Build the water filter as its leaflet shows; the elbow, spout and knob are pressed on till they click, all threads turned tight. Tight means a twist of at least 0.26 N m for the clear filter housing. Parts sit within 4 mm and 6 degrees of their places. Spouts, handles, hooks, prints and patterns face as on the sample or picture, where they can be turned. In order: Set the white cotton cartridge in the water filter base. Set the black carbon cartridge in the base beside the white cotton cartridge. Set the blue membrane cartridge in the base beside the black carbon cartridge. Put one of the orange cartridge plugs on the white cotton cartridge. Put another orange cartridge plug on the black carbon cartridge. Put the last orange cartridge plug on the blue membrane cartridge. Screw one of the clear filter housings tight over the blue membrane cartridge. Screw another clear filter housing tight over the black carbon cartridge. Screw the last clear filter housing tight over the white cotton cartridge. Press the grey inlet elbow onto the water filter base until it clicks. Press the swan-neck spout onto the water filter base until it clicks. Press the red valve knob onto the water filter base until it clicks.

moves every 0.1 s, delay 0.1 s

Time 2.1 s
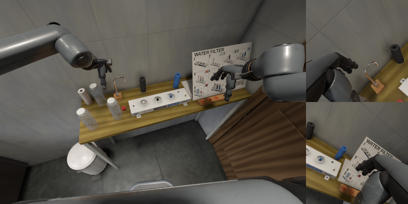C553 R571592340500600500491500600096t517487622i529606624m506607625r482607621e597492246 L444598363500600500509500400096t517513622i529394623m506393625r482393621e382542275

hold
B501500506
B503500520
L499500500 B507500539
R497500501 L497501500 B509500554
R496500502 B511501563
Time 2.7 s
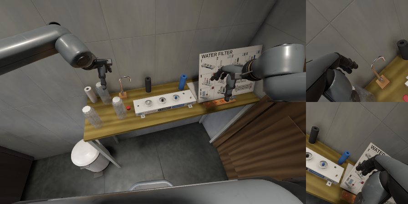C553 R571592340500600501491499600096t517487622i529606624m506607625r482607621e596492244 L444598363500600501509501400096t517513622i529394623m506393625r482393621e383542277

B511501563
B510501556
B507500541
B504500524
R503499498
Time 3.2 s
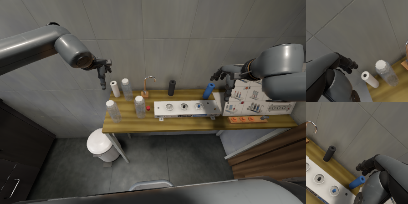C553 R571592340500600500491500600096t517487622i529606623m506607625r482607621e597492245 L444598363501600500509500400096t517513622i529394623m506393625r482393621e383542275

L503499500
R502500499
hold
hold
hold
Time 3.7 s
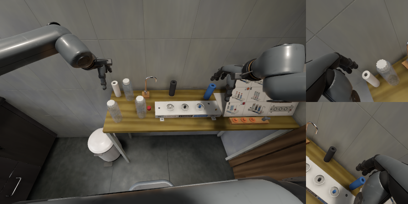C553 R571592340500600500491500600096t517487622i529606623m506607625r482607621e596492246 L444598363500600500509500400096t517513622i529394623m506393625r482393621e382542275

hold
hold
hold
R500504500e500504500 L500504500e500504500
R500511500e500511500 L500511500e500511500
R500518500e500518500 L500519500e500518500
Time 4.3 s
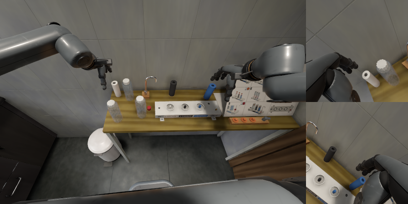C553 R571592340500600500491500600096t517487622i529606623m506607625r482607621e597492246 L444598363500600500509500400096t517513622i529394623m506393625r482393621e382542275

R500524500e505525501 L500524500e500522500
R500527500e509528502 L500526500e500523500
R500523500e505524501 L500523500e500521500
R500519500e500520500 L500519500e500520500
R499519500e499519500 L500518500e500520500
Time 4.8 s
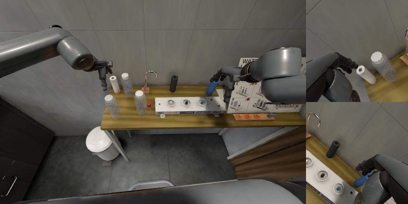C553 R571594340500600500491500600096t517487622i529606623m506607625r482607621e599494247 L444600363500600500509500400096t517513622i529394623m506393625r482393621e382542275

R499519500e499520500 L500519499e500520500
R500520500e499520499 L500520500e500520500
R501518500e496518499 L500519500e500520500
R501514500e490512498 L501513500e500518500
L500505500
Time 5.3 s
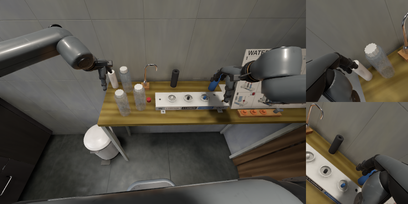C553 R571593340500600500491500600096t517487622i529606623m506607625r482607621e599493246 L444599363500600500509500400096t517513622i529394623m506393625r482393621e382542275

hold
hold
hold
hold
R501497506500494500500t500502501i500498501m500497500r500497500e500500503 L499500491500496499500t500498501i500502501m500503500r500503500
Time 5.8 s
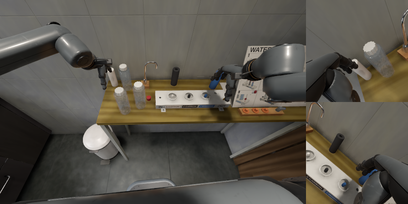C553 R571592340500600500491500600096t517487622i529606623m506607625r482607621e597492246 L444598363501600500509500400096t517513622i529394623m506393625r482393621e382542275

R502494512500488500500t500508502i499492501m500492500r501492500e498500507 L497499482500492499500t500492502i499508501m500508500r501508500
R503493515500485500500t500511501i499489501m500488500r501488500e503504509 L497497482501490499500t500489501i499511501m500512500r501512500
R503494516501484500500t500510501i499488500m500488500r501489500e523520506 L498497492500489499500t500490501i499512500m500512500r501512500
R503496516500483500500t500512500i499489500m500488500r501488500e542538503 L498497501500488498500t500488500i499511500m500512500r501512500
R504498516500482500500t500512500i499488500m500488500r501488500e544546505 L499498504500487498500t500488500i499512500m500512500r501512500
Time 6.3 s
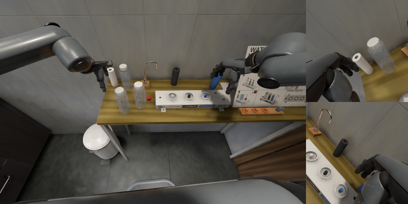C553 R573589347500600501471499596081t517498624i528594625m506596625r483595621e601495249 L443597358502600501523501403080t517502624i528406625m506404625r483405621e381540273

R504498516500481500500t500512500i499488500m500488500r501488500 L499498511501485498500t500488500i499506500m500511500r501511500
R504497517500478499500t500507500i500495500m500493500r501494500 L498498523501482498500t500496500i500505500m500505500r500505500
R505496519500477499500t500510500i500495500m500497500r500495500e533577517 L498499531501480498500t500496500i500504500m500504500r500503500
R506498524500474500500t500501500m500498500e522587528 L497500538502477498500t500497500i500503500m500501500
R506500527500469500500t500503500i500497500m500496500r500497500e506584543 L498501544502475497500t500501500i500501500
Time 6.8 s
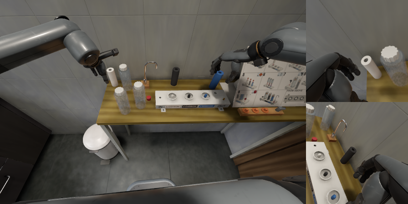C553 R575587356500600501439499579053t517512624i527581625m506582625r484581621e622527255 L442596366506600504551500414056t517490624i527417625m506417625r484418621e387542281

R504503528500468499500t500509499i500494499m500496499e490562549 L498504546502475497500t500499500i500502500m500501500
R503505528500469499500t500499500i500499500m500499500 L497507544503477498500t500490499i499507499m500504499
R501507522500474499500t499500500m500499500 L497511531503484499500t499500500i500501500m500501500
R501509513500481500500t500497500 L498512517502490500500t500501500
R502508505500489500500 L499511505501495500500t500504500
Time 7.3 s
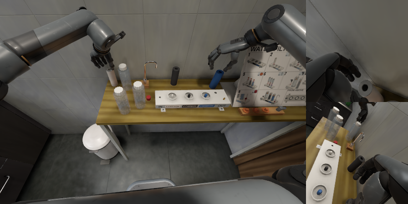C553 R577588369500600501406499535045t517516624i526577625m506578624r485579621e617557278 L441598388508599510582499442045t517483623i526423624m506421624r484418621e403546296

Li500498500m500499500
R500500499
R500500499 L500500500
R501500500
R501500500 Lt500499500i500501500m500501500r500501500
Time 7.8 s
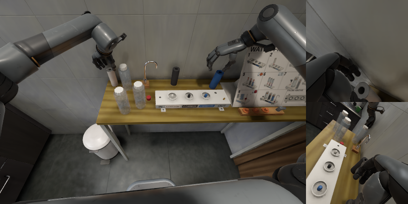C553 R578591371500600501403499526045t517516623i526578625m506578624r485579621e615559282 L441601390508599511584500446052t517487623i527419625m506419625r484418621e405547299

L501506500t500495500i500505500m500505500r500505500
L500515501
L499519501t500495500i500505500m500505500r500505500
L499517501501500500500t500496500i500505500m500505500r500505500
L499513501t500496500i500505500m500505500r500505500
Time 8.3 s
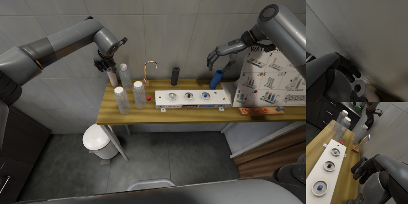C553 R578591371500600501404499526045t517516623i526578625m506578624r485579621e615559282 L441606391507599511584500446042t517483623i526424625m506424624r485423621e406550299

R499500500 L499508500i500505500m500505500r500505500
L499504499t500496500i500505500m500505500r500505500
Lt500501500i500505500m500499500r500505500
Li500505500m500499500r500505500
Lt500499500i500501500m500501500r500505500
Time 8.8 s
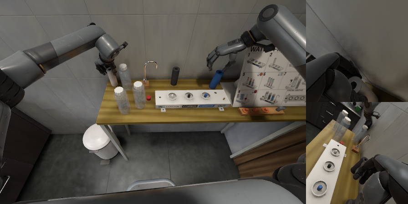C553 R578591371500600501404499526045t517516623i526578625m506578624r485579621e615559282 L441610391507599512584500446034t517481624i526431625m506429625r485431621e406551299

L500501500t501487498i500504499m500505499
Lt501480496i499507498m500506498
Lt501486498i500506499m500504499
Lt501486497i499508498m500505498
Lt502483496i499510497m500507498
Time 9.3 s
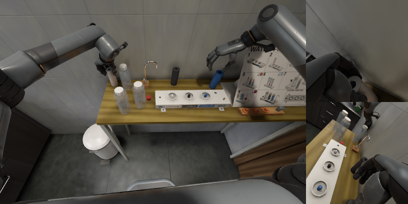C553 R578591371500600501404499526045t517516623i526578625m506578624r485579621e615559282 L441610391507599512584500446032t517479623i525432625m506429625r486436621e406551299

hold
L500495499t502481496i499511497m500508498r500502500
L500482495500502500500
L500468491500504500500
R500499499 L500457485500505500500
L501451482500507500500t502479495i499512497m500509498
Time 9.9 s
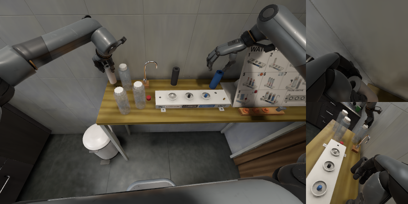C553 R578591371500600501404499526045t517516623i526578625m506578624r485579621e615559282 L441601388508599512582500443031t517478623i525432624m506429625r486437621e403548297

L503449482500508500500t502477494i499513496
L507450481499508500500t502474493i499515496m500510497
L513453481499509500500
R501500500 L521458480500509500500t503474493
L531465480500509500500
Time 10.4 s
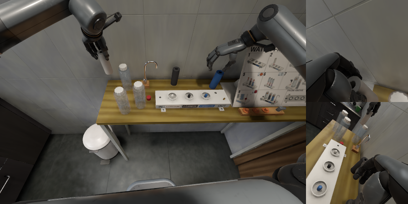C553 R578591371500600501404499526045t517516623i526578625m506578624r485579621e615559282 L445575378509599511572501431031t516478623i525433625m506429625r486438621e396537291

L539473481499510500500
L547484483499510500500
L549493486500510500500
L551501488500510499500
L550506490500510499500t504479495i499512497
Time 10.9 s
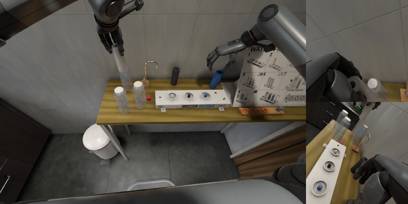C553 R578591371500600501404499526045t517516623i526578625m506578624r485579621e615559282 L468565368511599509558501419031t516478623i525433625m506429625r486438621e401532294

L551508490500510500500t504482496i499510497m500509497
L551509490500510500500
L551510491500509500500t502481496
L551510491500509499500
L550513491500509499500e530508513
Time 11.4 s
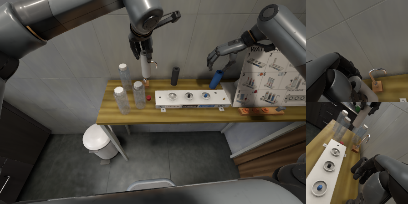C553 R578591371500600501404500526045t517516623i526578625m506578624r485579621e615559282 L496570362512599506543501410031t518479624i525432625m506429625r486438621e416532303

L549517491500509500500e532510512
R499500500 L546521491500509500500t501480495i499511497
L543527492500509499500
L535534493500508499500t502478494i499512496
L525538494500506500500t503475493i499514496m500510497
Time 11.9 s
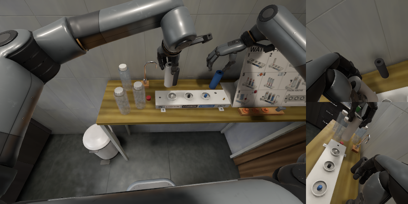C553 R578591371500600501404499526045t517516623i526578625m506578624r485579621e615559282 L521582358513599504527500404031t517479624i525433625m506429625r486438621e432537308

L513534497500504500500t503474493i499515496
L505525499501503499500
L500513499i499514496
L499503499t502482495i499510497m500508497
hold
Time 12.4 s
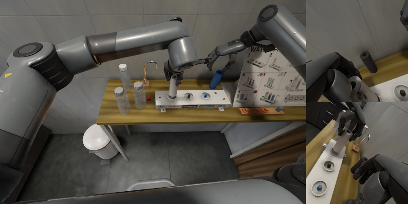C553 R578591371500600501404499526045t517516623i526578625m506578624r485579621e615559282 L527595356514599504521501402031t517478624i525433625m506429625r486438621e437544309

hold
L500500500t502481496m500508498
L501502499500500501500
L501504499500500502500
L501505499
L501505499
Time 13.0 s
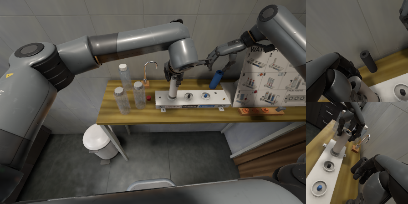C553 R578591371500600501404499526045t517516623i526578625m506578624r485579621e615559282 L527596356513599504521501402031t517479624i525433625m506429625r486438621e438544310

L500505499
L499504500
L500504500
L500505500
L500507499t502480495i499511497
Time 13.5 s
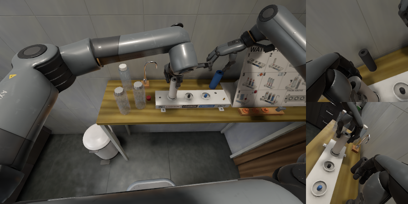C553 R578591372500600501404499526045t517516623i526578625m506578624r485579621e615559282 L527599356512599504521501402031t517479624i525433625m506429625r486438621e438545310

L499508500t502477494i499512497m500509497
L500500501t503475493i499514496m500510497
Lt503474493
hold
hold
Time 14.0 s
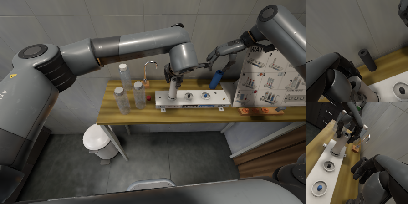C553 R578591371500600501404499526045t517516623i526578625m506578624r485579621e615559282 L527599356512599504521501402030t517478623i525433624m506429625r486438621e439545310

hold
hold
L499503499t502477494i499513497m500509497
L499505499t503474493i499514496m500510497
L499507500t503469490i499517495m500512496
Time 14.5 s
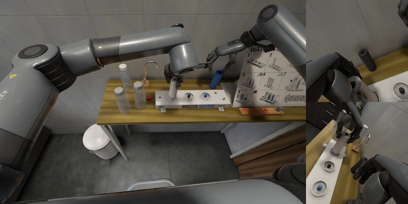C553 R578591372500600501404499526045t517516623i526578625m506578624r485579621e615559282 L527599356512599504521501402031t517478623i525433625m506429625r486438621e438545310

L500509500t504465488i498519494m500513496
L500510500t504462485i498521492m500514495
L500512500t504463486
L499513500
L499513499
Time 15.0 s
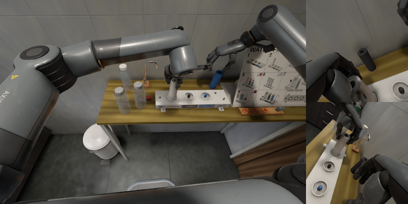C553 R578591372500600501404499526045t517516623i526578625m506578624r485579621e615559283 L527601357513599504521502402030t517477623i525433624m506429624r486438621e439546310

L500513499
L500513499
L500511500
hold
hold
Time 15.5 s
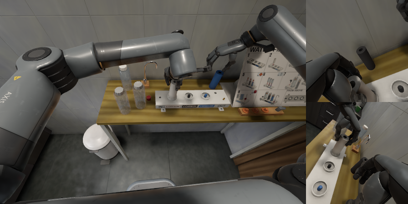C553 R578591372500600501404499526045t517516623i526578625m506578624r485579621e615559283 L527603356513599505521502402030t516477623i525433624m506429624r486438621e439547310

L499504500t504472491i499516495m500511497
L500500499500500500500t501490498i500506499m500504499
L500499499t500501500i500499500m500499500r500499500
Lt500501500i500499500r500498500
Lt500501500i500499500m500499500r500497500
Lt500502500i500498500m500498500r500497500
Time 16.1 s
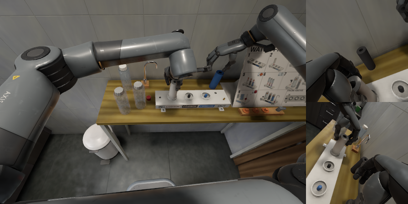C553 R578591371500600501404499526045t517516623i526578625m506578624r485579621e615559282 L527602356513599505521502402034t516479623i526430625m506427625r486436621e439546310

L500500500t500506500i500495500m500495500r499493500
Rm500501500 Lt500507500i501491500m500492500r499489500
R494500495500506500500t500496500i500504500m500504500r500503500 L500491500t500504500i501493500m500494500r499489500
R484501486500516501500 L499476500i500497500m500499500r499492500
R476502477501527502500r500503500 L491466497m500502500
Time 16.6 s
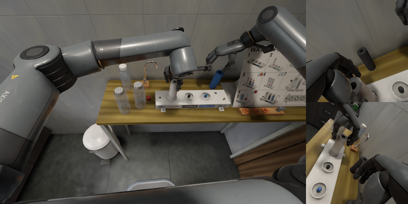C553 R576591370500600501406499533049t517514623i527579625m506580624r484580621e616559280 L527600356513599504521502402048t516485623i526422625m506419625r485424621e439546309

R472501472502534502500 L478464493500501501500
R469501475502536502500m500501500 L466471490500502502500t500499500
R466502482501535502500 L457482490499502502500e459493490
R465504492501535502500 L452492490499502502500e457497487
R467503505502536502500 L450498490499502503500e455498483
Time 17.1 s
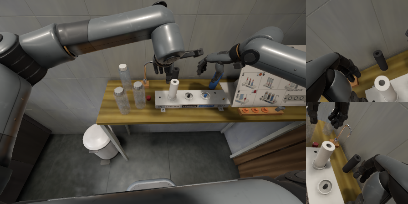C553 R560592359498600504442496581053t517512623i527581625m506582624r484582621e624546263 L511585352511599504519502402046t516485623i526422625m506421625r485422621e425538307

R470502516503538502500 L450499489499503503500
R474501523503538502500 L450500487498503503500
R477500527503539501500 L449500487498502503500
R478500529503539500500 L448500488499502503500
R479501531502539499500 L448501488499503503500
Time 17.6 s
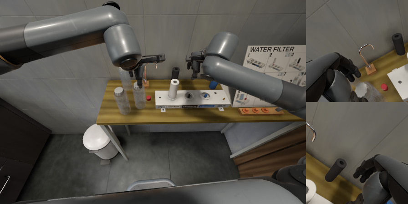C553 R546593369500600510509491599053t517512623i527581625m506582624r484582621e615563280 L484585346506600502514502401046t516485623i526422625m506421625r485422621e400537294

R480503532502538498500 L449502488499503503500
R480505534502538498500 L450504489499502503500
R479508535501537498500 L451507491499502502500
R481511530501532498500 L458510494499502502500
R487515520501523498500e456499519 L471514499
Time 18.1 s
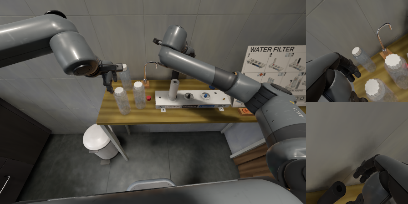C553 R535596387508599510570487570053t517512623i527581625m506582624r484582621e586572306 L456587340501600501509501400046t516485623i526422625m506421625r485422621e381534272

R494515511501514499500e475499509 L484513502
L495506502499500501500
R502503500500502500500
hold
R500500500 L500500499
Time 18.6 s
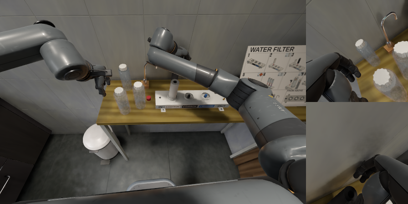C553 R533600391511599509581486556053t517512623i527581625m506582624r484582621e572572311 L450591341500600500509500400046t516485623i526422625m506421625r485422621e378534265

hold
R500504500t500506500i500495500m500495500r500495500
R502515500
R502521500i500495500m500495500r500495500
R501520500t500504500i500495500m500495500r500495500
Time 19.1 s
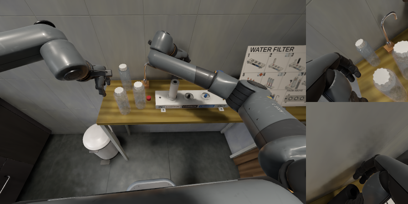C553 R533605391511599509581486556045t517516623i526577625m506578624r485578621e573573311 L450591341500600500509500400046t516485623i526422625m506421625r485422621e378534265

R500516500500500499500t500504500i500495500m500495500r500495500
R500511500i500495500m500495500r500495500
R500506500500500500500t500504500i500495500m500495500r500495500
R500503500t500499500i500495500m500495500r500495500
Ri499495500m500501500r500494500
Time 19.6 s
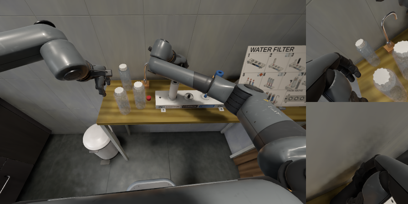C553 R533611391512599509581485556035t517519624i526571625m506571625r485571621e572576310 L450591341500600500509500400046t516485623i526422625m506421625r485422621e378534265

Rt500505499i500498499m500500499
Rt501517497i500494498m500497499
Rt502521496i499492498m500495499
Rt502516497i499493498
Rt502517497i499490498m500494499
Rm500493498
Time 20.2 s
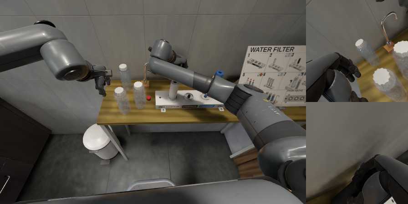C553 R533611391512599509581485556032t516522623i526570625m506572625r486566621e572576310 L450591341500600500509500400046t516485623i526422625m506421625r485422621e378534265

R501497499500496500500t502518496i499489497m500492498r500498500
R501490496500487500500
R502484492500478500500
R505483488500469500500t502519495i499489497e545490484
R506484486500463500500t503522494i499487497m500492497e552486478
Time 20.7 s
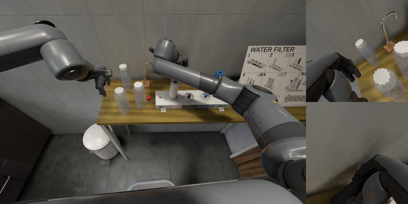C553 R534608390510599511570485570032t516522623i526569624m506571625r486564621e580576307 L450591340500600500509500400046t516485623i526422625m506421625r485422621e378534265

R507485484500460500500t503524493i499486496m500491497
R507487484500461501500t503525493i499485496m500490497
R508488483499461501500
R508488482499461500500
R509488481500460500500e534471467
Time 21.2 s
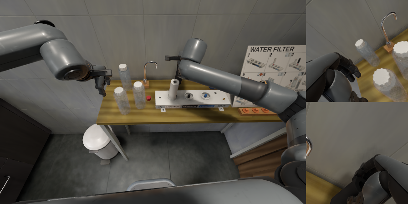C553 R537600382501599515506485599031t516522623i526569624m506571625r486564621e605568292 L450591341500600500509500400046t516485623i526422625m506421625r485422621e378534265

R511488478500461501500e530464467
R514487474499461501500e524461469
R516487469499463501500
R519486462500469501500
R518493462500478501500
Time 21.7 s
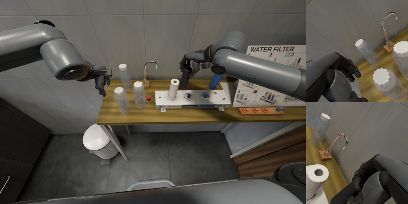C553 R542594368492599512439486578031t516522623i526569624m506571625r486564621e619550275 L450591341500600500509500400046t516485623i526422625m506421625r485422621e378534265

R512505474500489501500
R506511488499496501500
R502508497
hold
R500499500
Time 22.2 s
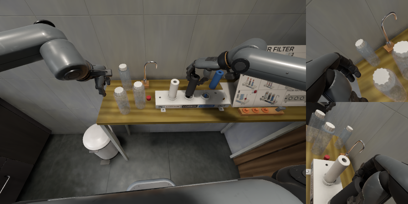C553 R548596356489599510424485564031t516522623i526569624m506571625r486564621e623540264 L450591341500600500509500400046t516485623i526422625m506421625r485422621e378534265

hold
R501500499500500499500t504525493
R501502499
R501504499500500499500
R500505499
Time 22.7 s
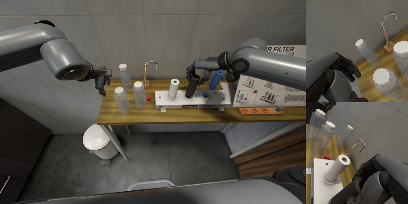C553 R548596356490599510424486564031t516522623i526569624m506571625r486564621e623540265 L450591341500600500509500400046t516485623i526422625m506421625r485422621e378534265

R500505499
R500505499
R500505500
R500505500
R500506500
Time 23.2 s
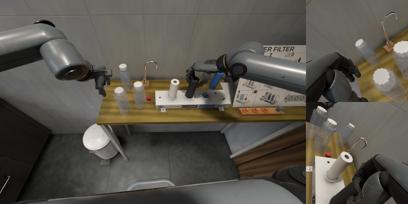C553 R548599356490599510424486564031t517522623i526569624m506571624r486564621e623541265 L450591341500600500509500400046t516485623i526422625m506421625r485422621e378534265

R500508500
R501510500
R501511500
R500500501500500500500
hold
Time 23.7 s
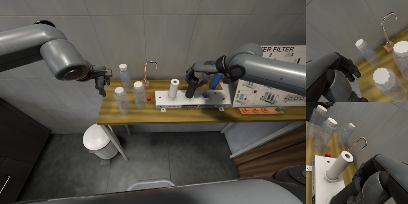C553 R548600357490599511424486564031t517522623i526569624m506571624r486564621e623542266 L450591341500600501509501400046t516485623i526422625m506421625r485422621e378534265

R499500501500500500500
R499500500
hold
hold
R500502499
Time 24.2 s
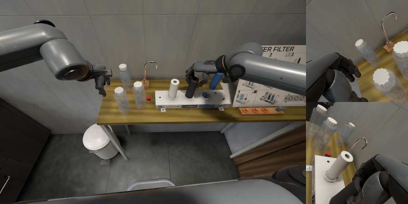C553 R548600356491599510424486564031t517522623i526569625m506571625r486564621e623542265 L450591341500600500509500400046t516485623i526422625m506421625r485422621e378534265

R500504499t505534488i498480494m500487496
R500507499t505536486i498479493m500486495
R500509499499500500500t506537486i498478493
R501510500
R502512501
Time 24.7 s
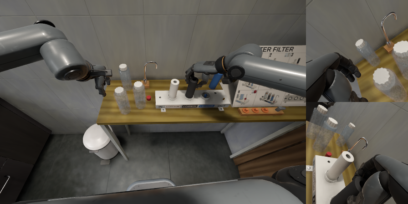C553 R548600356491599511424486564030t517523623i526569625m506571625r486564621e623542266 L450591341500600501509501400046t516485623i526422625m506421625r485422621e378534266

R502514500
R502514500
R502512500
hold
hold
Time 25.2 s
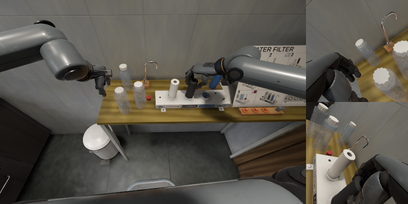C553 R548602357491599511424486564030t517524623i526570625m506571625r486564621e623543266 L450591341500600501509501400046t516485623i526422625m506421625r485422621e378534266

R502511500
R502513499
R502514499
R502515499t504536486m500487496
hold
hold
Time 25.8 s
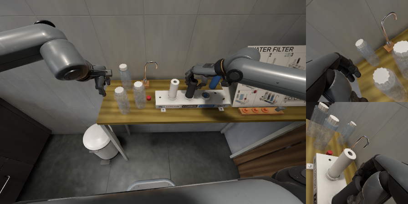C553 R548603357490599512424485564030t517524623i526570625m506572624r486564621e623543266 L450591341500600501509501400046t516485623i526422625m506421625r485422621e378534266

R502515500
hold
R502514500t503527491i499483495m500490497
R501507500499500500500t501510498i500494499m500496499
R500501500500500500500t500499500i500501500m500501500r500501500
R500500500t500499500i500501500r500502500
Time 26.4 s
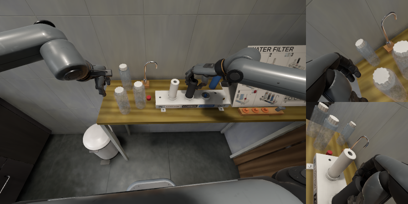C553 R548602356490599512424485564032t516523623i526570625m506573625r486564621e623543265 L450591341500600500509501400046t516485623i526422625m506421625r485422621e378534265

Rt500499500i500502500m500502500r500503500
Rt500499500i500502500m500502500r500503500
R500500500t500494500i501505500m500506500r499507500
Rt501492500i501506500m500507500r499511500
R500497500t501496500i500503500m500504500r499509500
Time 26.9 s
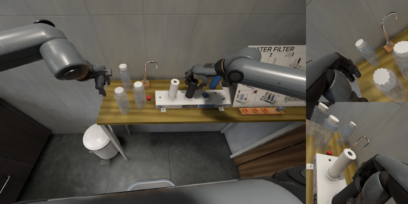C553 R548602356490599512424485564041t516518623i526575625m506577625r485570621e623542265 L450591341500600500509500400046t516485623i526422625m506421625r485422621e378534265

R500486500t501494500i501506500m500506500r499511500
R503476502500501500500m500503500
R513474509499506499500m500501500
R525478517498512499500r500501500
R534488523498517498500
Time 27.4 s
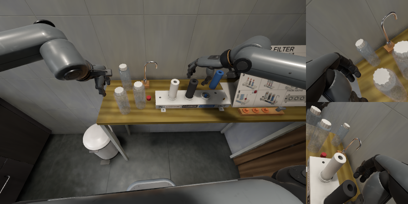C553 R552593358492599511428486568055t517511623i527582625m506583625r484582621e623538264 L450591341500600500509500400046t516485623i526422625m506421625r485422621e378534265

R539498526497521498500
R540503527496523498500t500500501
R540504528497523498500
R540506527497523498500t500501500
R540509527496522499500
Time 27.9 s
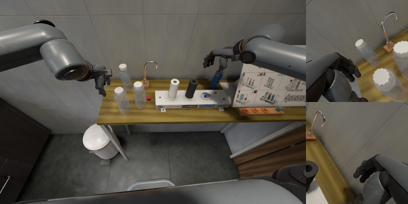C553 R573592372498600507461493592055t517511624i527582625m506582625r484582621e623540265 L450591341500600500509500400046t516485623i526422625m506421625r485422621e378534265

R538512526497520499500
R533514523497517499500
R523516515498512499500
R512516508500507499500
R504511502
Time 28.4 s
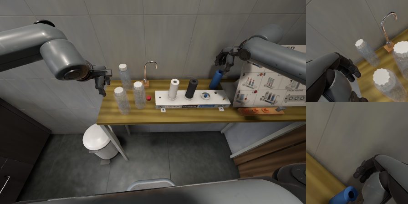C553 R590599383500600501490499599054t517512623i527582625m506582625r484582621e621548272 L450591340500600500509500400046t516485623i526422625m506421625r485422621e378534265

hold
R499499500500500500500
hold
R500500500
R500502500t500504500i500497500m500496500r500497500
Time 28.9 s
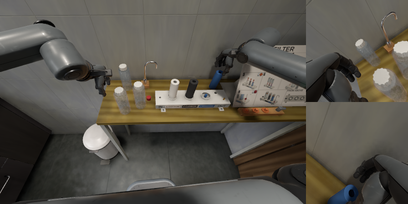C553 R591601384500600501492499600054t517512623i527582625m506582625r484582621e621549272 L450591341500600500509500400046t516485623i526422625m506421625r485422621e378534265

R500509500t500505500i500495500m500495500r500495500
R500517500t500505500m500495500e500503502
R500519500t500504500i500495500m500495500r500495500
R500516500t500504500i500495500m500495500r500495500
R500511500i499495500m500495500r500495500
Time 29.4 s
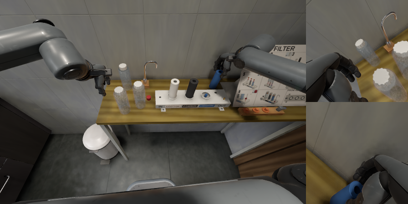C553 R591607384500600501491499600042t517517623i526576625m506576625r485576621e620550273 L450590341500600500509500400046t516485623i526422625m506421625r485422621e378534265

R500507500t500504500i499494500m500495500r500494500
Rt500504500i499494500m500495500r501494500
Rt500499500i499494500m500495500r501494500
Rt500505499i500497499m500499499r500495500
Rt501516497i499493498m500497499
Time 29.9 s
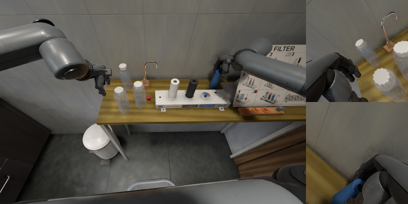C553 R591609384500600501491499600035t517518624i525569625m506569625r486567621e620551273 L450590341500600500509500400046t516485623i526422625m506421625r485422621e378534265

Rt502527494i499489497m500496498
Rt502519496i499491498
Rt502518496i499489497m500493498r500498500
Rm500492498
R499496500500501500500
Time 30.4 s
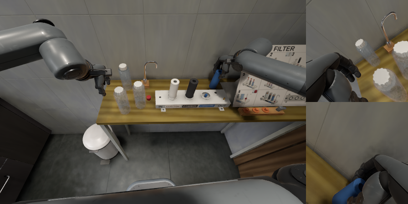C553 R591609384500600501491499600032t516522623i526569625m506571625r486564621e620551273 L450590341500600500509500400046t516485623i526422625m506421625r485422621e378534265

R496484499500507500500
R490472497500515500500
R478467489500526500500t503519496
R469469481500534500500t503522495i499487497m500492498
R470475471500538500500t503524493i499486496m500491497
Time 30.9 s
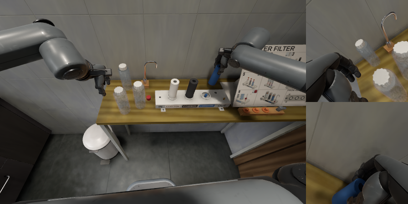C553 R584598380500600501521499598032t517521623i526569625m506571625r486563621e620549273 L450590341500600500509500400046t516485623i526422625m506421625r485422621e378534265

R475481463500539500500t503526493i499485496
R479487457500538500500t503525493m500490497
R482492457499534500500
R487503469499524500500
R492512483499514500500
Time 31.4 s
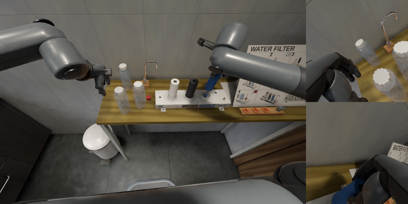C553 R572591361500600502577499564031t517522623i526569625m506571625r486563621e618551278 L450590341500600500509500400046t516485623i526422625m506421625r485422621e378534265

R497511493
hold
R500500499499500499500
hold
hold
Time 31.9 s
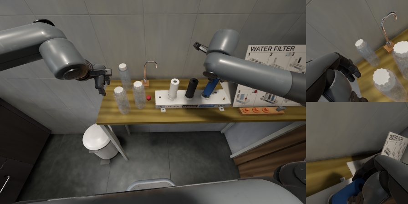C553 R571594358500600501582499557031t517522623i526569625m506571625r486563621e617554280 L450590341500600500509500400046t516485623i526422625m506421625r485422621e378534265

hold
R499502499499500499500
R498504499499500498500
R497505499499500498500
R498505499e498499503
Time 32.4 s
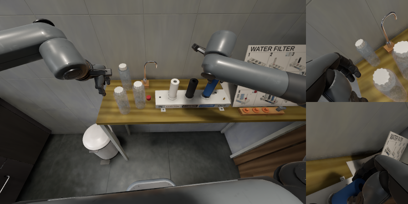C553 R570595357502600500582498557031t517522623i526569625m506571625r486563621e616554281 L450590341500600500509500400046t516485623i526422625m506421625r485422621e378534265

R500506500
R501505500
R500505499
R500505499
R500507500
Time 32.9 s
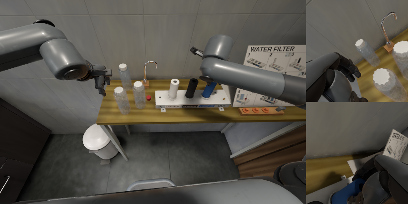C553 R570598357503600500582498557031t517522623i526569625m506571625r486563621e616555282 L450591341500600500509500400046t516485623i526422625m506421625r485422621e378534265

R500509500
R500511499
R501512499
R501500501499500500500
hold
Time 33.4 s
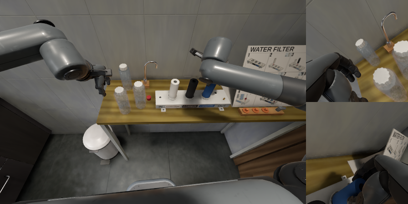C553 R570599358503600500582497557031t517522623i526569625m506571625r486563621e616556282 L450591341500600501509501400046t516485623i526422625m506421625r485422621e378534265

hold
hold
hold
hold
R501502499t505529491i499483495m500488496
R501505499t505535487i498479493m500486495
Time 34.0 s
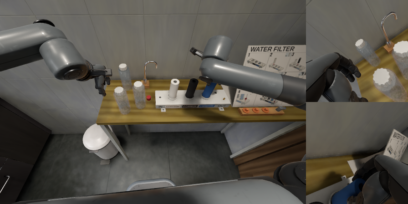C553 R570599358503600500582498557031t517522623i526569625m506571625r486563621e616555282 L450591341500600500509500400046t516485623i526422625m506421625r485422621e378534265

R501507499t506536486
R500508499t505538486i498477493m500484495r500498500
R500510499t505537486i498476492
R501512499
R501515499
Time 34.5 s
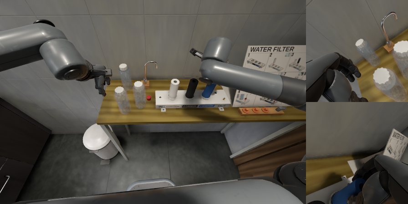C553 R570599358503600501582497557030t517523623i526569625m506571625r486562621e616556282 L450591341500600501509501400046t516485623i526422625m506421625r485422621e378534265

R500515499t504537485m500485495
R500514500
hold
hold
hold
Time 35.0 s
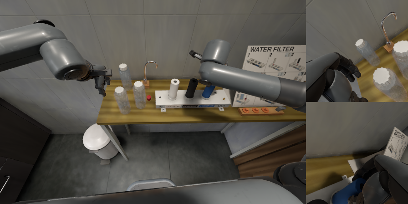C553 R570601358504600501582496557030t515524623i526569625m506572625r486561621e616557282 L450591341500600501509501400046t516485623i526422625m506421625r485422621e378534265

R500512499
R500515499
R500516499
R500516499
hold
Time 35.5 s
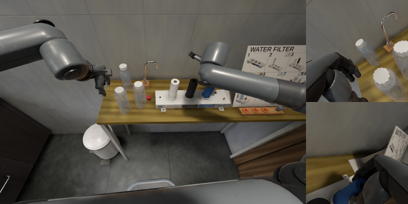C553 R570602358504600501582496557030t515524623i526569625m506572625r486561621e616557282 L450591341500600501509501400046t516485623i526422625m506421625r485422621e378534266

hold
R500506499499500500500t504528491i499482495m500488497
R500500500500500500500t501510498i499494499m500496499
R501499501t500499500i500501500m500500499r500501500
Rt500499500m500501500r500502500
Rt500499500i500502500m500502500r500503500
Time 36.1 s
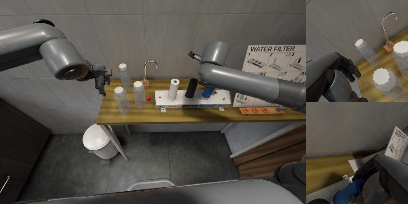C553 R570601357504600502582496557033t514522623i526570625m506573625r486561621e616557281 L450591340500600500509500400046t516485623i526422625m506421625r485422621e378534265

Rt500499500i500502500m500502500r500503500
R500500500t501495500i501505500m500505500r499507500
Rt502492500i501507500m500507500r499514500
R500492500t502494500m500504500r499511500
R500477500t502498501i500503500m500500499r499508500
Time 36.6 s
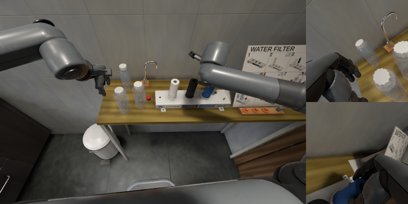C553 R570602358504600502582496557043t515517623i526575625m506578625r485570621e616557281 L450591341500600500509500400046t516485623i526422625m506421625r485422621e378534265

R501463501500492500500m500498500
R504454503500479500500e512467481
R512454506499469500500t500501500
R520460510499464501500
R528472515500463501500
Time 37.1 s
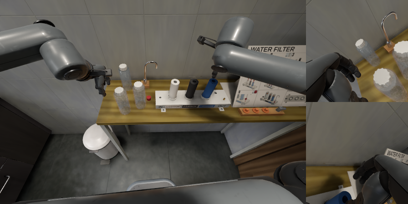C553 R572583359504600502564496577047t517515624i526578625m506578625r485578621e620545274 L450591341500600500509500400046t516485623i526422625m506421625r485422621e378534265

R534485518500463501500
R537494515500463501500
R538498507500463501500
R537500497501465501500
R534500489501467501500
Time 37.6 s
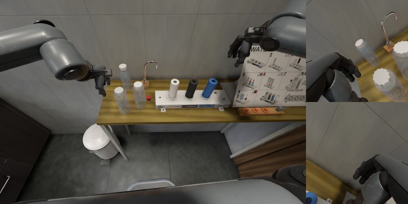C553 R589575366502600502500498600046t517515624i526578625m506578625r485578621e621526255 L450591341500600500509500400046t516485623i526422625m506421625r485422621e378534265

R530500483500468500500
R526499478500466500500
R524500474500464500500
R522502471499463501500
R521504470499462501500
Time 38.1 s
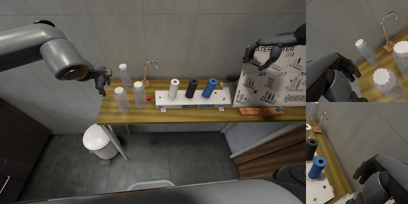C553 R605574356500600504441497581046t517515624i526578625m506578625r485578621e619518248 L450591341500600500509500400046t516485623i526422625m506421625r485422621e378534265

R520509470499462500500
R519516471498462500500
R517524474498462500500
R514530479498462500500
R510537485498462500500
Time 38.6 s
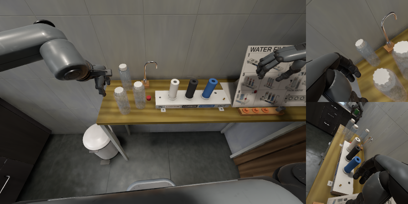C553 R616580341498600503403497525046t517515624i526578625m506578625r485578621e621524253 L450591341500600500509500400046t516485623i526422625m506421625r485422621e378534265

R506541490498462499500
R502544494498462499500
R500546497498462499500e496531530
R499548499498463499500
R499546500499465499500
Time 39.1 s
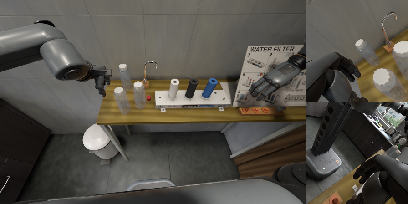C553 R619602336497600500410497457046t517515624i526578625m506578625r485578621e622540267 L450591341500600500509500400046t516485623i526422625m506421625r485422621e378534265

R499541499499473499500
R500530499499483499500
R500516499500491499500
R500505499500497499500
hold
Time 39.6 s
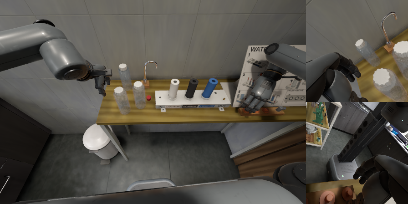C553 R619620336498600498435497424046t517515624i526578625m506578625r485578621e619551276 L450591341500600500509500400046t516485623i526422625m506421625r485422621e378534265

hold
R500503500t500503500i500497500m500497500r500497500
R501506500t500505500i499494500m500494500r500495500
R501507499t500505500r500495500
R500506499t500505500i499494500m500494500r501494500
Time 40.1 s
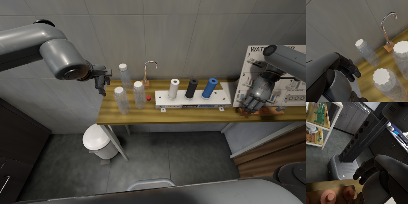C553 R619621336499600498435497424042t517517624i526576625m506575625r485575621e619551276 L450591341500600500509500400046t516485623i526422625m506421625r485422621e378534265

R500506500t500504500i499494500m500494500r501494500
R500506500t500504500i499494500m500494500r501494500
R500505500t500505500i499493500m500494500r501494500
R500504500t500505500i499493500m500494500r501494500
R500504500t500505500i499493500m500494500r501494500
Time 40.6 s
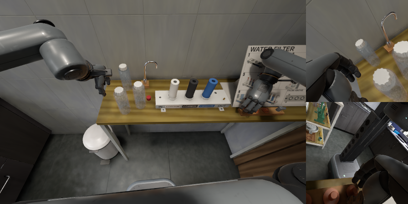C553 R620624336499600498435498424026t517524624i525566625m506566625r486567621e619553277 L450591341500600500509500400046t516485623i526422625m506421625r485422621e378534265

R500503499t500505500i499493500m500494500r501494500
R500502499t500505500i499493500m500494500r501494500
Rt500506500i499493500m500494500r501494500
Rt500506499i499493499m500494499r501494499
Rt500506500i500496499m500499499r501494499
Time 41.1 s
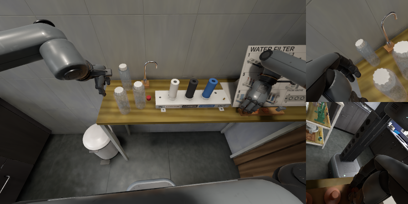C553 R620626336499600498435498424009t517531624i524556626m506558625r487557622e619553277 L450591341500600500509500400046t516485623i526422625m506421625r485422621e378534265

Rt500505499i500495498m500498499r501493500
R500501501t501513496i499491497m500496498
Rt502519493i499487495m500492497
Rt503521491i499486494
Rt503521492i499485494m500491496r500499500
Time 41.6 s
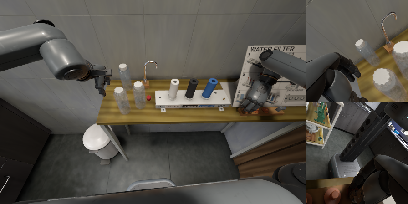C553 R620626336499600498435498424005t517534624i524554625m506557625r487549621e619553277 L450591341500600500509500400046t516485623i526422625m506421625r485422621e378534265

R500500500t502518493i499487495
R500498500t503520493i499486495
R497486499t502517494i499488495m500492497
R492473499t502514495i499490496m500493497
R477469497
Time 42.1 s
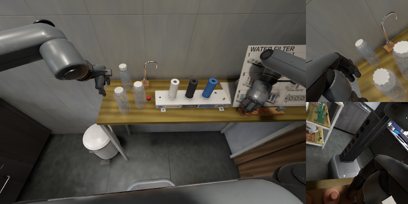C553 R619623336499600498435497424004t516534623i524553625m506556625r487548621e619552276 L450591340500600500509500400046t516485623i526422625m506421625r485422621e378534265

R462471495
R455475494t503517495e503484493
R453478494t503519494i499489496m500493497e501484496
R452480495t503521493i499488495m500492496
R451482494t503521492
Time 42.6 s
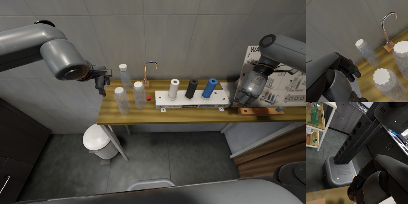C553 R600609334499600498436498424004t516534623i524553625m506556625r487548621e621543272 L450591341500600500509500400046t516485623i526422625m506421625r485422621e378534265

R451481495i499487494m500491496
R451481497
R451481500t503518494i499489496m500492497
R451481503t503520493i499488495m500491496
R451481508t503518494i499489496m500492496
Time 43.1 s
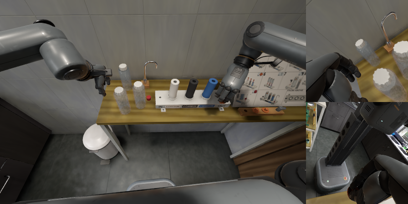C553 R573599332499600498435498424003t516534623i524553625m506556625r487548621e620542274 L450591341500600500509500400046t516485623i526422625m506421625r485422621e378534265

R452482511t503515495i499491496
R453483516e481508533
R456484521t503516495i499490496m500493497e476506534
R458485527t502515495i499491496e470505536
R460486530t503517494i499489496
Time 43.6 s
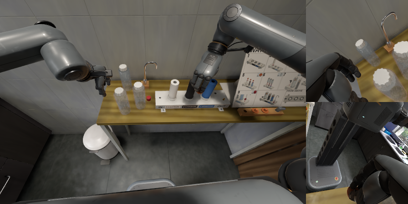C553 R548589339499600498435497424004t517534623i524553625m506556625r487548621e610547290 L450591341500600500509500400046t516485623i526422625m506421625r485422621e378534265

R461488532t503519493i499488495m500492496
R464494530t503521492i499487495m500491496
R473503522
R484510513
R494509506t503518494i499489495m500492496
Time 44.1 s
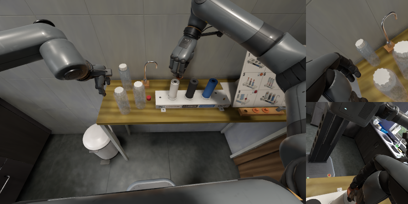C553 R528585354499600497435497424003t517535623i524553625m506556625r487548621e592549307 L450591341500600500509500400046t516485623i526422625m506421625r485422621e378534265

Rt502515495i499491496
hold
Rm500493497
R500501499
R500504498
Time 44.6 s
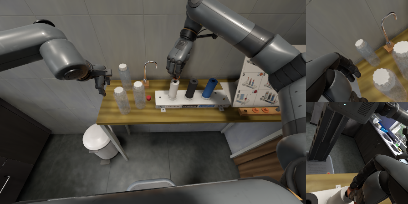C553 R527587356498600498435497424004t517534623i524553625m506556625r487548621e590550308 L450591341500600500509500400046t516485623i526422625m506421625r485422621e378534265

R501507497
R501508498499500500500
R500507499
R500507500
R500507500
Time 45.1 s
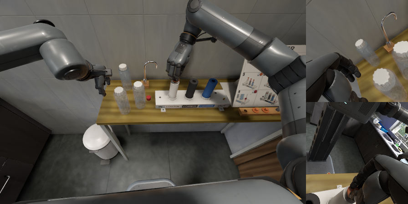C553 R527590355498600497435496424004t517534623i524553625m506556625r487548621e591552308 L450591341500600500509500400046t516485623i526422625m506421625r485422621e378534265

R500508500
R500509500t503517494i499490496m500492496
R501509500t503519494i499489496
R501510501t503521492i499488495m500491496
R501512501
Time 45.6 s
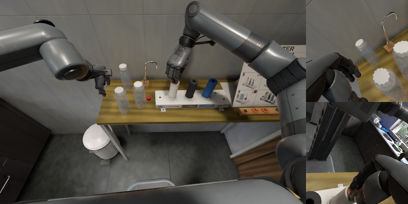C553 R527593356498600497435497424004t517534623i524553625m506556625r487548621e591553308 L450591341500600500509500400046t516485623i526422625m506421625r485422621e378534265

R502514501
R502514501i499487495m500492497
hold
hold
R501507501499500500500t501511497i499494498m500496499e502497499
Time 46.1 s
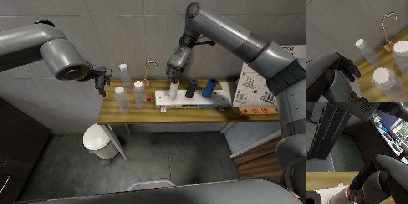C553 R527593356498600498435497424003t517534623i524552625m506556625r487548621e591554308 L450591341500600501509501400046t516485623i526422625m506421625r485422621e378534266

R500501500500500500500t501500500i500501500m500499500e502497499
R500500500t500499500m500501500r500501500e502498499
Rt500499500i500502500m500502500r500502500e500500500
Rt500499500i500502500m500503500r500503500
R500500500t500498500i500503500m500503500r500504500
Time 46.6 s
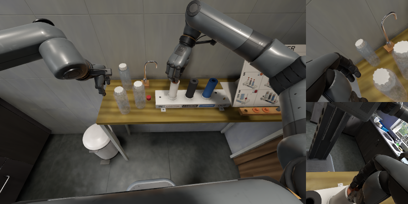C553 R527593355498600498435497424007t517532624i524554625m506558625r487549621e592552307 L450590341500600500509500400046t516485623i526422625m506421625r485422621e378534265

Rt500493499i501514500m500508499r499507499
R501497499t500498499i501510499m500504499r499508500
R505487496t500494500i501515498m500507500r499515500
R512479491500501500500i501506499m500505500
R525486481500502500500t500498500i500503500r499509500
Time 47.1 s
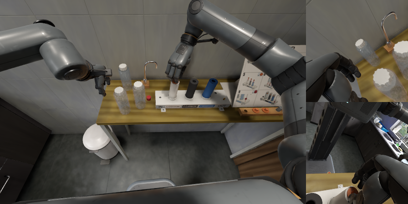C553 R528589354498600498435497424023t517527623i525568624m506565624r486562621e593552306 L450591340500600500509500400046t516485623i526422625m506421625r485422621e378534265

R538499472500503500500i500499501
R543507469500503500500t500501500e541492464
R543510468500503500500e537489459
R542512468499503500500i500499500e532487459
R542512470499503500500
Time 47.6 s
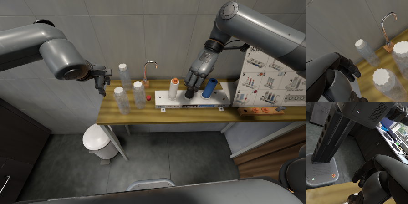C553 R548590339498600499431498427026t517526623i525569625m506568624r486568621e610547290 L450591341500600500509500400046t516485623i526422625m506421625r485422621e378534265

R544512472499503500500
R545513474499503500500
R547513478500504500500
R548513483500504500500
R550514488500504500500
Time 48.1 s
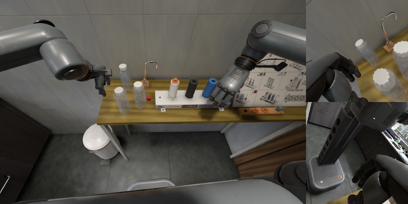C553 R573597325498600499427498432026t517526623i525568625m506568624r486568621e621537268 L450591341500600500509500400046t516485623i526422625m506421625r485422621e378534265

R551515494499503500500
R551515501499503500500
R550515506500503499500
R550515511500504499500
R549514515500504499500
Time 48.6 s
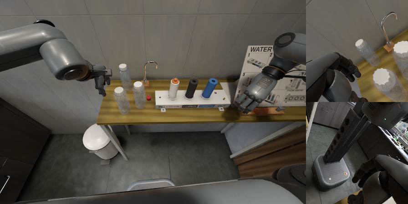C553 R600605325497600499422497437026t517526623i525568625m506568624r486568621e623533260 L450591341500600500509500400046t516485623i526422625m506421625r485422621e378534265

R548514518500503499500
R546515519500503499500e497522521
R545518519e494524525
R541520518501502499500e492524527
R527522512
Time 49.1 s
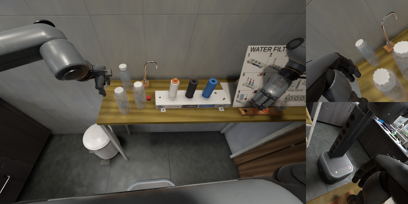C553 R626614333497600499419497442026t517526623i525568625m506568624r486568621e622545269 L450591341500600500509501400046t516485623i526422625m506421625r485422621e378534265

R514520507500501499500
R505512503
hold
hold
hold
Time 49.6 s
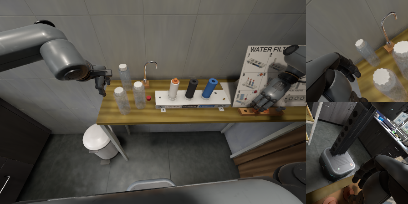C553 R632621336498600499418497443026t517526623i525568625m506568624r486568621e619552276 L450591341500600500509500400046t516485623i526422625m506421625r485422621e378534265

R500505501t500502500i500497500m500497500r500496500
R500510501t500504500i500495500m500496500r500495500
R499511501m500496500r500495500
R499509500t500504500i500495500m500495500r500495500
R499507500t500503500i500495500m500495500r500495500
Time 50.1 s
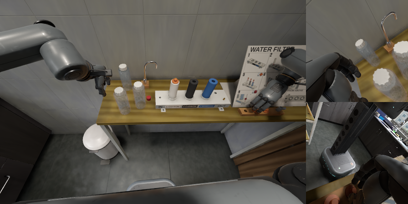C553 R632624336498600499418498443018t517529623i525563625m506564624r486563621e618553277 L450591341500600500509500400046t516485623i526422625m506421625r485422621e378534265

R500504500t500503500i500495500m500495500r500495500
R500502500t500503500i500495500m500495500r500495500
Rt500504500i500495500m500495500r500495500
Ri499495500m500495500r500495500
Rt500499500i500500499m500495500r500495500
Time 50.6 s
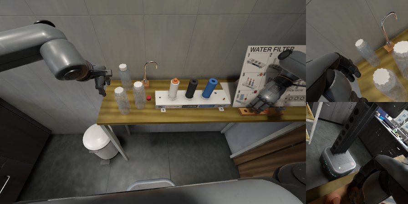C553 R632626336498600499418498443008t517533624i524557625m506557625r487556621e618554278 L450591341500600500509500400046t516485623i526422625m506421625r485422621e378534265

Rt501504499i500496499m500499500r500496500
Rt501513496i499493497m500498498
Rt502519493i499489496m500497497
R500500500t501515496i499491497
R499497499t502514496i499490497m500495498r500499500
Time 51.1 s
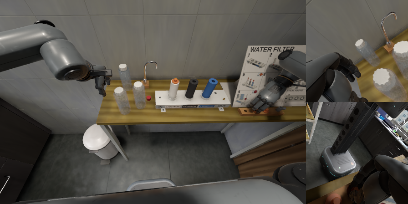C553 R632626336498600499418498443005t516535623i524556625m506557624r487551621e618554278 L450591341500600500509500400046t516485623i526422625m506421625r485422621e378534265

R499485499500502500500
R500470500500505500500t502515495i499490496
R499457500500511500500i499490496
R498450501500516500500
R493450505500520500500t503517494i499489495m500494497
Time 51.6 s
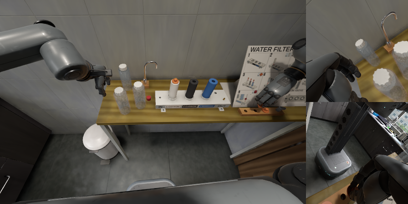C553 R631612336498600500412498453005t516535623i524556625m506556625r487550621e620548274 L450591341500600500509500400046t516485623i526422625m506421625r485422621e378534265

R487453510500521501500t503519493i499488495
R479459518500523501500t503520493m500493497
R471467524500524501500
R465478528500524500500
R462487531500525500500
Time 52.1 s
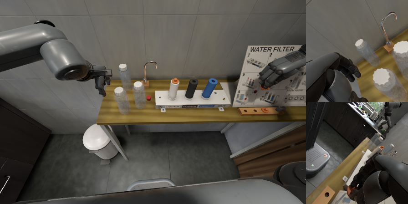C553 R621590345497600501400498493004t516535623i524556625m506556625r487550621e622538267 L450591341500600500509500400046t516485623i526422625m506421625r485422621e378534265

R460493532500526501500
R458495531501526501500
R456496528501526500500e499490496
R454496524501526500500e499489496
R452495517501526500500e500491494
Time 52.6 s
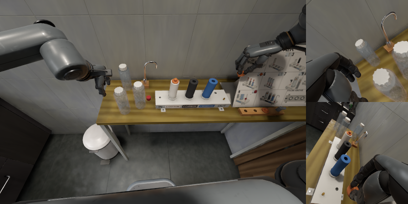C553 R598586361498600502408497540004t516535623i524556625m506556625r487550621e621535267 L450591341500600500509500400046t516485623i526422625m506421625r485422621e378534265

R450496511501526500500
R449496503501526500500
R448495496501525500500
R448496489501523500500
R450497485501522500500
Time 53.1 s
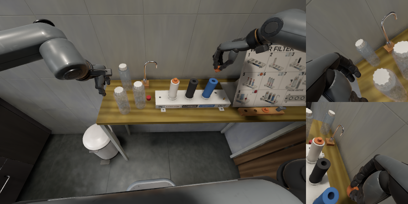C553 R571583364499600503437497577004t516536623i524556625m506556625r487550621e621530263 L450591341500600500509500400046t516485623i526422625m506421625r485422621e378534265

R451499483501520501500
R454503484501518501500
R467510488501514501500t504519493
R481514493500509501500
R492510497500504501500
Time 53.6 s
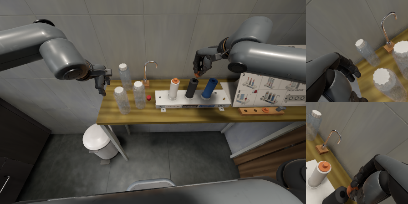C553 R549585357499600505463495593004t516535623i524556625m506556625r487550621e621533265 L450591341500600500509500400046t516485623i526422625m506421625r485422621e378534265

hold
hold
hold
R501504500499500500500
R501508500
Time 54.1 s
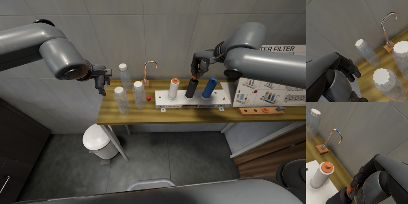C553 R548587356499600505465495594004t517535623i524556625m506556625r487550621e621534267 L450591341500600500509500400046t516485623i526422625m506421625r485422621e378534265

R500509499
R500507499
R500507500
R500507500
R500507500
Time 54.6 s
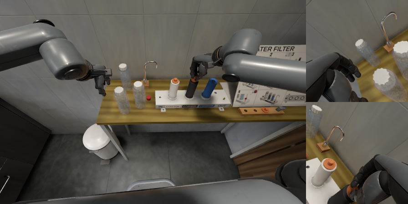C553 R548591356499600504465496594004t517535623i524556625m506556625r487550621e621536267 L450591341500600500509500400046t516485623i526422625m506421625r485422621e378534265

R500509500
R501510499499500500500
R501511499
R501512498
R501514498
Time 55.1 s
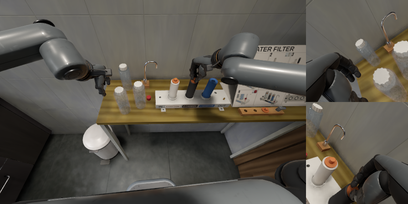C553 R548593356499600505465495594004t517536623i524556625m506556625r487550621e622537268 L450591341500600501509501400046t516485623i526422625m506421625r485422621e378534265

hold
hold
R500507500499500500500t502514495i499490496m500495498
R500501500500500500500t501505499i500497499m500498500
R500500500t500499500i500501500m500501500r500501500
Rt500499500i500501500r500502500
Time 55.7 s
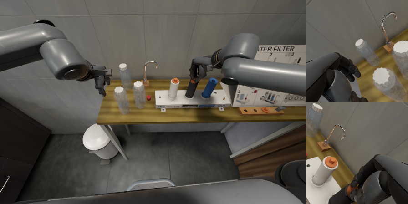C553 R548593356499600505465495594005t516535623i524556625m506557625r487550621e622536267 L450591341500600500509500400046t516485623i526422625m506421625r485422621e378534265

R500500499t500499500i500502500m500502500r500503500
Rt500498500i500502500m500503500r500503500
Rt500494500i501507500m500507500r499507500
R501497500t500498500i500504500m500504500
R505487500t500494500i501508499m500507499r499511500
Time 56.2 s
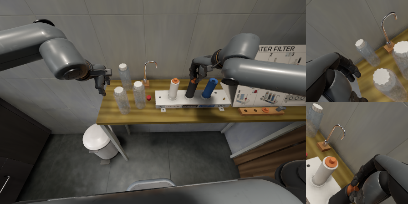C553 R548593356499600505465495594012t516532623i525560625m506561625r487554621e622536267 L450591341500600500509500400046t516485623i526422625m506421625r485422621e378534265

R513477500500501500500m500505500r499509500
R531482500500502500500i500504500r499509500
R547493500500503500500
R555502500500503500500
R557506500500503500500
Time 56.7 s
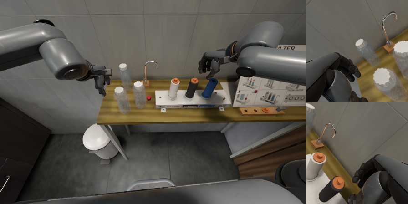C553 R560586356499600505468495595025t516526623i525568625m506568625r486567621e622528257 L450591341500600500509500400046t516485623i526422625m506421625r485422621e378534265

R556508499500504500500
R554508496499504500500
R554508492499504499500
R554507490500504499500
R554507487500505500500
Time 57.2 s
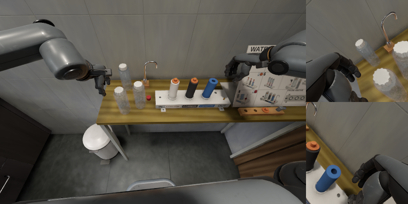C553 R590589354499600505474495596025t516526623i525568625m506568625r486568621e619518245 L450591341500600500509500400046t516485623i526422625m506421625r485422621e378534265

R553507485500505500500
R552507483500504500500
R551507481499504500500
R551508479499504499500
R550511479499504499500
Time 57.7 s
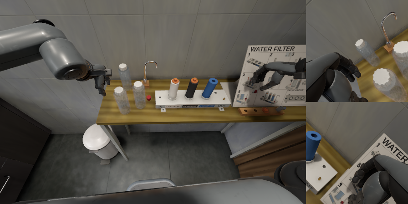C553 R619593345499600505482495598025t516526623i525568625m506568625r486568621e617514237 L450591341500600500509500400046t516485623i526422625m506421625r485422621e378534265

R546518481500504500500
R540528484500503500500
R528540490500503499500
R517547496499503499500
R507542499
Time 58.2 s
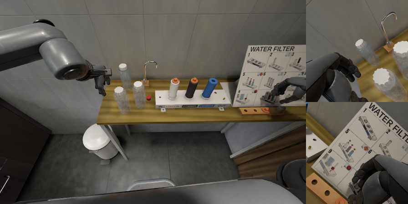C553 R642606336500600505489495599025t516526623i525568625m506568625r486568621e618518237 L450591341500600500509500400046t516485623i526422625m506421625r485422621e378534265

R501531500500501500500
R499516500
R499505499
R500500499
hold
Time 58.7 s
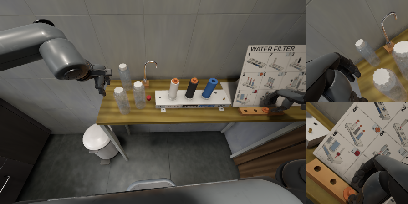C553 R643620336500600504491496600025t516526623i525568625m506568625r486568621e621522243 L450591341500600500509500400046t516485623i526422625m506421625r485422621e378534265

Rt501503500i500496500m500497500r500497500
R500505501t501505500i499494500m500494500r500495500
R499510501i499494500r500495500
R499511500t500504500i499494499m500494499r500495500
R500509500t500504500i499494499m500494499r500495500
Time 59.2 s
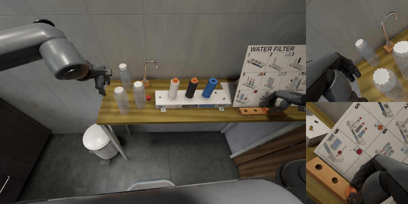C553 R643623336500600504491496600015t517530623i525562625m506563625r486564621e621523244 L450591341500600500509500400046t516485623i526422625m506421625r485422621e378534265

R500507501i499494500m500495500r500495500
R500504501t500504500m500496500r500494500
Rt500499500i500496500m500501500r500494500
R500501499t500503499i500498499m500499499r501493500
Rt501511497i500494498m500497499
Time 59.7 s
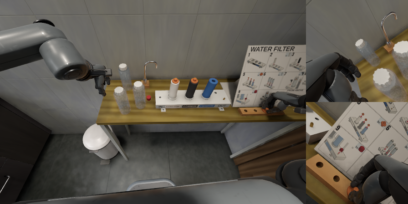C553 R643625336500600505491496600008t517533624i524556625m506558625r487555621e622524246 L450591341500600500509500400046t516485623i526422625m506421625r485422621e378534265

Rt501515495i499493497m500495498
hold
R500500500t502514495i499492497m500494498
R499497501t501511496i499493497m500495498
R497486501500499500500
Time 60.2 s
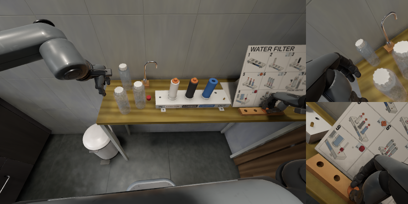C553 R643625336500600504491496600004t517536623i524555624m506558625r487551621e622524246 L450591341500600500509500400046t516485623i526422625m506421625r485422621e378534265

R492474502500498500500
R478468506500496500500
R465468509500493500500
R458471510500491500500
R456473512500491500500
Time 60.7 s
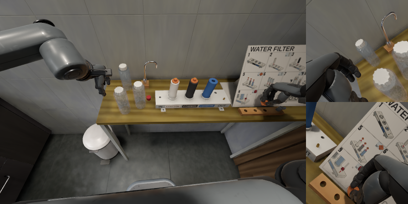C553 R632611339500600504483496598004t517535623i524555624m506558624r487551621e620519241 L450591341500600500509500400046t516485623i526422625m506421625r485422621e378534265

R455475512500491500500
R454476512500490501500
R454477511500489501500
R453477512500489500500t502512497
R454477512500490500500
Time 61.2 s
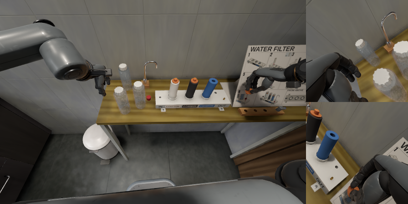C553 R608598346499600504465496594004t517535623i524555624m506558624r487551621e618516239 L450591341500600500509500400046t516485623i526422625m506421625r485422621e378534265

R454477512500490501500
R454478512500490501500t502512496m500494498
R454479512500490500500
R455482513500491500500
R456487513500493501500
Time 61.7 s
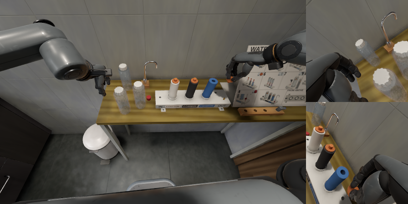C553 R583586352499600504448496586004t517536623i524555624m506558625r487551621e620520245 L450591341500600500509500400046t516485623i526422625m506421625r485422621e378534265

R467499510500495501500
R481509507500497500500
R492508503500498500500
hold
hold
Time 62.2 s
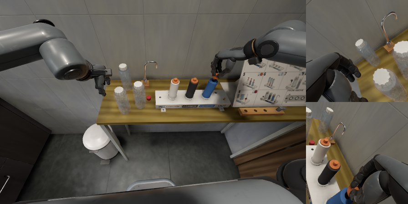C553 R570586356498600503442496582004t517535623i524555624m506558625r487551621e621525255 L450591340500600500509500400046t516485623i526422625m506421625r485422621e378534265

R500500500
R500501500
R501504500
R501507499501500499500
R501508499
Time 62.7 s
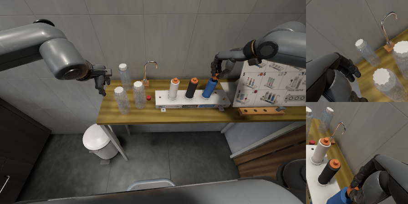C553 R570588356498600503442496582004t517535623i524555624m506558625r487551621e622525255 L450591341500600500509500400046t516485623i526422625m506421625r485422621e378534265

R500507499
R500507500
R500507500
R500508500
R500508499t502513496m500494497
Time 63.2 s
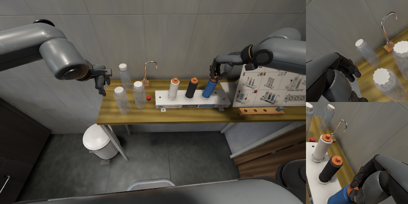C553 R571591356499600504442496582004t517535623i524555624m506557625r487551621e622526255 L450591341500600500509500400046t516485623i526422625m506421625r485422621e378534265

R501509499t502515495m500493497
R501510499t502517494i499492497
R501511499t502518493i499491496m500493496
R501513499
R501513499i499490496m500494497
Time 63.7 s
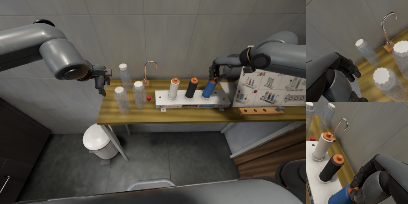C553 R571593357499600505442495582004t517536623i524555624m506558624r487551621e622526256 L450591341500600501509501400046t516485623i526422625m506421625r485422621e378534266

hold
hold
R501506500499500500500t501509497i500495498m500496499
R500500500500500500500t501500500i500500499m500499500
R500499500t500499500i500501500m500501500r500501500
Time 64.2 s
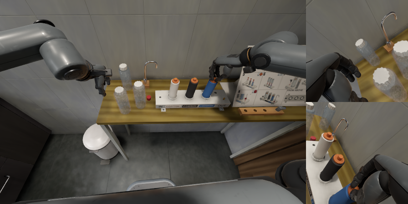C553 R571593356499600505442496582004t516536623i524555624m506559624r487551621e622526256 L450591341500600500509500400046t516485623i526422625m506421625r485422621e378534265

R500499500t500498500i500502500m500502500r500502500
Rt500498500i500502500m500503500r500503500
Rt500498500i500503500m500503500r500504500
R500499500t500497500i500504500m500504500r500504500
Ri500504500r500504500
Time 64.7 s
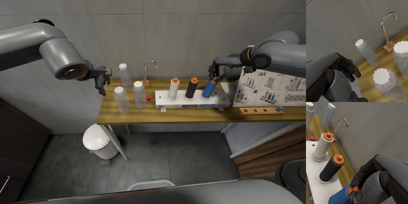C553 R571592356499600505442495582011t517533623i525558624m506562624r487555621e622526255 L450590341500600500509500400046t516485623i526422625m506421625r485422621e378534265

Rt500497500i500504500r499508500
R497493500500499500500t500494501i501507501m500504500r499512500 L495500499
R492481499500497500500t500489501i501512501m500509500r499516500 L486500498
R479477498500493500500t500485501i501516501m500514500r498517500 L475500497
R462482496499489500500t500487500i501513500m500512500 L465500496
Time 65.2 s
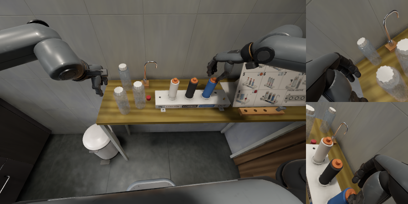C553 R568587356499600505440495580029t517524624i526570625m506570625r485570621e621525255 L446591340500600500509500400046t516485623i526422625m506421625r485422621e377534262

R450489496499485499500r499507500e498510526 L461501496
R446494497499482499500 L462501497
R446497497499481500500 L469500498
R447499496499481500500 L477500499
R447499496500480500500 L486500499
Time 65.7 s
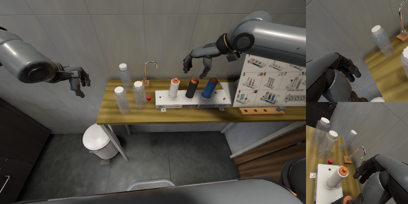C553 R541583354499600503418497558050t516514624i527580625m506580625r484580621e620531269 L428591339500600501509501400046t516485623i526422625m506421625r485422621e374529246

R447499496500480500500
R446500496500480500500 L499500500
R445500496500480500500
R446501496499480500500e468512540
R447501496499481500500e463507538
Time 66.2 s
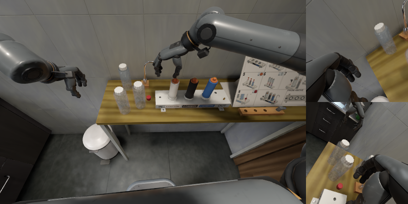C553 R511583352499600502403498523050t516513624i527580625m506580625r484580621e609541292 L425591338500600500509501400046t516485623i526422625m506421625r485422621e374528243

R447503495500482500500
R448506495500484499500
R458509496500487500500
R472514498501492500500
R487512499501496500500
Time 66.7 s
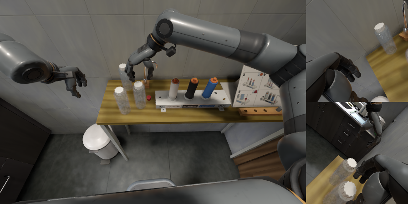C553 R486586350500600501400500494050t516513624i527580625m506580625r484580621e588546309 L425591338500600500509500400046t516485623i526422625m506421625r485422621e374528243

R496506499
hold
hold
hold
R500506500t500506500i500495500m500495500r500495500
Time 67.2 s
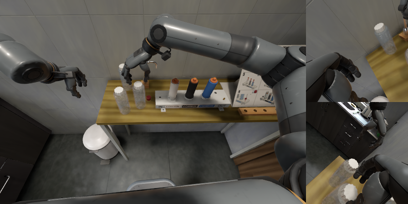C553 R484589350500600501400500492050t517513624i527580625m506580625r484580621e585548311 L425591339500600500509501400046t516485623i526422625m506421625r485422621e374528243

R501512500
R501513500i500495500m500495500r500495500
R500511501t500504500i500495500m500495500r500495500
R500507500t500504500i500495500m500495500r500495500
R500505500i500495500m500495500r500495500
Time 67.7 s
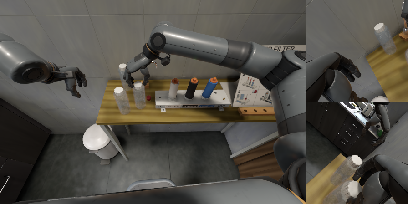C553 R484594350500600501400500492037t517520624i526573625m506573625r485573621e585550311 L425591339500600500509500400046t516485623i526422625m506421625r485422621e374528243

Rt500504500i500495500m500495500r500495500
Rt500499500i500498500m500495500r500494500
Rt501506499i500497499m500499499
R500501500499500500500t502517496i499492498m500497498
Rt503528492i499487497m500495498
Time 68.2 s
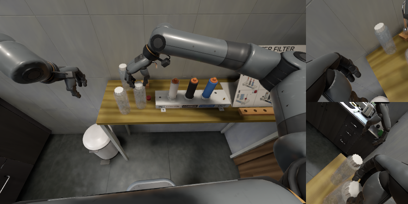C553 R484595350500600501400500492031t517521624i526569624m506569624r486565621e585550311 L425591339500600500509501400046t516485623i526422625m506421625r485422621e374528243

Rt503528491i499486496m500493498
Rt503527491i499484495m500491497r500499500
R500500500i499483495m500490497
R500497500t502519495i499487497m500492498r500499500
R500484500t502518496i499488497
R501467500e500484501
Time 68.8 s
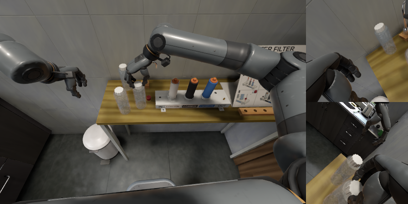C553 R484595350500600500400500492029t516525623i526570625m506570625r486564621e585550311 L425591339500600500509500400046t516485623i526422625m506421625r485422621e374528243

R503453500t503520495i499487497e500477500
R506447500t503522494i499486497e499476500
R512445501t503525492i499485496m500491497e503478497
R520447502t504527491i499483495m500490497e506479495
R529453502e511482492
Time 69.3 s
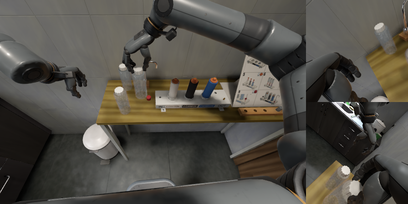C553 R487571350500600501400500492029t516524623i526570625m506570625r486564621e586540310 L425591339500600500509500400046t516485623i526422625m506421625r485422621e374528243

R537459503e517487488
R544466504e521490485
R549474504e522491483
R552482505e524493480
R554487505
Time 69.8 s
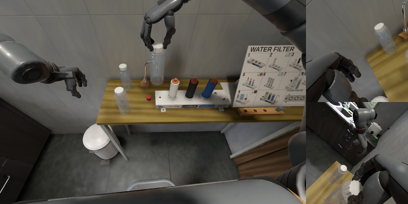C553 R507550351499600501400500492028t516525623i526570625m506570625r486564621e595533303 L425591339500600500509500400046t516485623i526422625m506421625r485422621e374528243

R556491505
R556493505
R556493505
R556494505
R556496505e513497483
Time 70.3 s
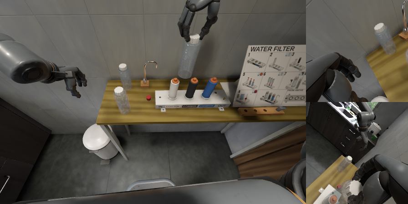C553 R537545354499600501400499492028t516525623i526570625m506570625r486564621e607532292 L425591339500600500509500400046t516485623i526422625m506421625r485422621e374528243

R556499505e511496484
R555504505e510498485
R550510504
R535516503
R518520502
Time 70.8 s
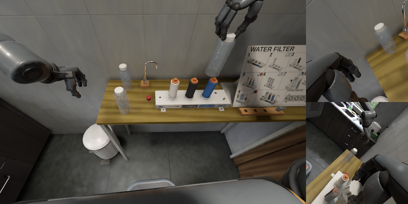C553 R566546356499600501400499492028t516525623i526570625m506570625r486564621e613531284 L425591339500600501509501400046t516485623i526422625m506421625r485422621e374528243

R506514501
R501504500
hold
hold
R500508499500500501500
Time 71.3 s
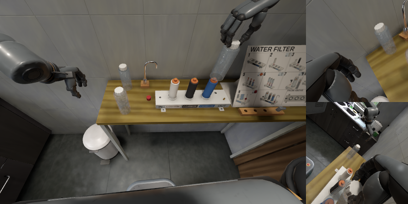C553 R571552356500600501400500492028t516525623i526570625m506570625r486564621e615533282 L425591339500600500509500400046t516485623i526422625m506421625r485422621e374528243

R501518499501500502500
R501526499
R500531499
R500534500
R500534500
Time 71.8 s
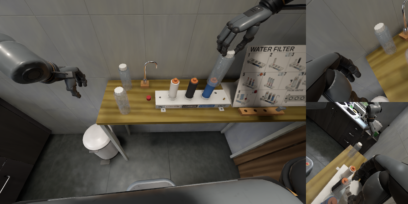C553 R571562356498600502400499492028t516525623i526570625m506570625r486564621e616535279 L425591339500600500509500400046t516485623i526422625m506421625r485422621e374528243

R500533499
R500532499e502503498
R500526500
R500518500
R500510499
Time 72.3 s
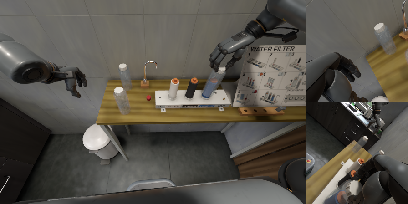C553 R571579356498600501400499492028t516525623i526570625m506570625r486564621e618538277 L425591339500600500509500400046t516485623i526422625m506421625r485422621e374528243

hold
hold
hold
hold
R500502500
R500504500t505526492m500489496
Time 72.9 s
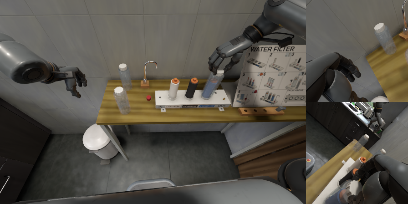C553 R572582356498600502400499492028t516525623i526570625m506570625r486564621e618539276 L425591339500600500509500400046t516485623i526422625m506421625r485422621e374528243

R500505500
R500505500
R500506500
R500505500500502500500
R499503499500510500500
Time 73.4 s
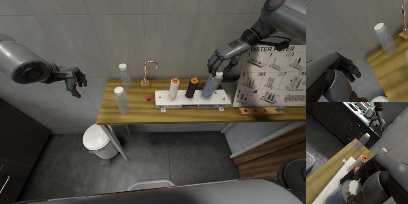C553 R571585357498600502400498492028t517525623i526570625m506570625r486564621e618539276 L425591338500600500509500400046t516485623i526422625m506421625r485422621e374528243

R500502498500521500500
R500502498500536501500
R500502498500548501500
R499502498500549501500
R500503498500546500500
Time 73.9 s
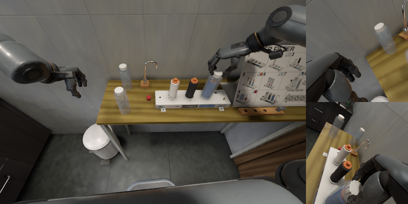C553 R571585356499600503413498549028t517525623i526570625m506570625r486564621e622532264 L425591339500600500509500400046t516485623i526422625m506421625r485422621e374528243

R500502499500539501500
R499502499500527501500
R499502499500517501500
R500502499500514501500
R500502499500513500500
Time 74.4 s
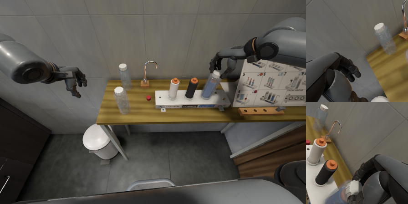C553 R571585356499600503450497587028t517525623i526570625m506570625r486564621e621525254 L425591339500600500509500400046t516485623i526422625m506421625r485422621e374528243

R499502499500513500500
R499502499501513500500
R499502499501513501500
R500502499500513501500
R499502499499521500500
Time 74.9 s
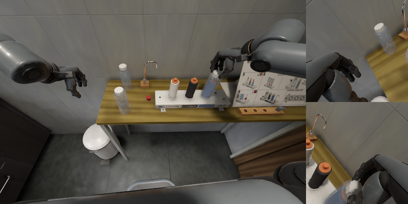C553 R571585356500600504472496596028t517525623i526570625m506570625r486564621e621524253 L425591339500600500509501400046t516485623i526422625m506421625r485422621e374528243

R499502499499535500500
R499503499500545501500
R499503500501552501500e500531537
R499502500500555500500
R499502501500557500500
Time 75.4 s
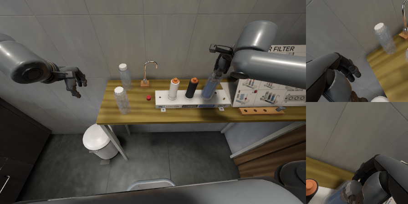C553 R570585357500600503544497590028t517525623i526570625m506570625r486564621e622532262 L425591339500600501509501400046t516485623i526422625m506421625r485422621e374528243

R499503501500556500500e477532557
R499502500500549500500e475512546
R499502500499541500500e477489534
R499503501499538500500t503526492e477470527
R500503501499540500500e475460523
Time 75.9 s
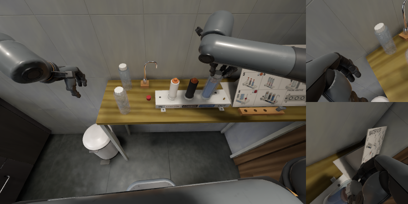C553 R570586357501600502598499521028t517525623i526570625m506570624r486564621e612542287 L425591339500600501509501400046t516485623i526422625m506421625r485422621e374528243

R500502500500538500500e476467519
R500501500500524499500e485482511
hold
hold
hold
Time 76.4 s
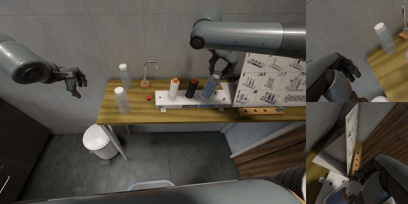C553 R571586357502600501598499478028t516525623i526570625m506570625r486564621e604529294 L425591338500600500509500400046t516485623i526422625m506421625r485422621e374528243

R500501500500498500500t502518495i499488497m500492498e499495499
R500500500500497500500t501505499i500496499m500498499
R500500500500496500500t500499500i500501500m500501500r500501500
R500500500500495500500t500499500i500501500m500501500r500502500
R500500500500493500500t499498500i500502500m500502500r500503500
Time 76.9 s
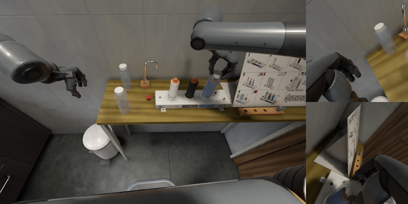C553 R571586357502600501599499483032t517523623i526571625m506571625r486564621e604527294 L425591339500600500509500400046t516485623i526422625m506421625r485422621e374528243

R500500500500489500500t500498500i500502500m500502500r500503500
R500500500500477500500t500493500i501506500m500506500r499508500
R500500499500464500500t500493500m500508500r499511500
R500500498500453500500t500495500m500505500
R500500498500447500500i500501500m500501500e526496457
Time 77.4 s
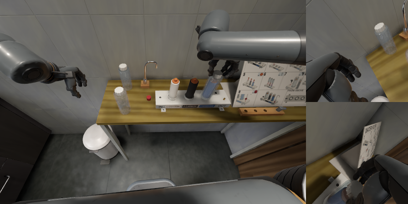C553 R570586357501600502596498526045t517517623i526577625m506578625r485575621e609527288 L425591338500600500509500400046t516485623i526422625m506421625r485422621e374528243

R500500498500444500500
R500500498500443500500
R500500498501443500500
R501499499501444500500
R502499499501449500500
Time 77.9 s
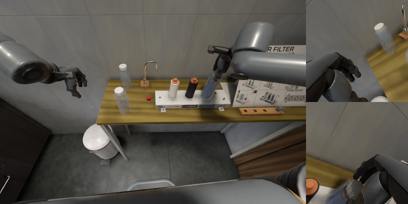C553 R570586356501600502525497597046t517516623i526578625m506578625r485578621e620526263 L425591339500600500509500400046t516485623i526422625m506421625r485422621e374528243

R501499500500456501500
R501500501500460501500
R502500501500461501500
R502500500500461500500
R501499500500459499500
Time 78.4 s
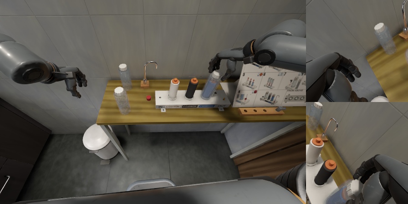C553 R571586356499600503448497585046t517516623i526578625m506578625r485578621e622525253 L425591339500600500509500400046t516485623i526422625m506421625r485422621e374528243

R501499500500458499500
R500499500500456500500
R500500501500452500500e489500539
R500500501499446500500
R500499501499443499500
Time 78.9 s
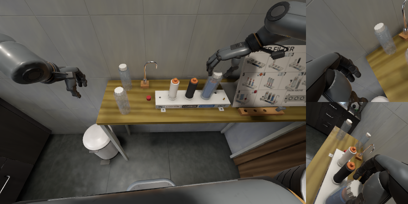C553 R571586356498600503402498519046t517516623i526578625m506578625r485578621e619525267 L425591339500600501509501400046t516485623i526422625m506421625r485422621e374528243

R500501500499442499500
R501501500499443499500e472508547
R501501501499443498500
R500500501500442498500e469502535
R500501500500443498500
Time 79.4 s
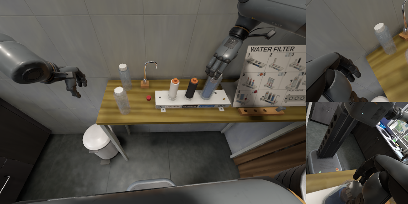C553 R571586357497600501436499423046t517516623i526578625m506578625r485578621e606529292 L425591338500600501509501400046t516485623i526422625m506421625r485422621e374528243

R500500500500447498500e477497521
R500500500500454497500e480487513
R501499500500469498500e487486506
R501499500499487498500
R501500500500497499500
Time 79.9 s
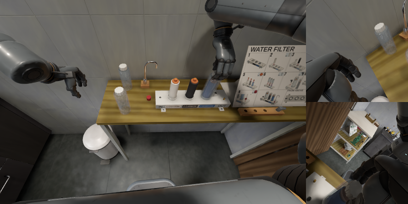C553 R571586357499600500509500400046t517516623i526578625m506578625r485578621e596525301 L425591339500600501509501400046t516485623i526422625m506421625r485422621e374528243

hold
Rt500502500i500498500m500499500r500498500
Rt500506500i499495500m500495500r500495500
R500500500500501499500i499494500
R500500500500502500500t500505500i499494500m500495500r500495500
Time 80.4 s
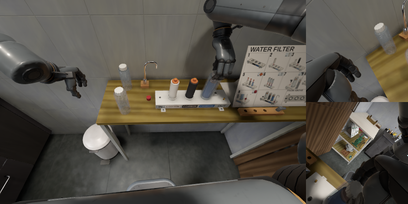C553 R571586357499600500510500400040t517519623i526575625m506575625r485575621e595525301 L425591339500600500509500400046t516485623i526422625m506421625r485422621e374528243

R500500500500502500500t500504500i499494500m500495500r500494500
R501500500500507500500t500503500i499494500m500495500
R501500500500513500500t500504500i500499500m500495500r500494500
R501501500500528500500t501507499i500495499m500498499r500495500e505499495
R501501499500544501500t502518496i499489497m500495498
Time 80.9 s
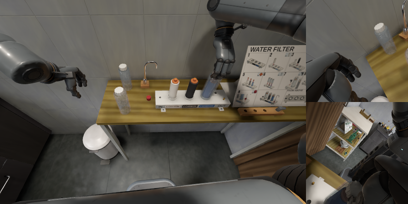C553 R571586357500600500493500400032t516522624i526570625m506570625r486567621e596525301 L425591339500600501509501400046t516485623i526422625m506421625r485422621e374528243

R501501499500554501500t503527491i499483495m500492497
R501500499500557501500t503527491m500492497e525495474
R500500498500556501500t504528491i498481494m500490497r500498500
R499500498500556501500
R499500498500556501500e528494454
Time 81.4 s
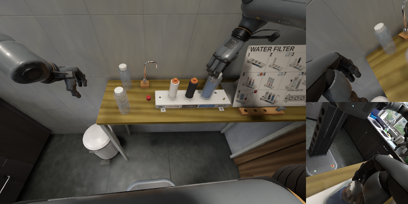C553 R571586357499600501412499452029t515525623i526569625m506571625r486563621e606523290 L425591339500600500509500400046t516485623i526422625m506421625r485422621e374528243

R500500499501557501500t505527491m500489497
R500500499501554501500
R500501499500552500500
R500501499500548500500
R500501499501543500500
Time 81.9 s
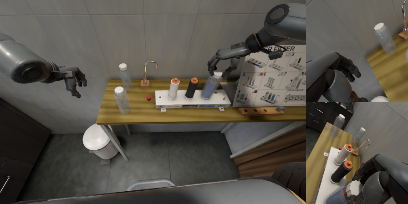C553 R571586356499600502413498548028t515525623i526569625m506571625r486562621e619522265 L425591339500600500509500400046t516485623i526422625m506421625r485422621e374528243

R500501499501540500500
R500501500501539500500
R499501500501538500500
R499501499500538500500
R499501500500541500500t506527491m500489496
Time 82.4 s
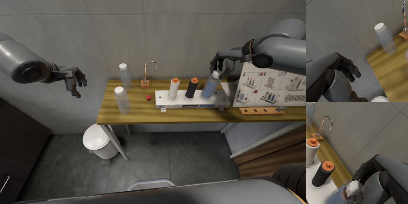C553 R571586356499600503468497595028t516525623i526569625m506571625r486562621e622525254 L425591339500600500509500400046t516485623i526422625m506421625r485422621e374528243

R499501500501546500500
R499501500501550500500
R499501500500553500500e487490541
R499501501500555500500
R500500501500556499500
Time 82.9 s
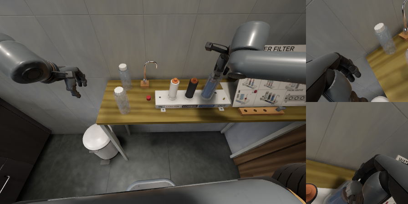C553 R570586357499600503555498584028t517525623i526569625m506570625r486562621e619524265 L425591339500600501509501400046t516485623i526422625m506421625r485422621e374528243

R500500500499557499500
R500500501499557499500
R500500501499554499500
R500500500499549499500e471495531
R500500500499538499500e475490521
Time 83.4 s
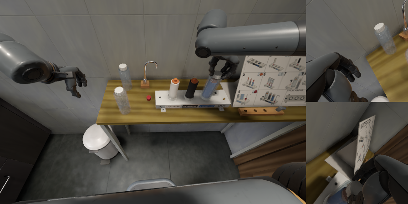C553 R571586357501600502600499496028t517525623i526569625m506570625r486562621e605520289 L425591339500600501509501400046t516485623i526422625m506421625r485422621e374528243

R500500500499520499500
R500500499500506500500
hold
hold
R500500500500497500500t502517496i499488497m500494498e498495499
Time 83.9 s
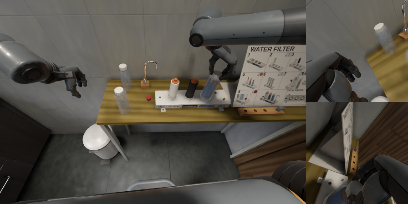C553 R571586357501600501595500470028t517525623i526569625m506570625r486562621e599518295 L425591339500600500509501400046t516485623i526422625m506421625r485422621e374528243

R500500500500496500500t500503500i500498500m500499500e498494498
R500500500500495500500t500499500i500501500m500501500r500501500e499495498
R500500500500495500500t500499500i500501500m500502500r500502500e499495498
R500500500500493499500t500498500i500502500m500502500r500503500
R500500500500489499500t500498500i500502500m500503500r500503500
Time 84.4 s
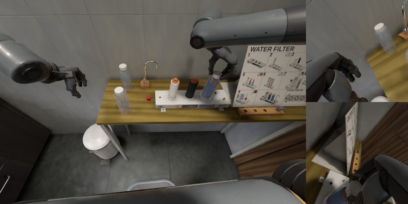C553 R571586357501600501598499478033t518522624i526571625m506572625r486563621e598515293 L425591339500600500509501400046t516485623i526422625m506421625r485422621e374528243

R500500499500477500500t499492500i501507500m500507500r499510500
R500500499500465500500t499493500r499511500
R500500499500455500500t500495500i500504500m500503500r499511500
R500500498500448500500t500499500
R500500498500446500500
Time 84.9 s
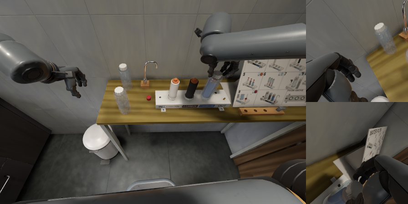C553 R570586357501600502593498537046t517515624i526578625m506578625r485576621e606516285 L425591339500600500509500400046t516485623i526422625m506421625r485422621e374528243

R500500498500446500500
R500500499501446500500
R500499499501446500500
R501499499500448500500
R501500499500452501500
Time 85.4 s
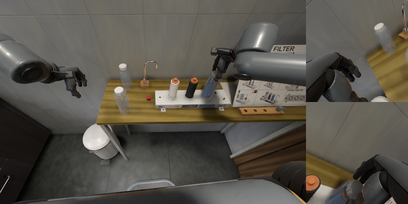C553 R570586356501600503517497598046t517516624i526578625m506578625r485578621e620524261 L425591339500600500509500400046t516485623i526422625m506421625r485422621e374528243

R502500500500456501500
R502500501500459501500
R502499501500460500500
R501499501500461500500
R501499500500461500500
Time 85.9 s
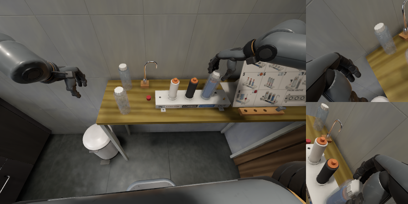C553 R571586356499600503442498581046t517516624i526578625m506578625r485578621e621525254 L425591339500600501509501400046t516485623i526422625m506421625r485422621e374528243

R500500500500460500500e492491526
R500500500500455500500
R500499501500449500500e483490542
R500500501500447500500
R500500501500446499500
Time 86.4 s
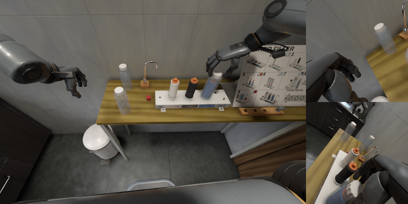C553 R571586356498600503401498512046t517516624i526578625m506578625r485578621e616521270 L425591339500600501509501400046t516485623i526422625m506421625r485422621e374528243

R501500500499445499500e471501548
R501500500499445499500
R500500501499445498500
R500501500499445498500e471504532
R500501500500446498500e472497525
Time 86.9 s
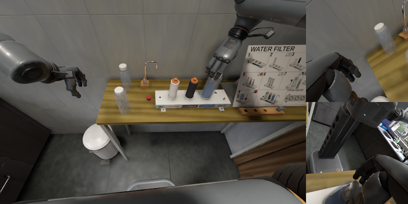C553 R571586357497600501438499422046t517516624i526578625m506578625r485578621e602522293 L425591338500600501509501400046t516485623i526422625m506421625r485422621e374528243

R501500501500447498500
R501500500500451498500
R500500500500458498500e491498506
R501500500500475498500
hold
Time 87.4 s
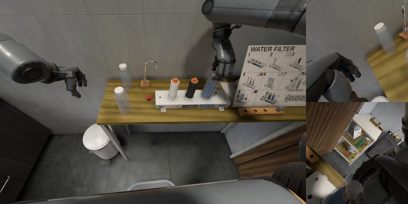C553 R571586357499600500519500402046t517516624i526578625m506578625r485578621e593521301 L425591338500600500509500400046t516485623i526422625m506421625r485422621e374528243

R501500500500499499500
hold
Rt500504500i500495500m500497500r500497500
Rt500506500i499493500m500495500r500495500
R500500500500501500500m500494500r500495500
R500500500500502500500t500505500i499493500m500494500r500494500
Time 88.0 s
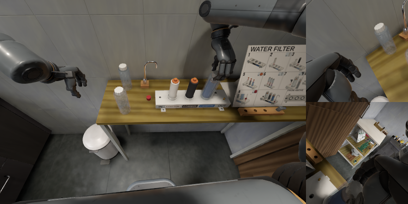C553 R571586357500600500522500403040t517518624i526574625m506575625r485576621e593521301 L425591339500600500509500400046t516485623i526422625m506421625r485422621e374528243

R500500500500503500500t500504500i499493500m500494500r501494500
R500500500500509500500t500504500m500494500r500494500
R500500500500517500500t500507499i500494498m500498499r501493500
R500500500500533500500t502521495i499487496m500495498e505500496
R500501500501549501500t504533488i498481493m500491496
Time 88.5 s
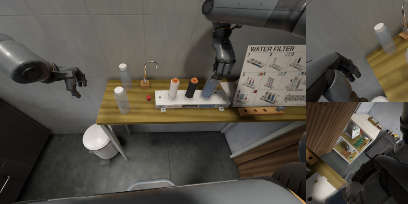C553 R571586357500600500508500400031t516522624i525568626m506570625r486567621e593522301 L425591339500600501509501400046t516485623i526422625m506421625r485422621e374528243

R500500499501556501500t505535487i498479493m500490496e520498483
R500500498500557501500t505535487i498476492m500487496r500498500
R500500499500556501500r500498500e528495469
R499500499500557501500
R499500499500557501500
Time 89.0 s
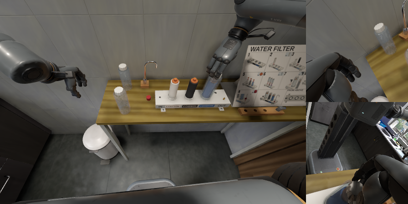C553 R571587357499600501421500439028t516525623i525568625m506570625r486562621e603520291 L425591339500600500509501400046t516485623i526422625m506421625r485422621e374528243

R500500499500556501500e527496452
R500500500500555501500
R500501500500552500500
R500501500501547500500
R500501500501543500500
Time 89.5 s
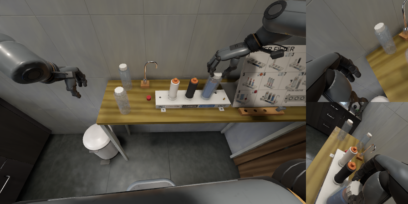C553 R571587356499600502407498536028t515525623i525568625m506570625r486561621e617520267 L425591339500600500509500400046t516485623i526422625m506421625r485422621e374528243

R500501500500540500500
R500501501500539500500
R500501501501538500500
R500500500501538500500
R500500500500541500500t507534487m500486495
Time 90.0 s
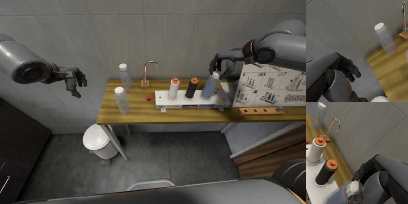C553 R571587356499600503457497590028t515525623i525568625m506570625r486561621e622525254 L425591339500600500509500400046t516485623i526422625m506421625r485422621e374528243

R500501501500544500500
R500500501500545500500
R500500501500545500500e490489531
R500500500500540500500
R501500500500532500500
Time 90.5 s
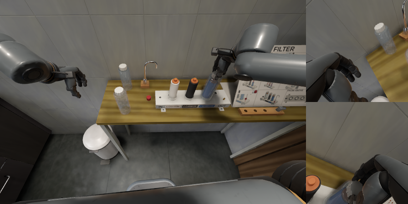C553 R570587357500600503534497594028t516525623i525568625m506570625r486561621e619523262 L425591339500600500509500400046t516485623i526422625m506421625r485422621e374528243

R501500500500525500500
R501500499500523500500
R501500499500523500500t509534487e486490521
R501500499499523500500
R501500499499523500500
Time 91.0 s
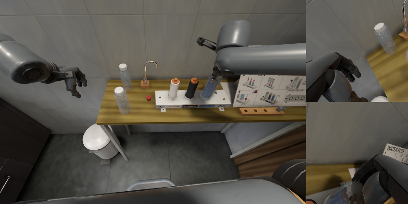C553 R570587357501600503575498566028t514525623i525568625m506571625r486561621e613518274 L425591338500600500509500400046t516485623i526422625m506421625r485422621e374528243

R501500499500523500500
R501500498500521500500t513534487
R501499498500496500500
Rt519535486i498479492m500484494
hold
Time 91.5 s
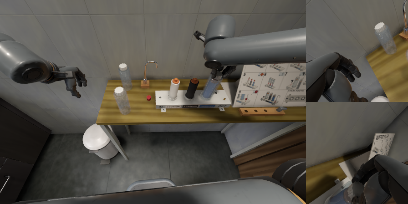C553 R570587357501600503589498546027t509525623i525566625m506572625r486561621e610516280 L425591338500600500509500400046t516485623i526422625m506421625r485422621e374528242

hold
hold
R500499499500501500500t513527491i498483494m500489496
R501499500500500500500t505509499i499494499m500496499
Rt500499500i500501500m500501500r500501500
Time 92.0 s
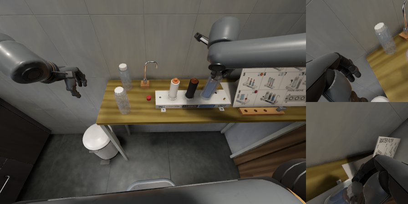C553 R570587357501600503586498551028t512525623i525567625m506571625r486561621e610517279 L425591338500600500509500400046t516485623i526422625m506421625r485422621e374528243

R500499499t500499500r500502500
Rt500499500i500502500m500502500r500503500
Rt501499500i500502500m500502500r500503500
R500499500t502495500i501506500m500505500r499507500
Rt504495500i501507499r499507500
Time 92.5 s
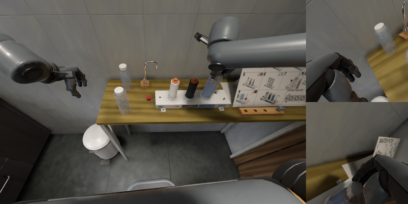C553 R570587357501600503586498551033t511522623i526570626m506573625r486564621e610517279 L425591338500600500509500400046t516485623i526422625m506421625r485422621e374528243

R497492500500498500500m500505499r499510500 L499495505
R493479500500495500500t503494500i501507499m500507499r499512500 L498488513
R479476501500488500500t502496500i500504500m500504499r499509500 L497480521
R461484501500479500500m500501500e493491504 L497472528
R449493501500472500500m500498500e490492509 L497469531
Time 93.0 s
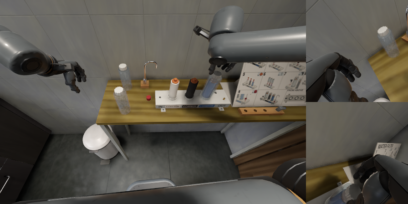C553 R566580358501600503581498559050t516514623i527579624m506582624r485579621e610515279 L424586344500600500509500400046t516485623i526422625m506421625r485422621e374529247

R446498502499469500500e490494511 L497470530
R446501502499467500500e490496512 L497475525
R447502501500465500500e490498511 L498482518501500500500
R446502498500463500500e491499511 L500489511
R447502496500463501500e491500511
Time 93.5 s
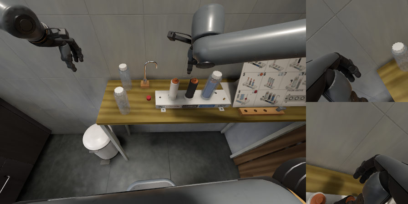C553 R537578359500600503535498594050t516513623i527580625m506580624r484580621e604512285 L423572357500600500508500400046t516485623i526422625m506421625r485422621e376531258

R447503495500463501500e490500512
R447503494500462500500e487500514
R447502492499462500500e485499515
R447502489499462501500e483500516
R448503486500463501500e480499516
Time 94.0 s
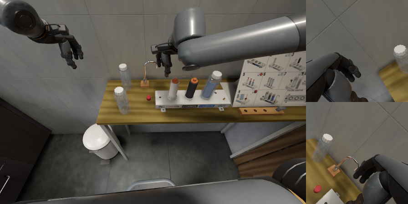C553 R508580356500600502466498594050t516513623i527580625m506580624r484580621e597511292 L423571359500600501509501400046t516485623i526422625m506421625r485422621e377531259

R448502484500463500500
R449502483500464500500
R450504482500466501500
R450507481500468500500
R452510482500471500500e464509521
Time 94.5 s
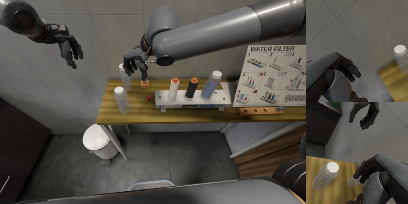C553 R481581347500600502415499552050t516513623i527580625m506580624r484580621e584511302 L423571359500600501509501400046t516485623i526422625m506421625r485422621e377531259

R462514485500477500500
R476518491500485501500
R490515496500492501500
hold
R501501500500499500500
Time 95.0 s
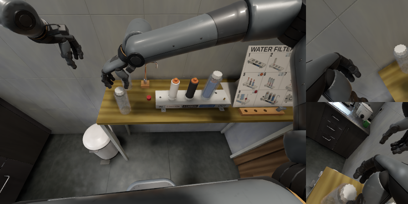C553 R464589341500600502402499518050t516513623i527580625m506580624r484580621e571518311 L423571359500600501509501400046t516485623i526422625m506421625r485422621e377531259

hold
hold
hold
hold
R501505500t500504500i500497500m500497500r500496500
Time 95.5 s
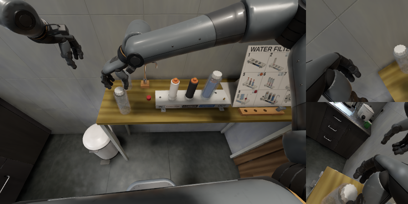C553 R463589341500600502401499517050t516513623i527580625m506580624r484580621e570518311 L423571359500600501509501400046t516485623i526422625m506421625r485422621e377531259

R500511500499500500500t500505500i500495500m500495500r500495500
R499513500r500495500
R499511500t500504500i500495500m500495500r500495500
R500507499t500504500i500495500m500495500r501494500
R500504499i500495500m500495500r500494500
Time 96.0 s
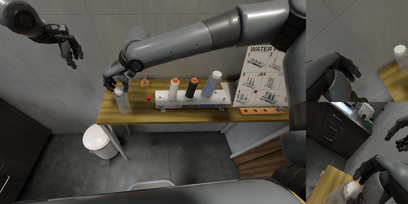C553 R463594341500600501402500517040t516518623i526575625m506575624r485575621e570521312 L423571359500600501509501400046t516485623i526422625m506421625r485422621e377531259

R500502500t500504500i500495500m500495500r501494500
Rt500504500i500495500m500495500r501494500
Rt500499500i500495500m500501500r501494500
Rt501505499i500497499m500499499r500497500
Rt502517496i499492497m500496498
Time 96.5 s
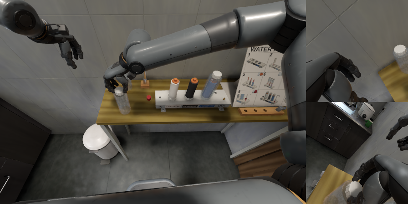C553 R463595341500600501401499517032t516521624i525569625m506570625r486565621e569521312 L423571359500600501509501400046t516485623i526422625m506421625r485422621e377531259

Rt503526493i499488496m500493498
Rt502520495i499490497m500495498
Ri499488497m500493498r500499500
R501497500t502519495
R508487498500499500500t502520495
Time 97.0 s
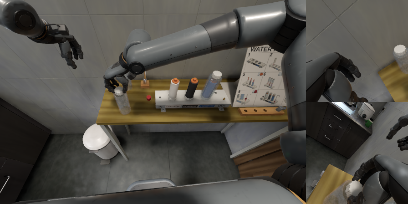C553 R463595341500600501402499517029t516524623i526569624m506570624r486564621e569521312 L423571359500600501509501400046t516485623i526422625m506421625r485422621e377531259

R517475496500497500500i499487497e518490491
R530469493500495500500t503522494m500492498e530488485
R541469490500493500500t504525493i499485496m500491498
R546470490500492500500t504527492i499484495
R548473490499492500500t504526492m500490497
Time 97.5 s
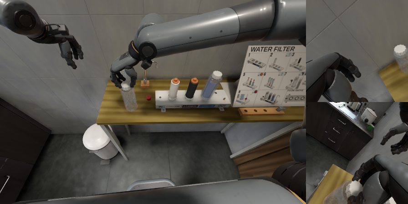C553 R475583338499600501401499511029t516524623i525569625m506570624r486563621e582517306 L423571359500600501508501400046t516485623i526422625m506421625r485422621e377531259

R548475490499492499500
R549475491499492499500e534499471
R549475493499491499500e530498471
R549474496500491500500e526500472
R550474501500491500500e521501475
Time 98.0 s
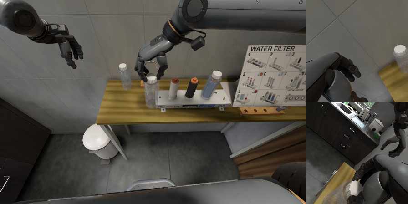C553 R501569333499600501400499496029t516524623i525569625m506570625r486563621e602518291 L423571359500600501508501400046t516485623i526422625m506421625r485422621e377531259

R549475506499491499500e516502480 L500500500
R548475513499491499500e510501486
R546476519499491499500
R543477526499491499500
R540480532499492499500
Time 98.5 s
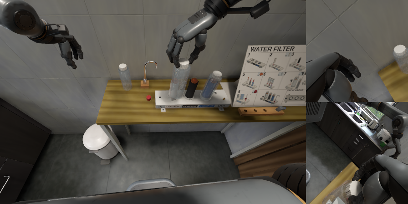C553 R527556337499600501402499479029t516524623i525569625m506570625r486563621e610519281 L423571359500600501509501400046t516485623i526422625m506421625r485422621e377531259

R538484536500493500500
R536488535500493500500
R527499526500495499500e490501514
R517509517500497499500e494501508
R508508508
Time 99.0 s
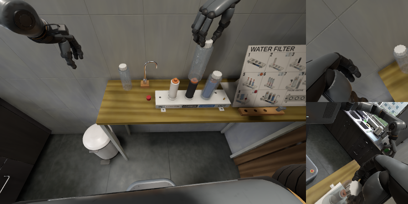C553 R546549354499600501406499467029t516524623i525569625m506570625r486563621e606520288 L423571359500600501509501400046t516485623i526422625m506421625r485422621e377531259

hold
hold
R500500500
R500501500
R501508500501500501500
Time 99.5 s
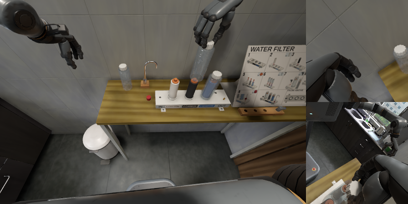C553 R549551356499600501406500466029t516524623i525569625m506570625r486563621e605520289 L423571359500600501509501400046t516485623i526422625m506421625r485422621e377531259

R501516499502500501500
R501525499501500501500
R500531499
R500534500
R500534500
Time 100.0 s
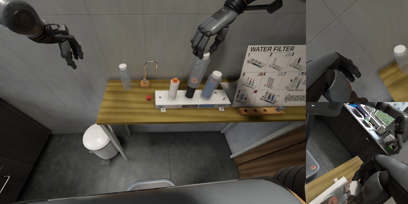C553 R549564356498600502406499466029t516524623i525569625m506570625r486563621e607524288 L423571359500600501509501400046t516485623i526422625m506421625r485422621e377531259

R500533500e503506499
R500531500e502505499
R500526500e501505500
R500520500
R500510500
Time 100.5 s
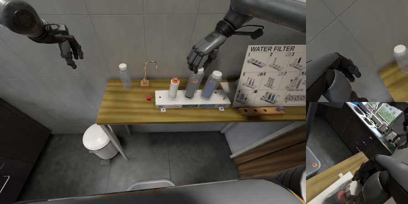C553 R549580356498600502406499466029t516524623i525569625m506570625r486563621e609527288 L423571359500600501509501400046t516485623i526422625m506421625r485422621e377531259

hold
hold
hold
hold
hold
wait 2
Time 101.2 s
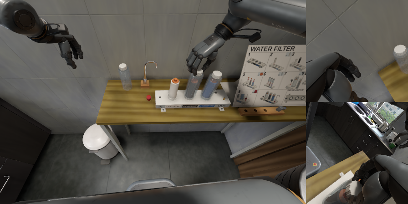C553 R549582356498600502406499466029t516524623i525569625m506570625r486563621e609528288 L423570359500600501509501400046t516485623i526422625m506421625r485422621e377531259

R500502500
R500504501
R500505501
R500506500
R500506499
R500506499500502500500
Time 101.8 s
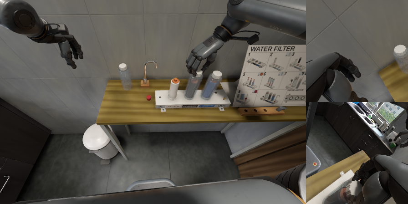C553 R549584356498600502406499466029t516524623i525569625m506570625r486563621e609529288 L423570359500600501509501400046t516485623i526422625m506421625r485422621e377531259

R500503500500510501500
R499502500500520500500
R499502499500534500500
R499502499500546500500
R499502500500548500500
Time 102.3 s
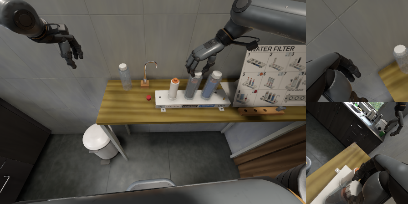C553 R549585356499600503400499495029t516524623i525568624m506570625r486563621e613528282 L423570359500600501509501400046t516485623i526422625m506421625r485422621e377531259

R499502500500545500500t505526492m500489496
R499503500500543500500
R499503500501542501500
R499502500501541501500
R499502500500541501500e501499497
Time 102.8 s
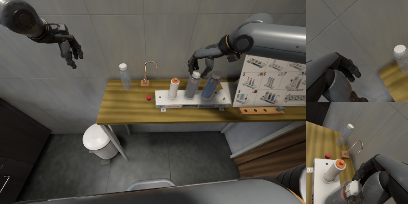C553 R548585356501600503429498570028t517524623i525568624m506569624r486563621e619525268 L423570359500600501509501400046t516485623i526422625m506421625r485422621e377531259

R498502500500542500500
R498502500501544500500
R498502501501548500500
R498502501500551500500
R499502502500552500500e477500543
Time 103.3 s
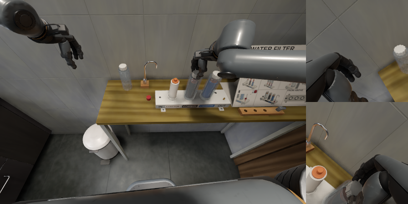C553 R548585356502600502502498600028t516524623i525569624m506569624r486563621e617526273 L423571359500600501509501400046t516485623i526422625m506421625r485422621e377531259

R499502502500552500500
R499502502500553499500
R499502502500553499500e464500541
R499502502500553499500e462491534
R499502501500550499500e461479525
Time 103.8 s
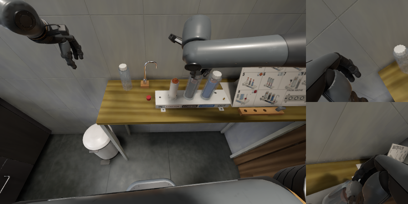C553 R548586357501600499583499555028t516524623i525568624m506569624r486563621e603527295 L423571359500600501509501400046t516485623i526422625m506421625r485422621e377531259

R499502501500544499500e462472517
R499502501500532499500e471478510 L499500500
R499501501500516500500
hold
hold
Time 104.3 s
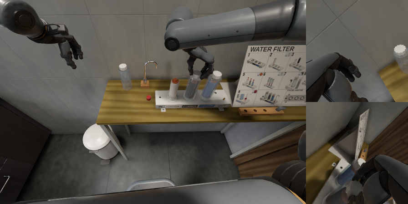C553 R548586357501600499600499492028t516525623i526569625m506570624r486563621e588517303 L423571359500600501509501400046t516485623i526422625m506421625r485422621e377531259

hold
R500501500500498500500t503513497i499492498m500494498e498496499 L500501501
R500500500500496500500t499500500i500499500m500499500e499493497
R500500500500495500500t500499500i500501500m500501500r500501500
R500500500500495500500t499499500i500501500m500502500r500502500
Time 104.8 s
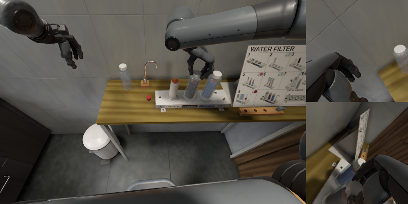C553 R548586357501600498600499494030t517524623i526570625m506570624r486563621e588515302 L423571359500600501509501400046t516485623i526422625m506421625r485422621e377531259

R499500500500493500500t500498500i500502500m500502500r500503500
R499500500500490500500t500498500i500502500m500503500r500504500
R500500500500478500500t500493500i501507500m500508500r499511500
R500500500500464500500m500507500r499511500
R500500499500454500500i500504500m500503500r499509500e529500476
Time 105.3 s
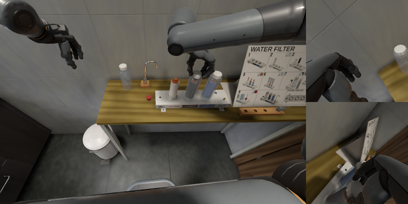C553 R548586357501600499599499516038t516520623i526574625m506575625r486569621e591515299 L423571359500600501509501400046t516485623i526422625m506421625r485422621e377531259

R500500498500449500500t501499500m500499500
R500500498500447500500
R500500498500446501500
R500500498500446501500e533510456
R501500499501448501500
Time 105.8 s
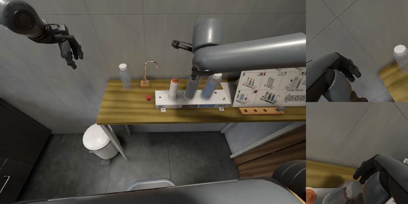C553 R548586357502600500545499589045t517516623i526578625m506578625r485577621e609518283 L423571359500600501508501400046t516485623i526422625m506421625r485422621e377531259

R501500499501450501500
R501500499500452501500
R501499500500456501500
R502499501500461501500
R502500501500463500500
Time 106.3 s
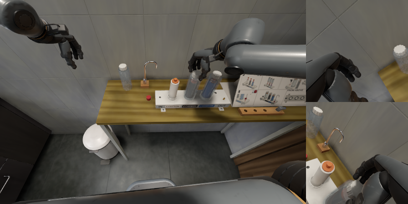C553 R548586356501600503457498590045t517516623i526578625m506578625r485577621e618522267 L423571359500600501509501400046t516485623i526422625m506421625r485422621e376531259

R501500501500463500500
R501500500500462500500
R501499500500460500500
R500500500499456500500
R500500500499451500500
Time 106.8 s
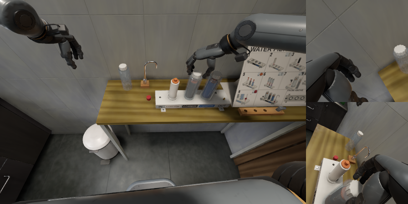C553 R549585356500600504409498541045t517516623i526578625m506578625r485577621e616521272 L423571359500600501509501400046t516485623i526422625m506421625r485422621e377531259

R500500500499447500500
R500500500500446500500
R500501500500446500500
R501501500499446499500e467508539
R501501500499446498500
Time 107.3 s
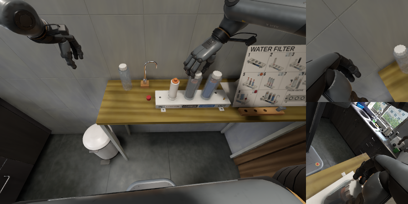C553 R548585356496600503414499449045t517516623i526578625m506578625r485577621e605525292 L423571359500600501509501400046t516485623i526422625m506421625r485422621e377531259

R501500501500446498500e465503530
R501501501500446498500e468501523
R500500501500447498500
R500500500500451498500e479498512
R501500500500458498500e483489506
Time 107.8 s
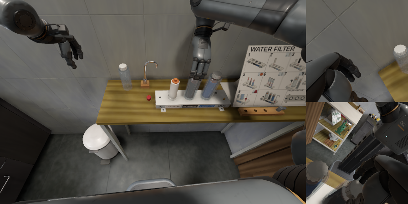C553 R548586357496600500496500400045t517516623i526578625m506578625r485577621e589528306 L423571359500600501509501400046t516485623i526422625m506421625r485422621e377531259

R501499500500474499500
Re495494501
hold
R501500501500500499500
hold
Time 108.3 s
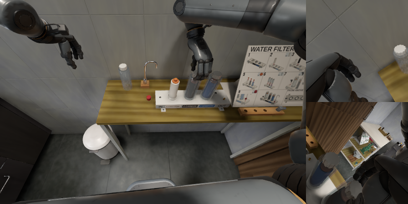C553 R549585357498600498536499407045t517516623i526578625m506578625r485577621e584524308 L423571359500600501509501400046t516485623i526422625m506421625r485422621e377531259

Rt500503500i500498500m500498500r500497500
R500500499t500505500i500495500m500495500r501494500
R500500499500501500500m500495500
R500500500500502500500t500504500i499495500m500495500r501494500
R500500500501503500500t500504500i499495500m500495500r501494500
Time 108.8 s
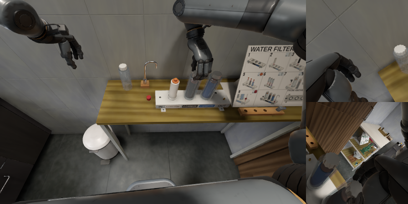C553 R549586357498600498535499406037t517520623i526574625m506574625r485573621e584524308 L423571359500600501509501400046t516485623i526422625m506421625r485422621e377531259

R500500500501508500500i499494500m500495500r501494500
R500500500500515500500t500503500i500499500m500500499r501494500
R501501499500531500500t500503499i500497499m500498499r500497500
R501501500500547500500t501515497i499491498m500495499e515498491
R501500499500554501500t503524493i499485496m500492498
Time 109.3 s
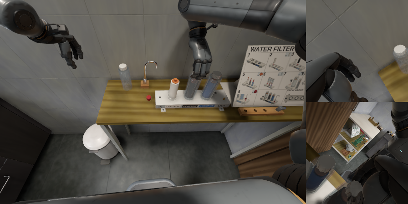C553 R549586357498600500509500400032t517522623i526571625m506571624r486564621e586525307 L423571359500600501509501400046t516485623i526422625m506421625r485422621e377531259

R501500499500555501500t503527492i499484496m500491498e528494479
R500500498500555501500t504527492i499482495m500489497r500499500
R499500498500556500500
R499500499500556500500e533491462
R500500499500556501500t505528491
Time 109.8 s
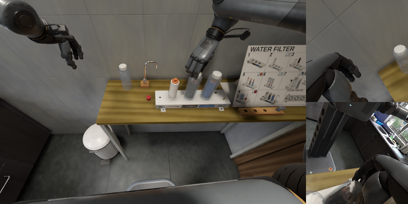C553 R549586356498600502419500441029t516524623i526569625m506570625r486564621e601522295 L423571359500600501509501400046t516485623i526422625m506421625r485422621e376531259

R499500499501556501500
R500501499501554500500e522492458
R500501499500548500500
R499501500500542500500
R499501500500537500500
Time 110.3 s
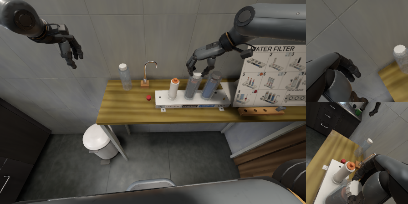C553 R549586356500600503407499536028t516525623i526569625m506570625r486563621e614518274 L423571359500600501508501400046t516485623i526422625m506421625r485422621e377531259

R499501500501536500500
R499501500501536500500
R498501500500536499500
R499501500500539499500
R499500500501543499500
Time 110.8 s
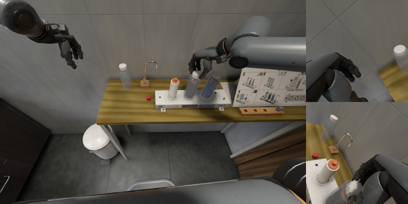C553 R548586356501600502450498587028t516524623i526569625m506570625r486563621e617519266 L423570359500600501509501400046t516485623i526422625m506421625r485422621e376531259

R499500501501547499500
R499501501500552499500
R499500502500555499500
R499500502500556499500e464483544
R500500502500555499500
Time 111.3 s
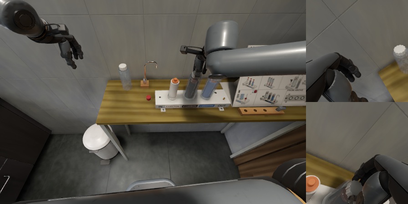C553 R548586356501600501538499593028t516524623i526569625m506570625r486563621e609516280 L423570359500600501509501400046t516485623i526422625m506421625r485422621e376531259

R500500502500555498500e456485538
R500500501500553498500
R500500501499548499500t506527491e463494525
R500500501499536499500
R500500501499518499500
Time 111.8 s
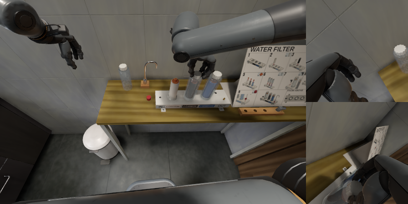C553 R548586357500600499598500520028t516524623i526569625m506570625r486563621e590510298 L423571359500600501509501400046t516485623i526422625m506421625r485422621e377531259

hold
hold
hold
R499500500500498499500t503516496i499490498m500494498
R500500500500496500500t500501500i500499500m500499500
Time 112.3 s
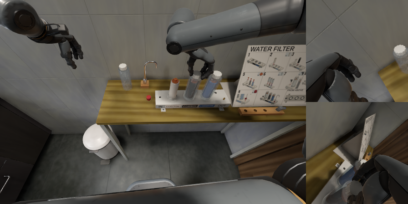C553 R548586357501600498600499504028t517525623i526569625m506570625r486563621e586510300 L423570359500600501509501400046t516485623i526422625m506421625r485422621e377531259

R500500500500495500500t500499500i500501500m500501500r500501500
R500500500500495500500t500498500i500501500m500502500r500502500
R500500500500493500500t500498500i500502500m500502500r500503500
R499500500500489500500t500498500i500502500m500503500r500504500
R499500500500477500500t500493500i501507500m500507500r499511500
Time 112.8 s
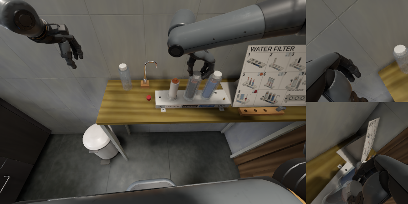C553 R548586357501600499599499513034t517522623i526572625m506572625r486565621e588510299 L423571359500600501509501400046t516485623i526422625m506421625r485422621e377531259

R500500499500464500500i501506499m500506499r499511500
R501500498500453500500t500496500i500504499r499509500e533503473
R501500498500447500500m500500499
R500500498500444501500m500499500
R501500498500443501500
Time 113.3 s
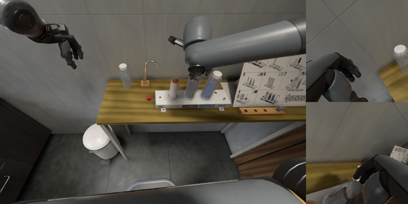C553 R548586357502600500567499574046t517516623i526578624m506578624r485577621e602512288 L423571359500600501508501400046t516485623i526422625m506421625r485422621e377531259

R501500498500443500500e533516456
R502500499500444500500
R501500500501450501500
R501500500501457501500
R502500500500460501500
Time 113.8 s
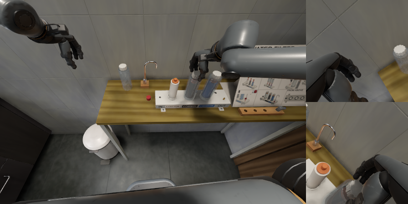C553 R548586356502600502472498596045t517516623i526578624m506578625r485578621e617520268 L423571359500600501509501400046t516485623i526422625m506421625r485422621e376531259

R502500501499462501500
R501500501500463500500
R501500501500463499500
R501500500500460500500e493504522
R500499499499456500500
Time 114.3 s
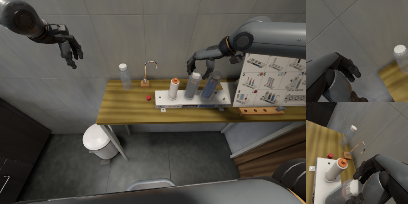C553 R549586356500600504416498555045t517516623i526578624m506577625r485578621e616519270 L423571359500600501509501400046t516485623i526422625m506421625r485422621e377531259

R500500499499451500500
R500500501500446500500i500499500
R500501501499444500500
R500501501499443500500
R500501500499442499500e465510541
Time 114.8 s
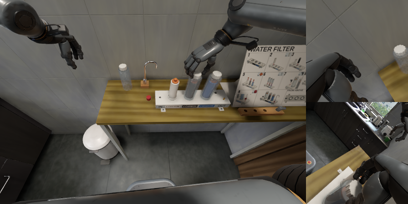C553 R549586357497600503406499466045t517516623i526577624m506577625r485578621e607524288 L423571359500600501509501400046t516485623i526422625m506421625r485422621e376531259

R501501500500442499500
R500500500500443498500e464503529
R500500500500443498500e466500524
R500499501500446498500
R501500501500451498500e481497510
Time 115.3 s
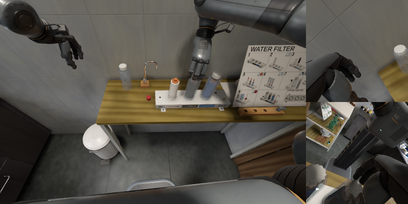C553 R548586357496600500484500401045t517516623i526577624m506577625r485578621e590527305 L423571359500600501509501400046t516485623i526422625m506421625r485422621e377531259

R501500500500465498500e486491505
R501500499500483498500
R501500500
hold
hold
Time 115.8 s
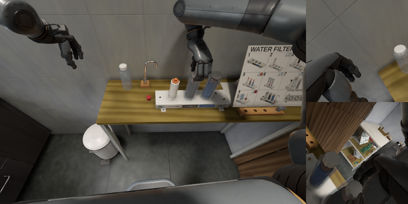C553 R549586357498600498535499406045t517516623i526577624m506577625r485578621e584525308 L423571359500600501509501400046t516485623i526422625m506421625r485422621e377531259

hold
Rt500503500i500498500m500497500r500496499
Rt500505500i500496500m500495500r501494499
R500500499500502500500i500496500m500495500
R500500500500504500500t500504500i500496500m500495500r500495500
R500500500500509500500t500504500i500496500m500495500r500496500
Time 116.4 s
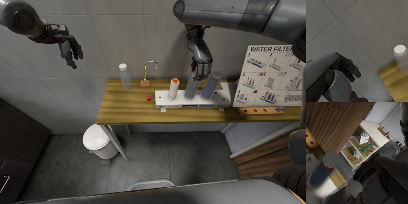C553 R549586357498600499534499406037t517520624i526574624m506573625r485573621e584525308 L423571359500600501509501400046t516485623i526422625m506421625r485422621e377531259

R500500500500516500500i500496500m500495500r500496500
R501500499501532500500t500504500i500496500m500501500r500496500e509498495
R501500499501548500500t500506499i500498500m500498499
R501500499500555501500t502520495i499491498m500494498e524496484
R501501499500556501500t503530490i499484496m500490497
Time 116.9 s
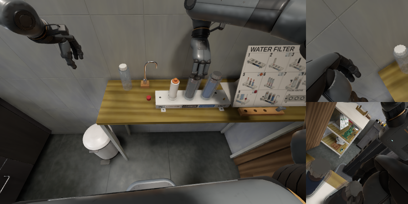C553 R549586357498600500487500401032t517522624i526571625m506571625r486567621e588525306 L423571359500600501509501400046t516485623i526422625m506421625r485422621e377531259

R501500499500556501500t503525492i499486496m500492497e532493473
R500500498500555501500t504527491i499484496m500490497
R499500498500556500500t505530489i499482495m500489497
R499500498500556500500t505532488i499481494m500489496e530490458
R499500499500554500500
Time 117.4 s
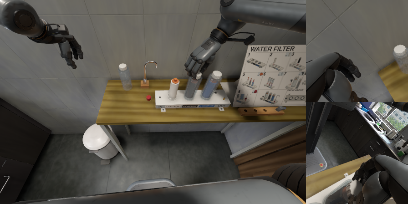C553 R549586356498600502407499462028t516525623i526570624m506570624r486566621e605521290 L423571359500600501509501400046t516485623i526422625m506421625r485422621e376531259

R499500499501553500500
R499500499501547500500e516495465
R499500500501540500500
R499501500500536500500
R499500500500536500500
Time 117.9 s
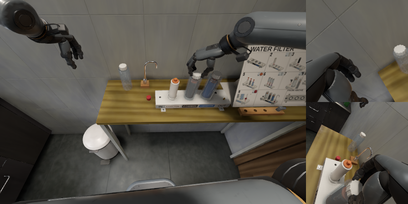C553 R549586356500600503413499550028t516526623i526570624m506571624r486566621e615518271 L423570359500600501509501400046t516485623i526422625m506421625r485422621e377531259

R499500500500536500500
R499500500501536500500
R499500501501539500500
R499500501500544500500
R499500501500545500500
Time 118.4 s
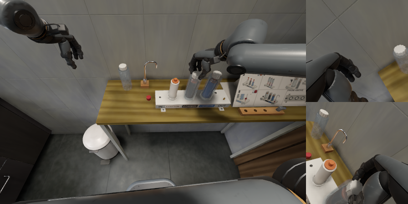C553 R548586356501600503464498593028t515526623i526570624m506571624r486566621e617520267 L423571359500600501509501400046t516485623i526422625m506421625r485422621e376531259

R499500501500545500500t507531488m500488496
R499500501500540499500
R500500501500533499500
R500500501500527499500
R500500501500524500500
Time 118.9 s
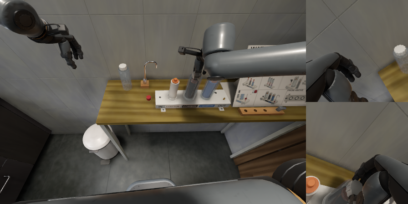C553 R548587356502600501537498593028t516526623i526570624m506571624r486566621e610516280 L423571359500600501509501400046t516485623i526422625m506421625r485422621e377531259

R500500501500524500500
R500500501499524499500
R501500501499524499500
R501500501500524500500e481493516
R501500500500522500500t510531488e481490513
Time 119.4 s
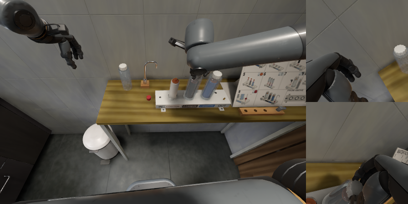C553 R548587356502600500574498568028t514526623i526570624m506571624r486566621e601514290 L423571359500600501509501400046t516485623i526422625m506421625r485422621e377531259

R501499499500516500500
R501499499500511500500
R501500499500496500500t516532488
hold
hold
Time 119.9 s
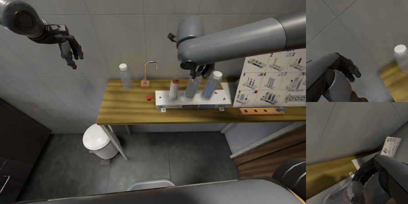C553 R548587357502600500585498553028t510526622i525568624m506572625r486566621e597512293 L423571359500600501509501400046t516485623i526422625m506421625r485422621e377531258

Rt516532488
hold
R500499500t510519495i499490497m500493498
R500498500500501500500t501502500i500499500m500499500
R500498500500500500500t500499500i500501500m500501500r500501500
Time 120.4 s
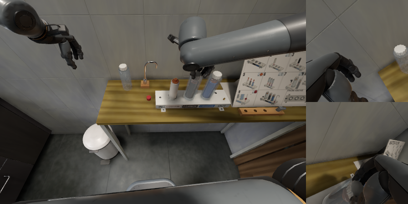C553 R548587357502600500583498556028t512526623i526569624m506571625r486566621e597512293 L423571359500600501509501400046t516485623i526422625m506421625r485422621e377531259

Rt500499500i500501500m500501500r500502500
Rt500499500i500502500m500502500r500503500
R499499500t500498500i500502500m500503500r500504500
Rt503491500i501508500m500507500r499509500
Rt504492500m500505500
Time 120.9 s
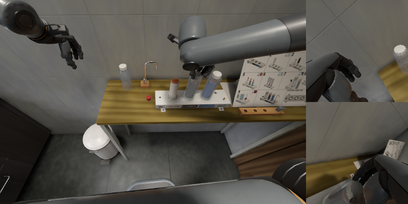C553 R547586357502600500583498556034t511522623i526572624m506574625r485569621e597512293 L423571359500600501509501400046t516485623i526422625m506421625r485422621e377531259

R498493500500499500500t504495500 L499500500
R496481501500496500500t503497500i500504500m500503499r500505500
R484477504500489500500i500501500m500501499
R467484509500480500500m500501500 L500499499
R454492514500473500500e484495511
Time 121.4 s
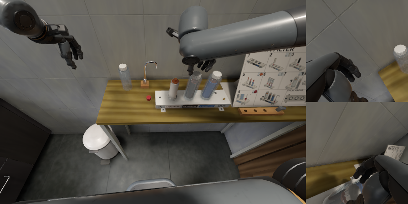C553 R544580358502600500579499562049t516515623i527580624m506581624r485579621e597510292 L423571359500600501508501400046t516485623i526422625m506421625r485422621e376531259

R450498515500469501500e484497511
R450500515500466501500e486501511
R452502514500464501500e489504511 L501500500
R454503514500464501500e489505511
R454503514500464501500e489506511
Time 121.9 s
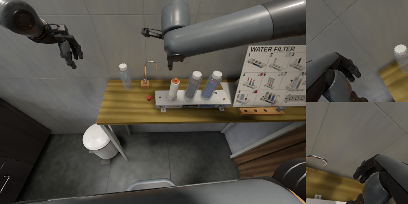C553 R519578366502600501532499595050t516514623i527580624m506581625r484580621e589510298 L423571359500600501509501400046t516485623i526422625m506421625r485422621e377531259

R453504514500464501500e488508512
R454504514500464501500e486509513
R454504514500464501500e482510514
R453504514500463501500e477512516
R452505514500464501500e471514518
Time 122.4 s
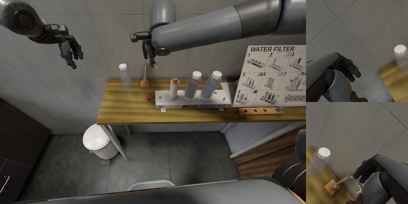C553 R494580373501600501466500594050t516514623i527580624m506581625r484580621e580514305 L423571359500600501509501400046t516485623i526422625m506421625r485422621e377531259

R451505515500465502500e467519519
R452507515500467501500e462525519
R453510515500470501500e457530517
R462514511500477501500
R475517507500484501500
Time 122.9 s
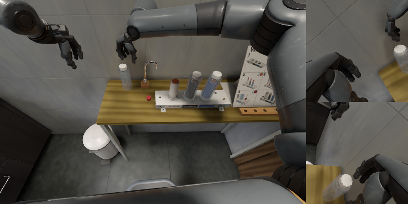C553 R468583381500600501417500556050t516514623i527580624m506581625r484580621e561525315 L423571359500600501509501400046t516485623i526422625m506421625r485422621e377531259

R488513503501491501500
R497506501
hold
hold
L500500500
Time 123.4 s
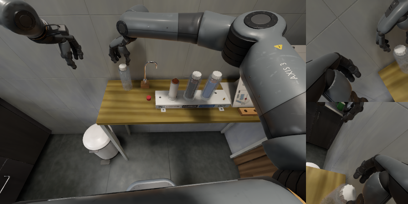C553 R461589384499600501409499542050t516514623i527580624m506581625r484580621e553533317 L423571359500600501509501400046t516485623i526422625m506421625r485422621e377531259

R500503500t501506500i500495500m500495500r500495500
R501509499
R502513499i500495500m500495500
R501512499t500504500i500496500m500495500r500495500
R500509499i500496500m500495500r500495500
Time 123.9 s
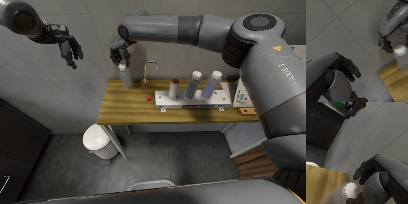C553 R462592383499600501410499543040t517519623i526575624m506576625r485575621e553534318 L423571359500600501509501400046t516485623i526422625m506421625r485422621e377531259

R500507499t500503500i500496500m500495500
R500504500t500503500i500496500m500495500r500496500
Rt500503500i500496500m500495500r500496500
Rt500499500i500501500m500499500r500495500
Rt501510498i500496499m500498499
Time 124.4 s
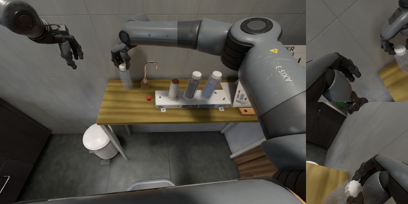C553 R462595383499600502410499543032t517521623i526570625m506569625r485569621e553536318 L423571359500600501509501400046t516485623i526422625m506421625r485422621e377531259

Rt502521495i499490498m500495498
hold
Ri499489498m500493498r500499500
Rt502519495i499487497m500492498r500498500
R500500500t502520495
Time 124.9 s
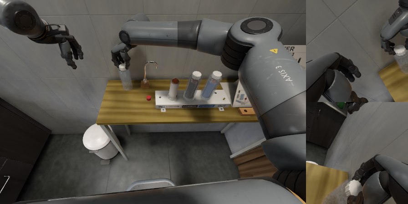C553 R462595383499600501410499543029t517524623i526570625m506569625r486565621e553536318 L423571359500600501509501400046t516485623i526422625m506421625r485422621e377531259

R501493499
R504480497t502521494e505487498
R512468494500499500500t502522494i499487496m500492497e514480496
R523462489500498500500t503523493i499486496m500491497
R531461486500496500500t503526492i499484495m500490496
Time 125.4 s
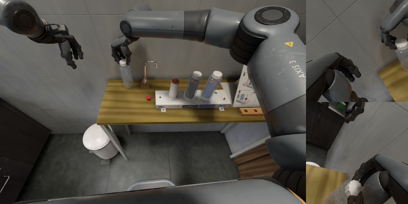C553 R465586381499600501409499542029t516524623i526570625m506569625r486564621e557531317 L423571359500600501509501400046t516485623i526422625m506421625r485422621e377531259

R536465485500493500500t504527492
R539469484500490500500
R540471484499487500500e534493488
R541472483499484499500e530495488
R542473483499481499500e527498488
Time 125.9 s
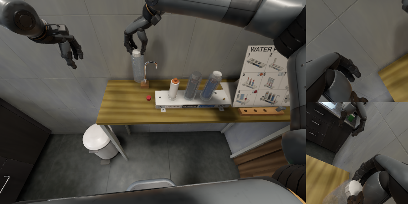C553 R485568373499600502403498526028t516524623i526569624m506569625r486564621e576524311 L423571359500600501508501400046t516485623i526422625m506421625r485422621e377531259

R543474483499478500500e523500489
R543474483499475500500
R542476483499473500500
R543476484499471500500
R544478483499471499500
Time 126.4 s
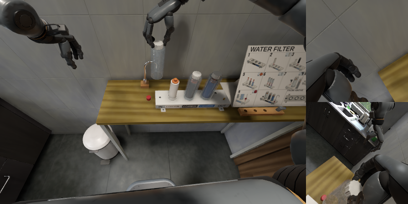C553 R508555363498600502402499482028t516524623i526569624m506569625r486564621e588524306 L423571359500600501509501400046t516485623i526422625m506421625r485422621e377531259

R543482483500472499500e507497495
R537491486500477500500e507498495
R524504490499484500500
R513510495499490499500
hold
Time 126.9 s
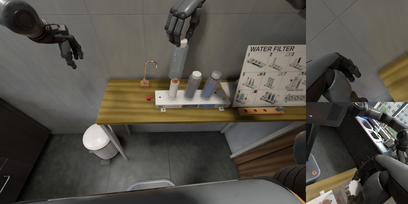C553 R526551356498600501417499445028t516524623i526569624m506569625r486564621e592525303 L423570359500600501509501400046t516485623i526422625m506421625r485422621e376531259

R500501500
hold
hold
hold
R500507500
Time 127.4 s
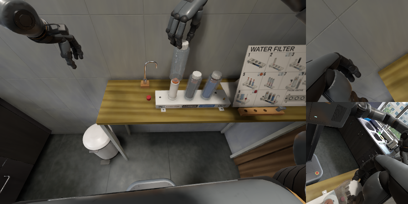C553 R526551356499600501418500443028t516524623i526569624m506569625r486564621e593525303 L423571359500600501509501400046t516485623i526422625m506421625r485422621e377531259

R500516500
R500525500
R500531500
R500534500e505510500
R501534500e505509499
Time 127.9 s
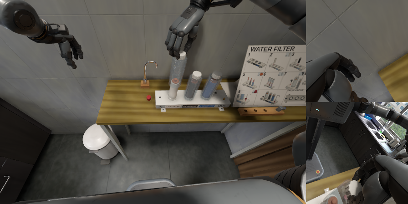C553 R526563356499600501418500443028t516524623i526569624m506569625r486564621e595529303 L423571359500600501509501400046t516485623i526422625m506421625r485422621e377531259

R500533500t505527491e504510500
R500532500e504511499
R500526500500500500500
R500519499
R500510500
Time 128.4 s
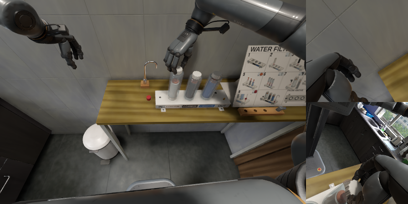C553 R526580356499600501418500443028t517525623i526570624m506569625r486564621e596535303 L423571359500600501509501400046t516485623i526422625m506421625r485422621e377531259

R500503500
hold
hold
R500501500
R500504501
R500506501
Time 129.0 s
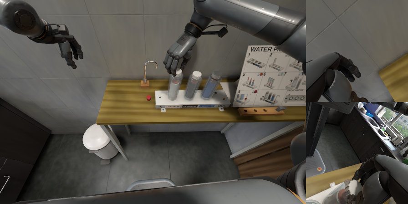C553 R526582356499600501418500443028t517525623i526570624m506569625r486564621e597536303 L423571359500600501509501400046t516485623i526422625m506421625r485422621e377531259

R500506500
R500506499
R500505499500502500500
R501503500500510500500
R501501499500520500500
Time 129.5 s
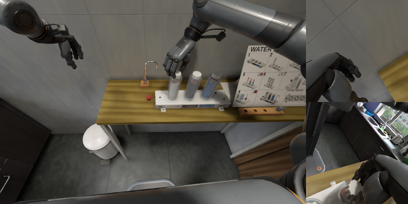C553 R526585356499600501416500446028t517525623i526570624m506569625r486564621e597537303 L423571359500600501509501400046t516485623i526422625m506421625r485422621e377531259

R501501499500534500500e523491478
R501502499500546500500
R501502499501551500500
R501502499501550500500e521483468
R500502499500547501500
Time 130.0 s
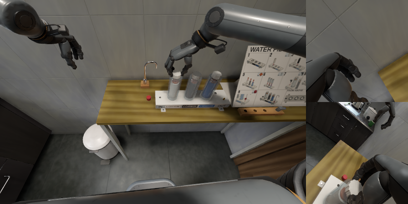C553 R526585357500600502401500516028t517525623i526570624m506569625r486564621e608533291 L423571359500600501509501400046t516485623i526422625m506421625r485422621e377531259

R500502499500544501500
R500502499500542501500
R499502499500542500500
R499502499500543500500
R499502499501546500500t503526492m500490497
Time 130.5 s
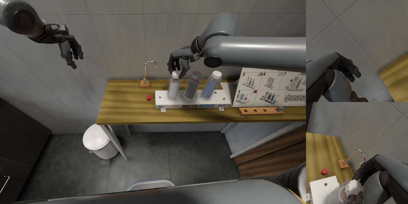C553 R526585356500600501443499582028t517525623i526570624m506569625r486564621e613528282 L423571359500600501509501400046t516485623i526422625m506421625r485422621e377531259

R499502500501549500500e486502522
R499502500500552500500
R499502500500553500500
R499502501500552500500e463501537
R499501501500553500500
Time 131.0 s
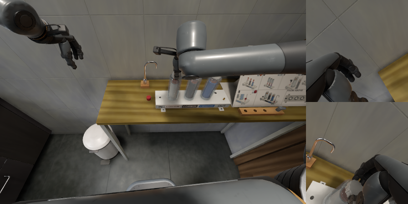C553 R526586356499600501532499595028t516525623i526570624m506569625r486564621e605530294 L423571359500600501509501400046t516485623i526422625m506421625r485422621e377531259

R499502501500553499500e457495531
R499502501500552499500e455479523
R499502501499548499500e456468514
R500501501499541499500e460467507
R500501500500525499500e474478502
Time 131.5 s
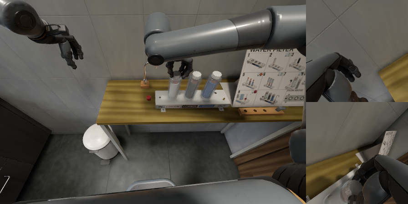C553 R525586356500600501595500532028t516525623i526570624m506569625r486564621e583522308 L423571359500600501509501400046t516485623i526422625m506421625r485422621e377531259

R500501500500510499500
R500501500500502500500
hold
Rt504521494i499487497m500492498
R500500500500498500500t502508498i500495499m500497499
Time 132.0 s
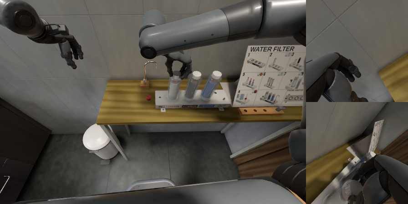C553 R525586356500600501599500517028t516525623i526570624m506569625r486564621e576516308 L423571359500600501509501400046t516485623i526422625m506421625r485422621e376531259

R501500500500496500500t500499500i500501500m500501500e500494497
R501500500500495500500i500501500m500501500r500502500e499491496
R500499500500495500500t499499500i500502500m500502500r500503500e499492497
R500500500500494500500t500498500i500502500m500503500r500503500e501495497
R500500500500491500500t500494500i500505500m500505500r499506500
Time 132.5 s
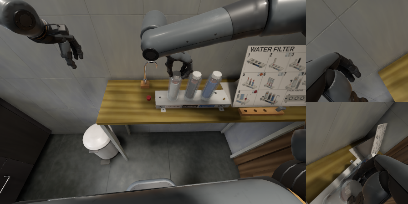C553 R525586356500600501597500524033t516522623i526573625m506572625r486566621e577514307 L423571359500600501509501400046t516485623i526422625m506421625r485422621e377531259

R501499500500479500500t500492500i501507500m500507500r499511500
R501499500500465500500t500495500i500504500m500505500r499510500
R501500499500454500500i500501500m500502500
R501500499500447500500t501500500
R501500499500444500500r500501500
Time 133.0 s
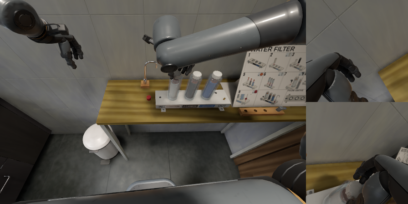C553 R525585356500600501567499574046t516516623i526578625m506578625r485577621e587513301 L423571359500600501508501400046t516485623i526422625m506421625r485422621e377531259

R501501499500443500500
R501500499500443500500
R501500500500444500500e530507468
R501500500500450501500
R501499501500456501500
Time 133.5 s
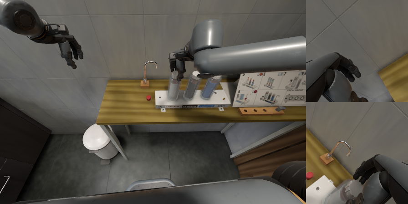C553 R526586356501600501469499595045t517516623i526578625m506578625r485577621e607519285 L423571359500600501509501400046t516485623i526422625m506421625r485422621e376531259

R501500501500460501500
R500500502499461500500 L499500500
R501500502500463500500 L500500500
R500499501500462500500e496511513
R500500500500458500500e495523520
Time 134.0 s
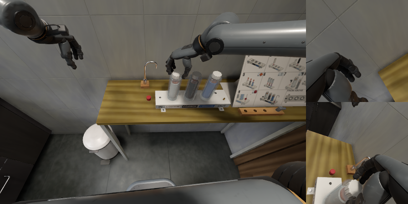C553 R526586356500600502414499550045t517516623i526578625m506578625r485577621e610519282 L423571359500600501509501400046t516485623i526422625m506421625r485422621e377531259

R500500499499453500500e491530527
R500500500499450500500
R500500500499446500500
R499500500500444499500e465515537
R499501500500443499500
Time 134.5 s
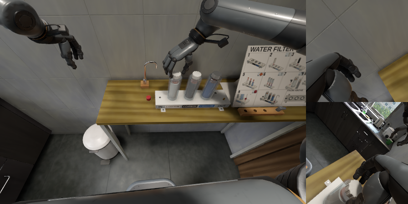C553 R526585356499600501407499462045t517516623i526578625m506578625r485578621e602532296 L423571359500600501509501400046t516485623i526422625m506421625r485422621e376531259

R499501500500443499500e455505532
R500501500500443498500
R500499500500443498500e457499521
R500500499500443498500e460486514
R500499500501447498500e464471507
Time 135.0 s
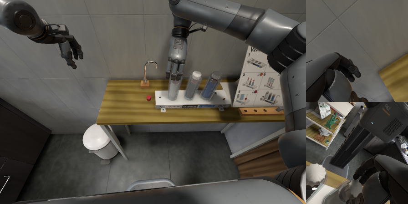C553 R526586356497600500488500401045t517516623i526578625m506578625r485578621e581535312 L423571359500600501509501400046t516485623i526422625m506421625r485422621e377531259

R500499500501454498500e471468501
R501498500500469498500e481478499
R501499500500487498500
hold
hold
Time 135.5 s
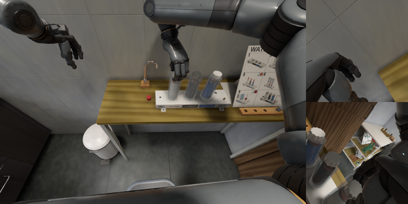C553 R526585357499600500543500410045t517516623i526578625m506578625r485578621e569524314 L423571359500600501509501400046t516485623i526422625m506421625r485422621e377531259

hold
hold
R500500499t500504500i500496500m500495499r500496500
Rt500505500i500495500r500495500
R501500500500502500500m500495500
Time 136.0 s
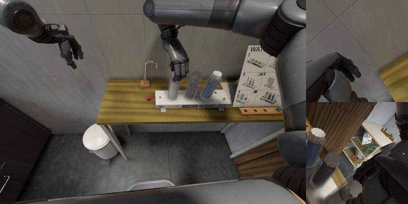C553 R526585356500600500543500410042t517517623i526576625m506576625r485576621e569524314 L423571359500600501509501400046t516485623i526422625m506421625r485422621e377531259

R500500500500503500500t500504500i500495500m500496500r500495500
R500500500500508500500t500503500i500495500m500496500r500495500
R500500500500517500500t500503500m500495500
R501500500501533501500t500504500i500501500m500498500r500496500e511498497
R501500500501547501500i500497499r500496500
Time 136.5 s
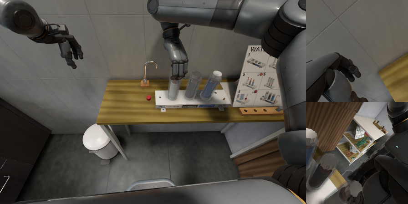C553 R526585356500600500524500403032t517522623i526571625m506570625r485569621e570525313 L423571359500600501509501400046t516485623i526422625m506421625r485422621e377531259

R501500501500554500500t501514497i499491498m500497499e527496490
R501501500499556501500t503524493i499484496m500493497
R501500500500556501500t503526492i499483496m500491497
R501500499500556501500t504527491i499482495m500490497r500499500
R500500499500556501500r500498500
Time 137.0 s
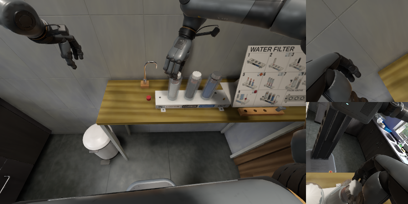C553 R526586357500600501430501428029t516525623i526570625m506570624r486565621e585522306 L423571359500600501509501400046t516485623i526422625m506421625r485422621e376531259

R500500500501555500500
R500500500501554500500e530483464
R500500500501553500500
R500500500500546501500
R500500500500539501500e507482477
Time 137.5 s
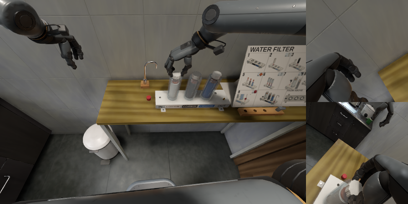C553 R526586357500600501402500520028t516525623i526570625m506570625r486563621e603515289 L423571359500600501509501400046t516485623i526422625m506421625r485422621e377531259

R500501500501535500500
R500500500501533500500
R500500500500531501500e501493491
R499501500500531500500e506505497
R499500500500532500500e507512502
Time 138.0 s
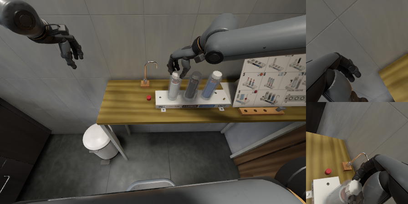C553 R526586356500600501432499573028t516525623i526570625m506570625r486563621e605507280 L423571359500600501509501400046t516485623i526422625m506421625r485422621e377531259

R500500500500538501500
R500500501500544500500
R499500501501549500500
R499500501501553500500e467486527
R500500501500555500500t506526492
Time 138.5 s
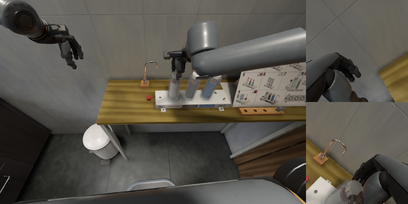C553 R526586356500600501503499600028t516525623i526570625m506570625r486563621e602509285 L423571359500600501509501400046t516485623i526422625m506421625r485422621e377531259

R500500501500556500500e451485529
R500500501500556500500
R500500501500556500500e451495524
R500500501500553500500
R500500501500547500500
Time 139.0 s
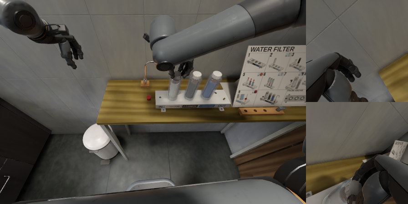C553 R526586356500600501588500548028t517525623i526570625m506569625r486563621e579503300 L423571359500600501509501400046t516485623i526422625m506421625r485422621e377531259

R500500501500532500500
R500500500499514500500
hold
R500500500500501500500
hold
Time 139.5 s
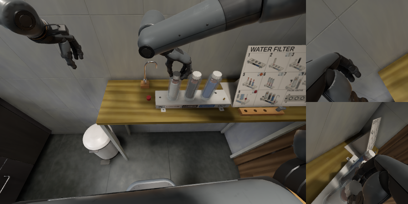C553 R525586356500600501599500512028t517525623i526570625m506569625r486563621e569505305 L423571359500600501509501400046t516485623i526422625m506421625r485422621e377531259

hold
Rt504525492
R500500500500498500500t502512497i499492498m500496498
R501500500500496500500t500499500i500501500m500501500
R501500500500495500500r500501500
R500500500500495500500t500499500i500502500m500502500r500502500
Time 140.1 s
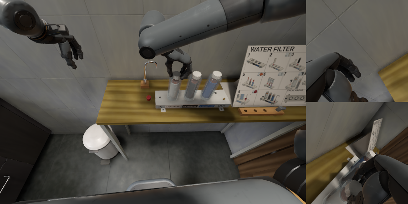C553 R526586356500600501599500516031t517523623i526571625m506570625r486563621e569505304 L423571359500600501509501400046t516485623i526422625m506421625r485422621e377531259

R500500500500493500500t500499500i500502500m500502500r500503500
R500500500500489500500t500497500i500503500m500504500r500504500e505496496
R501500499500478500500t499492500i501507500m500507500r499511500
R501500499500465500500i500504500m500505500r499511500
R501500499500453500500t500496500r499509500e537499482
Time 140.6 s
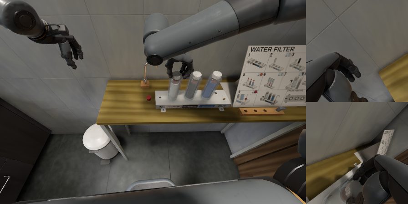C553 R526586356500600501591499542042t517518624i526577625m506576625r485571621e573504302 L423571359500600501509501400046t516485623i526422625m506421625r485422621e377531259

R502500499500446500500
R501500499500443500500e550508472
R501500499500443500500
R501500500499443500500
R501500500499445501500e536515471
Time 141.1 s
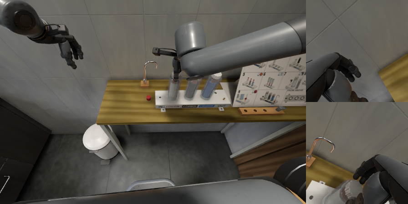C553 R526586356501600501512499599046t517515623i526577625m506577625r485578621e596507290 L423571359500600501508501400046t516485623i526422625m506421625r485422621e377531259

R501500501500451501500
R501499501501458501500
R501500501500462501500
R501500502500464500500
R500499502500466500500e499505506
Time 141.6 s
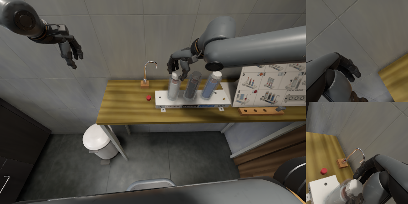C553 R526586356500600501434499575046t517515623i526577625m506578625r485578621e607512280 L423571359500600501509501400046t516485623i526422625m506421625r485422621e377531259

R500500501500466500500e502516511
R500500500500463499500e503527516
R500500500500458499500e499532522
R500500500499454500500
R500500500499449500500
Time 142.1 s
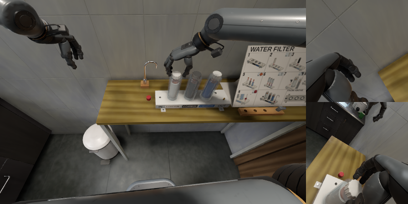C553 R526586357500600502401500515046t517515623i526577625m506578625r485578621e607521287 L423571359500600501509501400046t516485623i526422625m506421625r485422621e376531259

R499500500499445500500
R499501500499443499500
R499501500500442499500e458512535
R499500500500442499500
R499500500500442498500e455502524
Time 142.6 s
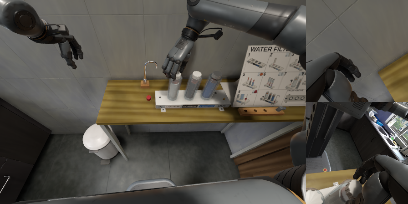C553 R526586357498600501436500423046t517515623i526577625m506578625r485578621e592531305 L423571359500600501509501400046t516485623i526422625m506421625r485422621e377531259

R500500499500443498500
R500499500501444498500e464491512
R500500500501449498500e468479506
R500499500501458497500e474474501
R501499500501476498500
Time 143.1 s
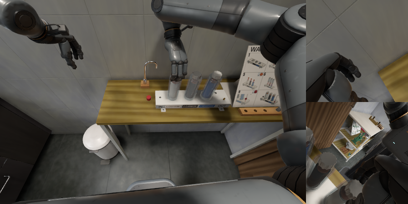C553 R526586356498600500530501405046t517515623i526577625m506578625r485578621e573529314 L423571359500600501509501400046t516485623i526422625m506421625r485422621e377531259

R501499500
R502500500500499499500
hold
hold
Rt500505500i500497500m500496500r500497500
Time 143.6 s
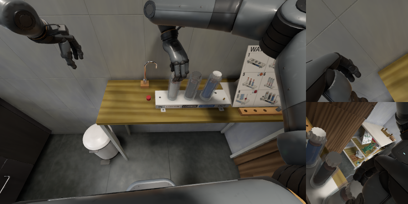C553 R526586356500600500543500410046t517515623i526577625m506578625r485578621e569525313 L423571359500600501509501400046t516485623i526422625m506421625r485422621e376531259

R499500500500501500500t500506500i500495500m500495500r500495500
R500500500500502500500t500506500i500495500m500495500
R501500500500503500500t500504500i500495500m500495500r500495500
R501500500500509500500t500504500i500495500m500495500r500495500e501497499
R500500500500517500500i500495500m500495500
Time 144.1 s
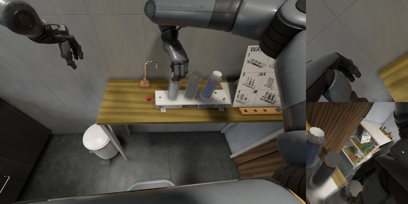C553 R526586356500600500539500408033t517522624i526572625m506571625r485572621e569525314 L423571359500600501509501400046t516485623i526422625m506421625r485422621e377531259

R500500500501533500500t500505499i500497499m500498499r501494500
R500500500501548501500t502518495i499490497m500495497e521497493
R501500501500555501500t503531490i499483495m500491497
R501500500500556501500t504534487i498480494m500490496e534493484
R500500500500556501500i498479494m500488497r500499500e541496479
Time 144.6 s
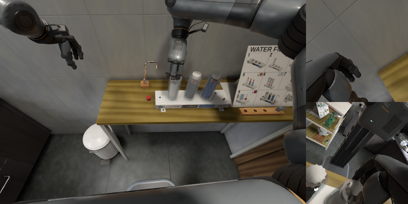C553 R526587357500600501464501407028t516525623i526570624m506570624r486565621e577524311 L423571359500600501509501400046t516485623i526422625m506421625r485422621e376531259

R500499499500556501500i498478493m500487496r500499500 L499499499
R500499499500556501500
R500500500500556500500
R499500500500554500500e529483465
R500500500501553500500
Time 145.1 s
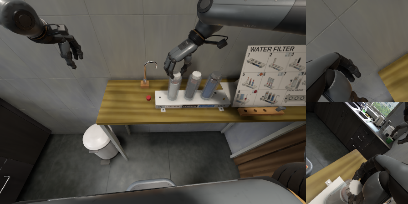C553 R526586356500600501401500484028t516526623i526570625m506570625r486564621e598520296 L423571359500600501508501400046t516485623i526422625m506421625r485422621e376531259

R500500501501546500500 L500501501
R500500501501538501500e507483478
R500500501500534501500
R500500501500533500500
R500500501500531500500e501494492
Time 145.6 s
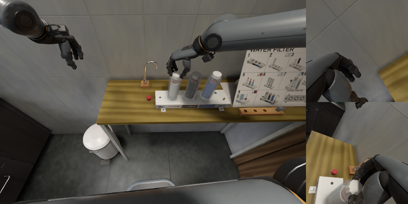C553 R526587356500600501418499557028t516526623i526570625m506570625r486564621e605511282 L423571359500600501509501400046t516485623i526422625m506421625r485422621e377531259

R500500500500531500500e506506497
R500500500500532500500t506532488e507514502
R500500501501539500500e504517509
R500500501501547500500
R500500501501548501500
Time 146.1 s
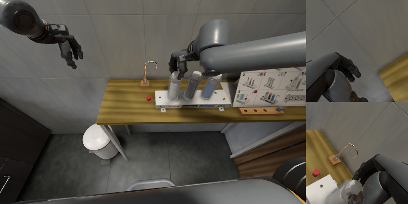C553 R526586356500600501469499595028t517526623i526570625m506570625r486564621e607513282 L423571359500600501509501400046t516485623i526422625m506421625r485422621e377531259

R500500501500545501500
R500500501500537500500
R500499500500529500500
R500499500500525500500
R501500501500524500500e478492513
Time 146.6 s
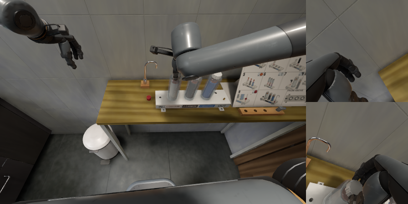C553 R526587356500600501538499593028t516526623i526570625m506570625r486564621e597511293 L423571359500600501509501400046t516485623i526422625m506421625r485422621e377531259

R501499500500524500500
R501499500500524500500
R501500500500524499500t509533487
R501500499500524499500
R501500499500519500500e483496507
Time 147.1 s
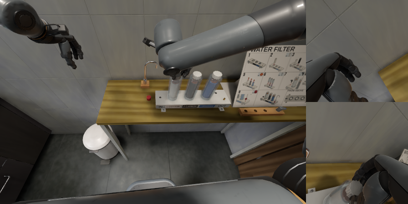C553 R525587356500600501573499568028t513526623i526569624m506570625r486564621e586509299 L423571359500600501509501400046t516485623i526422625m506421625r485422621e377531259

R502500499500514500500
R501499499500498500500t515533488i498480494
R501499498
hold
Rt515533487
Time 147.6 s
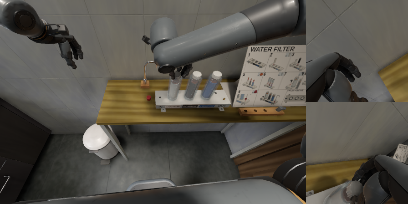C553 R525587356500600502578499563028t512525623i526569625m506571625r486564621e582508301 L423571359500600501508501400046t516485623i526422625m506421625r485422621e376531259

hold
Rt512526492i499485495m500489496
R500499499500501500500t504509499i499495499m500496499
R500498500500500500500t500499500i500501500m500501500r500501500
Rt500499500i500501500m500501500r500502500
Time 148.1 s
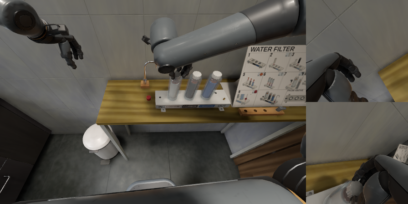C553 R525587356500600501578499563029t512524623i526569625m506571625r486564621e582508301 L423571359500600501509501400046t516485623i526422625m506421625r485422621e377531259

Rt500499500i500502500m500502500r500503500
R499499500t500499500i500502500m500502500r500503500
Rt501494500i501505500m500505500r499507500
Rt503492500i501508500m500507500r499511500
Rt504494500i500505499m500504499
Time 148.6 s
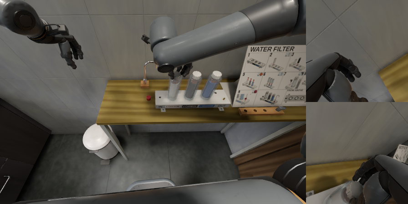C553 R525586357500600501578499563038t512520623i526574625m506576625r485570621e582508301 L423571359500600501509501400046t516485623i526422625m506421625r485422621e377531259

Rt504497500i500502499m500501499
Ri500499500 L500501499
R500499499m500499500e502505499 L500505499e500505499
Re503509497 L499510500e500510500
Re502510496 L500513500e500515500
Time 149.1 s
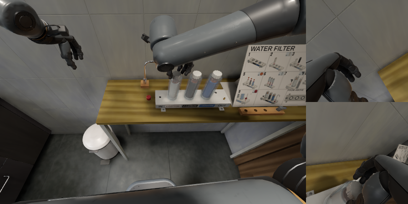C553 R525585356500600501578499563046t516515623i526577625m506578624r485578621e582507301 L423571358500600501509501400046t516485623i526422625m506421625r485422621e377530259

R501499501e502510495 L501514501e500516501
Ri500501500e502511495 L501515500e500516501
R500500500e501510496 L500513500e500514500
Re500507498 L500510500e500510500
hold
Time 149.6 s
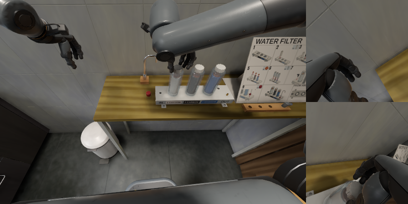C553 R525577356500600502578499563046t516515623i526578625m506578624r485578621e583505299 L423571359500600501509501400046t516485623i526422625m506421625r485422621e377530259

hold
hold
hold
R500484500500497500500
R500466500500493500500
R507454500500487500500 L500500499
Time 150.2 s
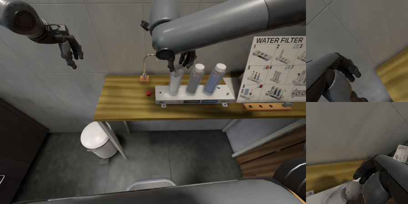C553 R525574356500600501577499564046t516515623i526578625m506578624r485578621e584505298 L423571359500600501509501400046t516485623i526422625m506421625r485422621e377531259

R516455499500480499500
R532470499501477499500
R547488500501478500500e548515460
R554503501500479500500e548522457
R554509501500480500500
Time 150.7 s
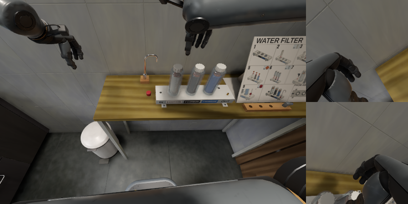C553 R537556356501600503551497586046t516515623i526578625m506578624r485578621e602506283 L423571359500600501508501400046t516485623i526422625m506421625r485422621e377531259

R553512500500481500500
R553512499501482499500
R553512498501484499500
R554512498500485500500
R553513497500487500500
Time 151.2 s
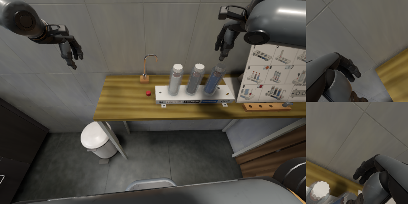C553 R566562356500600504518496598046t516515623i526578625m506578624r485578621e619521259 L423571359500600501509501400046t516485623i526422625m506421625r485422621e377531259

R553512495500489499500
R552512493500490499500e505519470
R552511493500491500500
R552511492500493500500
R553512490500495499500
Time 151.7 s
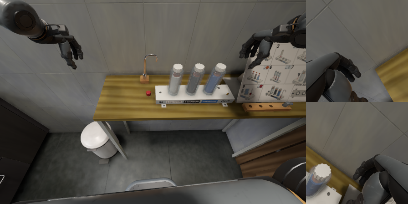C553 R595568353499600505497495600046t516515623i526578625m506578624r485578621e623530241 L423571359500600501509501400046t516485623i526422625m506421625r485422621e377531259

R552512489500495499500
R551511488500496500500e499509485
R551511486500497500500e499510487
R551511486e499508490
R551511486500499499500e500507495
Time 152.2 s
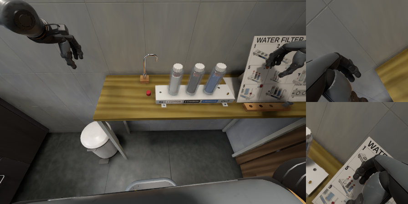C553 R623574347499600505489495599046t516515623i526578625m506578624r485578621e623535232 L423571359500600501509501400046t516485623i526422625m506421625r485422621e377531259

R551512485500499499500
R550512485500499500500
R549515486
R544523488
R537534490
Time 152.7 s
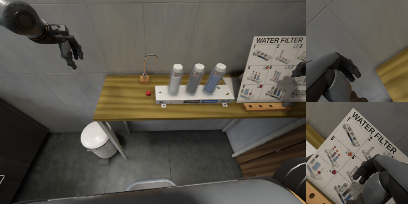C553 R650582339499600505487495599046t516515623i526578625m506578624r485578621e623537231 L423571359500600501509501400046t516485623i526422625m506421625r485422621e377531259

R523542495
R511546499
R504541501e501490515
R501531501e500486515
R499518500e500492509
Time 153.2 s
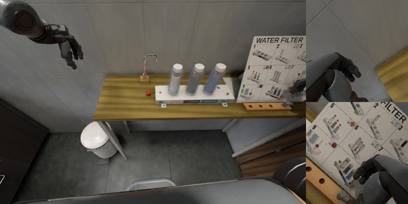C553 R662603336499600505488495599046t516515623i526578625m506578624r485578621e623535237 L423571359500600501509501400046t516485623i526422625m506421625r485422621e376531259

Re501500503
hold
hold
R500503500500499500500t500503500i500497500m500497500r500497500
R500507501t500505500i500495500m500495500r500495500
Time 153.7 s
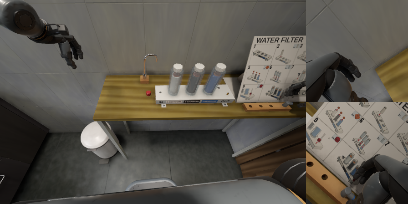C553 R662608337500600505488495599046t516515623i526578625m506578624r485578621e623533239 L423571359500600501509501400046t516485623i526422625m506421625r485422621e377531259

R500509501500499500500e500495509
R500508501t500504500i500495500m500495500r500495500e500493510
R500507500499499500500t500503500i500495500m500495500r500495500
R500507500t500503500i500495500m500495500
R500506500t500503500i500495500m500495500r500495500
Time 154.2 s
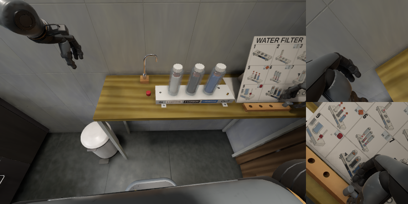C553 R662612337500600504486496599034t516521623i526571625m506571624r485571621e623531243 L423571359500600501509501400046t516485623i526422625m506421625r485422621e377531259

R500505500t500503500i500495500m500495500r500495500
Rt500503500i500495500m500495500
R500501500t500504500i500495500m500495500r500495500e499496504
Rt500504500i500495500m500495500r500495500
Rt500504500i500495500m500495500
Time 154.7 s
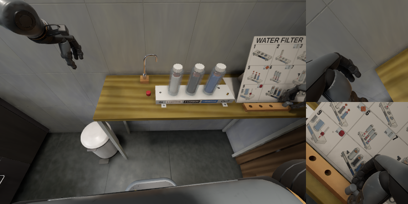C553 R662614337500600504486496599022t516525623i525563625m506563625r486564621e623530245 L423571359500600501509501400046t516485623i526422625m506421625r485422621e377531259

R499500500t500504500i499495500m500495500r500495500
Rt500504500i499494500m500495500r500495500
Rt500504500i500499500m500495500r500495500
Rt500499500m500495500r500495500
Rt501502500i500495499m500499500r501494500
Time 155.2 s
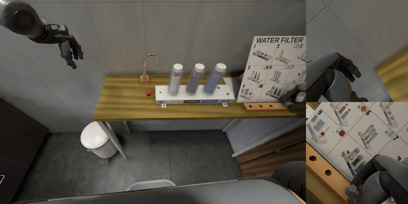C553 R662614337500600504486496599012t516529624i525559626m506556625r487557621e623530246 L423571359500600501509501400046t516485623i526422625m506421625r485422621e377531259

Rt502516496i499487496m500497498
Rt504530489i498480493m500493496r500496500
R500500499t505538482i498476488m500490494
R499496500i498475488
R497483500500497500500t506536483i498473488m500487494r500498500
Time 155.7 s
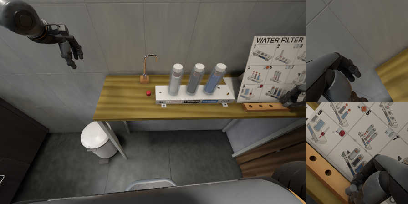C553 R662614337500600504486496599008t516532623i524558626m506555625r487550621e623530245 L423571359500600501509501400046t516485623i526422625m506421625r485422621e377531259

R493469499500494500500m500486493
R477466498500488500500i498473487
R461471497500482500500
R451480497500478500500
R447488497500476500500 L499500500
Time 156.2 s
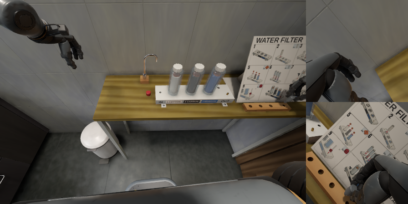C553 R652601336499600504469496595007t515533623i524558626m506556625r487548621e623531237 L423571359500600501509501400046t516485623i526422625m506421625r485422621e377531259

R445492497500475500500
R444493496500474501500
R444493496500474501500
R445493496500473500500 L501500500
R445493496500471500500
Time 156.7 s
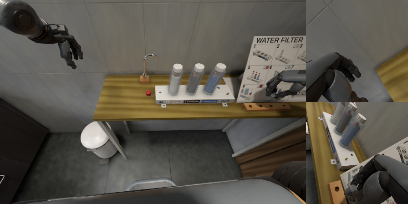C553 R623596334499600504430496571007t515533623i524558626m506556625r487548621e623531234 L423571359500600501509501400046t516485623i526422625m506421625r485422621e376531259

R445493497499471501500
R444493497499471501500t509536483
R446493496500471501500
R445493496500470501500
R445492497500470500500
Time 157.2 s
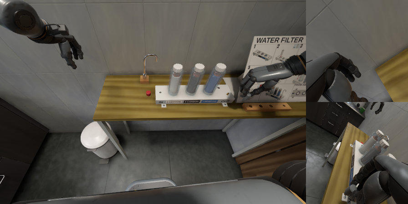C553 R594592332498600502403497525007t515533623i524558626m506555625r487548621e623528243 L423571359500600501509501400046t516485623i526422625m506421625r485422621e377531259

R446493497499470500500
R445493496499469500500
R445492496500470500500e485481542
R446492496500470501500e481480543
R447492496500471501500e476482545
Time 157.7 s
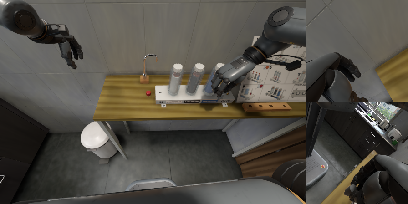C553 R564588331498600500405498468007t516533623i524558626m506555625r487548621e618521263 L423571359500600501509501400046t516485623i526422625m506421625r485422621e376531259

R446494496500471500500e472485545
R445493497500471500500e466486545
R445493496500471500500e462488544
R445493497500472501500e458491542
R446495499500473501500e456499541
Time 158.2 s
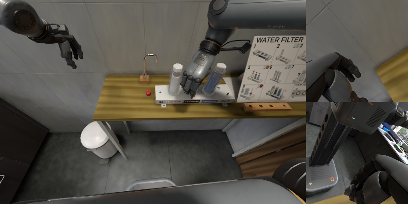C553 R534584329498600499436498423007t516533623i524558626m506555625r487548621e602512287 L423571359500600501509501400046t516485623i526422625m506421625r485422621e377531259

R450502508500474500500e453510541
R456510519500474500500
R469520531500475500500
R482527539500477500500e451525528
R493530542500478501500e455527522
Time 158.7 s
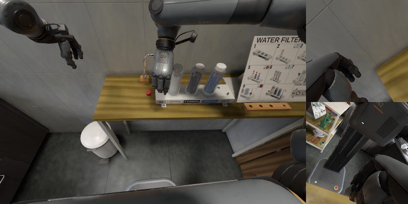C553 R510587336499600498481498402007t516533623i524558626m506555625r487548621e576518309 L423570359500600501509501400046t516485623i526422625m506421625r485422621e377531259

R499531541501480500500e459528516
R501527534501485500500e467526510
R501522524501489500500
R501512513
hold
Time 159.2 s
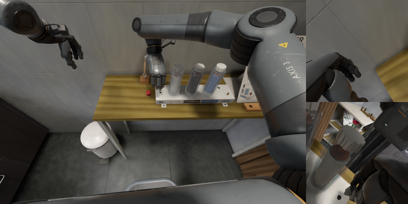C553 R508602355500600496514497401007t516533623i524558626m506555625r487548621e555532317 L423571359500600501509501400046t516485623i526422625m506421625r485422621e377531259

hold
hold
hold
hold
R500500501t509536483i498473487
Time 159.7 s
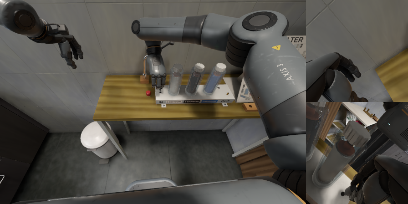C553 R508603356500600498515498401007t516533623i524558626m506555625r487548621e554533317 L423571359500600501509501400046t516485623i526422625m506421625r485422621e377531259

hold
hold
hold
R501505498502500499500
R502510496503500498500
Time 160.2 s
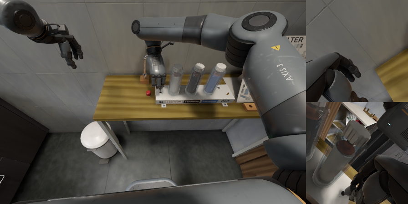C553 R508603357500600498515498401007t517532623i524558626m506554625r487548621e554533317 L423571359500600501509501400046t516485623i526422625m506421625r485422621e377531259

R501510497
R500508499
R500508500
R500508500
R500508501
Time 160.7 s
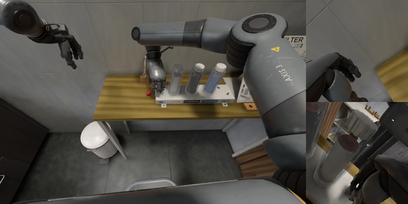C553 R508608356502600500515500401007t517532623i524558626m506554625r487548621e555534318 L423571359500600501509501400046t516485623i526422625m506421625r485422621e377531259

R500507501
hold
hold
hold
R501501501t505527490i498479491m500491495
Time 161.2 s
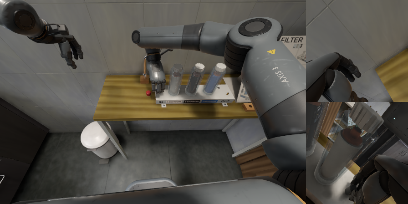C553 R508610356502600500515500401007t517532623i524558626m506554625r487548621e555536318 L423571359500600501509501400046t516485623i526422625m506421625r485422621e377531259

R500500501t502510498i499492498m500497499
Rt500499500i500501500m500501500r500501500
R500500501t500499500i500501500m500501500r500502500
Rt500498499i500501499m500502499r500503500
Rt500498499i500501499m500502499r500503500
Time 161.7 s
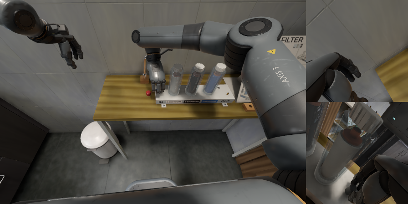C553 R508610356502600500515500401012t517530624i525561627m506556625r487549621e555536318 L423571359500600501509501400046t516485623i526422625m506421625r485422621e377531259

Rt500495500i501505499m500507500r499507500
R500498500t500492500i501510498m500511500r499513500
R500494500t500495501i501508499e499494499
R500490500t500499500i500504499r499509500e499492499
R500488500i500499500r499507500
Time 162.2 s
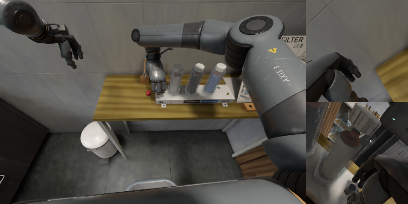C553 R508608356502600500515500401029t517523623i526570624m506567624r486562621e554535318 L423571359500600501509501400046t516485623i526422625m506421625r485422621e377531259

R500489499t500502500
R500493499
R500497500
hold
R500500500
hold
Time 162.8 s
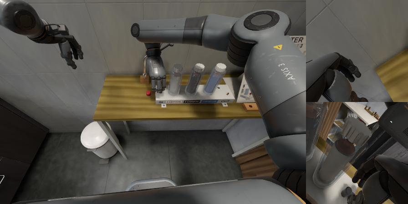C553 R508604356502600500515500401026t517525624i525568624m506568624r486568621e555533317 L423571359500600501509501400046t516485623i526422625m506421625r485422621e377531259

hold
hold
hold
R500500499
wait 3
R501501500t500505500i500496500m500495500r500495500
R502501501
R503501501t500505500i500496500m500495500r500495500 L500500500
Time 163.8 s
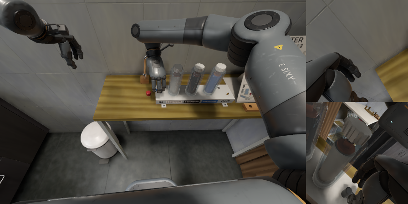C553 R508605356502600500515500401022t517527624i525566624m506566625r486566621e555533317 L423571359500600501509501400046t516485623i526422625m506421625r485422621e377531259

R503501500t500504500i500496500m500495500r500495500
R503502500t500504500i500496500m500495500r500495500
R503502500t500504500i500496500m500495500r500495500
R502504500t500504500i500496500m500495500r500495500
R500506501t500504500i500496500m500495500r500495500
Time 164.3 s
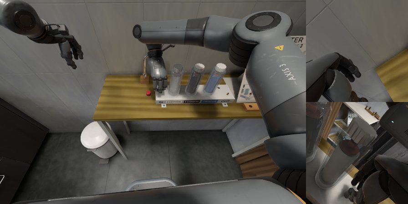C553 R510606356502600500515500401009t517534624i525560624m506558625r486558621e556533317 L423571359500600501509501400046t516485623i526422625m506421625r485422621e377531259

R500507501t500504500i500496500m500495500r500495500
R500507501t499500500i500495500m500495500r500495500
R500508501i500495500m500500499
R500511501t500507498i500497499m500497498r500497500
R501514502i500499499
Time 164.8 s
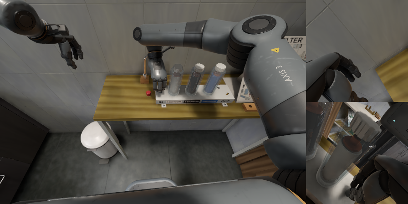C553 R509608357502600501515500401003t517535624i524555625m506555625r487552621e556535318 L423571359500600501509501400046t516485623i526422625m506421625r485422621e377531260

R501515503i500498498
R501515502
R501515502
hold
hold
R501492501499506500500t500503499i500498499m500498499e504491498
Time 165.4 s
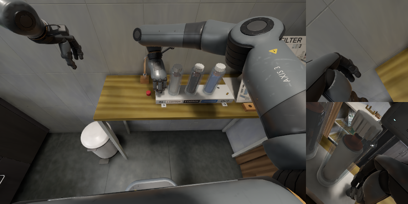C553 R509608358501600501515501401003t517538623i524558624m506557625r487550621e555536319 L423571359500600501509501400046t516485623i526422625m506421625r485422621e377531260

R500469500500514500500t500499500i500499500m500499500e510479497
R500450501500523500500i500502500m500502500r500501500e517472493
R501443498499531500500t500491501i501508501m500509501r499508500e520472492
R501444498499535500500t500486501i501513501m500514500r498519500
R500447499499536500500t500486501i501513501m500514500r499517500e530483489
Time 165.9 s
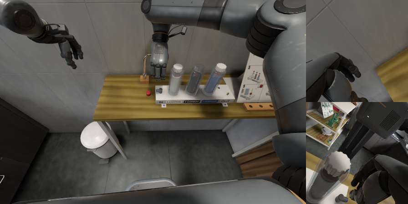C553 R509587356502600500476500403010t517534623i525561624m506560625r487554621e562525315 L423571359500600501508501400046t516485623i526422625m506421625r485422621e377531259

R500449501498538500500t500490500i501508500r499510500e535491488
R501451501498538501500m500504500r499507500e537495487
R502452500498538501500r500504500e536497486
R501453499499538501500e534496483
R501454499499538501500e530490480
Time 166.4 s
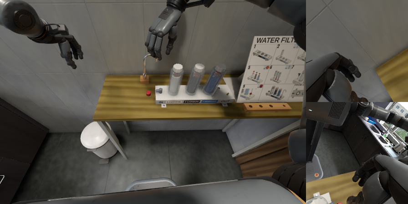C553 R510560356499600497419497442033t517522623i526571625m506572625r485571621e580519308 L423571359500600501509501400046t516485623i526422625m506421625r485422621e377531259

R500455499499538502500
R499455498499538502500
R498461496499538501500
R493484493499538501500e520483472
R488510494500538502500e518488474
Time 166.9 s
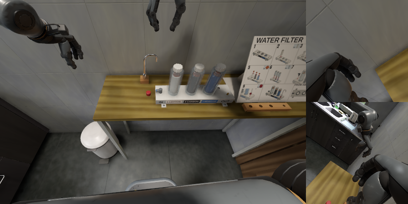C553 R509537355494600498401494509033t517522623i526571625m506572625r485572621e593511295 L423571359500600501509501400046t516485623i526422625m506421625r485422621e377531259

R486526507500538502500e509492484
R487532523500538502500e497492496
R487533534500538502500e487490505
R487532537501537501500
R487532538501537501500
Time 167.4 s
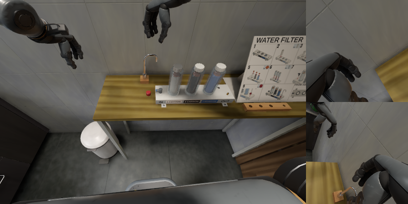C553 R502551365490599503431491572033t517522623i526571625m506572625r485572621e595505289 L423571359500600501509501400046t516485623i526422625m506421625r485422621e377531259

R489534539502537501500
R492538538502536501500
R495541535502533500500e463506525
R498535527502524500500e470508520
R500527517501516500500
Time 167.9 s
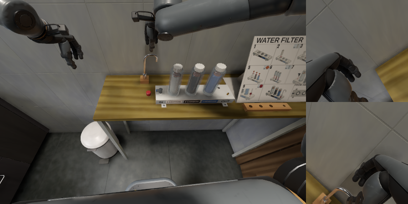C553 R497570384492599509486490598033t517522623i526571625m506572625r485572621e578504300 L423571359500600501509501400046t516485623i526422625m506421625r485422621e377531259

R501516508501509500500
hold
hold
hold
R501506500499505500500t500503500i500497500m500497500r500497500
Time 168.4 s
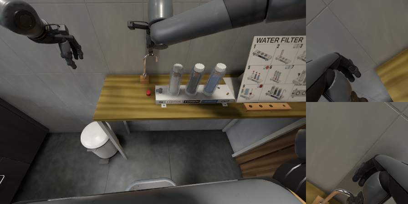C553 R497575387493599511497488599033t517522623i526571625m506572625r485572621e573507305 L423571359500600501509501400046t516485623i526422625m506421625r485422621e377531259

R501512500498509500500t500505500i500495500m500495500r500495500
R500514500498509500500m500494500r500495500
R500512500499506500500t500504500i500495500m500494500r500495500
R500508500t500504500i500495500m500494500r500495500
R501504500i500495500m500494500r500495500
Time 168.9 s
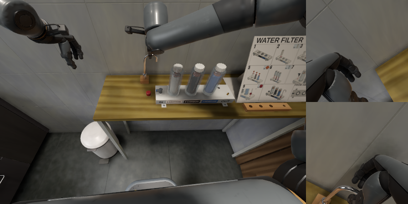C553 R497581387494599510509491599021t517527623i525565625m506565625r486566621e570509306 L423571359500600501509501400046t516485623i526422625m506421625r485422621e377531259

R500502500t500503500i500495500m500494500r500495500
R500501500t500504500i500495500m500494500r500495500
Rt500504500i500495500m500494500r500495500
Rt500504500i499495500m500494500r500495500
Rt500504500i499495500m500494499r500494500
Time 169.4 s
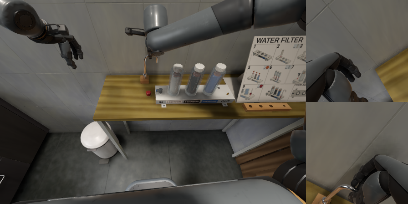C553 R497582387494599510509491599008t517532624i524558625m506556625r486558621e570509307 L423571359500600501509501400046t516485623i526422625m506421625r485422621e377531259

Rt500499500i499494500m500499499r500494500
Rt500506498i500497498m500497498r501493500
Rt501517494i499493496m500495497
Rt503527490i499489495m500493497
Rt503527489i499487494m500492496r500496498
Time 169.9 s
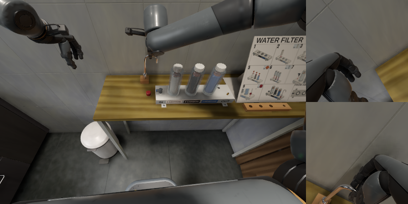C553 R497582387494599510509491599005t517533623i524555624m506554625r487550622e570509307 L423571359500600501509501400046t516485623i526422625m506421625r485422621e377531259

R501496500t503525490i499486494
R501483499i499485493r500496498
R504469498e505486490
R517463495500499500500e515483484
R533464493e528486480
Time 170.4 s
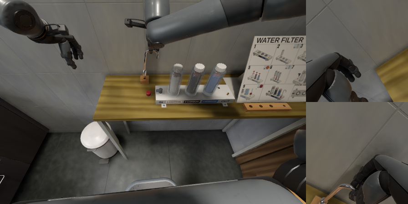C553 R499573386494599510508491599004t518534623i524556624m506554625r487549621e571507305 L423571359500600501509501400046t516485623i526422625m506421625r485422621e377531259

R546475494500499499500e536493478
R553486496500498499500e539499477
R555494497500498499500e539504477
R556495497e538506475
R555494496500499499500e535507474
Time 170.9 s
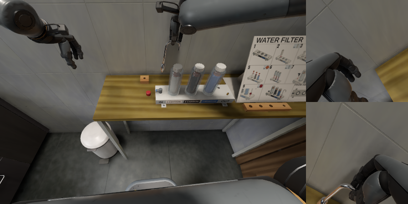C553 R525563384495599510505490599004t518534623i524556624m506554625r487549621e590504293 L423571359500600501508501400046t516485623i526422625m506421625r485422621e376531259

R555494496500498498500e532509474
R555494496e530511473
R555495495500498499500e527512472
R555495493500498499500e525513471
R554494491500498499500
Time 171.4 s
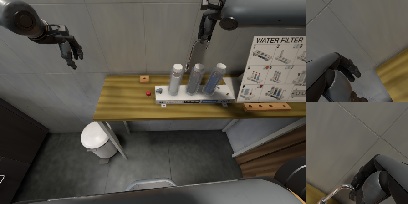C553 R555560381497599511502489599004t518534623i524556624m506554625r487549621e607509278 L423571359500600501509501400046t516485623i526422625m506421625r485422621e377531259

R554494489
R553494485500499499500
R550496479500499498500
R546499473500498498500
R537511472
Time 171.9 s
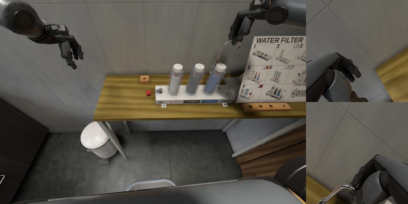C553 R584558372499599512499488599004t518534623i524556624m506554625r487549621e618519261 L423571359500600501509501400046t516485623i526422625m506421625r485422621e376531259

R529525475500499499500
R517531485
R507528494
R501517499
hold
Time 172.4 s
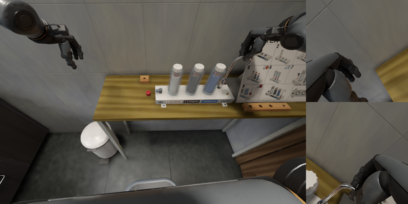C553 R594571364500599512497488599004t518534623i524556624m506554625r487549621e623528247 L423571359500600501509501400046t516485623i526422625m506421625r485422621e376531259

hold
hold
hold
hold
Rt501524490m500493497r500496498
R499499501
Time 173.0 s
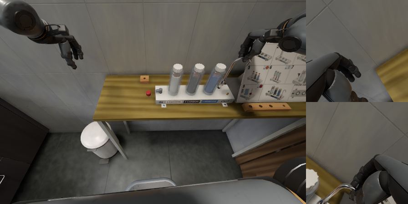C553 R594571364500599512497488599004t518534623i524556624m506554625r487549621e623528247 L423571359500600501509501400046t516485623i526422625m506421625r485422621e376531259

hold
hold
hold
R499502500502495499500
R498503499504491498500
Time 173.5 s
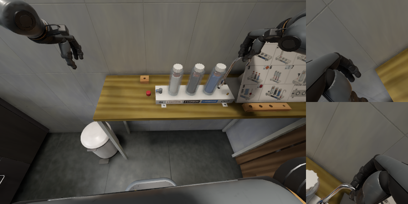C553 R594571364500599512496488599004t517534623i524556624m506554625r487549621e623528248 L423571359500600501509501400046t516485623i526422625m506421625r485422621e377531259

R499504499504492499500e502508493
R500505499503495499500
R499505500
R499506500
R499506500
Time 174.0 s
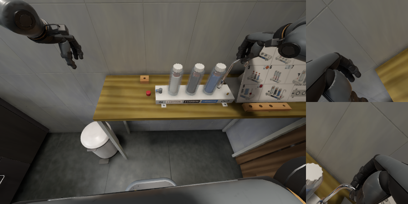C553 R593573364501598517486483598004t517534623i524556624m506554625r487549621e623530246 L423571359500600501509501400046t516485623i526422625m506421625r485422621e376531259

R500505500
R500503499
hold
R500500500
hold
R500500500t503528488i499483492m500491496r500495497
R500503500500499500500t504534484i498479490m500490495r500494497
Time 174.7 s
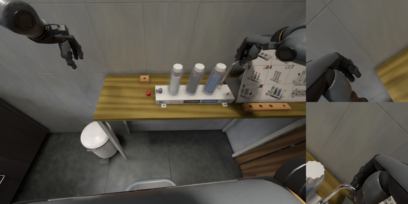C553 R593575364501598517486483598004t517534623i524556624m506554625r487549621e623530246 L423571359500600501509501400046t516485623i526422625m506421625r485422621e377531259

R500506500t504535483m500489495
R500507499
R500507499
R500507499
R500509499
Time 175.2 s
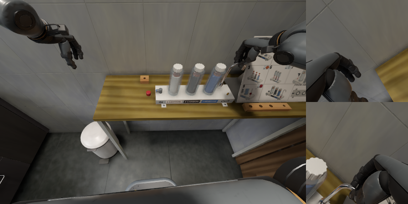C553 R593578364501598518485483597003t517535623i524555624m506553625r487549621e623530246 L423571359500600501509501400046t516485623i526422625m506421625r485422621e377531259

R501512499
R501515499
R501518498
R500519499t505535482m500489493r500496498
R499514499499500501500i498478490m500490495r501493497 L500500501
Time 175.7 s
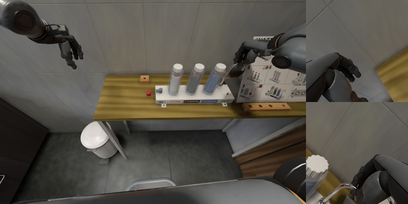C553 R594580364501598519485482597000t517538622i524554624m506551624r487551621e623530246 L423571359500600501509501400046t516485623i526422625m506421625r485422621e377531259

R501503498t505527486i499483492m500492496r501492496 L500499499
R501500497t505526486i498481491r500496498
Rr500495498
Rt504520490i499485493m500493497r500496498
R500499500t501507497i500495498m500498499r500498499
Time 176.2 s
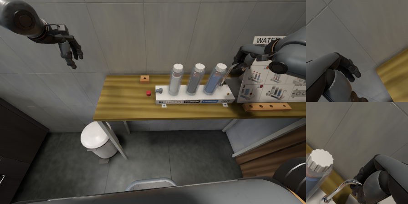C553 R594583363501598518484482597000t516545620i524552624m506548623r487550621e623530245 L423571358500600501509501400046t516485623i526422625m506421625r485422621e377531259

R499498501500500500500t500499500i500501500m500501500r500501500
Rt500499500i500501500
Rt500499499i500502499m500502499r500502500
Rt500499500i500502500m500502500r500503500
Rt500494500i501506500m500508500r499507500
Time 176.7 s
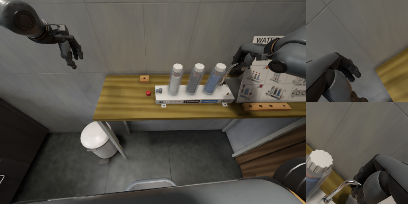C553 R593583364500598518484482597000t517542620i524554624m506550623r487552621e623530246 L423571359500600501509501400046t516485623i526422625m506421625r485422621e377531259

Rt500486503i501511501m500515502r499513500 L499500500
R499500500m500514501
Rt500490502i501507500r499509500
Rt500495501i500503500m500504500
hold
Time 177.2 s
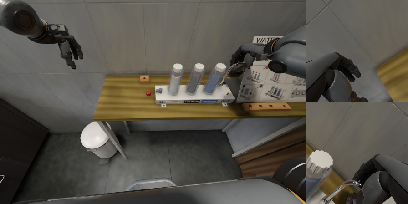C553 R593583364501598518484482597020t517529623i525566624m506566624r486566621e623530246 L423571359500600501508501400046t516485623i526422625m506421625r485422621e377531259

R500492498t500495500i500504500m500504500r500504500
R501476495t500492500i501508500m500508500r499508500
R494464494500499500500
R481461495499498499500 L501499500
R466468498499497498500r500501500
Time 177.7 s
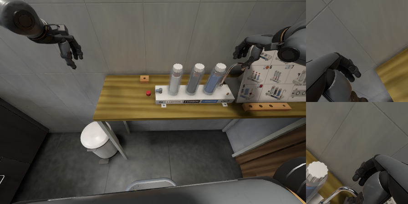C553 R591572362500598518484482597037t517520623i526573624m506574624r485574621e623531244 L423571359500600501509501400046t516485623i526422625m506421625r485422621e376531259

R455481500499496498500
R447490501499495499500
R446496500499495499500
R446498500499495498500 L500500499
R446500499499495498500
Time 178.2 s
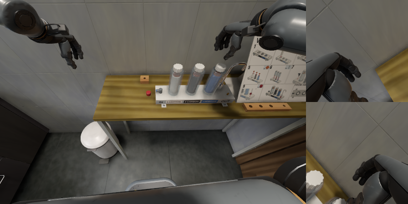C553 R566564362502599516475485596038t517519623i526574624m506575624r485575621e621524253 L423571359500600501509501400046t516485623i526422625m506421625r485422621e377531259

R446500499500495498500
R446500499500495499500
R446499498499495499500e480480532
R447499497499495498500e476479532
R447499497500494498500e473481531
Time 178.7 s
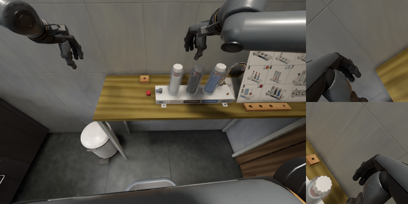C553 R536564361504599515466488593038t517519623i526574624m506575624r485575621e613514271 L423571359500600501509501400046t516485623i526422625m506421625r485422621e376531259

R446500498500494498500
R447501498500495498500
R447505497499495499500
R450514498499494499500e465492529
R456525498500494498500e466498528
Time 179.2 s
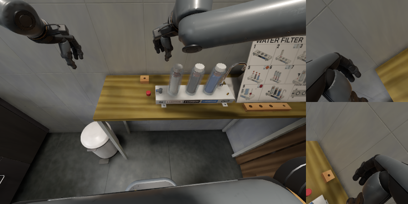C553 R507566360507599514456491589038t517519623i526574624m506575624r485575621e597506288 L423571359500600501509501400046t516485623i526422625m506421625r485422621e377531259

R465536498500495498500e472506526
R477546499500495499500e480515524
R488550500500495499500e487520520
R496553500500495499500e492524518
R500553500500496499500
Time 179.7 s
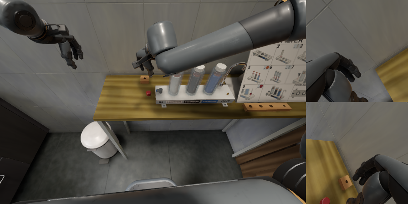C553 R493588360510599514447493585038t517519623i526574624m506575624r485575621e583509302 L423571359500600501509501400046t516485623i526422625m506421625r485422621e377531259

R501552500500496499500
R500546500500497499500
R500536500500498499500e496521510
R501524499e497513506
R501510499
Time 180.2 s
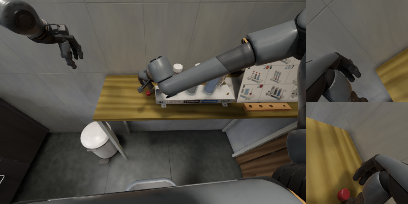C553 R493612360511598514443495582039t517519623i526574624m506575624r485575621e580524309 L423571359500600501509501400046t516485623i526422625m506421625r485422621e377531259

hold
R500499500
hold
R500503500t500505500i500496500m500495500r500495500
R500509499
R500513499i500496500m500495500r500495500
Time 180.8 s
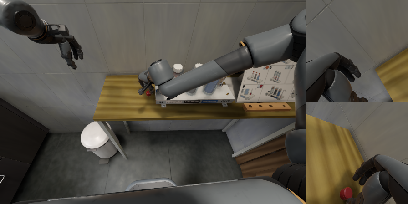C553 R493614360511598514443495582037t517520623i526574624m506574624r485574621e580526310 L423571359500600501509501400046t516485623i526422625m506421625r485422621e377531259

R499512499t500504500i500496500m500495500r500495500
R500509499t500503500i500496500m500495500r500495500
R500506500t500503500i500496500m500495500r500495500
Rt500503500i500496500m500495500r500495500
R500501500t500503500i500496500m500495500r500495500
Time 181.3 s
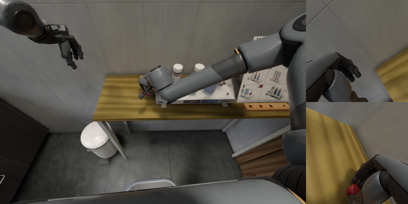C553 R493619360511598514443495582023t517526623i525567624m506565624r486565621e579530312 L423571359500600501509501400046t516485623i526422625m506421625r485422621e377531259

R500501500t500499500i500496500m500501500r500495500
Ri500495500m500501500r500495500
Rt500502500i500500499m500499500
Rt501511498i500497499m500495499
Rt502516496i500495498m500494498
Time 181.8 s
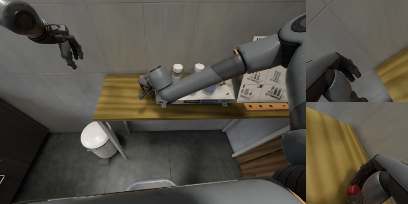C553 R493620360511598514443495582022t516525624i525562625m506564625r486558621e579530312 L423571359500600501509501400046t516485623i526422625m506421625r485422621e377531259

Rt501513497m500495498
Rt501513496i499493498m500494498
R500500499t501515496i499492498
hold
Rm500493497
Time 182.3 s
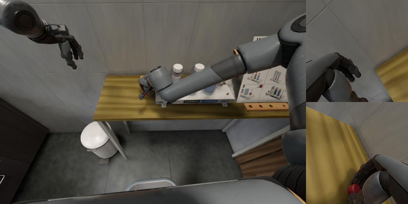C553 R493620360511598514443495582018t517529623i525563624m506564625r486558621e579530312 L423571359500600501509501400046t516485623i526422625m506421625r485422621e377531259

hold
hold
hold
R500497500
R500483499500496500500e503485495
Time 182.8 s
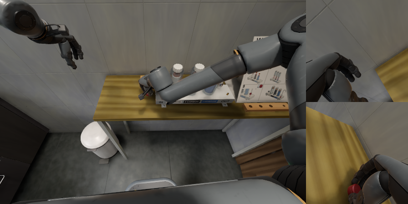C553 R493620359511598514443495582018t516529623i525563624m506564625r486558621e579530312 L423571359500600501509501400046t516485623i526422625m506421625r485422621e377531259

R500467499500492500500e506474490
R500454500500488500500t502516495i499492497e510466484
R500448499500486500500e510463480
R501446499500484500500t502517495i499491497m500492497e508461477
R503446499500483500500t502518495
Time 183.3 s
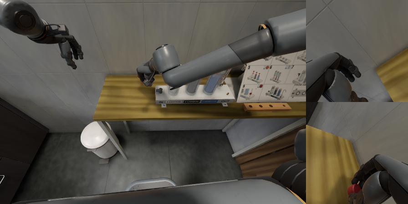C553 R493599359508598517428494569018t516529623i525563624m506564625r486558621e583517305 L423571359500600501509501400046t516485623i526422625m506421625r485422621e377531259

R507446499500483499500t503520494i499489497m500491497
R513448497500483499500t503521493i499489496m500491496 L500500500
R522452494499484500500
R530458491499484500500
R540468489499483499500
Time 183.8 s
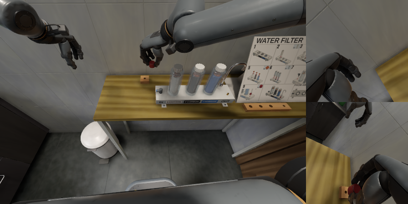C553 R500571357502598519410493544017t517530623i525562624m506564625r486558621e590500290 L423571359500600501509501400046t516485623i526422625m506421625r485422621e377531259

R548479488499484499500
R552489487499485499500
R553496486499485499500
R554501486499486499500
R554504486499487499500
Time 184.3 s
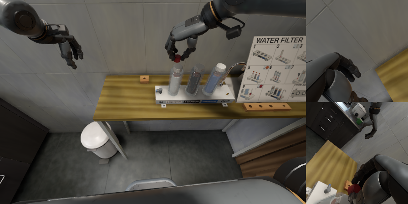C553 R526562350497598520402493516017t517530623i525562624m506564625r486558621e609511276 L423571359500600501508501400046t516485623i526422625m506421625r485422621e377531259

R555506486499488499500
R555506486499489499500
R555506486499490498500
R554506486498491498500
R555507487498492499500
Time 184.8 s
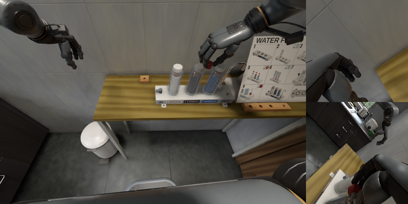C553 R554564343493598520400494496017t517530623i525563624m506564625r486558621e619520260 L423571359500600501509501400046t516485623i526422625m506421625r485422621e376531259

R555509488499492499500
R554515490499493498500
R552521494498495498500
R547529500498496499500
R541537506499496499500
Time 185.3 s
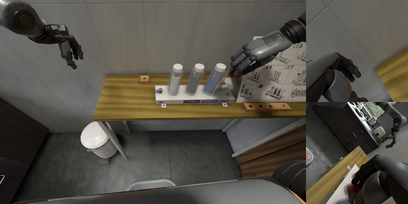C553 R582572338491598518402494484017t517530623i525562624m506564625r486558621e622524251 L423571359500600501509501400046t516485623i526422625m506421625r485422621e377531259

R530544512
R521547517499498499500
R512547520e492497534
R505546521500499499500
R501537518
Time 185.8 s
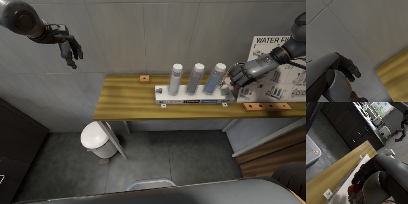C553 R594595346491598517402495479017t517530623i525562624m506564625r486558621e620524262 L423571359500600501509501400046t516485623i526422625m506421625r485422621e376531259

R500530512
R500516506
R500505501
hold
hold
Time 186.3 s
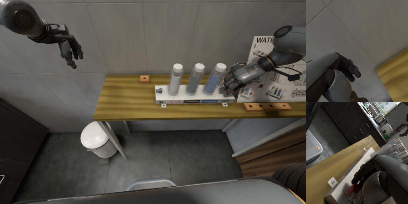C553 R594606351492598517402495479017t517530623i525562624m506564625r486558621e617525272 L423571359500600501509501400046t516485623i526422625m506421625r485422621e376531259

hold
hold
R501503500499500499500
R501506500498500498500
R501508500498500499500
R500507501
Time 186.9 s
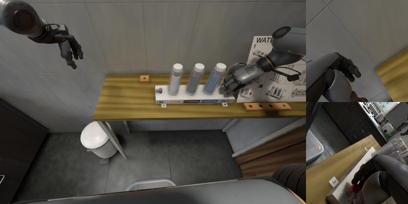C553 R595607351493599516402497479017t517530623i525562624m506564625r486558621e616525273 L423571359500600501509501400046t516485623i526422625m506421625r485422621e377531259

R500507500
R500507500
R500506500
R501506500
R501507500
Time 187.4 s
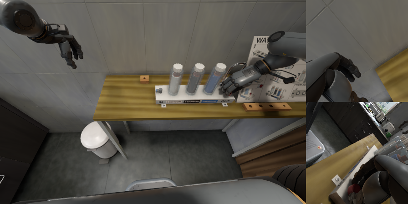C553 R595611351493599515402496479017t517530623i525562624m506564625r486558621e616526275 L423571359500600501509501400046t516485623i526422625m506421625r485422621e377531259

R501508501
R501508501
hold
hold
R501503500t501510498i500495499m500495499
R500500500500500500500t500499500i500499500m500499500
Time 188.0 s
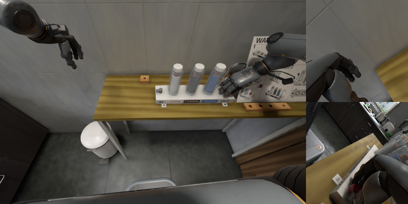C553 R595612352493599515402496479017t517530623i525562624m506564624r486558621e616526276 L423571359500600501509501400046t516485623i526422625m506421625r485422621e377531259

R500500500i500501500m500501500r500501500
Rt500499500i500501500m500502500r500502500
Rt500499500i500502500m500502500r500503500
R500499500t500498500i500503500m500503500r500504500
R500494500t500495500i501506500m500505500r499509500
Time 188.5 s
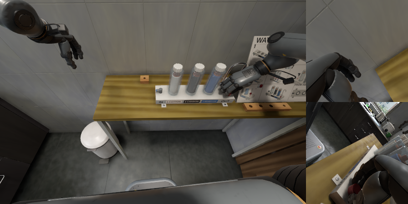C553 R595611351493599515402496479022t517527623i525565624m506566625r486559621e616526275 L423571359500600501509501400046t516485623i526422625m506421625r485422621e377531259

R500489500m500504500r499510500
R500487499t500497500i500503500r499508500
R500488499
R500492500
hold
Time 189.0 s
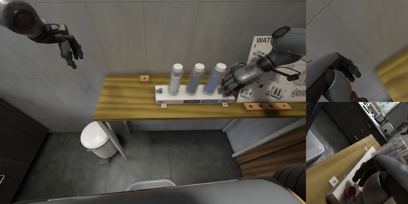C553 R595606351493599515402496479031t516523623i526570624m506571625r485570621e617525273 L423571359500600501509501400046t516485623i526422625m506421625r485422621e377531259

hold
hold
Rt500503500i500499500m500497500r500497500
R499501501t500505500i500496500m500495500r500495500
Rm500495500r500495500
R499501501t500504500i500497500m500495499r500495500
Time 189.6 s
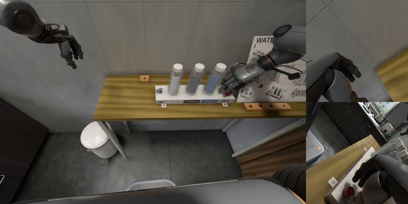C553 R595606351493599515402496479027t516525623i526569624m506568625r486568621e617525273 L423571359500600501509501400046t516485623i526422625m506421625r485422621e377531259

R499501501t500503500i500496500m500495499r500495500
R499501500t500503500m500495500r500495500
R499501500t500503500i500496500r500495500
R499502501t500504500i500496500m500496500r500495500
R500504501t500504500i500496500m500495500r500495500
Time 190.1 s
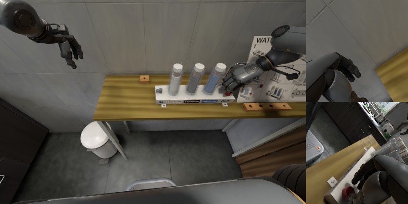C553 R594606352493599515402496479016t517530623i525563624m506561624r486561621e616525273 L423571359500600501509501400046t516485623i526422625m506421625r485422621e377531259

R500506501t500504500i500496500m500495500r500495500
R501507501t500504500i500496500m500495500r500494500
R501507501t500504500i500496500m500495500
R501509501t500504500i500501500m500495500
R502512502t500505500
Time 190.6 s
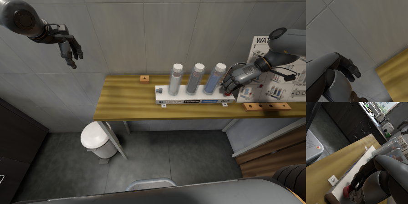C553 R594608353493599516402496479006t517534624i525559625m506555625r487553621e616526275 L423571359500600501509501400046t516485623i526422625m506421625r485422621e377531259

R503516502t500506500
R503517501t500507499m500497498
R502518501m500497498
R501517502t502514495i499492498m500491496r500499500 L501501503
R500517502t504527488i499484494m500486494
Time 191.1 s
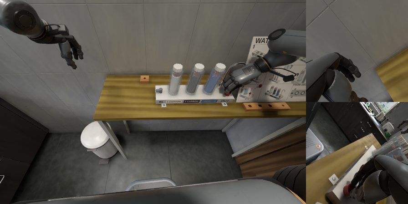C553 R595609354493598517402497479005t516538624i525562625m506557627r487552621e616526277 L423570359500600501509501400046t516485623i526422625m506421625r485422621e377531260

hold
R500514501t502518493i499490497m500491496
R500498497499500500500t501506498i500497499m500498498
R500480490500500500500t500499500i500501500m500502500r500501500 L501501504
R500469474t500498500i500502500m500503500r500502500
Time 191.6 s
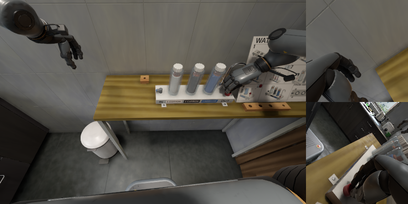C553 R595608353494598516402497479002t516539623i525560624m506555627r487551621e617526274 L423571358500600501509501400046t516485623i526422625m506421625r485422621e377531259

R501467458t500492501i501507501m500508500r499508500 L500498497
R501474451t500488501i501511501m500512499r499513500
R502481454t500484500i501514500m500513498r498517500
R502485457t500482500i502517500m500514499r498518500
R501486460t500486500i501511500m500512500r499512500e501511453
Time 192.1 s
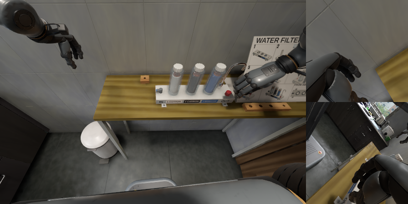C553 R595594333494598517402497479022t516529624i526570625m506566625r486563621e622526249 L423570359500600501509501400046t516485623i526422625m506421625r485422621e377531259

R500488466i500505500m500508500r499509500e499510463
R499491476i500499500e498507475
R500496488i500497500e499504488
hold
L500501501
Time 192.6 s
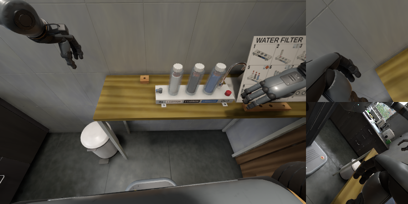C553 R595589317493598517402497479047t516516624i526579625m506578625r485578621e622531232 L423570359500600501509501400046t516485623i526422625m506421625r485422621e377531259

hold
hold
hold
hold
hold
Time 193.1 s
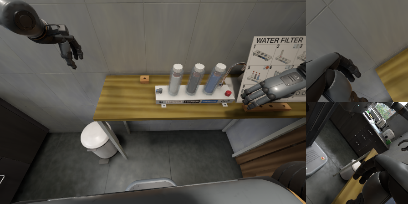C553 R595589317493598517402497479046t516515624i526578625m506578625r485578621e622531232 L423571359500600501509501400046t516485623i526422625m506421625r485422621e377531259

hold
hold
hold
hold
hold
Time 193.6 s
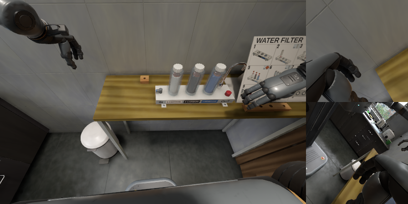C553 R595589317493598517402497479046t516515624i526578625m506578625r485578621e622531232 L423571359500600501509501400046t516485623i526422625m506421625r485422621e377531259

hold
hold
hold
hold
hold
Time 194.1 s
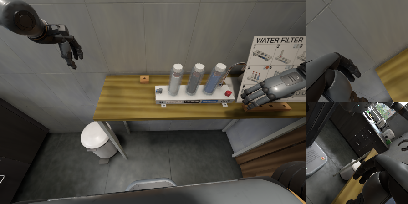C553 R595589317493598517402497479046t516515624i526578625m506578625r485578621e622531232 L423571359500600501509501400046t516485623i526422625m506421625r485422621e377531259

done
